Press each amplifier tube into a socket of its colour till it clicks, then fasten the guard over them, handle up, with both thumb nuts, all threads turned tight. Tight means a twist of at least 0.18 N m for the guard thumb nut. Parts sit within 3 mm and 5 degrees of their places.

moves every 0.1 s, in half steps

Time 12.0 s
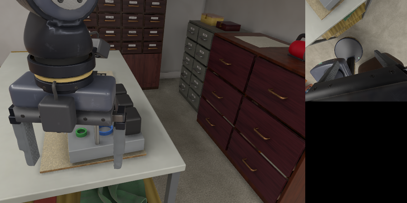C530 R475561307500600500600500503110e415469256

hold
B500498501
B499494503
B498489507
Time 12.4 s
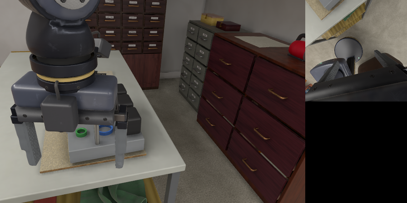C530 R476561307500600500600500503110e416469256

B498483511
B498477514
B497472516
B496466520
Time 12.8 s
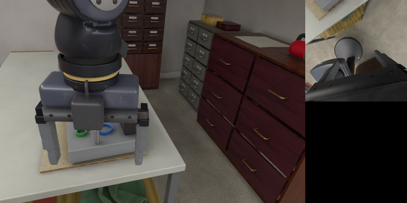C530 R484561308500600500600500508110e425469255

B495462523
B495457527
B495452529
B495447532
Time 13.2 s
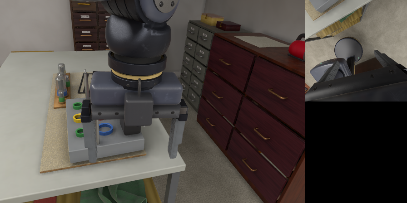C530 R495561311500600500599500515110e443469254

B495444534
B494440537
B494437538
B493433540
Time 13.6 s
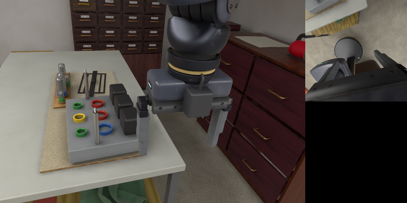C530 R516561319500600500596500527110e467469255

B494432541
B494431542
B494428544
B493426545
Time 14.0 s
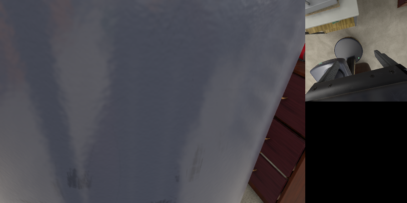C530 R536561330500600500592500539110e495469260

B493426545
B493426544
B493426544
B493427544
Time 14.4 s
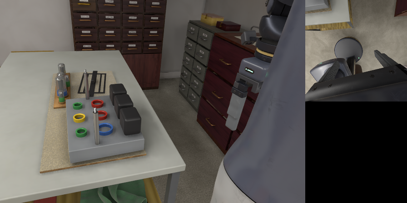C530 R555561343500600500586500551110e525469269

B493428545
B494430543
B494432541
B494434540
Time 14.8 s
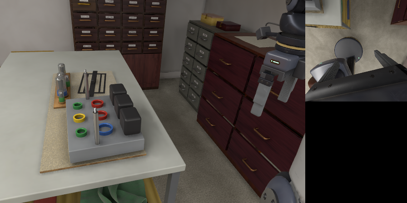C530 R572561359500600500579500562110e552469281

B494438538
B494440537
B494444533
B494447531
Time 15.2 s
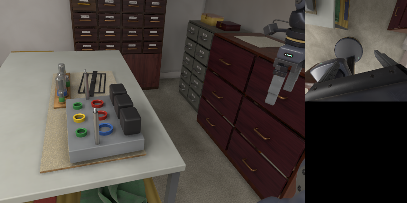C530 R584561373500600500572500570110e573469294

B495451530
B496457527
B496461524
B496466520
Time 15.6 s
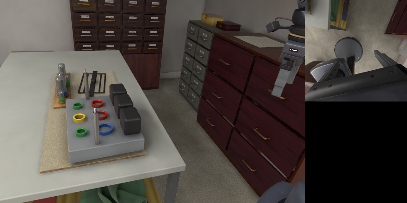C530 R592561384500600500566500575110e587469305

B496471517
B497477514
B498483511
B499488507
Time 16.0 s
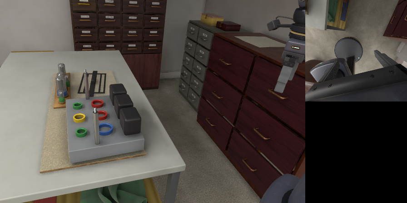C530 R596561390500600500563500578110e595469312

B499494504
B500495503
B502490506
B504479513
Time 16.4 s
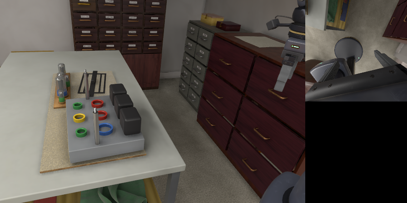C530 R596561393500600500561500579110e597469314

B507467520
B509457526
B510449531
B511444534
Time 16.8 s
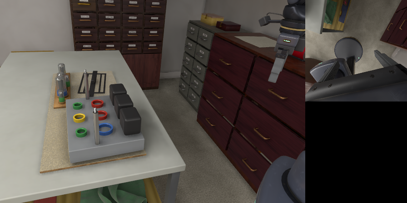C530 R598561409500600500555500584110e605469329

B513439538
B514436539
B514435539
B514438538
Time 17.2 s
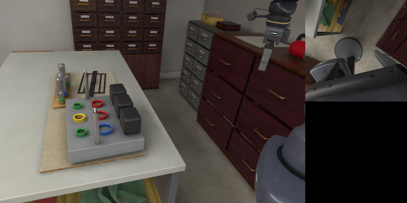C530 R598561434500600500545500590110e614469354

B513442536
B511447533
B509453529
B507463523
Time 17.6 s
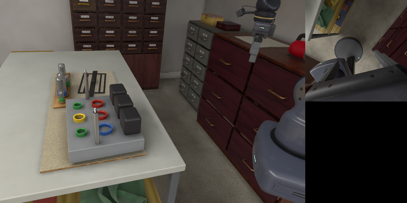C530 R596561452500600500536500593110e620469376

B506472517
B504484510
B502494504
B502496503
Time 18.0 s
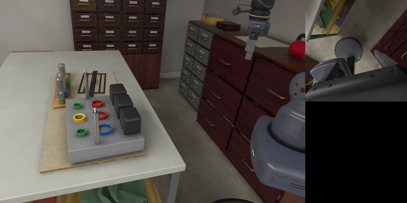C530 R595561457500600500533500594110e621469383

B505490507
B509482512
B514475516
B518469520
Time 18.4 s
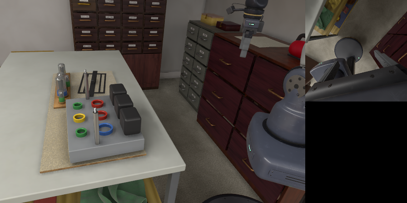C530 R591561465500600500530500596110e620469391

B521464524
B523459528
B526453531
B528450533
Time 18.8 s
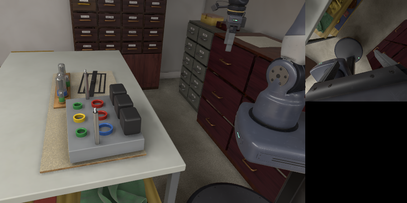C530 R580561482500600500521500598110e615469409

B531446536
B534443539
B535441540
B536440541
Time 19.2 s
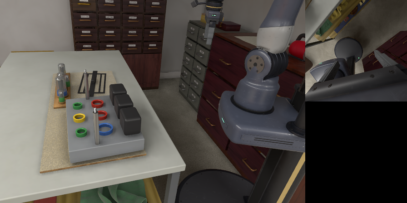C530 R562561503500600500510500600110e607469434

B536438542
B536439542
B536439542
B535441540
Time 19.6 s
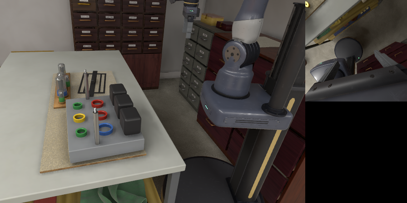C530 R543561521500600500498500600110e594469461

B533442538
B532444537
B530447536
B528451533
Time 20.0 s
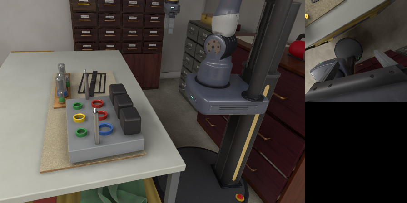C530 R520561539500600500486500599110e579469484

B525457529
B523461526
B519467522
B515473518
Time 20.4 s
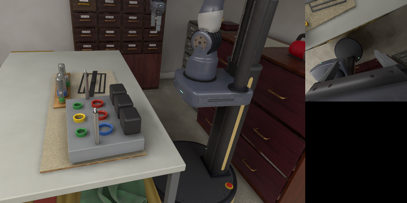C530 R505561548500600500478500598110e567469498

B511479514
B508486510
B504493505
hold
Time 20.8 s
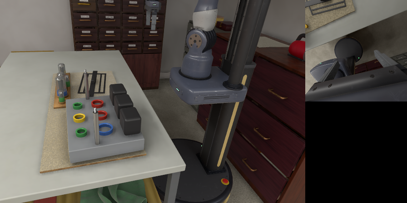C530 R500561551500600500476500597110e563469504

hold
hold
hold
hold
R481504489500498500500
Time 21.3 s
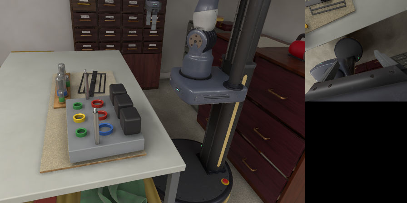C530 R500561551500600500476500597110e563469504

R461510476500494500500
R435520459500488500500
R413528446500484500460
R399534440500484500460
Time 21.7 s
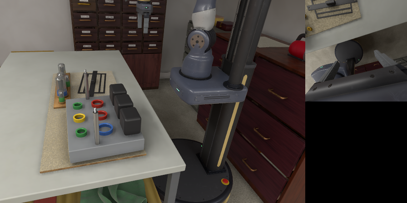C530 R487565542501600500468500595108e555469508

R398538437500484502460
R392540433498482502460
R394538433498482502460
R394538435500482502460
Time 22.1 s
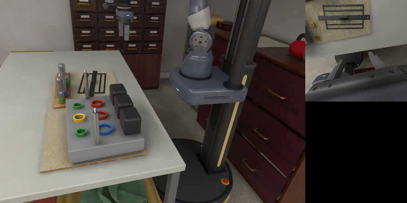C530 R465574528501600500457500590072e536472512

R394538435500482502500
R396538435500484502500
R394540435500482502500
R394540435498482502500
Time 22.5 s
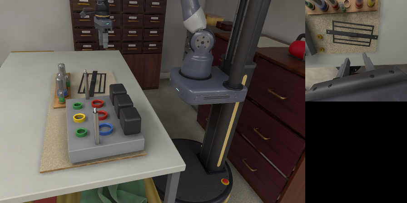C530 R442582514501600501445500584041e516481509

R394540435498482502500
R396538435500482502500
R399536440500484502500
R407538443500484502500
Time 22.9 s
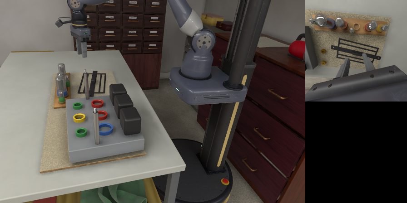C530 R420591499501600500435500576041e496495504

R420536451500486502500
R440532463500490502500
R461526478500494502500
R481514489
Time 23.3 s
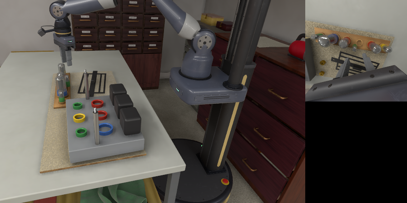C530 R406599491500600500429500570041e485508499

R494506497
hold
hold
hold
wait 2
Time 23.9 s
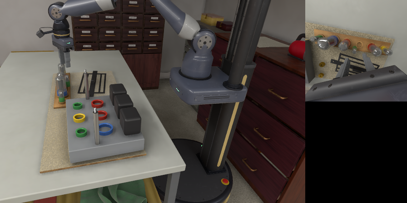C530 R405600490500600500429500570041e485510499

R504496503
hold
hold
hold
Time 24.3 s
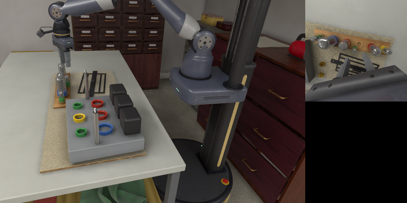C530 R406599491500600500429500570041e485509499

R503518496
R501538492
R501550492
R502552498
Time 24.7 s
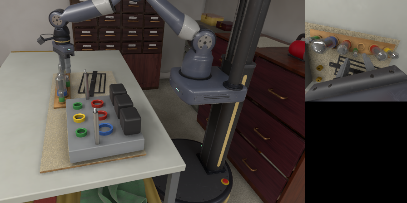C530 R406608489500600500429500570041e483512498

R502554500
R502552500
R502540500
R502526500
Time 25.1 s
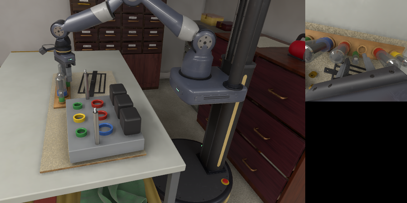C530 R406618489500600500429500570041e480517498

R502514500
hold
hold
R502498502500500500460
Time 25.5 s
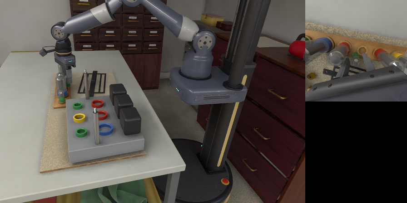C530 R406619489500600500429500570041e480518498

hold
hold
hold
hold
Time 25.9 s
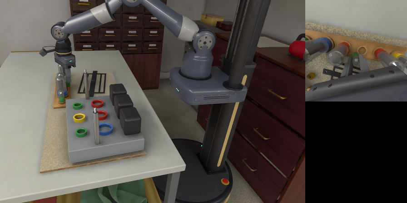C530 R406619489500600500429500570021e480518498

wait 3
R502466500
R502430498
R505400491
R513392478498504498500
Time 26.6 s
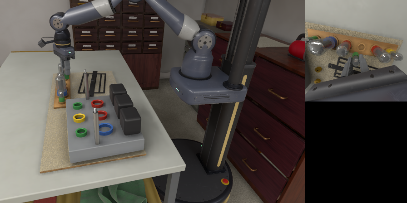C530 R406606488500600500429499570021e483512498

R525400449498508498500
R535420422500512500500
R545452397500516500500
R552482386500520500500
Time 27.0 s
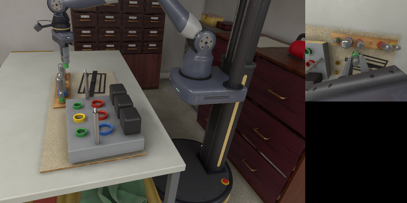C530 R413589473500600500435500576021e491502491

R552502384500520500500
R555506382498520500500
R555508382498518500500
R552510384500518500500
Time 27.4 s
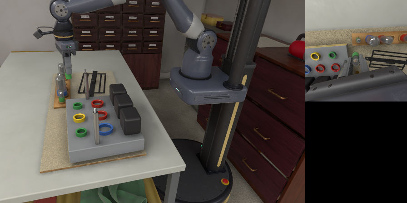C530 R425591447500600500448500585021e497500479

R552512384500520500500
R552510384498520500500
R552508384498520500500
R555510380498520500500
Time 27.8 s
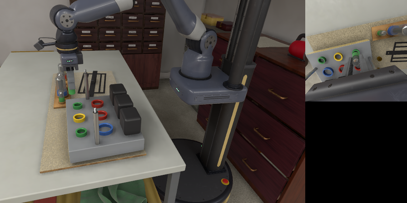C530 R436593421500600500461500592021e501503466

R552510384498518500500
R552510386498518500500
R549512396498518500500
R543514409498516500500
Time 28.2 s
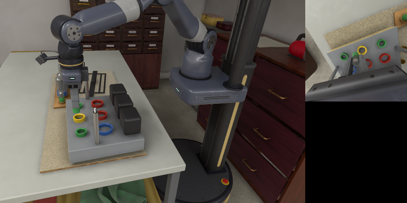C530 R447596396500600500474500597021e504511453

R531516434500510500500
R520516456500506500500
R511510481498504500500
R503502496
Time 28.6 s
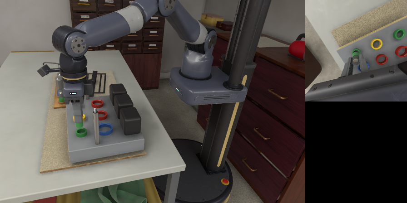C530 R452600385500600500480500598021e506517447

hold
hold
R502500502
hold
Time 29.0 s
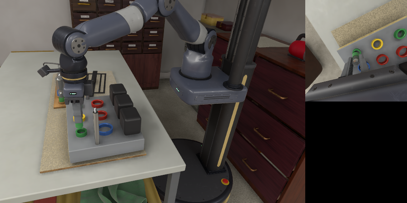C530 R452600385500600500480500598021e506517447

R502500502
R505508505
R509520505
R508520503
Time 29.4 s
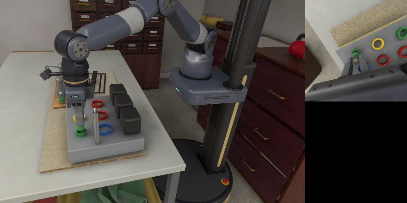C530 R453603385500600500480500598021e506517447

R504516503
R500512502
R500512502
R502516502
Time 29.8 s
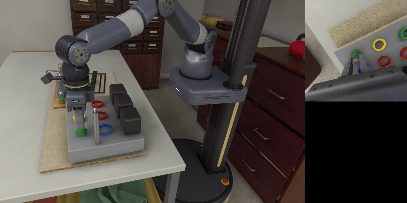C530 R453606386500600500480500598021e505518446

R502518500
R502510500
hold
hold
R502518502
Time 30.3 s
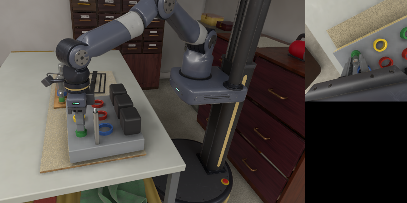C530 R453608386500600500480500598021e505519446

R502530502
R502538502
R502542502
R504536503
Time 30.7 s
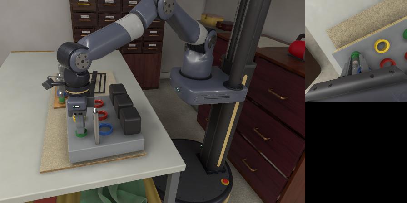C530 R453610385499600499480501598022e505520445

hold
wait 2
R504516503
R504508503
R504502503
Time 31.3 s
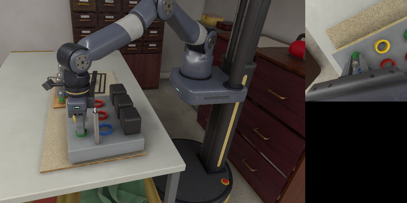C530 R453610385500600499480500598021e505520445

R504498503
R504496503
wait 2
R504496503500500498516
hold
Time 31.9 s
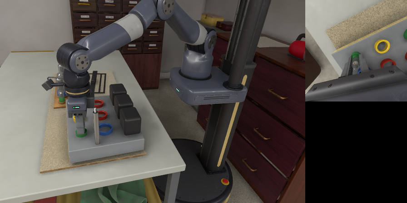C530 R453610385500600500480500598025e505520446

hold
hold
R499482504
R499452506
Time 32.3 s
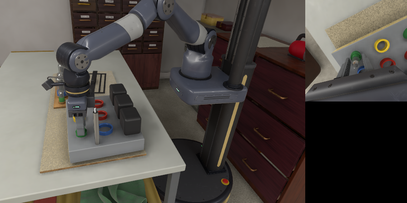C530 R453609386501600500480500598037e505519446

R493426521500504500500
R482412546500506500500
R468422574500508500500
R458448597500512500500
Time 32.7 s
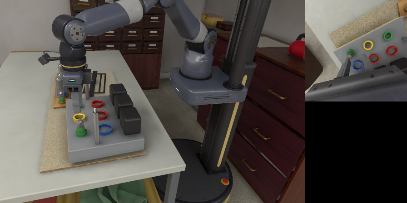C530 R449593394500600499484501599037e506509453

R452476613500514500500
R450494616500514500500
R449504618502516500509
R447508620502516500500
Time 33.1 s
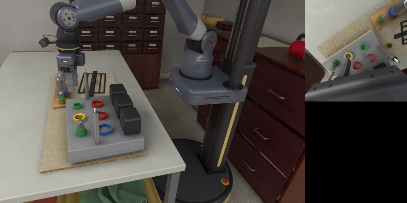C530 R437590419501600500495500600039e502502466

R449508618500514500500
R449508620500514500500
R449506618500516500500
R447506618502516500500
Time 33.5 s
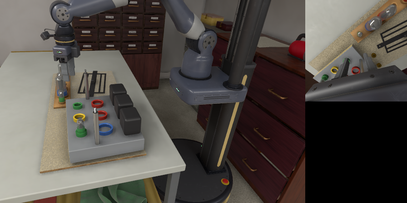C530 R426592444501600499506501600046e497501478

R447508620502514502500
R450508616500514502500
R449508618500516500500
R450506616502516500500
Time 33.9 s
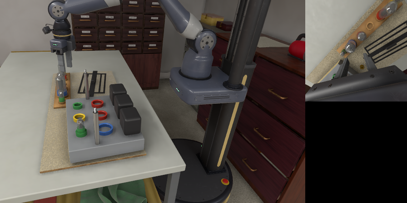C530 R414594470501600499518501598046e490504490

R450506616502514500500
R447506618500514500500
R450508614500514500500
R450508614502514502500
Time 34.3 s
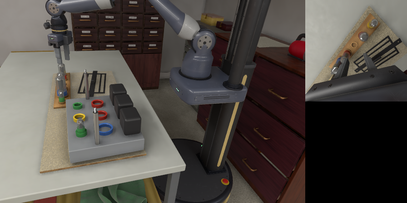C530 R402596495501600499528500596046e483512501

R453510609502514502500
R456512597500514500500
R463514578500510500500
R472516555500506502500
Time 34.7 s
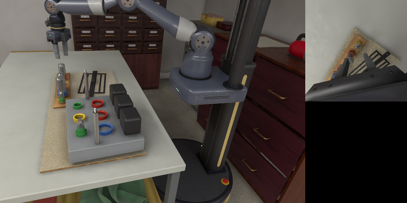C530 R392599516501600500537500593046e476526512

R486512530502504502500
R494506513
R500502502
R500500500500500500500
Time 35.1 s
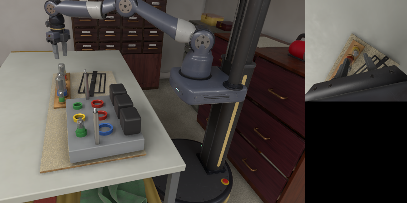C530 R390601520500600500539500592046e474531514

hold
R502498500
hold
hold
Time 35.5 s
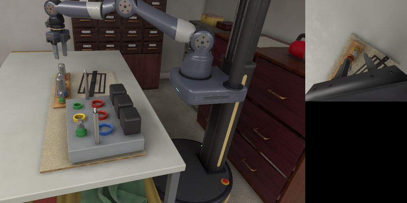C530 R390601520500600500539500592046e474531514

R502518498
R502536498
R502548498
R502550498
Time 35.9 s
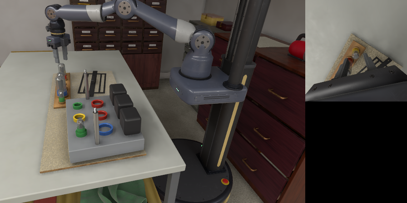C530 R390608519500600500539500592046e473533514

R502550498
R502546498
R502536500
R500524500
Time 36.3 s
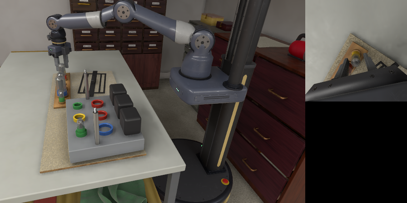C530 R390618519500600500539500592046e472537514

R502512500
R502502500
hold
R502498500500500500460
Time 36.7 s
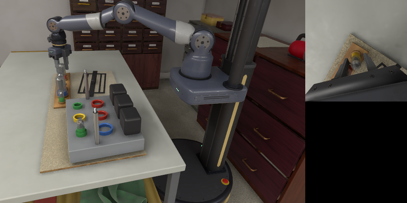C530 R390619519500600500539500592046e472538514

R502498500500500500460
R502498500500500500460
hold
hold
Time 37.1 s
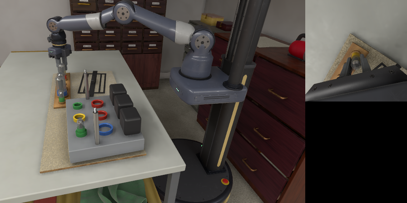C530 R390619519500600500539500592027e472538514

hold
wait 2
R504466501
R508430499
R513400496
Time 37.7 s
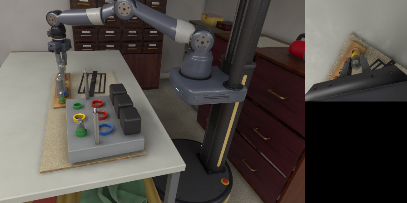C530 R391610519500600500539500592027e473534514

R518392486500498500500
R528408457500494500500
R540436427500492500500
R550466400500490500500
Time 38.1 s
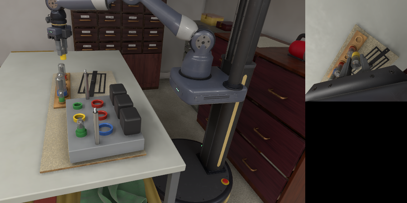C530 R398593507500600500534500594027e480517509

R556490387500488500500
R557502383500486498500
R557502381498486498500
R555500380498486500500
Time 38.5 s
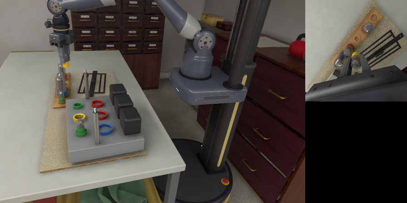C530 R410593482500600500525500597027e488506497

R555500382500486500500
R557500381500486500500
R557500383498488500500
R556500385498488500500
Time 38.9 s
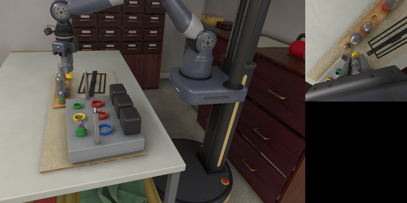C530 R422593456500600500515500599027e494501484

R555500382498486500500
R557502381500486500500
R557502383500486500500
R557500381498486500500
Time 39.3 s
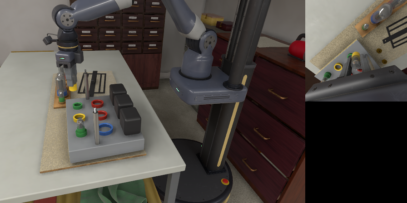C530 R434594429500600501504499600027e500501472

R554500386498488500500
R551506394498488500500
R543516411500490500500
R529524439500492500500
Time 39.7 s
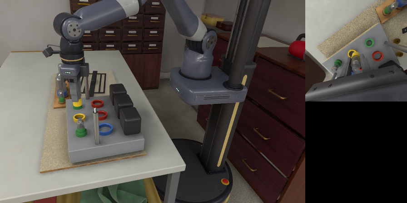C530 R444597408500600501496499600027e504505460

R516530470
R507520491
R502508498
hold
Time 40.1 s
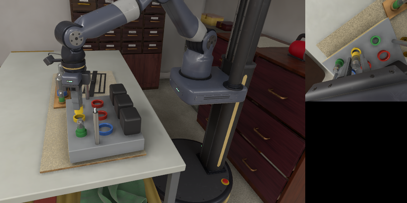C530 R445601405500600501495499600027e503508457

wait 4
R501496504
hold
hold
hold
R502510502
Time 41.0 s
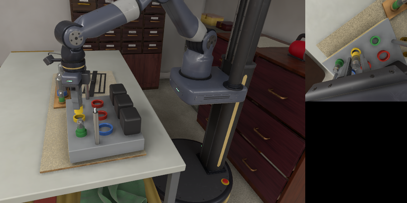C530 R445600405500600500495500600027e503508457

R500520502
R500520502
R502514502
R502512502
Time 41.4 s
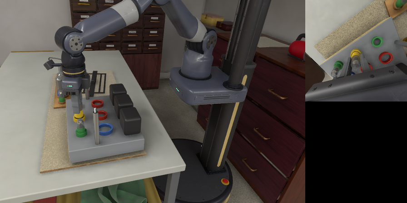C530 R445605405500600501495499600027e502510456

R502512502
R502514502
R502516502
hold
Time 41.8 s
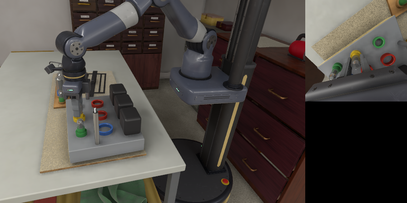C530 R445608405500600500495500600027e502511456

hold
R502512502
R502518502
R502522502
R502524502
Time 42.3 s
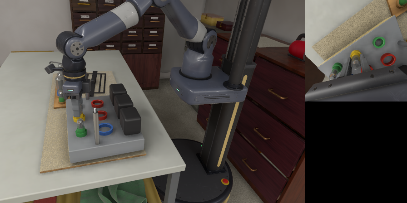C530 R445608405500600500495500600027e502511456

R502526502
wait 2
R502514502
R502502502
R502500502
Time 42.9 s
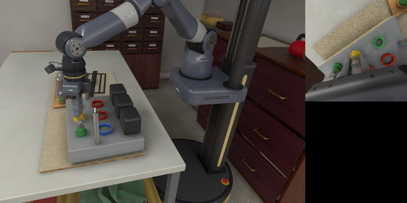C530 R445608405500600500495500600027e502511456

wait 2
R502512502
R502522502
R502528502
R502534502
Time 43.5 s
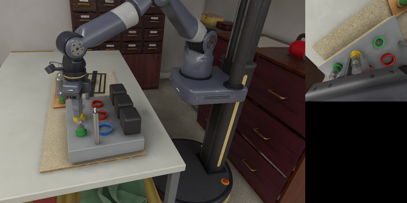C530 R445608405500600500495500600027e502511456

hold
R502532502
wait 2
R502520502
R502510502
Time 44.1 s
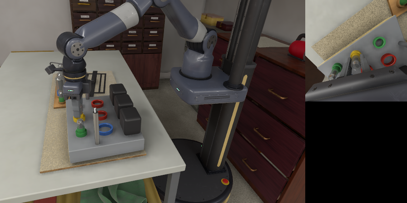C530 R445608405500600500495500600027e502511456

R502502502
R502498502
R502496502
hold
hold
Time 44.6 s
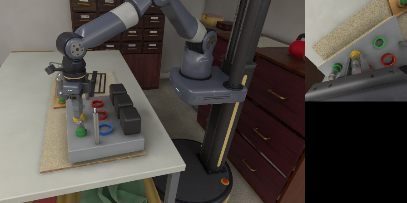C530 R445608405500600500495500600027e502511456

R502496502500500500516
hold
hold
hold
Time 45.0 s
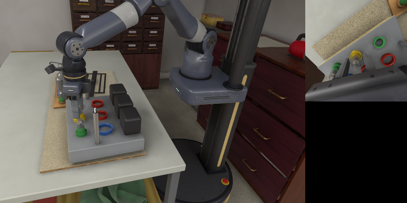C530 R445608405500600500495500600043e502511456

hold
hold
R499484504
R499458506500498500500
R492434515500490500500
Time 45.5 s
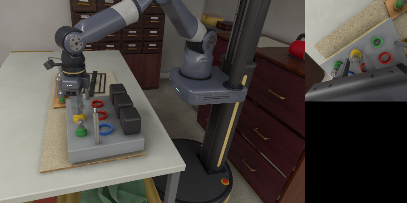C530 R445602405500600500493500600043e502509457

R481418534500480500500
R464430556500466500500
R449452578500452500500
R439484590500442500500
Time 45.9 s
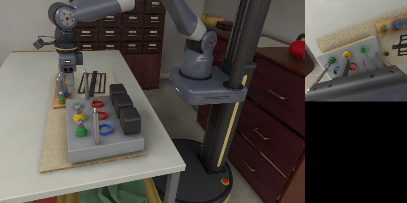C530 R435590418500600500465500594043e502504464

R434504596500438500500
R434516596500436500500
R439520592500438500500
R444520587500444500500
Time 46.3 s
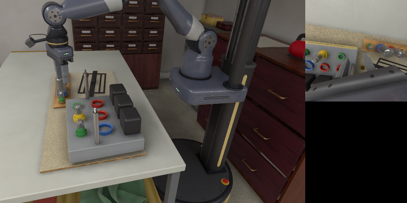C530 R421593438501600499427501568043e494506473

R449522576502450502500
R459522561502460502500
R474520543500472500500
R485514524500484500500
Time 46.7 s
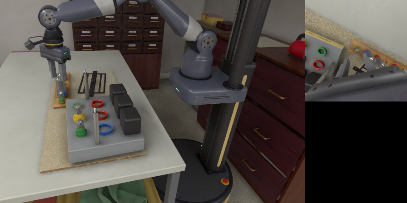C530 R413598450501600500411501546043e488511479

R495508509
hold
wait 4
R502498500
hold
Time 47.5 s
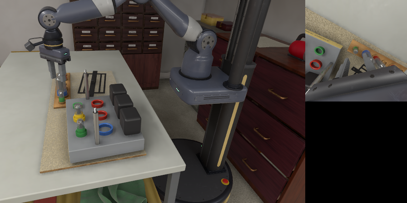C530 R413599450500600500411500545043e487512479

hold
hold
R504520501
R504542501
R504554501
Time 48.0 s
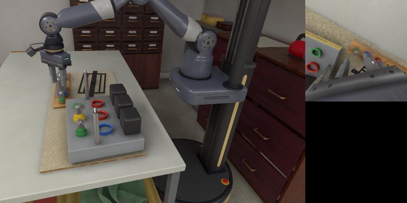C530 R413605450500600500411500545043e487513479

R504552501
R504554501
R502550502
R502544502
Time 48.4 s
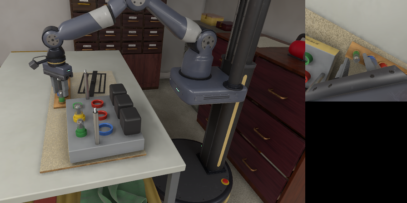C530 R413617450500600500411500545043e484518478

R502530502
R502514500
hold
hold
R502498502500500500460
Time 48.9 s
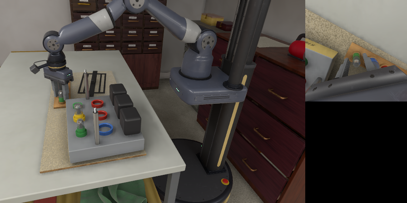C530 R413620450500600500411500545043e483520478

R502498502500500500460
R502498502500500500463
hold
hold
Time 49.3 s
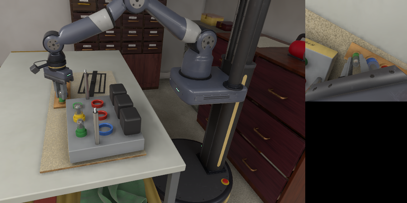C530 R413620450501600500411500545021e483520478

hold
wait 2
R502466500
R507434495500502502500
R521410481500510502500
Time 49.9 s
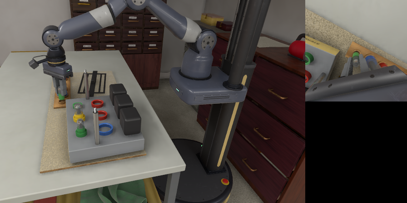C530 R414613449500600500411500546021e485516478

R539406463500520500500
R561426440500530498500
R577458424500540498500
R580488420500540500500
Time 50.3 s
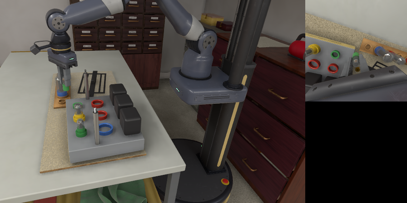C530 R425598437500600501423500564021e495505473

R573502427498536500500
R554512447498528500500
R535514466498518500500
R518510484498510500500
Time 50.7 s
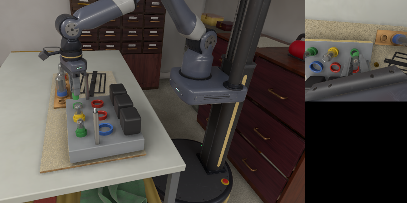C530 R437600425500600500438500578021e501502468

hold
R502500502
hold
hold
hold
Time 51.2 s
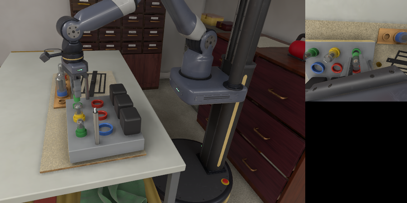C530 R438601424500600500439500580021e501503467

R500508502
R500516502
R502518502
R502514502
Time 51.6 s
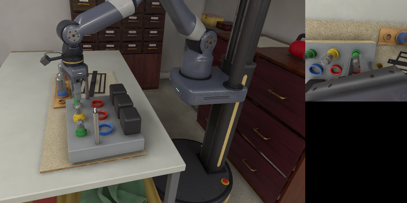C530 R438604424500600500439500580021e500504467

R502514502
R502514502
R502514502
R502520502
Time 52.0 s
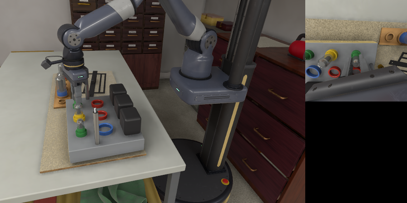C530 R438608424500600500439500580021e499505466

R500512502
hold
R500502502500500500500
hold
hold
R502500502
hold
R502498502
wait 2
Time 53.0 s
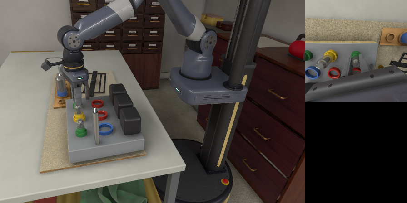C530 R438608424500600500439500579021e499506466

R500496502500500500516
hold
R502498502
hold
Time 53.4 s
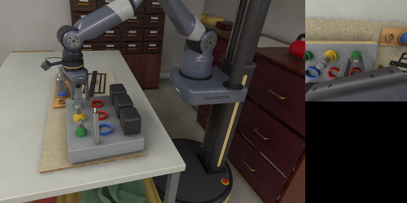C530 R438608424500600500439500579037e499506466

R500482502
R497454506500498500500
R485436524500492500500
R469432550500484500500
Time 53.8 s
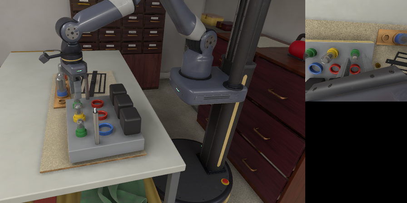C530 R436600426500600500437500578037e500503468

R450446572500478500522
R438468586500474500500
R433490594500470500500
R430504597500468500500
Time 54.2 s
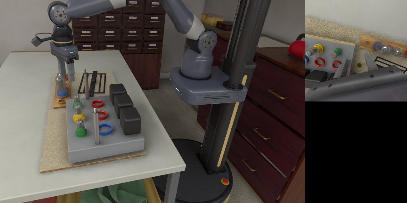C530 R423593443500600500423500564055e495503477

R435512590500472500500
R442514581500474502500
R455514564502480502500
R469514546502486502500
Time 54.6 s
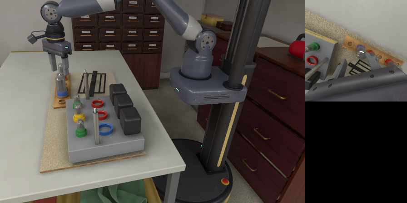C530 R411596460500600500413500549059e487509485

R482514526500492500500
R494508511500496500500
hold
hold
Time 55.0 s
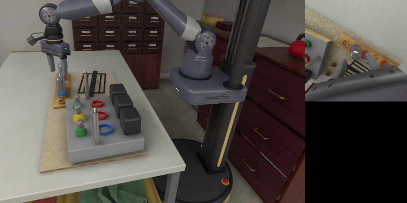C530 R408598464500600500411500545059e485512486

hold
hold
R502522500
R502546500
R502558502
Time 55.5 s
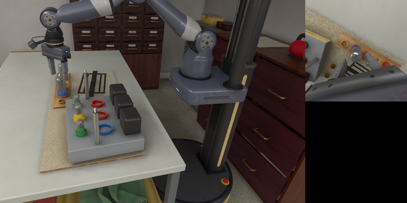C530 R408603464500600500411500545059e484513486

R502556502
R502546502
R502532500
R502516500
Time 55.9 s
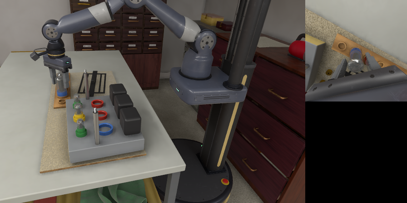C530 R408613464500600500411500545059e482518485

hold
hold
R502498502500500500460
R502498502500500500460
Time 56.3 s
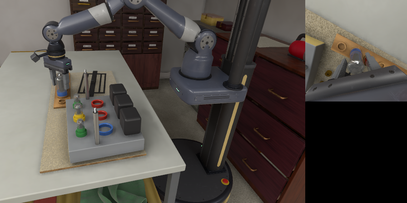C530 R408614464500600500411500545055e482518485

R502498502500500500460
R502498500500500500460
R502500500500500500461
hold
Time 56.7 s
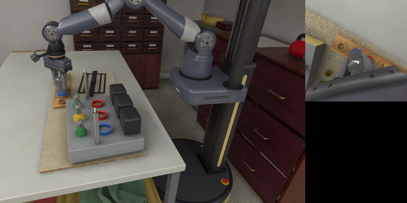C530 R408614464500600500411500545038e482518485

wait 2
R502468500
R506432497
R516402486500504502500
R528394470500506500500
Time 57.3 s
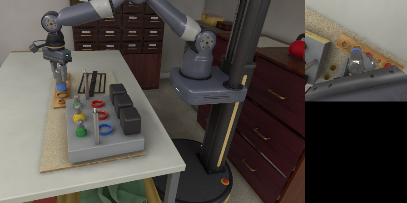C530 R410602462500600500411500546038e486511485

R546406448500510500500
R562426428500512500500
R577452414500514500500
R582472406498518498500
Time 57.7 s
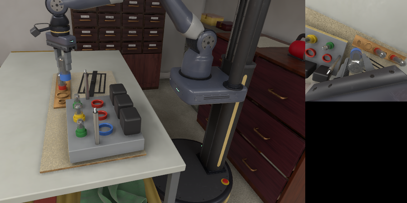C530 R422586447499600500416499554038e497500480

R582486404498518498500
R584490403500518500500
R586490401500518500500
R586488403498518500500
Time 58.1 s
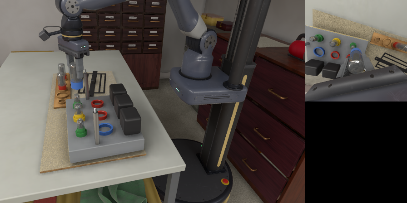C530 R440583426500600501424499565038e507495471

R584490405498516500500
R584490405498516500500
R579498408500516500500
R575510413500516498500
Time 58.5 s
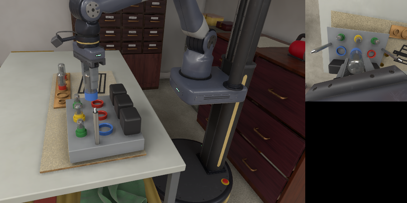C530 R458582405499600500433499574038e515494462

R564532428498514498500
R550548442498512500500
R531554468
R512546488
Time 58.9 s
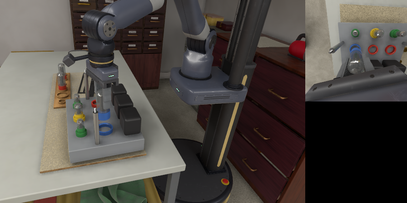C530 R469591392500600501439499579038e517499454

R502526498
R502508502
hold
hold
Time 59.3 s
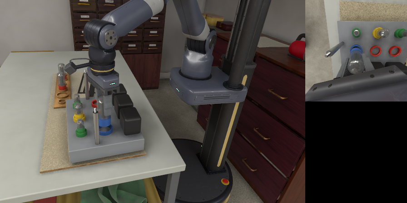C530 R469595392500600500439500579038e517500453

hold
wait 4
R501508504
R501518504
R502520502
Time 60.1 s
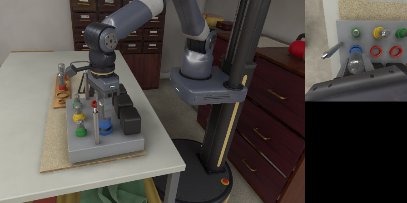C530 R470598392500600500439500579038e516500452

R502514502
R502512502
R502512502
R502514502
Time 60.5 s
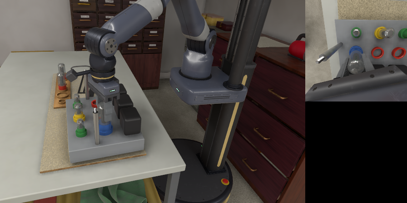C530 R470601392500600500439500579038e516502452

R502516502
R500510502
hold
hold
R502514502
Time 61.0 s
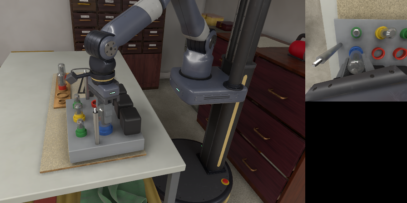C530 R470602392500600500439500579038e515503451

R502522502
R502528502
R500532502
hold
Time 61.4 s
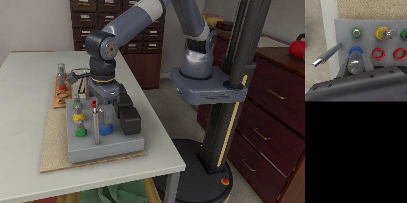C530 R469603392500600500439500579039e515503451

R501530504
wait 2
R501518504
R501510504
R501502504
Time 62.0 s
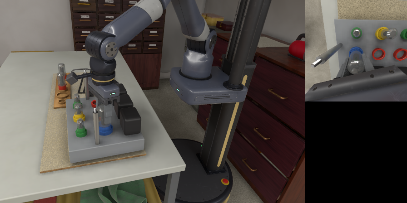C530 R469603392499600499439500579038e515503451

R501498504
R501496504
hold
hold
R501496504500502498517
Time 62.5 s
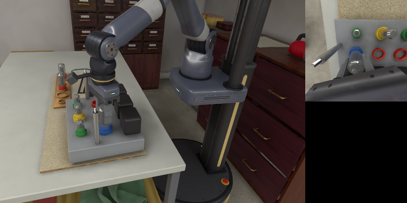C530 R469603392499600499439500579038e516502451

hold
hold
hold
R502482502
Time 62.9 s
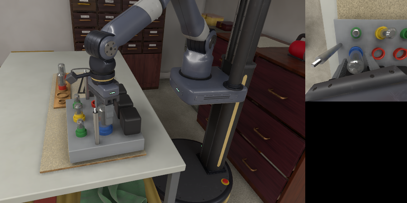C530 R469602392500600500439500579055e515502451

R501452504
R494422513
R482400528
R465404552
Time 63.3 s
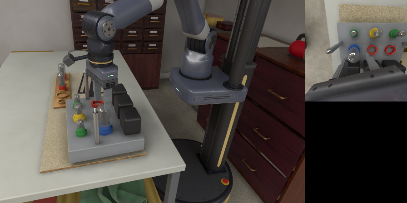C530 R467587395500600500439500579055e518496456

R447430575
R433460592502500500497
R428488599
R425502603
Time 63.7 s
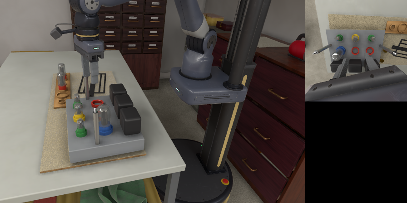C530 R454577413500600500439500579052e514492467

R423508604
R423510604
R423512604
R423510602
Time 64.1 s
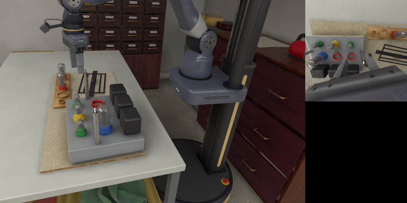C530 R436580435500600500439500579052e506493476

R425510605
R425510605
R423510604
R426516599
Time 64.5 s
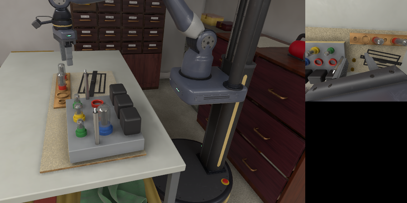C530 R419582457501600500439500579052e496499485

R430526595
R438540584
R450554568
R468560544
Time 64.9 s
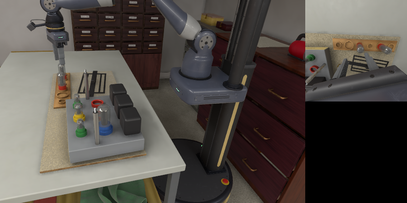C530 R406591475501600500439500579052e486509492

R485554522
R497536508
R502518502
hold
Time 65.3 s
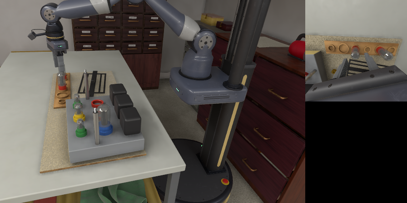C530 R403599478500600500439500579052e483514493

hold
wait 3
R502498498
hold
hold
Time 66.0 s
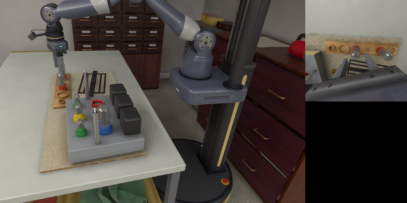C530 R403600478500600500439500579052e483514493

hold
R504520501
R504542501
R504552501
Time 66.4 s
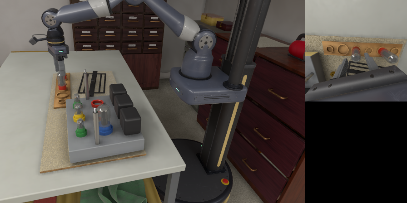C530 R404606478500600500439500579052e482515493

R504550501
R502540500
R500528500
R502514500
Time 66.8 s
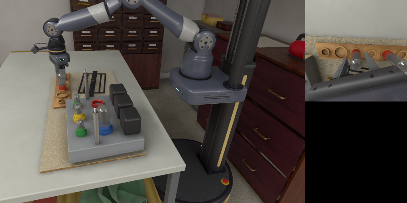C530 R404614477500600500439500579052e480519492

hold
hold
R502496502500500500460
R502498502500500500460
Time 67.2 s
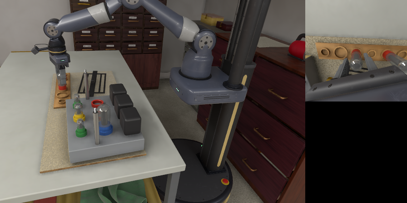C530 R404614478500600500439500579044e480519492

R500498502500500500460
R502498500500500500461
R502498500
hold
hold
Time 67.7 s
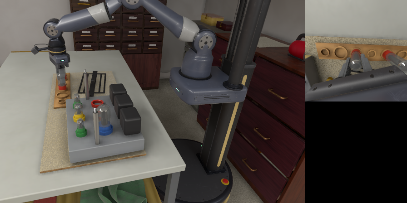C530 R404614477500600500439500579031e480519492

hold
R502466500
R502432502
R502400502
R504388501
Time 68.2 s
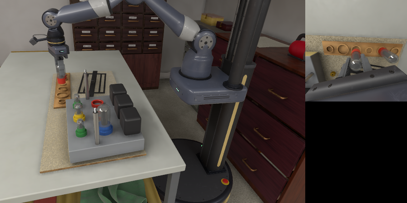C530 R404601478500600500439500579031e483514493

R511380491
R519384480500502500500
R538396461
R555412441500504500500
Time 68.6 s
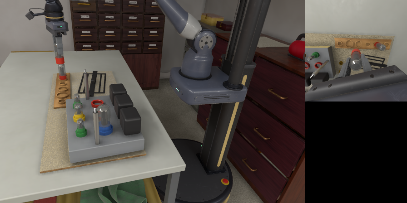C530 R408577473500600500440500580031e490504491

R571438421500506500500
R581464410500506500500
R586482407498506500500
R588490403498506500500
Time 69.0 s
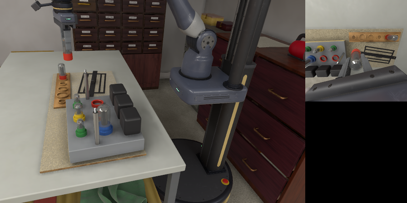C530 R424568454499600500444499583031e503492485

R588492403498506498500
R588492403500506498500
R588494403500506500500
R584498407498506500500
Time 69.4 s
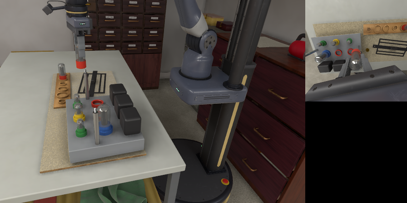C530 R443566433500600501447499585031e513487477

R579514410498506500500
R574532419498506500500
R557556437
R543574455500502498500
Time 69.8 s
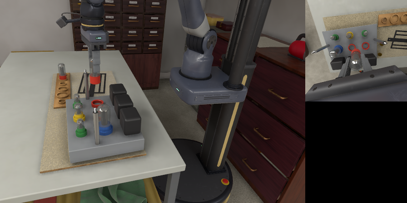C530 R459574415499600500451500587031e519487470

R524584473
R512584488498502500500
R506572499
R502550502
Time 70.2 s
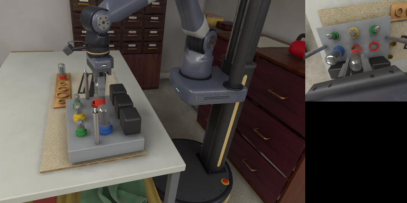C530 R462591411500600500452500588031e516492464

R500526502
hold
hold
R502498502
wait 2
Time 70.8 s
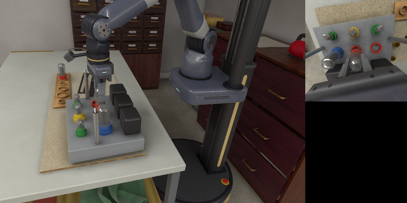C530 R462595411500600500452500588031e515493463

hold
hold
R499498504
hold
R501498504
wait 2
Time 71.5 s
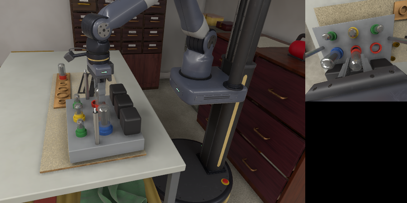C530 R462595411500600500452500588031e515493463

R500508502
R500518502
R502520502
R502514502
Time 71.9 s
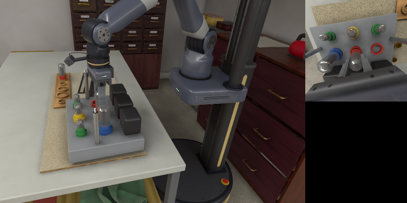C530 R462599411500600500452500588031e514495462

R500512502
R500512502
R502514502
R502514502
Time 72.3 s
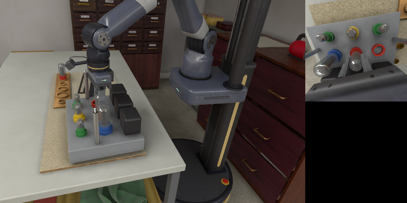C530 R462602411500600500452500588031e513496462

R502510502
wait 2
R502512502
R502520502
R502524502
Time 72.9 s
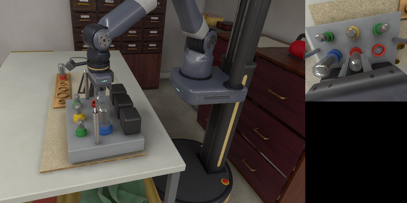C530 R462602411500600500452500588031e513496461

R502528502
R502530502
hold
hold
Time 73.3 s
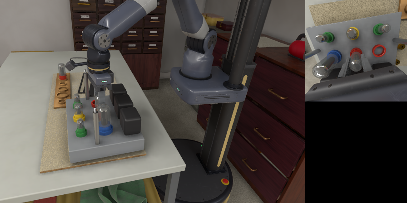C530 R462603411499600499452500588031e513496461

hold
R503530505
R503532505
hold
R501530504
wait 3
R502520502
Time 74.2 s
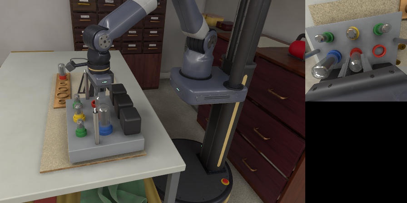C530 R462603411499600499452500588031e512497461

R501510504
R501504504
R501498504
hold
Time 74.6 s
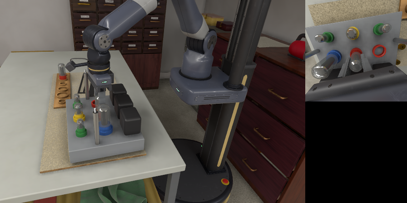C530 R462603411499600499452500588031e513496461

R501496504
hold
hold
R502496502502500498517
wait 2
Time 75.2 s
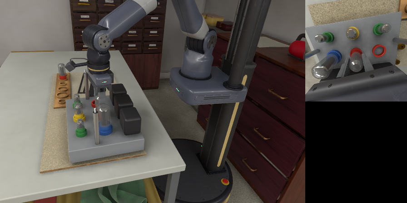C530 R462603411500600500452500588041e513496461

hold
R502500502
hold
R501482504
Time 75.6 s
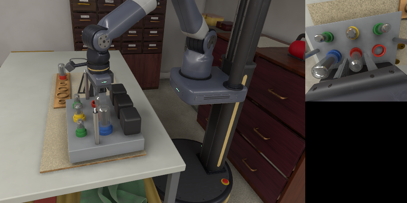C530 R462603411500600501452500588048e513496461

R501452504
R494422513
R484402528
R469404550500502500500
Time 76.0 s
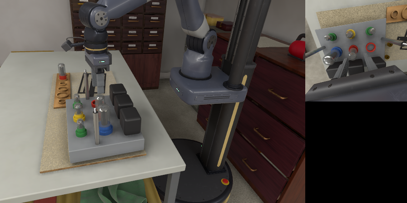C530 R460585415500600500452500588048e516491466

R454424572500504500500
R439452590500504500504
R431478602500504500500
R429494605500504500500
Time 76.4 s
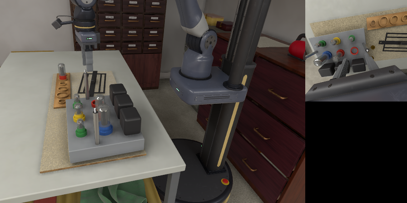C530 R446577435500600500455500589052e514487476

R429502605500504500500
R429504605500506500500
R429504607
R429504605502504502500
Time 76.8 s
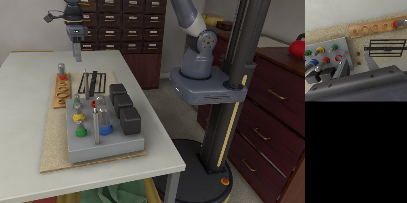C530 R430577457501600499458501591052e506490485

R429504607502506502500
R429504607
R429504607500504500500
R429506603500506500500
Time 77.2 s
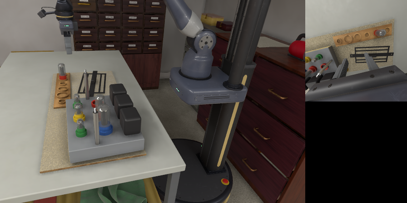C530 R414579480501600499461501592052e496496494

R429508603502506500500
R432520598502504502500
R440536587500504502500
R450552568
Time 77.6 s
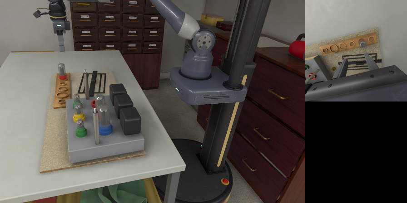C530 R399585500500600499465501594052e484509503

R461568551
R476570529502502500500
R488558512
R495536503
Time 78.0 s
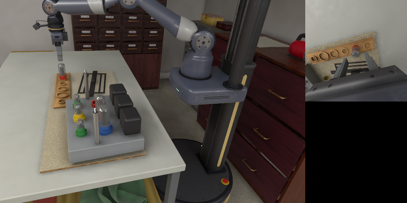C530 R394599506501600500465500594052e478521507

R500516500500500502500
hold
R502498500
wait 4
R502498498
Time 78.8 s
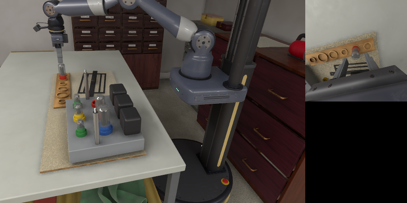C530 R394600506500600500465500594052e477522507

hold
hold
hold
R504520501
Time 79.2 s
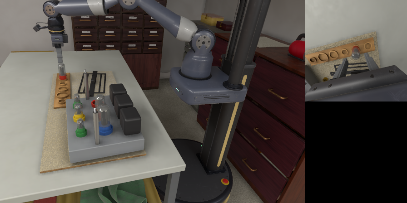C530 R394600505500600500465500594052e477522507

R504542499
R502552498
R502550500
R504540501
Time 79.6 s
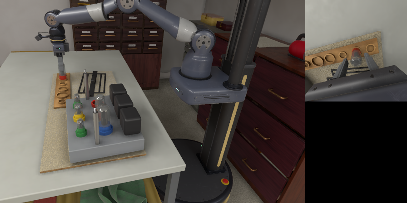C530 R395611505500600500465500594052e476525506

R502528500
R502514500
hold
hold
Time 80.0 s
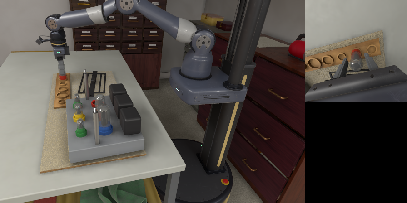C530 R395614505500600500465500594052e475527506

R502498500500500500460
R502498500500500500460
R502498500500500500460
R502498500500500500462
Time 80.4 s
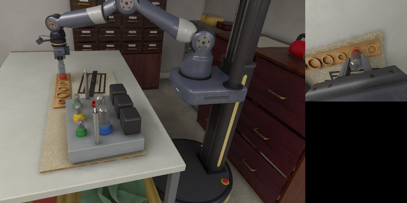C530 R395614505500600500465500594032e475527506

hold
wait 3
R502466498
R507432495
R519406480500502500500
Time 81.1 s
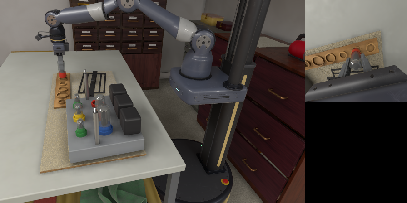C530 R395607505500600500465500594031e477523506

R533398462500504500500
R548404442500506500500
R561416426500510500500
R570434415500510500500
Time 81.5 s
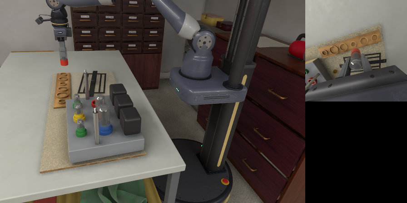C530 R405587493499600500470500595031e487506500

R577446410498510500500
R580454406498510498500
R580456404500512498500
R578456404500512500500
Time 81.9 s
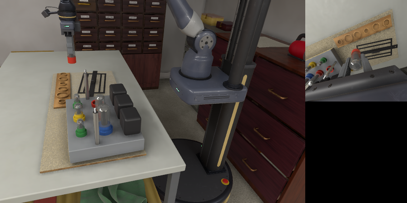C530 R421577472500600500478499598031e500493492

R577456408498510500500
R577454408498510498500
R578456406500512498500
R578464406500512500500
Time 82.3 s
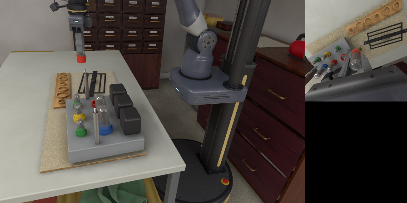C530 R438567452500600501487499599031e513485485

R575478409498510500500
R568510421498508500500
R556542433498508500500
R536568457
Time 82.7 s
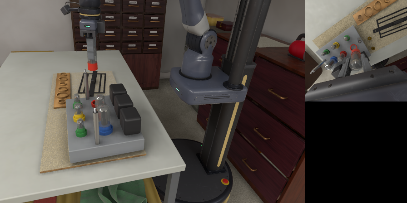C530 R453569434500600500494500600031e520483479

R519584476500502500500
R509590491
R504582499
R502568502498500500500
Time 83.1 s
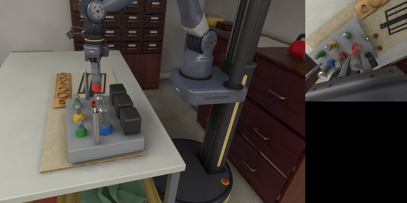C530 R455588430500600501495499600031e515487474

R500550502
R499528504
hold
R502500502
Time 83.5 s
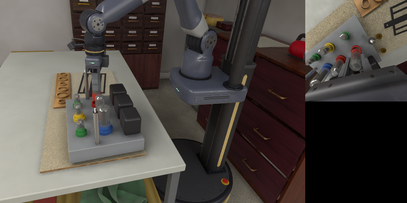C530 R455595431500600500495500600031e513489473

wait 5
R499498504
hold
hold
R502498502
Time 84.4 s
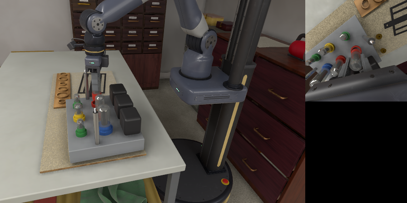C530 R455595431500600500495500600031e513490473

hold
R502500502
R502508502
R504516503
R502518502
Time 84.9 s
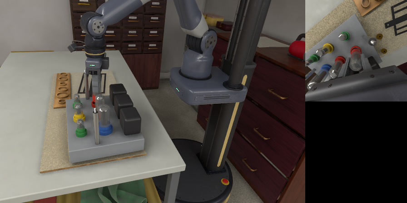C530 R455598431500600500495500600031e512490472

R502514502
R502512502
R502512500
R500514500
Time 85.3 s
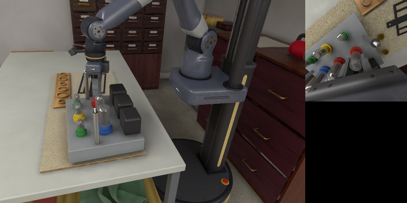C530 R455601431500600500495500600031e511491472

R502514502
R502510502
R502504502
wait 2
R502512502
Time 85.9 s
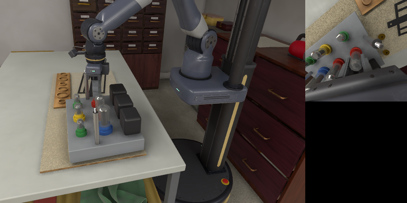C530 R455602431500600500495500600031e510492471

R502518502
R502522502
R502526502
hold
hold
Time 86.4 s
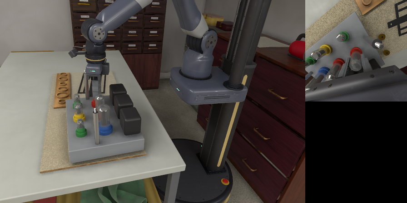C530 R455602431499600500495500600031e510492471

R502528502
R502530502
hold
R504530503
hold
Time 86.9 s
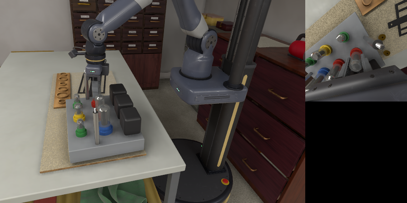C530 R455603431499600500495500600032e510493471

hold
hold
R504528503
R504530503
hold
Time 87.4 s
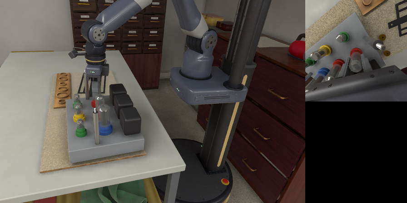C530 R455603431499600500495500600032e510493471

R504530503
hold
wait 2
R506514503
R506500503
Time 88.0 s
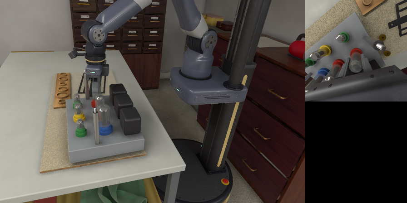C530 R455603431499600500495500600031e510493471

R506498503
R504498503
hold
hold
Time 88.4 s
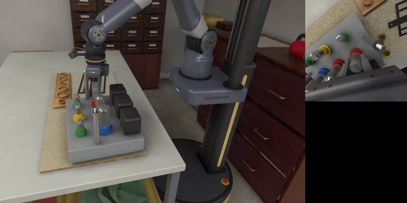C530 R455603431499600500495500600031e510493471

R504498503500500498515
hold
hold
hold
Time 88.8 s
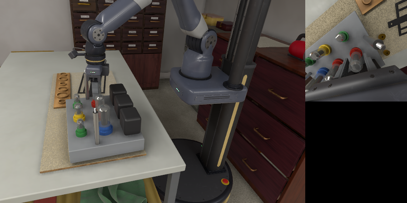C530 R455603431500600500495500600046e510493471

hold
R502500502
R502484502
R502458502
R502440502
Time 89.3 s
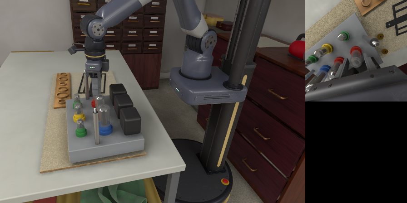C530 R455598431500600500495500600046e511491472

R502440502
R502456502
R502480502
hold
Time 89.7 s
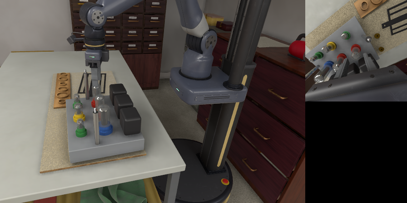C530 R455590431500600500495500600046e515488474

hold
R502498502500500500460
R502498502500500500460
R500500502500500500460
R500500502
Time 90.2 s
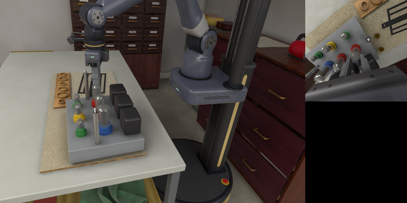C530 R455590431500600500495500600023e514488474

hold
hold
hold
hold
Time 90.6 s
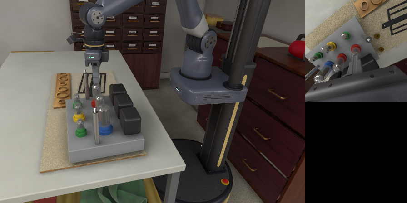C530 R455590431500600500495500600000e514488474

R502502500
R502506500
R502508502
R502508502
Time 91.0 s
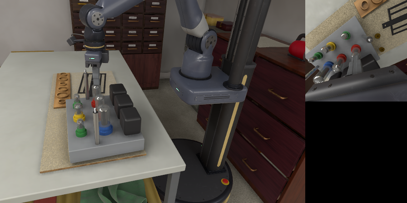C530 R455591431500600500495500600000e514488474

R502508502
hold
R502508502500500500500
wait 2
R502516502
R502524502
R502530502
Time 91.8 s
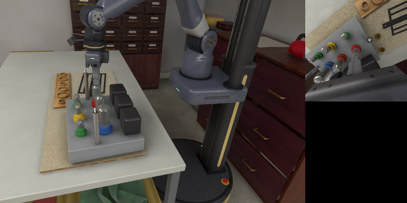C530 R455591431499600500495500600000e514488474

R501534504
hold
hold
R502504502
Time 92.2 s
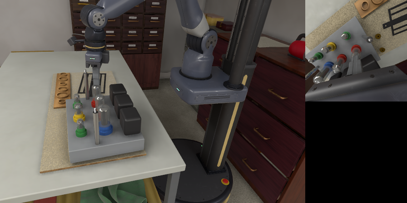C530 R455592431499600499495501600000e514488474

R501480506
R495464522
R490464545
R480496572500498500500
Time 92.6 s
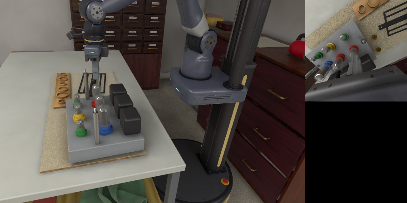C530 R454587435500600500495500600000e516486477

R473526593500496500540
R469540609500494500540
R468542613500494500540
R469544611500496500540
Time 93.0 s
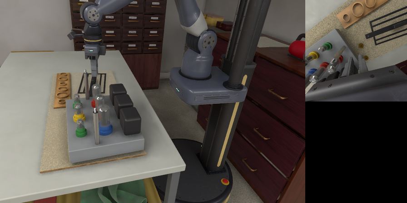C530 R447594457500600500491500600022e511486485

R468544613500496502540
R468544613502496502539
R468542613502496500500
R471544611502496500500
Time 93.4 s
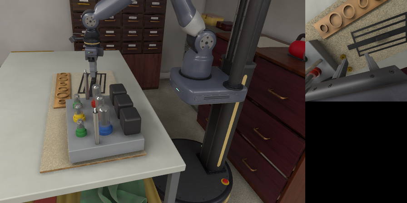C530 R440604481500600500488500599058e503490495

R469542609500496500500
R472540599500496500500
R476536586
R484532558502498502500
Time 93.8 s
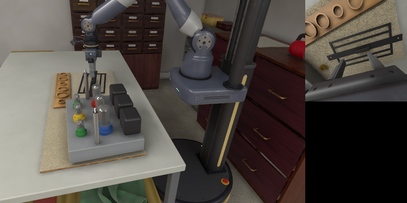C530 R434613502501600499485501599070e496496505

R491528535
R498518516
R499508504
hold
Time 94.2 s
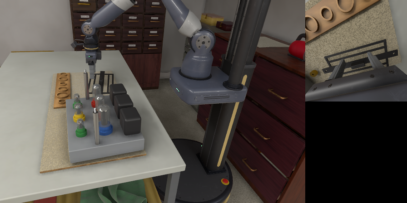C530 R432617507500600500485500599070e493498507

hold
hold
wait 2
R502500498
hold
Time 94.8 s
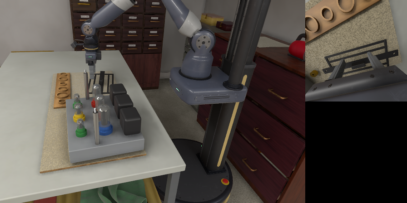C530 R432617507500600500485500599070e493498507

hold
R502498500
hold
R506496501
R526490504
R546486506
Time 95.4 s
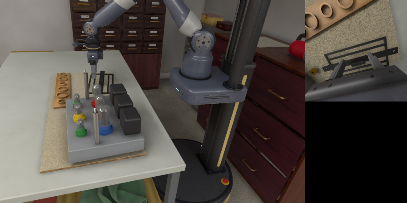C530 R436616507500600500485500599070e495497507

R548494505
R540506503
R522510503
hold
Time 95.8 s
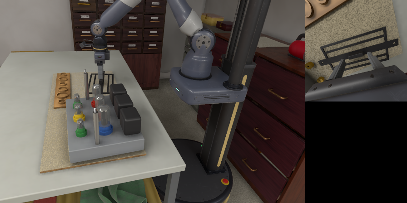C530 R442617508500600500485500599070e498493508

hold
hold
R502522500
R504542501
R504542501
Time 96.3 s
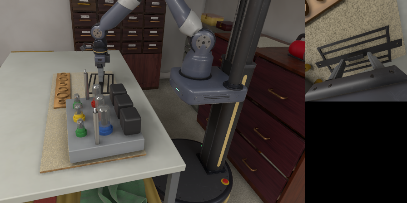C530 R442622508500600500485500599070e496496508

R502528500
R502514500
hold
hold
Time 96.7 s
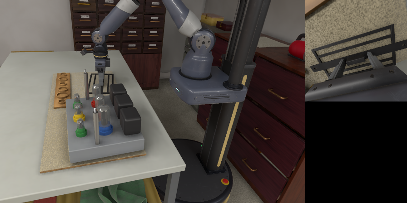C530 R443626508500600500485500599070e493498508

R502498500500500500460
R502498500500500500460
R502498500500500500460
R502498500500500500460
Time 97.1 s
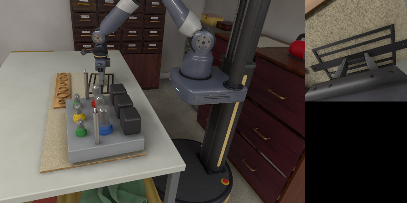C530 R443626508500600500485500599052e493498508

R502500500500500500460
R502500500500500500490
R502500500500500500490
R502500500500500500490
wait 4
R500472500
R500440500
R502410500
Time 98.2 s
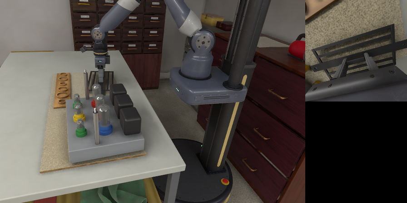C530 R443622508500600500485500599051e497495508

R502392500
R503382494
R504382482
R506392458500498500500
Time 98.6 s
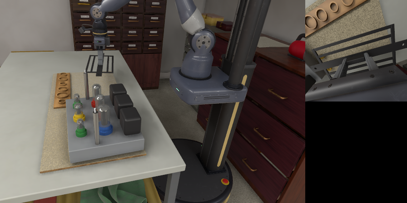C530 R443596506500600500485500599051e510484506

R509400435500496500500
R512424411500494500500
R513446393500492500500
R515466379498492500500
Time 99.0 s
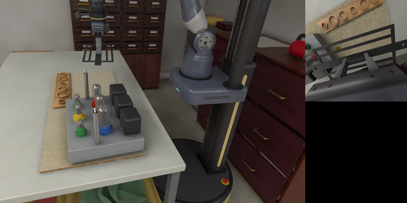C530 R445579487500600501480499598051e519479499

R515478377498494500500
R515482377498494500500
R518482373500492500500
R515484377500492500500
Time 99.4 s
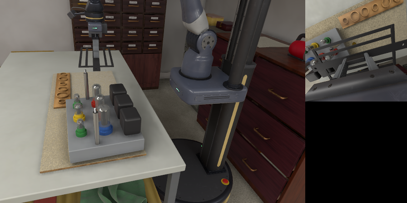C530 R449574460500600501475499597051e520480490

R515484375498492500500
R515484377498492500500
R515484379498494500500
R514488383498494500500
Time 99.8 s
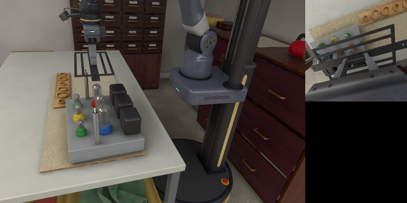C530 R452571433500600501470499595051e518484478

R516496387498494500500
R513510405498494500500
R510522425500494500500
R506528456
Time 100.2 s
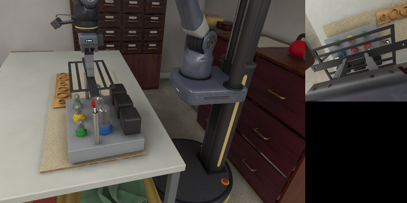C530 R455574411500600501466499594051e515491466

R502528482
R500518498
R502506502
R502500502
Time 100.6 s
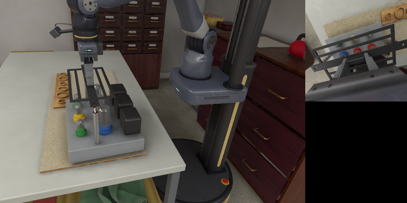C530 R455578409500600501465500594051e514493464

hold
hold
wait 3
R501496506
hold
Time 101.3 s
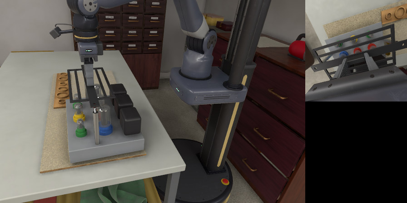C530 R455578409500600501465499594051e514493464

hold
hold
R502504502
R502508500
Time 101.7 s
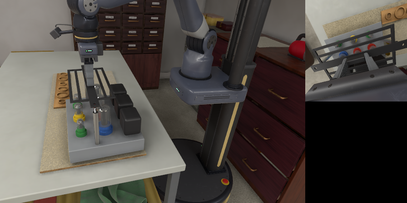C530 R455579409500600501465500594051e514493464

R504508501
R504506503
R502506502
R500506502
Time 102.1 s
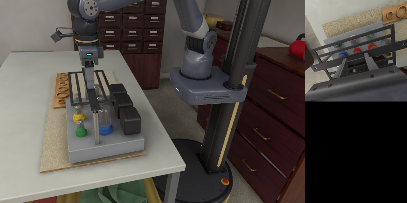C530 R455581409500600501465499594051e514494464

R502506502
R501506504
hold
hold
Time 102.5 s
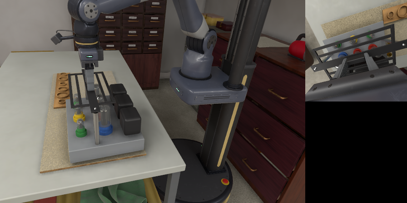C530 R455582409500600501465500594051e513494463

hold
R502502502
R502506502
R502508502
R502504502
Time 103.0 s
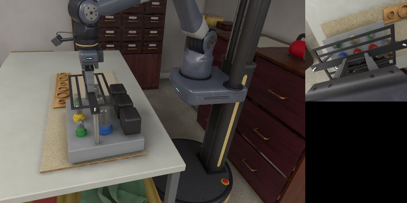C530 R455584409500600501465499594051e513495463

hold
hold
R502500502500500500515
hold
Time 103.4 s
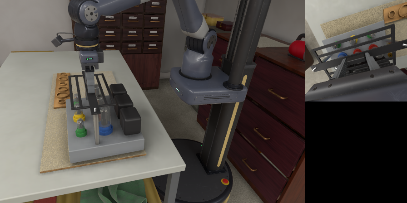C530 R455584409500600500465500594061e513495463

hold
hold
R499482506
R501454510498496500500
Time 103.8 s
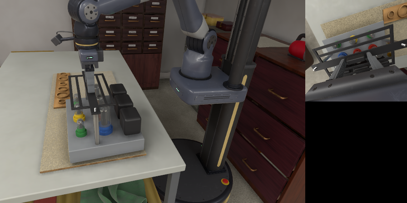C530 R455582409500600500465500594066e513494463

R498438532498490500500
R493442564500480500500
R489464593502470500479
R489492611500462500500
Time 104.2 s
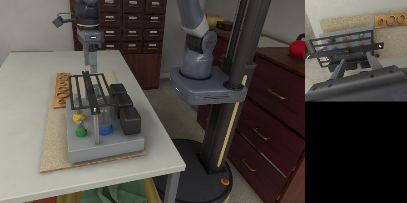C530 R453572424500600500449500586060e516488472

R485516621500458500500
R486530619500460500500
R487544611500462500500
R489556597502466502500
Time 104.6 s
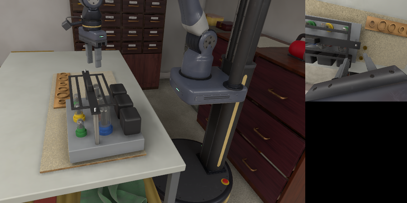C530 R450580448500600499426501568045e517483483

R491570582502472502500
R494578560500478500500
R496586542500486500500
R496588526502492500500
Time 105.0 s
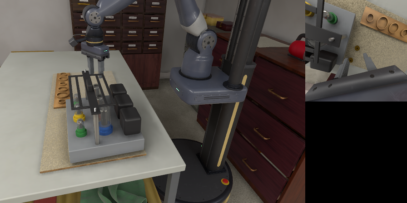C530 R448598460500600500417500556045e511486486

R498586514502496500500
R499584506
R502574502
R502558502
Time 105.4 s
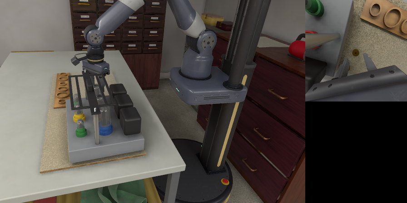C530 R448615461500600500417500555045e502493484

R502536500
R502514500
R502502500
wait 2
R500498502
hold
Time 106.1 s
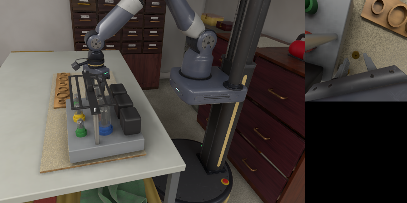C530 R448619461500600500417500556045e500496482

R502508502
R502528500
R500536500
R500532500
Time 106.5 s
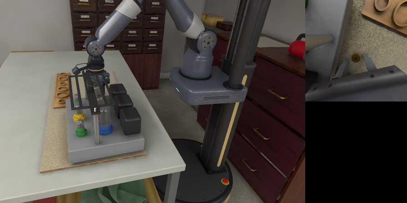C530 R448625461500600500417500556045e497499481

R500518500
hold
R502500500
R502498502500500500460
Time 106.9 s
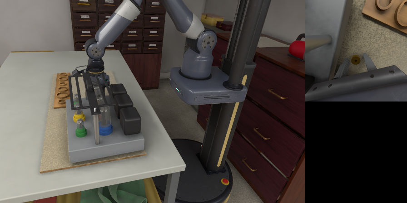C530 R448626461500600500417500556045e496500481

R502498502500500500460
R502498502500500500460
R502498500500500500466
hold
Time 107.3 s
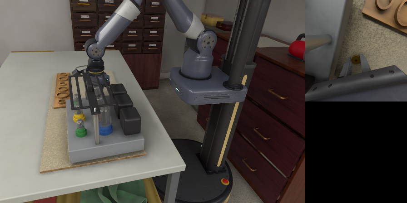C530 R448626461500600500417500556026e496500481

hold
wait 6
R502468500
R502436500
R502406500
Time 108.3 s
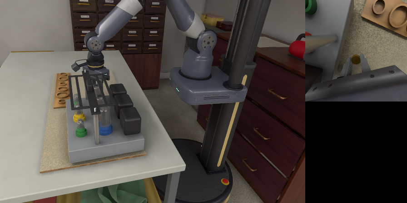C530 R448618461500600500417500556026e499496482

R502390502500496500500
R500378498500486500500
R501382494500474500500
R498394488500452500500
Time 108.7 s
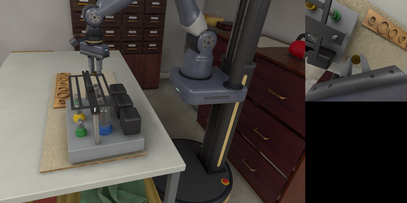C530 R448592459500600500409500542026e511486486

R496414483500432500500
R495434479500418500500
R495450477500412500500
R493462477500410500500
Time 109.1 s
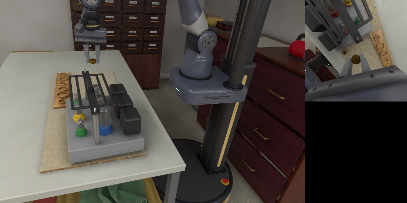C530 R446579454500600500402500481026e516483487

R493472477500410500500
R495480477500410500500
R495482477500410500500
R493484477500410500500
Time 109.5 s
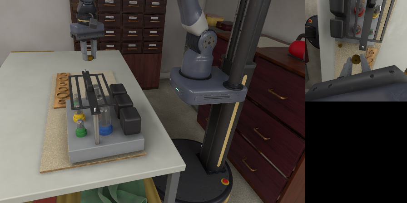C530 R445574449500600500435500424026e516483485

R493486477500410500500
R495486477500412500500
R495488479500416502500
R496492483500426500500
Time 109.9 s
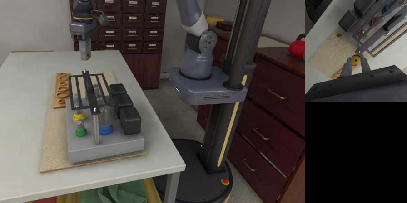C530 R443572444500600500494500400026e514485482

R498496488500440500500
R497500490498456500500
R499502494498470500500
R500504498500484500500
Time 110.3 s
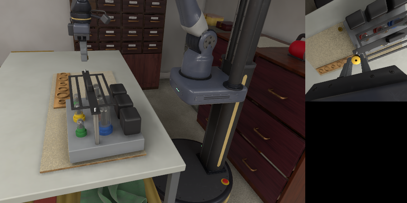C530 R443573442500600500523500403026e513486481

hold
R502500500
hold
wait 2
R502520502
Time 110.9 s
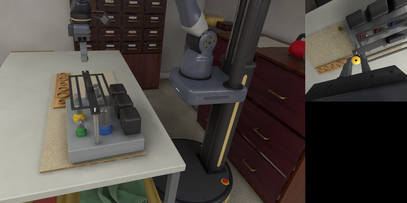C530 R443573441500600500524500403026e513486481

R500538502
R500534502
R500518502
R502508502
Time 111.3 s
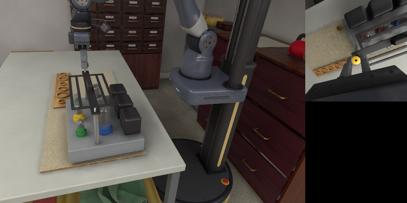C530 R442580441500600500524500403026e511488480

hold
hold
R504502503
R504506503
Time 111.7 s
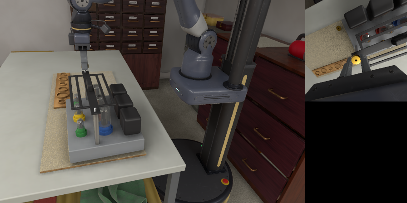C530 R442581442500600500524500403026e511488480

R504506503
R502504502
R502508502
R502514502
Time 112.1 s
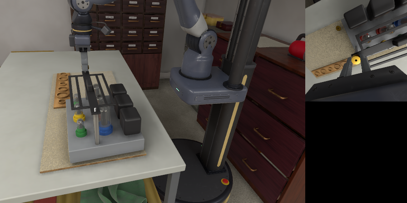C530 R443582441500600500524500403026e511488479

R502510502
hold
hold
R502502502500548500500
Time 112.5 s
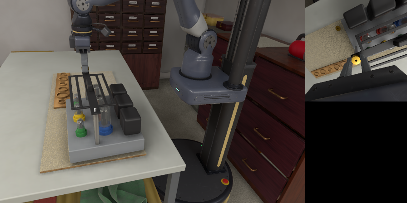C530 R443583441500600500520500402026e510488479

R502500502500598500500
R501500504500618500500
R501500504500620500500
R501500504500620500500
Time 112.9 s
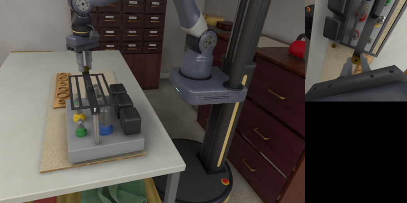C530 R443583441500600500439500421026e510488479

R501500504500620500500
R501500504498622500500
R501500504498622500500
R503500505500620500500
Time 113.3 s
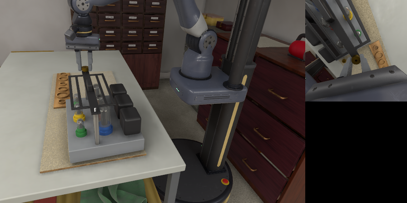C530 R443583441500600500400500499026e510488479

R503500505500620500500
R503500505500620500500
R503500505500620500500
R504500503500622500500
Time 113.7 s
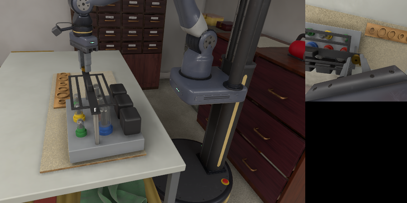C530 R443583442500600500436500577025e511488479

R502500502498620500500
R500498502498620500500
R500498502500620500500
R500498502500620500500
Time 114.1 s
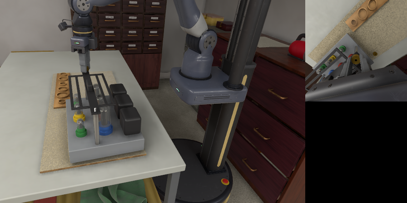C530 R443583441500600500521500598024e511488479

R500498502498620500500
R499498504498620500500
R501498504498620500500
R501498504500620500500
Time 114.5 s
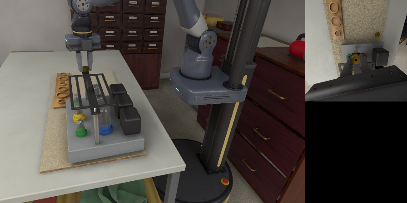C530 R443583441500600500589500545024e510488479

R501498504500620500500
R501498504500620500500
R501498504500620500500
R503498505500618500500
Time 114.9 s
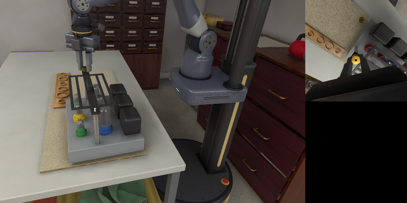C530 R442583441500600500591500458024e510489479

R503498505500602500500
R503498505500520500500
R503498505500432500511
R503498505500388500500
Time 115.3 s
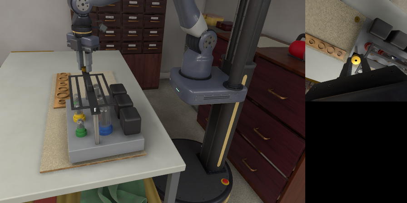C530 R443583441500600500593500463031e510489479

R503498505500380500500
R502498502500380500500
R502498502500382500500
R502500502500382500500
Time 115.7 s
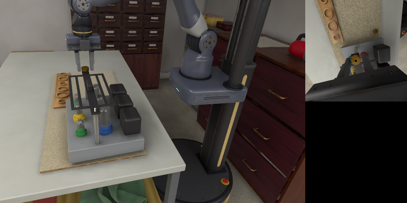C530 R443583442500600500587500550035e510488479

R502500502500380500500
R500498500500382500500
R500498500500380500500
R502498502500378500500
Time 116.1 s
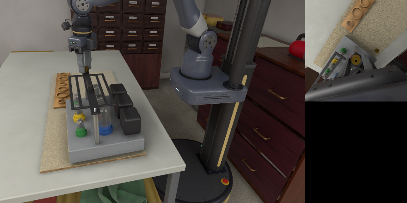C530 R443583441500600500515500599035e510489479

R502498502500380500500
R502498502500382502500
R502498502500380502500
R502498502500380500500
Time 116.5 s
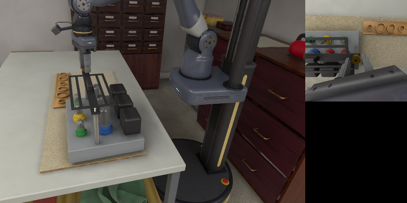C530 R443583442500600500432500574035e511488479

R502500502502382500500
R502500502502380500500
R502498500500380500500
R502498502500378500500
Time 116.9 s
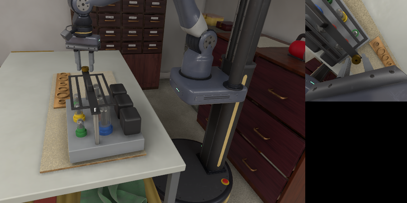C530 R443583441500600500400500493035e510488479

R502498502500380500500
R502498502500382500500
R502498502500380500500
R502498502500382502500
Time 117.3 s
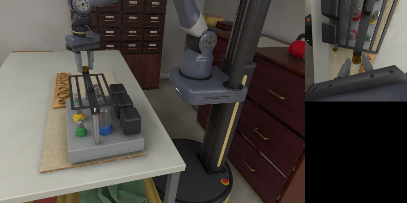C530 R443583442500600500442500418035e510488479

R500498500500378502500
R502498500500378500500
R502500502500390500500
R502498502500430500500
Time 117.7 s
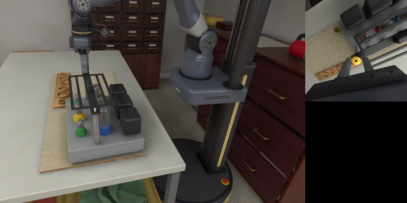C530 R443583441500600500522500402035e510488479

R502498502500474500500
hold
hold
R502498502500550500465
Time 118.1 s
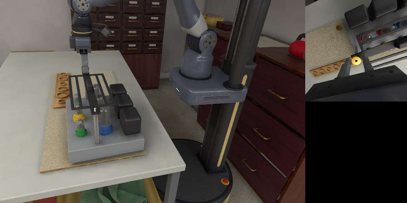C530 R443583441500600500522500403034e510488479

R502498502500600500500
R500498502500618500500
R499498504500622500500
R499498504500620500500
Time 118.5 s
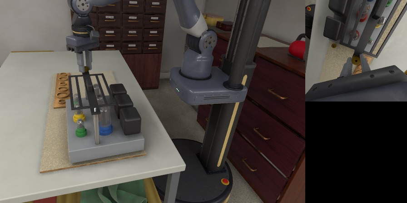C530 R443583441500600500439500421026e510489479

R501498504500620500500
R501498504500618500500
R502498502500622500500
R502498502500620500500
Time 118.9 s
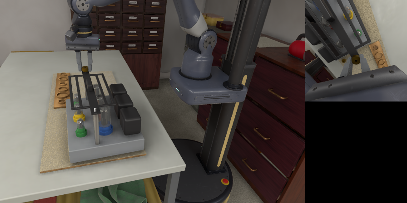C530 R443583441500600500400500497024e510489479

R502498502500620500500
R502498502500620500500
R502498502500620500500
R502498502498622500500
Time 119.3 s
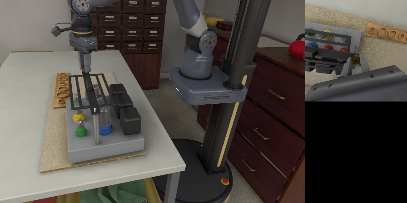C530 R443583441500600500436500577024e510489479

R502498502498618500500
R502498502500620500500
R502498502500620500500
R502498502498618500500
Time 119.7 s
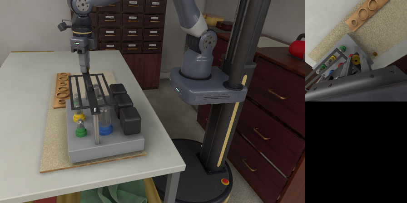C530 R443583441500600500520500598024e510489479

R502498502498620500500
R502498502500620500500
R502498502500622500500
R502498502498622500500
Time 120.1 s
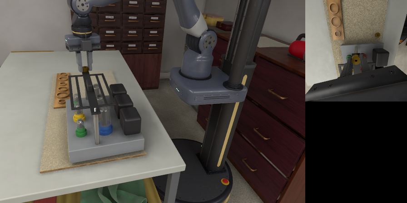C530 R443583441500600500589500545024e510489479

R502498502498620502500
R502498502500618500500
R502498502500622500500
R502498502500620502500
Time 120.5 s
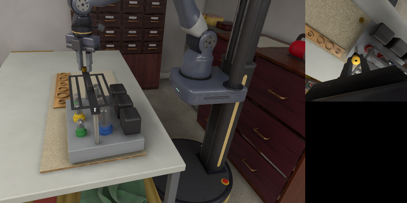C530 R443583441500600500591500459024e510489479

R502498502500602500500
R502498502500520500500
R502498502500430502511
R502498502500388500500
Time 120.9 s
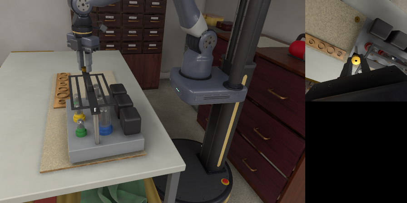C530 R443583441500600500593500464029e510489479

R502498502500380500500
R502500502500382500500
R502498502500380500500
R502498502500380500500
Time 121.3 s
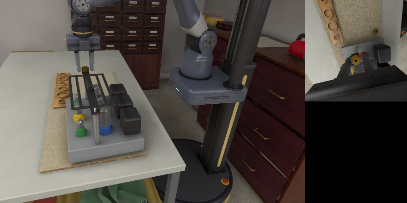C530 R443583441500600500587500550035e510489479

R502498502500380500500
R502498502500382502500
R502498502500382502500
R502500502500380500500
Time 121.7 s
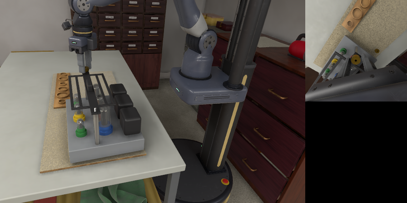C530 R443583442499600500515500599035e511488479

R502500502502380500500
R502498502502380500500
R502498500500380500500
R502498502500380500500
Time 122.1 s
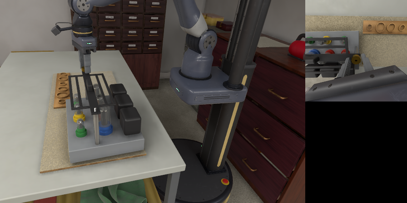C530 R443583441500600500433500574035e510488479

R502498502500380500500
R502498502500380500500
R502500502500380500500
R502498502502378500500
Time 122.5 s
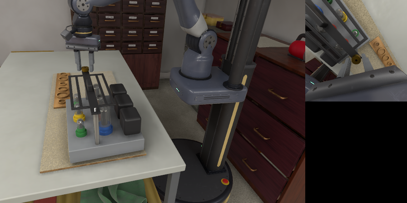C530 R443583442500600500400500493035e510488479

R502498502502378500500
R502498500500380500500
R500498502500380500500
R500498502500382502500
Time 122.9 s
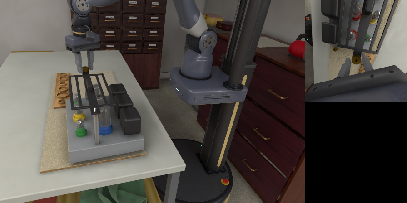C530 R443583442500600500443501418035e510489479

R502500502500380502500
R502498502500380500500
R502498502500386500500
R502498502500428500500
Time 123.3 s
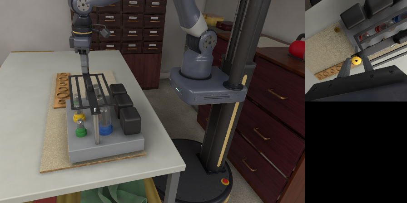C530 R443583442500600500522500403035e510488479

R502498502500476500500
hold
hold
R502498500500550500465
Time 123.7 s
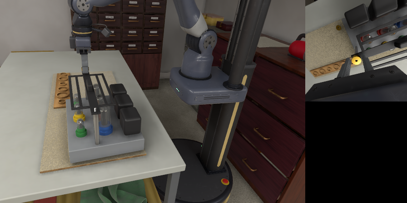C530 R443583442500600500522500402035e510488479

R502498500500600500500
R502500502498616500500
R502500502498620500500
R501500504500620500500
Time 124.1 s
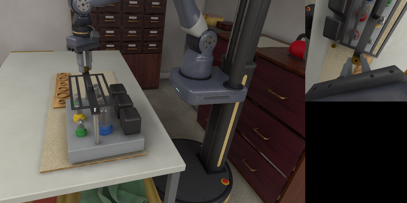C530 R443583441500600500439500420026e510488479

R501500504500620500500
R501500504500620500500
R501500504500622500500
R501500504500620500500
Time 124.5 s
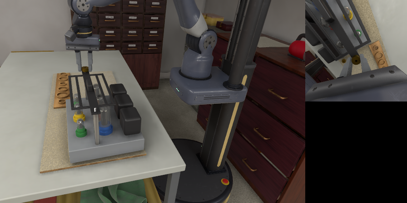C530 R443583441500600500400500498026e510489479

R501500504500618500500
R503500505498620500500
R503500505498620500500
R503500505500620500500
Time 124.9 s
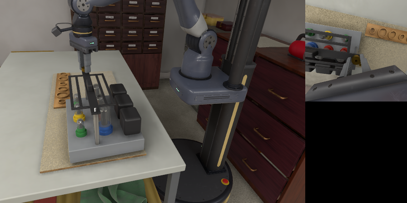C530 R442583441499600500436500576026e510488479

R503500505500618498500
R503500505498622498500
R503500505498620500500
R504500503498620500500
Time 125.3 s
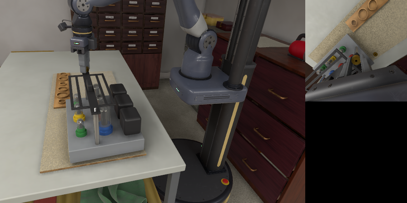C530 R442583441499600500520500598026e510489479

R504500503498618498500
R504500503498622498500
R504500503500622500500
R504500503500618500500
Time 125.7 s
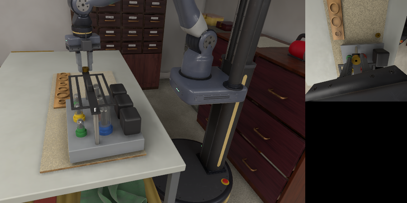C530 R443583442500600500589500545026e510489479

R504500503500620500500
R504500503498620500500
R502500502498622500500
R502500502500618500500
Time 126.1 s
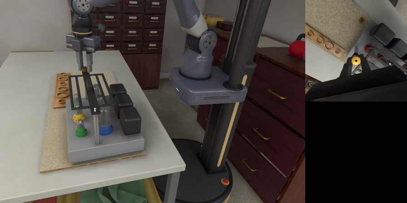C530 R443584442500600500591500459026e510489479

R502500502500604500500
R502500502500520500500
R502498502500432500510
R502498502500388500509
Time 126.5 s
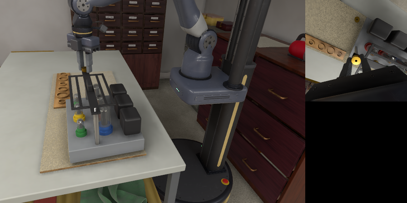C530 R443584442500600500593500463032e510489479

R502500502500380500500
R502498502500380500500
R502498500500378500500
R500498500500380500500
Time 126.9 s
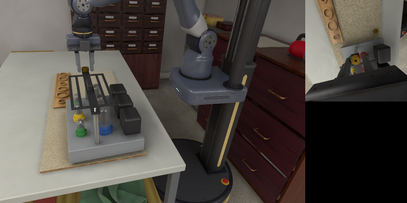C530 R443584441500600500587500549035e510489479

R500498502500382500500
R502498502500380502500
R502498502500378502500
R502498502500380500500
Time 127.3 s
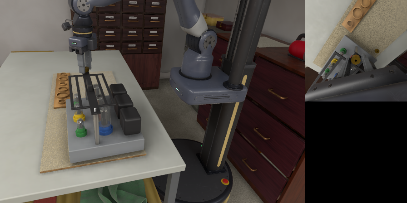C530 R443584441500600500515500599035e510488479

R502498502500382500500
R502500502500380500500
R502498502502380500500
R502498502502380500500
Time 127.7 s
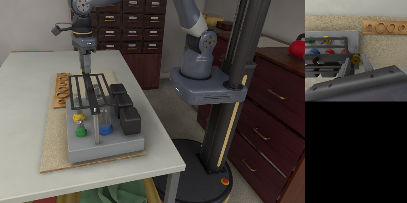C530 R443584442500600500433500574035e510489479

R502498500500380500500
R502500502500380500500
R502498502500382500500
R502498502500380500500
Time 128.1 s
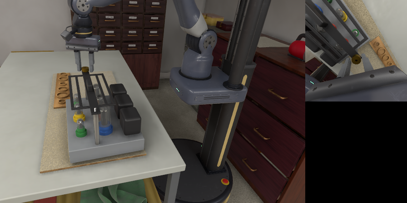C530 R443584442500600500400500494035e510489479

R500498502500380502500
R500498502500380502500
R502498502500378500500
R502498500500378500500
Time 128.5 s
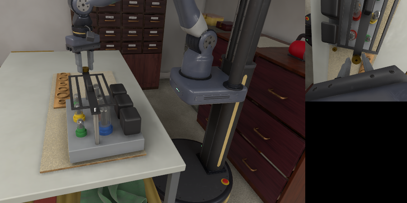C530 R443584442500600500443500418035e510489479

R502500502500380500500
R502498502500380500500
R502498502500388500500
R502498500500432502500
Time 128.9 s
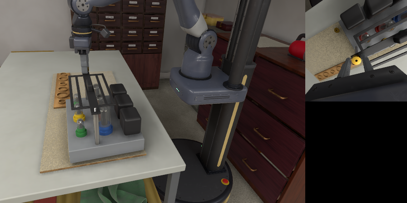C530 R443584442500600500522500402035e510489479

R502500502500474502500
R502498502500496500500
hold
hold
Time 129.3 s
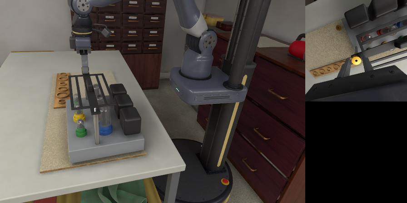C530 R443584441500600500527500404035e510489479

R502500502500550500465
R502500502500600500500
R502498502500620500500
R501498504500620500500
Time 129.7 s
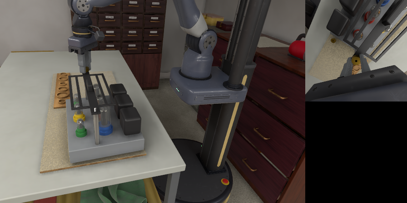C530 R443584441500600500459500409025e510489479

R501498504500620500500
R501498504500620500500
R501498504498620500500
R501498504498622500500
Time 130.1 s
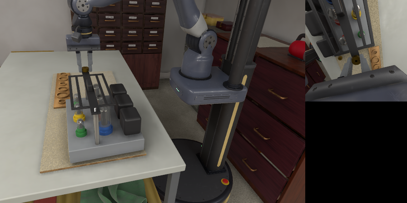C530 R443584441500600500403500475024e510489479

R501498504500620500500
R501498504500620500500
R503498505500622500500
R503498505500620500500
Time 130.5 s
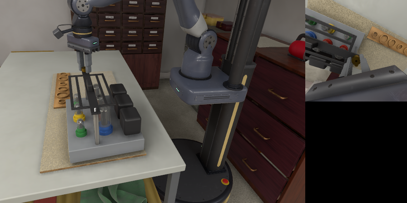C530 R443584441500600500420500560024e510489479

R503498505500620500500
R503498505500622500500
R503498505498618500500
R503498505498618500500
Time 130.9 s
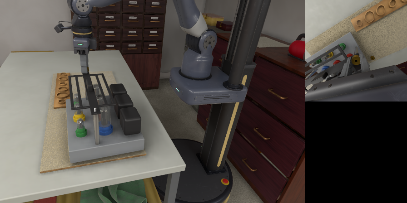C530 R442584441500600500498500600024e510489479

R504498503498618500500
R504498503498618500500
R504498503498620500500
R504498503498620500500
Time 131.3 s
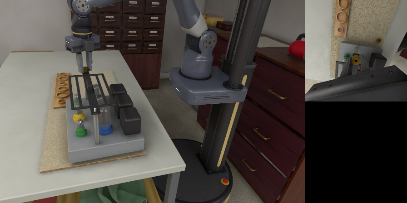C530 R443584442500600500576500565024e510489479

R504498503498620500500
R504498503498622500500
R504498503498622500500
R502498502498618500500
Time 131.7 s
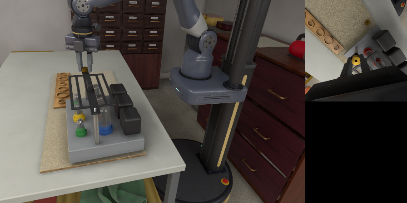C530 R443584442500600500598500480024e510489479

R502498502498618500500
R502498502500604500500
R502498502500522500500
R502498502500432500511
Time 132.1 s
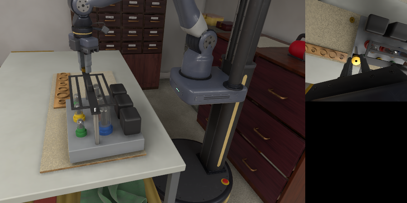C530 R443584442500600500583500444024e510489479

R502498502500388500500
R502498502500380500500
R502498500500380500500
R502498500500378500500
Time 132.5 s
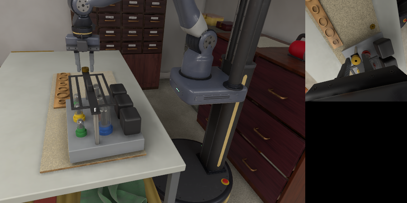C530 R443584441500600500596500529035e510489479

R502498502500378500500
R502498502500380500500
R502498502500380500500
R502498502500380500500
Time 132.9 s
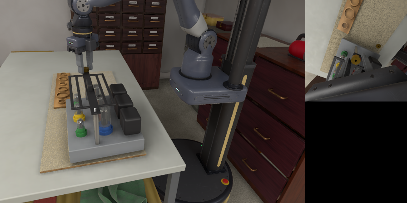C530 R443584441500600500537500593035e510489479

R500498502500380500500
R500500502500380500500
R502500502500382500500
R502498502500382500500
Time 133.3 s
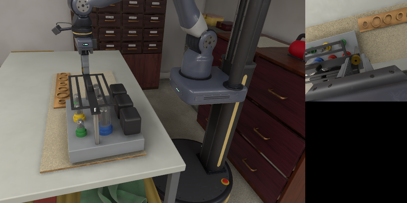C530 R443584442500600500451500587035e510489479

R502498502500380500500
R502498502500380500500
R502498500500380500500
R502498500500378502500
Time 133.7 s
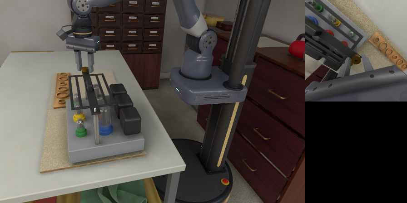C530 R443584441500600500401500516035e510489479

R502498502500382502500
R502498502500380500500
R502500502500380500500
R502500502500380500500
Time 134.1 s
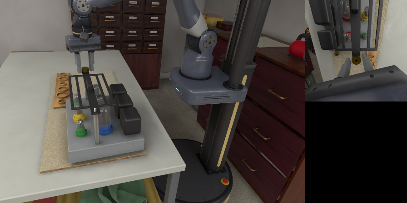C530 R443584441500600500426500432035e510489479

R502498502500378500500
R502498502500382500500
R502498502500382502500
R502498502500388502500
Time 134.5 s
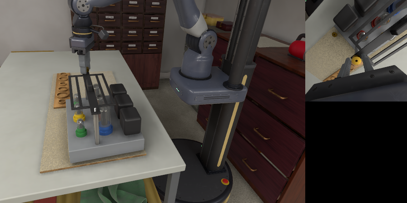C530 R443584442500600500506500400035e510489479

R502498502500430500500
R500498502500476500500
hold
R502498500
hold
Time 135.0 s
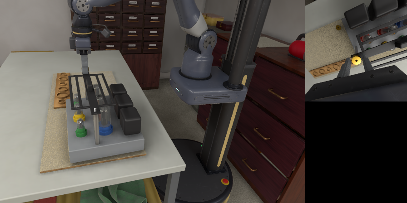C530 R443584441500600500526500404035e510489479

hold
R502498502500546500465
R502498502500592500500
R502500502500610500500
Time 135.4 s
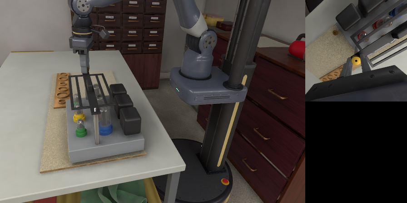C530 R443584441500600500493500400026e510489479

R502500502500610500500
R501500504500614500500
R501500504500610500500
R501500504500612500500
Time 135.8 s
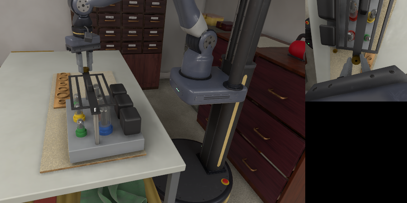C530 R443584441500600500422500437026e510489479

R501500504500612500500
R501500504498612500500
R501500504498610500500
R501500504500612500500
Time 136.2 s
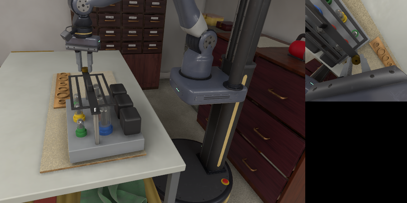C530 R443584441500600499401500516025e510489479

R501500504500612500500
R502498502500612500500
R502498502500610500500
R502500502498610500500
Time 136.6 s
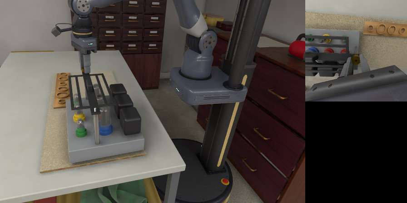C530 R443584441500600500445500584024e510489479

R502500502498612500500
R502498502498612500500
R502498502498612500500
R502498502498610500500
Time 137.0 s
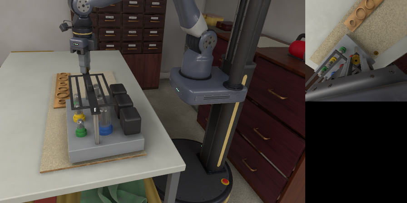C530 R443584441500600500526500597024e510489479

R502498502498610500500
R502498502498610500500
R502498502498612500500
R501498504498612500500
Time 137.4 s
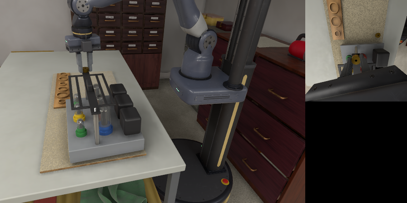C530 R443584441500600500588500547024e510489479

R501498504498612500500
R501498504500612500500
R501498504500612500500
R502498502500610500500
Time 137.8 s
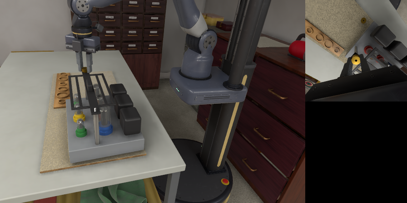C530 R443584441500600500594500466024e510489479

R504498503500604500500
R504498503500564500500
R503498505500522500500
R503498505500504500500
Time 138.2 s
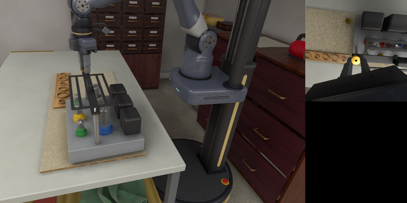C530 R443584441500600500566500425024e510489479

hold
R502498502
hold
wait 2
R502498502500450500511
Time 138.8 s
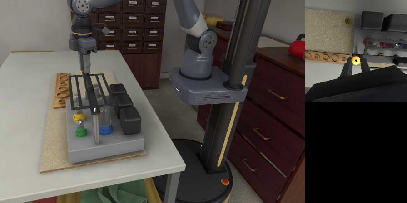C530 R443584441500600500566500425024e510489479

R504498503500400502500
R504498503500380502500
R502498502500378500500
R500500502500378500500
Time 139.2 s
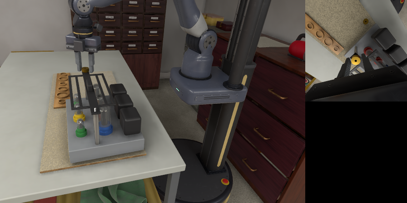C530 R443584441500600500600500496035e510489479

R502500502500380500500
R502498502500380500500
R502498502500382500500
R502498502500380500500
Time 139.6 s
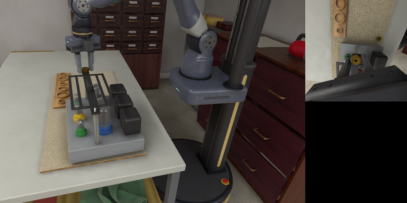C530 R443584441500600500565500576035e510489479

R502498502502380500500
R502498502500380502500
R502500500500380500500
R502498502500380500500
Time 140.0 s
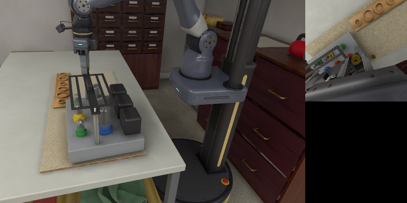C530 R443584442500600500482500598035e510489479

R502498502500380500500
R502498502500380500500
R502498502500380500500
R502498502500380502500
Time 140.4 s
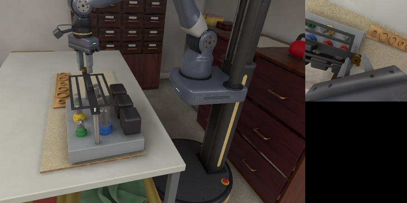C530 R443584441500600500412501548035e510489479

R502498502500380502500
R502500500502380500500
R500500500502380500500
R500498502500380500500
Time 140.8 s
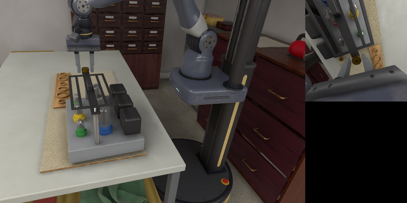C530 R443584441500600500408500461035e510489479

R501498504500378500500
R502498502500382500500
R502498500500380500500
R502498502500382500500
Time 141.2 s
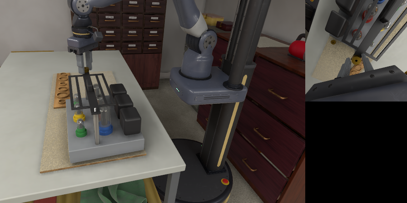C530 R443584441500600500473500404035e510489479

R502498502500388502500
R502498502500428502500
R502498502500474500500
hold
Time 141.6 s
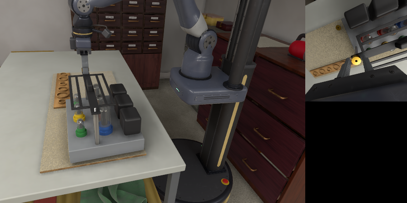C530 R443584441500600500527500404035e510489479

hold
R502498502498548500465
R502498502498594500500
R502498502500610500500
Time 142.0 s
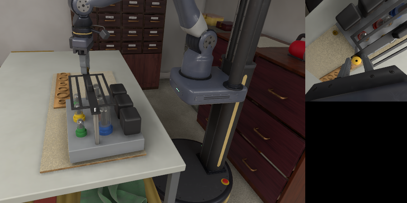C530 R443584442500600500493500400035e510489479

R502500500500610500500
R502500500500612500500
R502498502500610500500
R502498502500612500500
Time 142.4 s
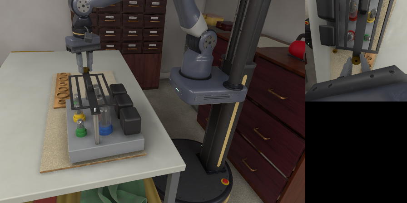C530 R443584441500600500422500438025e510489479

R501498504500612500500
R501498504498612500500
R501498504498608500500
R502498502500456500500
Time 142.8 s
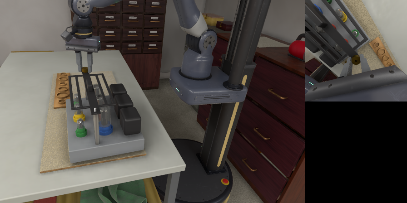C530 R443584441500600500401500514026e510489479

hold
hold
hold
hold
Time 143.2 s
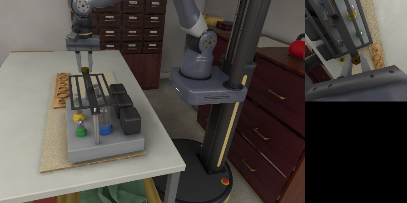C530 R443584441500600500403500476026e510489479

R502498502500512500500
R502498502500522500500
R502498502500518500500
hold
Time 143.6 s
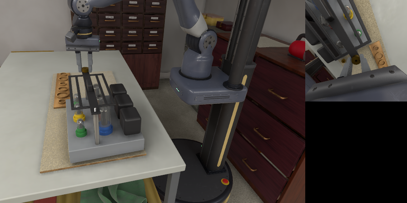C530 R443584441500600500401500487025e510489479

hold
R502498502500516500500
R502498502500530500500
R502498500500522502500
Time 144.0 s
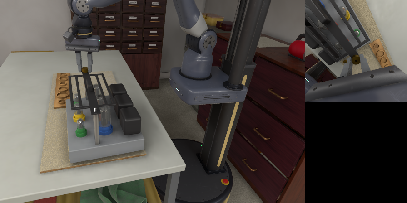C530 R443584441500600500400500498025e510489479

hold
hold
R502498502500504500517
hold
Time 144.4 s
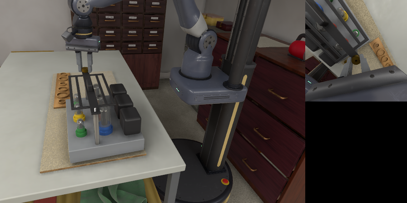C530 R443584441500600500400500501027e510489479

hold
hold
R502494502
R505468505500498500500
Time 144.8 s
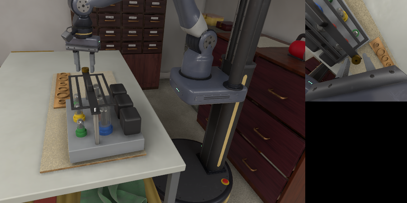C530 R443584441500600500400500502041e510489479

R512446512500494500500
R528454528500484500500
R547480543500476500504
R561518555500468500500
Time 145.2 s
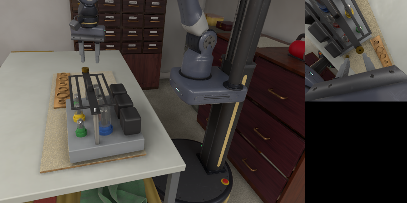C530 R448576446500600500400500492042e517483484

R566550564500464500500
R562574561500466500500
R557586554500470500500
R547594543500476500500
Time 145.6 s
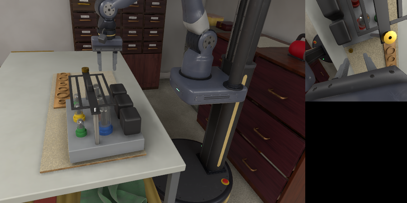C530 R461590459499600500406499467045e522479488

R536598535500480500500
R523596523502486500500
R512588514502492500500
R507574507
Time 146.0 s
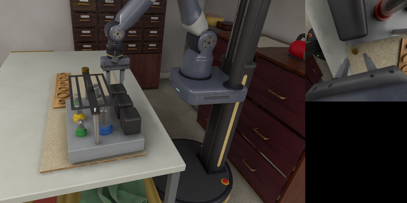C530 R467611464500600501410500457045e514484486

R503552505
R502526502
R500510502
hold
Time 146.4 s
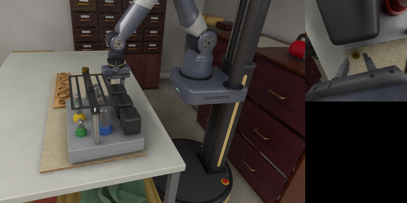C530 R467619465499600501410500456045e509488484

hold
hold
R502518500
R502536500
R502536502
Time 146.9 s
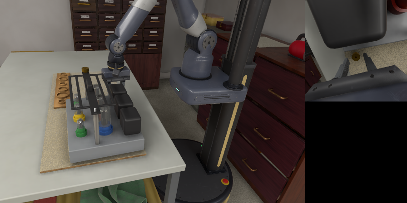C530 R467623465500600501410500456045e506490483

R502524502
R504512503
hold
hold
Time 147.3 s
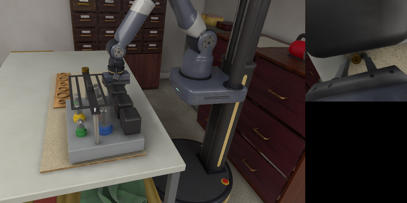C530 R468626465500600501410500456045e504492482

R500500500498500500460
R500500500498500500460
R500498502500500500460
hold
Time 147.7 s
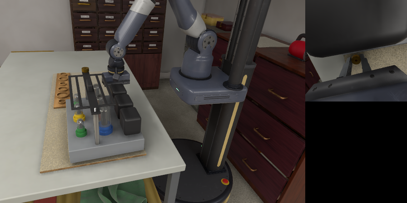C530 R468626465500600500410500456026e504492482

hold
hold
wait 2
R502470500
R502438500
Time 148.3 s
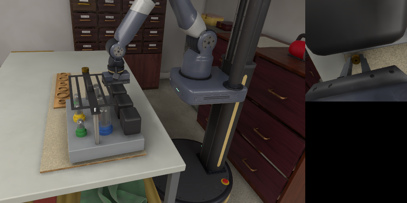C530 R467624465500600500410500456025e506491482

R504408503
R502392502
R501384494500494500500
R500386482500488500500
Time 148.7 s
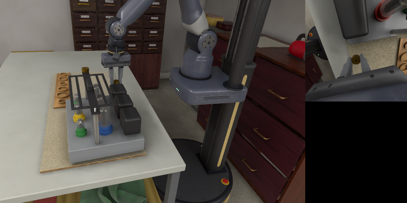C530 R468602464499600500411499455025e520480488

R501394462500476498500
R501404437500464498500
R500428415500450500500
R498446395500438500500
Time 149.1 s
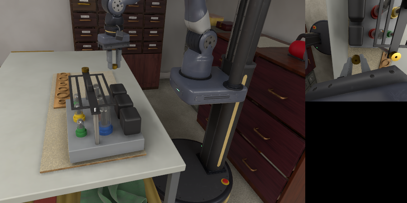C530 R468582451499600501426500433024e529476488

R499468387500432500500
R498478381498430500500
R499482379498428500500
R499484379500428500500
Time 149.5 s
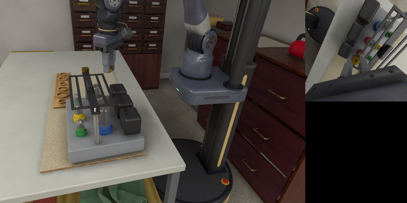C530 R467576426500600500469500405024e525481476

R499484379500428500500
R499482379498428500500
R499482379498428500500
R499486387498432500500
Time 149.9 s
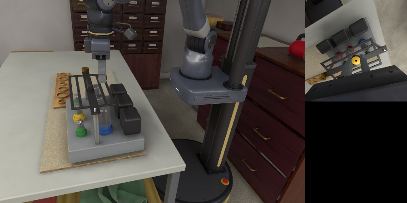C530 R467573398500600501523501403024e520491461

R500490397498438500500
R500492409498444500500
R499498433498460500500
R498504453498472500500
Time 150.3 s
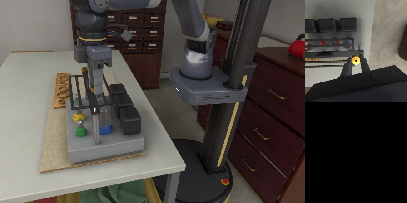C530 R467572379500600500560500420024e516505448

R501504478498486500500
R501502496500496502500
hold
R502498502500500500500
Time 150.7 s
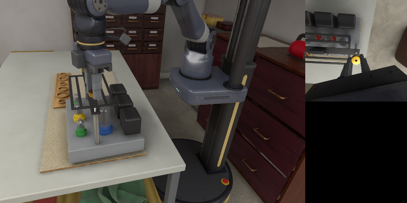C530 R467573375500600500565500424024e516508445

hold
hold
R501520504
R501538504
R502534502
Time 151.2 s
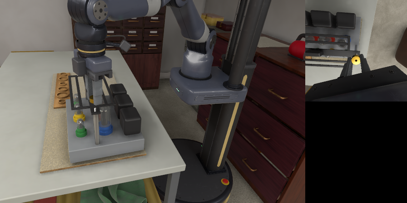C530 R467578376500600500565500424024e515509445

R502520502
R502508502
hold
hold
R500500502
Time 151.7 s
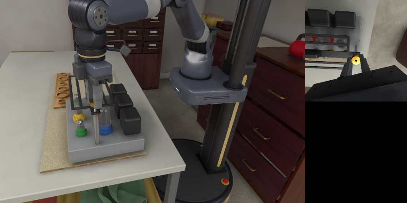C530 R467580376500600500565500424024e515509445

R500504500
R502506500
R502504502
R502506502
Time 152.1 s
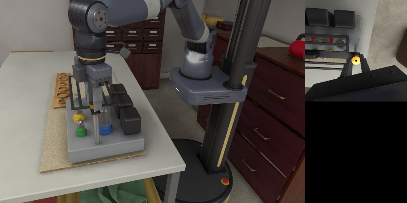C530 R467582375500600500565500424024e515510444

R502510502
R502512502
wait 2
R501502504
R501496504
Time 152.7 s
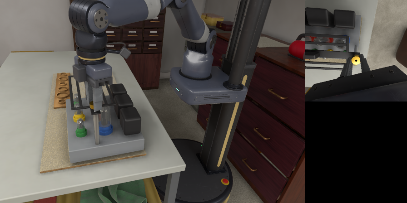C530 R467582375500600500565500424024e515510444

R501492504
hold
hold
hold
R502500502
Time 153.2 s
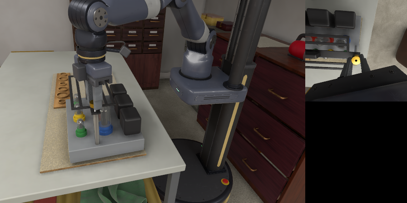C530 R467581375500600500565500424024e515509445

R502504502
R502508502
R502510502
hold
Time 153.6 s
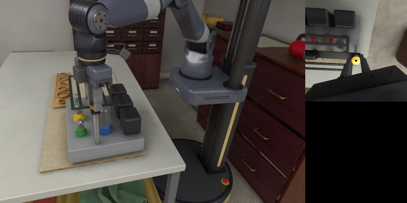C530 R467583376500600500565500424025e515510444

hold
hold
R500500502
R500502502
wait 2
R500500502500550500500
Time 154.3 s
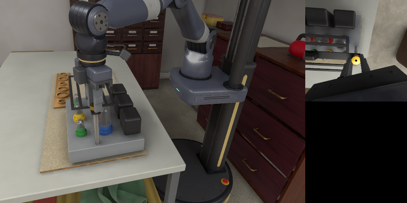C530 R467583376500600500562500421024e515510444

R500498502500600500500
R500498500500620500500
R500498500498618500500
R500498500498620500500
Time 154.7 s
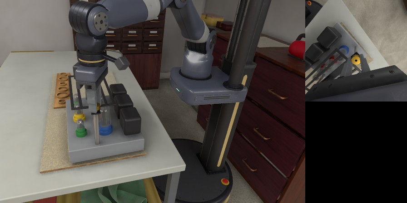C530 R467583376500600500480500402024e515510444

R500498500500622500500
R500498500500622500500
R500498500498620500500
R500498500498622500500
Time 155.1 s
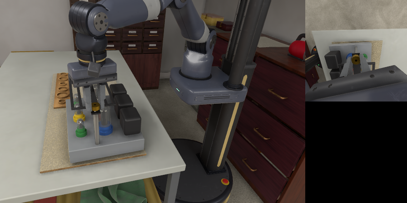C530 R467583376500600500411500455024e515510444

R500498500500620500500
R500498500500622500500
R500498500498622500500
R500498500498622500500
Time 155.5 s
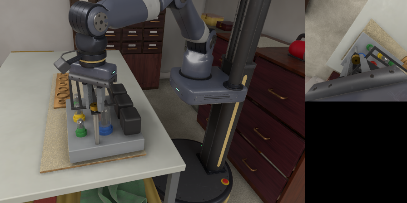C530 R467583376500600500409500542024e515510444

R500498500498622500500
R500498500498620502500
R500498500498620500500
R500498500498620500500
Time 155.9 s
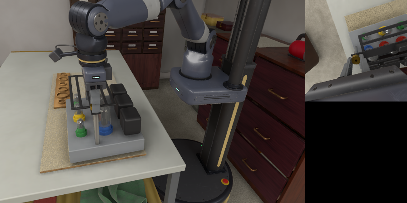C530 R467583376500600500475500597024e515510444

R500498500500614500500
R500498500500588500500
R500498500498558502500
R500498502498544502500
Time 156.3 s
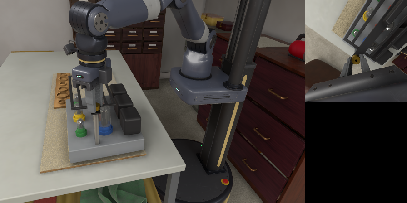C530 R467583376500600500533500594024e515510444

R500498502500540500500
R500498502500540500500
R500498502498546500500
R500498502498572500500
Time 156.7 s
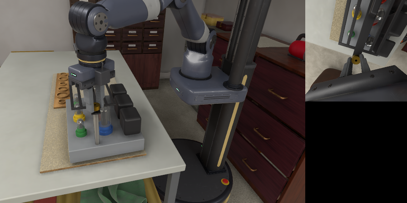C530 R467583376500600500563500578024e515510444

R500498502500602500500
R500498502500618500500
R500498502500618500500
R500498502500618500500
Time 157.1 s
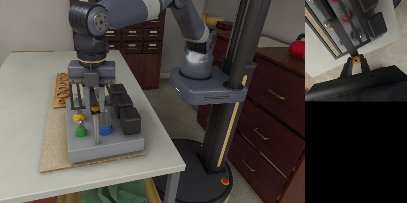C530 R467583376500600500600500503024e515510444

R500498502500604500500
R500498502500522500500
R500498502500432502511
R500498502500388502500
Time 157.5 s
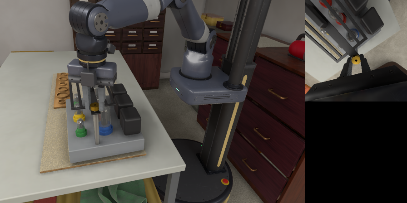C530 R467583376500600500600500506030e515510444

R500498502500376500500
R502498502500378500500
R502498502500380500500
R502498502500382500500
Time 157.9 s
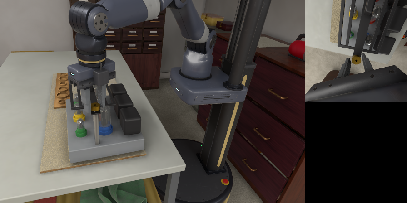C530 R467583375500600500557500582035e515510444

R502498502500380500500
R502498502500380500500
R502498502500380500500
R502498502500380500500
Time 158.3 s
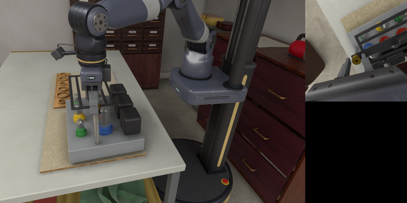C530 R467583375500600500471500596035e515510444

R502498502500380502500
R502498502500380502500
R502498502500378500500
R502498502500380500500
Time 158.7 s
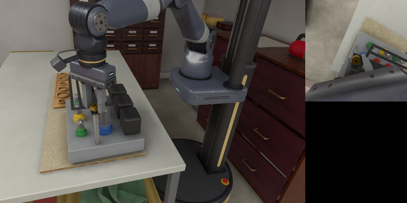C530 R467583375500600500407500537035e515510444

R501498504500380500500
R502496502500380502500
R500498502500382502500
R502498502500380500500
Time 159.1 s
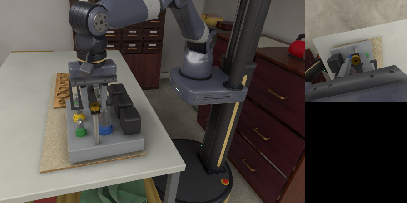C530 R467583375500600500413500451035e515510445

R502498502500382500500
R502498502500380502500
R502498502500380502500
R502496502500378500500
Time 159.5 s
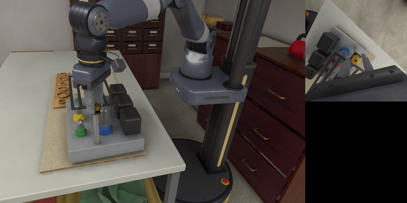C530 R467583375500600500484500401035e515510444

R502498502500380500500
R501498504500378502500
R501498504500390502500
R500498502500430500500
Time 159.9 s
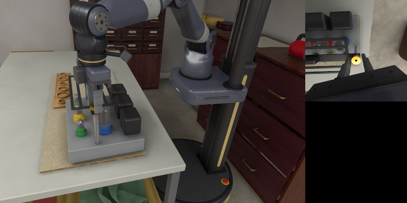C530 R467583376500600500562500422035e515509445

R500498500500476500500
hold
hold
R501498504500550500465
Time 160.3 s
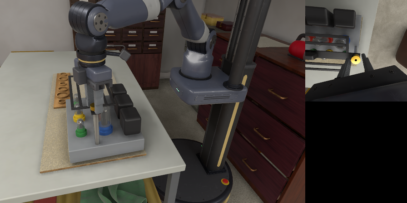C530 R467583375500600500563500422035e515510444

R501498504500600500500
R502498502500620500500
R502498502500618500500
R502498500498620500500
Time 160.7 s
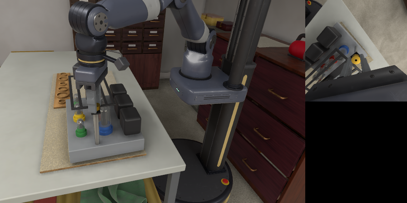C530 R467583376500600500480500402026e515510444

R502498500498620500500
R502498500498618500500
R502498500498620500500
R502498500498620500500
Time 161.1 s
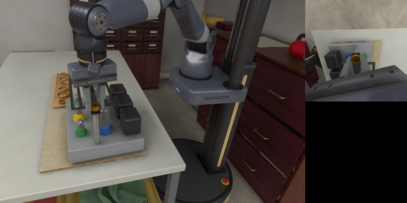C530 R467583376500600500411500454026e515510445

R502498500498618500500
R500498498498622500500
R500498498498622500500
R500498498498618500500
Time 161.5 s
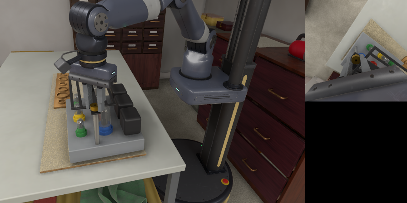C530 R467583376500600500409500541026e515510444

R500498500498620500500
R502498502500620500500
R502498502500620500500
R502498502498620500500
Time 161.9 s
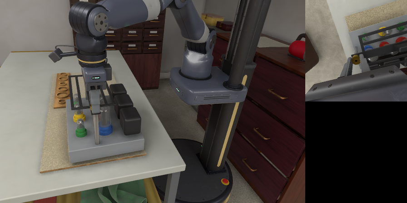C530 R467583376500600500475500597024e515510444

R502498500498620500500
R502498500498620500500
R502498500498620500500
R502498500498620500500
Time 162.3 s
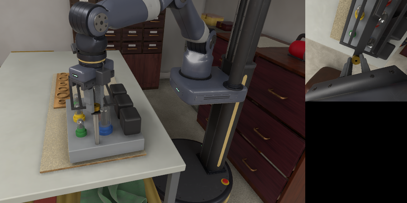C530 R467583376500600500561500579024e515510444

R502498500498620500500
R500498500498618500500
R500498500498618500500
R500498500498620500500
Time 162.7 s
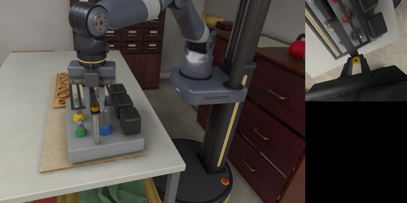C530 R467583376500600501600500502024e515510444

R500498500498604500500
R500498500498520502500
R500498500498432502511
R500498500498388500500
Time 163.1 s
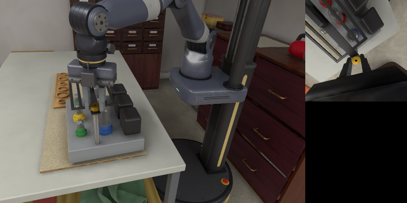C530 R467583375500600500600500506032e515510444

R500498500500378500500
R500498502500378502500
R502498502500380502500
R501498504500380500500
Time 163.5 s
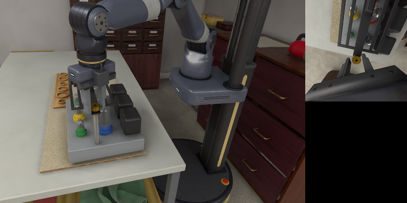C530 R467583375500600500557500582035e515510444

R502498502500382500500
R502498502500380500500
R502498502500380500500
R502498502500380500500
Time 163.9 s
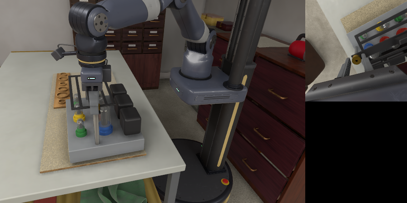C530 R467584375500600500471500596035e515510444

R501498504500380500500
R501498504500380500500
R500498502500380502500
R500498502500378502500
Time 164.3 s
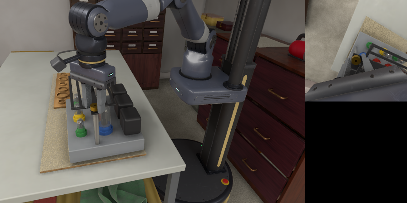C530 R467584375500600500407500537035e515510444

R502496502500378500500
R502496502500382500500
R502498502500382500500
R502498502500378502500
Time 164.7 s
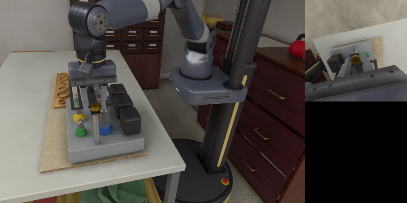C530 R467583375500600500413500451035e515510444

R502498502500378502500
R502498502500380500500
R502498502500380500500
R502498502500380502500
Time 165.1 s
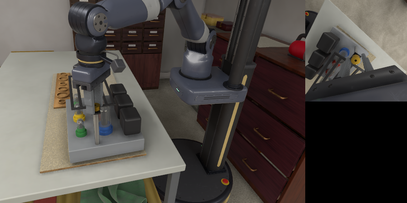C530 R467583375500600500485500401035e515510444

R502498502500380502500
R502498502500380500500
R500498502500390500500
R500498502500432500500
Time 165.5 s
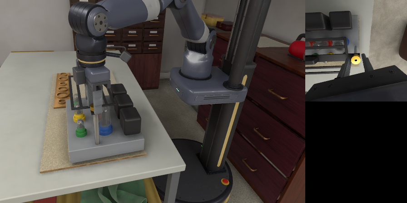C530 R467583375500600500562500422035e515510444

R501498504500474500500
hold
hold
R502498502500548500465
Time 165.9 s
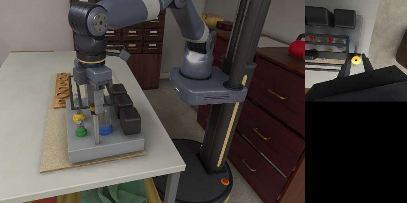C530 R467583376500600500563500422035e515510444

R502498502500594500500
R502498502500610500500
R502498502500610500500
R502498500500612500500
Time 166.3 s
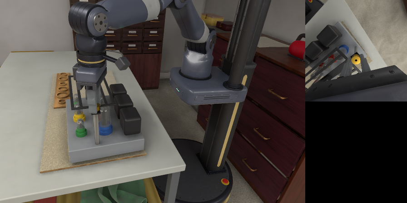C530 R467584376500600500487500401026e515510444

R502498500500610500500
R502498500500612500500
R502498500500610500500
R502498500498610500500
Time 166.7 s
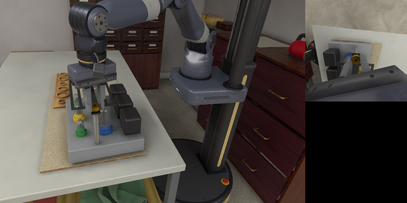C530 R467584376500600500417500444026e515510444

R500498500498610500500
R500498500498612500500
R500498500500612500500
R500498502500612500500
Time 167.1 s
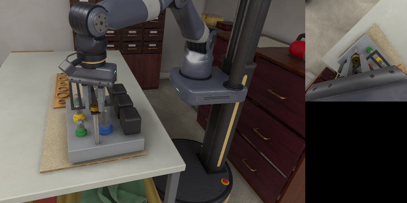C530 R467584375500600500403500523024e515510444

R500498502500612500500
R502498502500610500500
R502498502500612500500
R502498502498610500500
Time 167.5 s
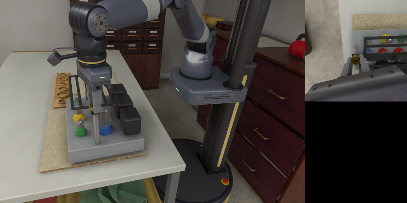C530 R467584376500600500452500588024e515510444

R502498502498610500500
R502498502500610500500
R502498500500612500500
R502498500498610500500
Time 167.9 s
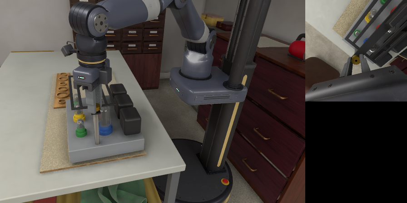C530 R467584376500600500533500594024e515510444

R502498500498610500500
R500498500498610500500
R500498500498612500500
R500498500498612500500
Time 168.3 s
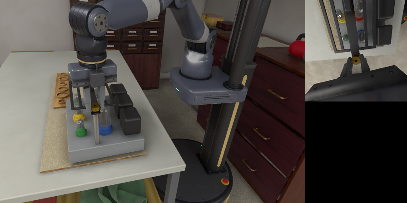C530 R467584376500600500592500540024e515510444

R500498500498610500500
R500498500498612500500
R500498500498604500500
R500498500498566500500
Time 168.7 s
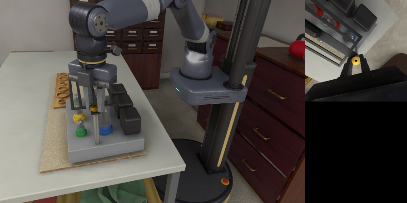C530 R467584376500600500594500465024e515510444

R500498500498524502500
hold
hold
R500498500500450500511
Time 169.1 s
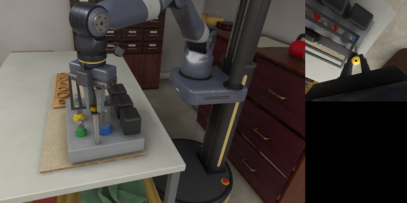C530 R467584376500600500594500465024e515510444

R500498500500400500500
R500498502500380502500
R501498504498378502500
R502498502500380500500
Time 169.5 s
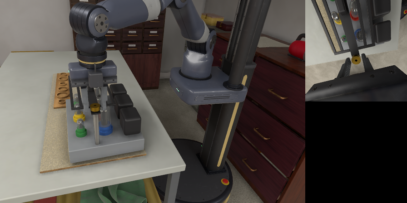C530 R467584376500600500587500550035e515510444

R500498502500380500500
R502498502500380500500
R502496502500380500500
R502498502500380500500
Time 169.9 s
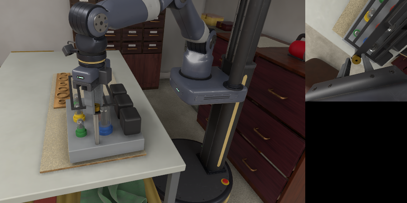C530 R467584375500600500515500599035e515510444

R502498502500380500500
R502498502500380500500
R502498502500380502500
R502498502500382502500
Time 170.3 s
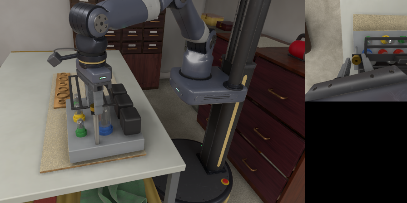C530 R467584375500600500432500574035e515510444

R502496502500382500500
R500498502500380500500
R499500504500380500500
R501498504500382500500
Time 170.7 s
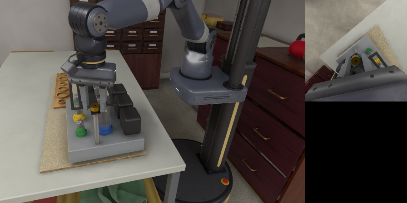C530 R467584375500600500400500493035e515510444

R502498502500380502500
R502498502500380502500
R502498502500378500500
R502496502500378500500
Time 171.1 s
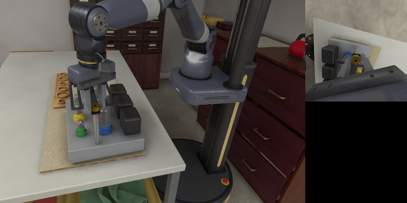C530 R467584375501600500443500418035e515510444

R502498502500378502500
R502498502500382502500
R502498502500380500500
R500498502500380500500
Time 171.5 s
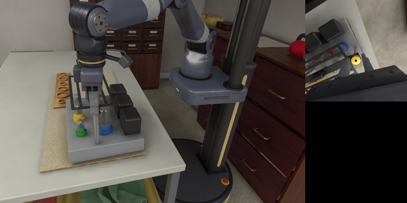C530 R467584375500600500529500404035e515510444

R500498502500388502500
R502498502500430502500
R504498503500472500500
hold
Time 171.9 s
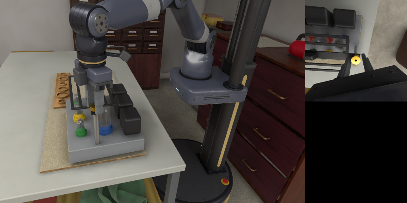C530 R467584375500600500566500425035e515510444

hold
R500498502500548500465
R500498502500594500500
R502498502500610500500
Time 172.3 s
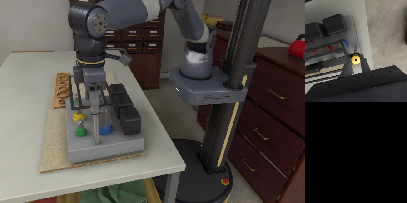C530 R467584375500600500528500404025e515510444

R504498503498610500500
R504498503498612500500
R504498501500612500500
R504498501500612500500
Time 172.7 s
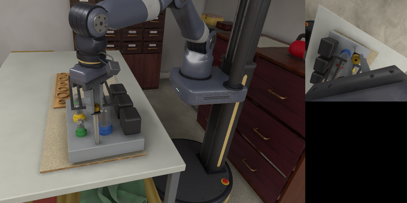C530 R467584376500600500456500410024e515510444

R502498500498610500500
R502498498498612500500
R502498498498612500500
R502498498498610500500
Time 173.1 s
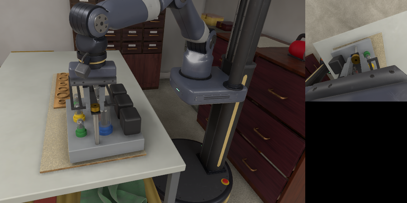C530 R467584376500600501402500481024e515510444

R500498498498608500500
R500498498498582500500
R500498498498552500500
R500498498498540500500
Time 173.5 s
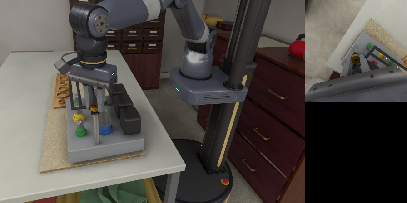C530 R467584376500600501406500535024e515510444

R498498498498536500500
R498498498498536500500
R498498498498542500500
R498498498498568500500
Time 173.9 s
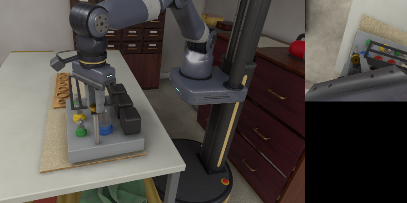C530 R467584376500600501423500563024e515510444

R498498498498594502500
R498498498498606502500
R498498500498610502500
R498498500498612502500
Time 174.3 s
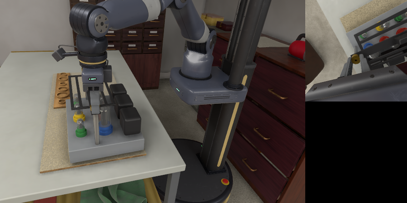C530 R468584376500600500491500600024e515510444

R496498499498612502500
R496498501498612502500
R498498502498612502500
R498498502500612502500
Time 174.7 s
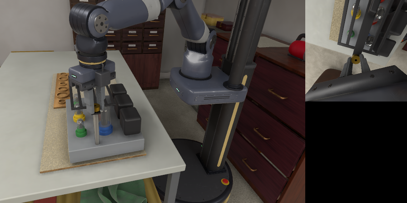C530 R467584375500600500567500574024e515510444

R498498502500612500500
R497498504500612500500
R497498504500612500500
R499498504500612500500
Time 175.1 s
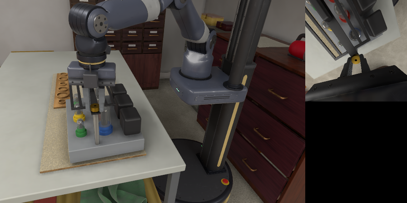C530 R467584375500600500600500500024e515510444

R499498504500604500500
R501498504500566500500
hold
hold
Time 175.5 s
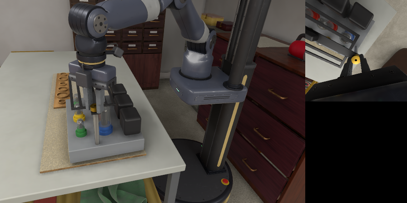C530 R467584375500600500592500461024e515510444

R501498504500500500500
hold
R501498504500492500511
R501498504500450500500
R501498504500404502500
R502496502500384502500
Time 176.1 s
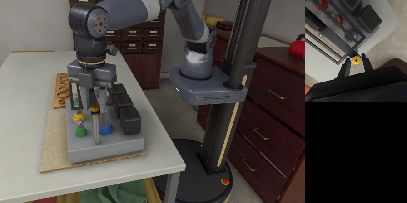C530 R467584376500600500600500495035e515510444

R502496500500378500500
R502498502500380500500
R502500502500380500500
R502498502500380500500
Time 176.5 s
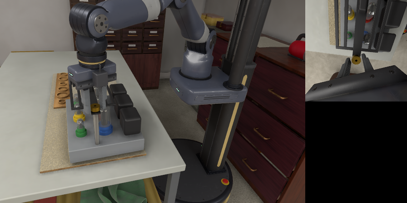C530 R467584375500600500565500576035e515510444

R502498502500380500500
R502498502500378500500
R500496502500380500500
R500498502500380500500
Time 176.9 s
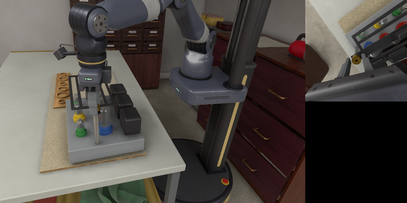C530 R467584375500600500482500598035e515510444

R501498504500380502500
R501498504500378502500
R502496502500378500500
R502498502500382500500
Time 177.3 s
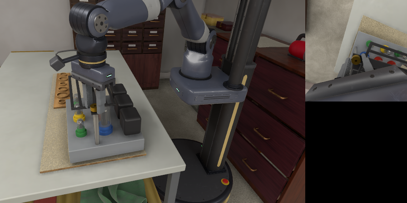C530 R467584375500600500412500547035e515510444

R502498502500380500500
R502498502500380502500
R502498502500380502500
R502498502500382500500
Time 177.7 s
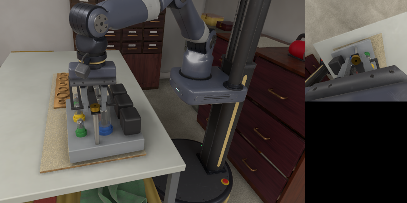C530 R467584375500600500408500460035e515510445

R502498502500380500500
R500498502500380502500
R502498502500380502500
R502498502500382500500
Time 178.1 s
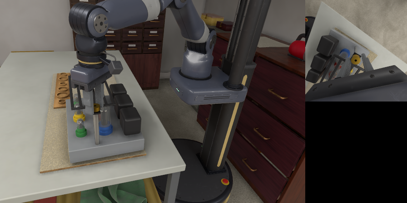C530 R467584375500600500474500403035e515510444

R502498502500382500500
R502498502500380502500
R502498502500388502500
R502498502500430500500
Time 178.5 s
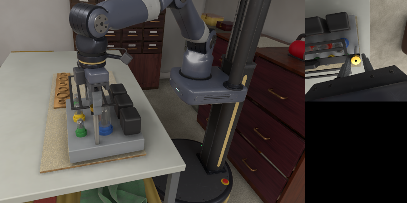C530 R467584375500600500557500418035e515510444

R500498502500474500500
hold
hold
R502498502500548500465
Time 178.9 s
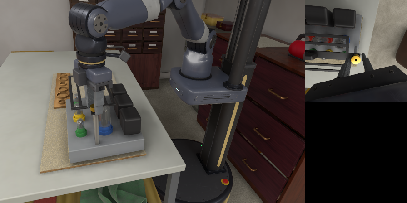C530 R467584375500600500566500425035e515510444

R502498502500594500500
R502498502500610500500
R504498503498610500500
R504498503498612500500
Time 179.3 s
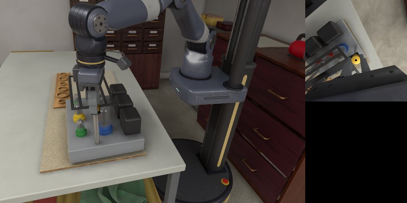C530 R467584376500600500497500400024e515510444

R504498501498610500500
R502498500498610500500
R502498500498610500500
R502498498498610500500
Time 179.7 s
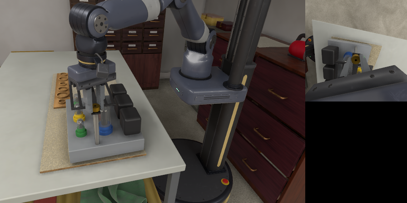C530 R467584376500600500423500436024e515510444

R502498498498610500500
R502498498498610500500
R500498498498612500500
R500498498498612500500
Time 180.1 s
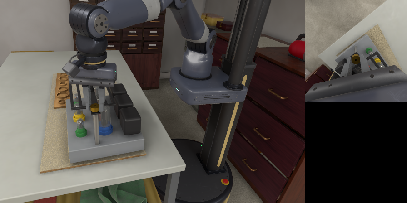C530 R467584376500600501401500513024e515510444

R500498498498610500500
R500498498498612500500
R498498498498610502500
R498498498498610502500
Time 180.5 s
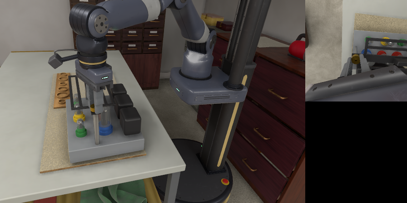C530 R467584376500600501442500582024e515510444

R498498500498612502500
R498498500498612502500
R498498500498612502500
R498498502498612502500
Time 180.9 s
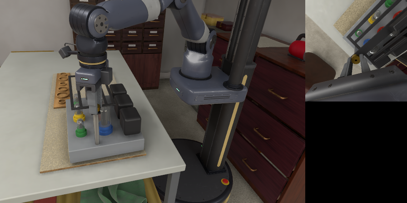C530 R467584375501600500522499597024e515510444

R498498502498610502500
R498498502500612502500
R498498502500612502500
R497498504500610500500
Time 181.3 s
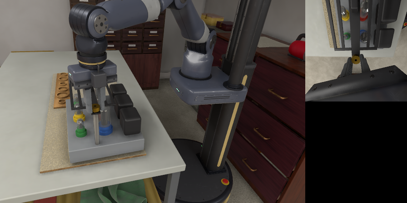C530 R467584375500600500581500558024e515510444

R499496504500612500500
R499496504500612500500
R502498502500476500500
hold
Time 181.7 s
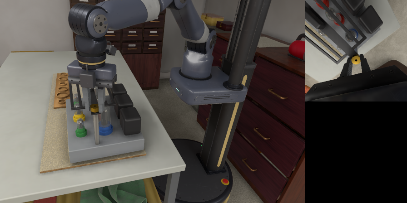C530 R467584375501600500600499502025e515510444

hold
hold
hold
R502498502500510500500
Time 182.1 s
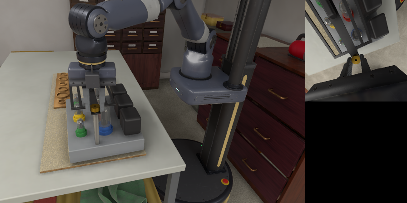C530 R467584375501600500598499520026e515510444

R502498502500520500500
R502498502500518500500
hold
hold
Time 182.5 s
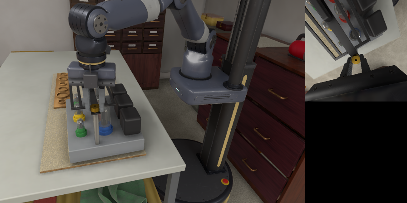C530 R467584375500600500600500510025e515510444

R502498502500516500500
R502498502500530500500
R502498502500522500500
hold
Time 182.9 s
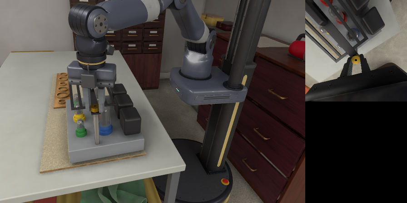C530 R467584375500600500600500497025e515510444

R501498504
hold
R501498504500504500517
hold
hold
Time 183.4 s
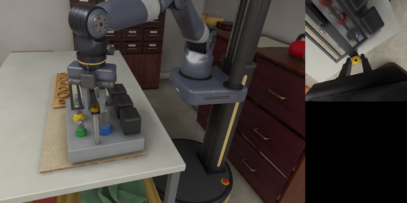C530 R467584375500600500600500495035e515510444

hold
R502494502
R502474502
R503452505
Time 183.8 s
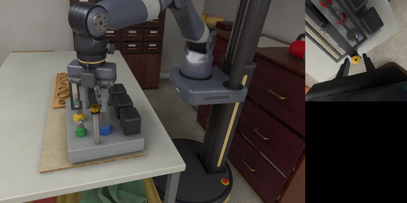C530 R467582375501600501600499495041e515510444

R510438514
R519438527
R527450538
R530464545
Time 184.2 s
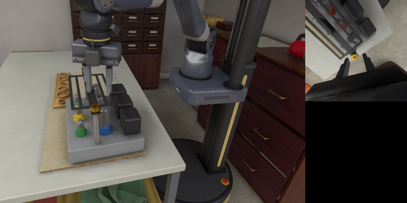C530 R470570380500600500600500495041e519501449

R525476536
R519484525
R510492514
hold
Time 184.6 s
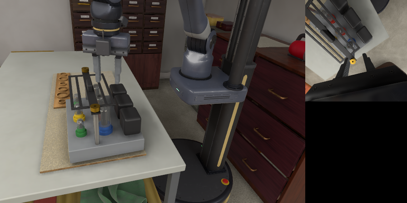C530 R474567385500600500600500495041e523495454

hold
hold
hold
hold
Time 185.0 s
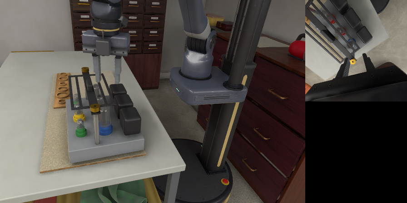C530 R474567385500600500600500495041e522495454

hold
hold
hold
hold
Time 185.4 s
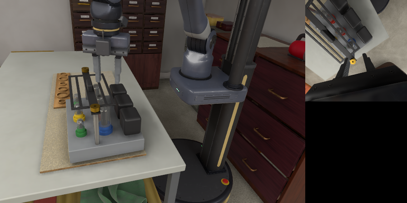C530 R474567385500600500600500495041e522495454

done
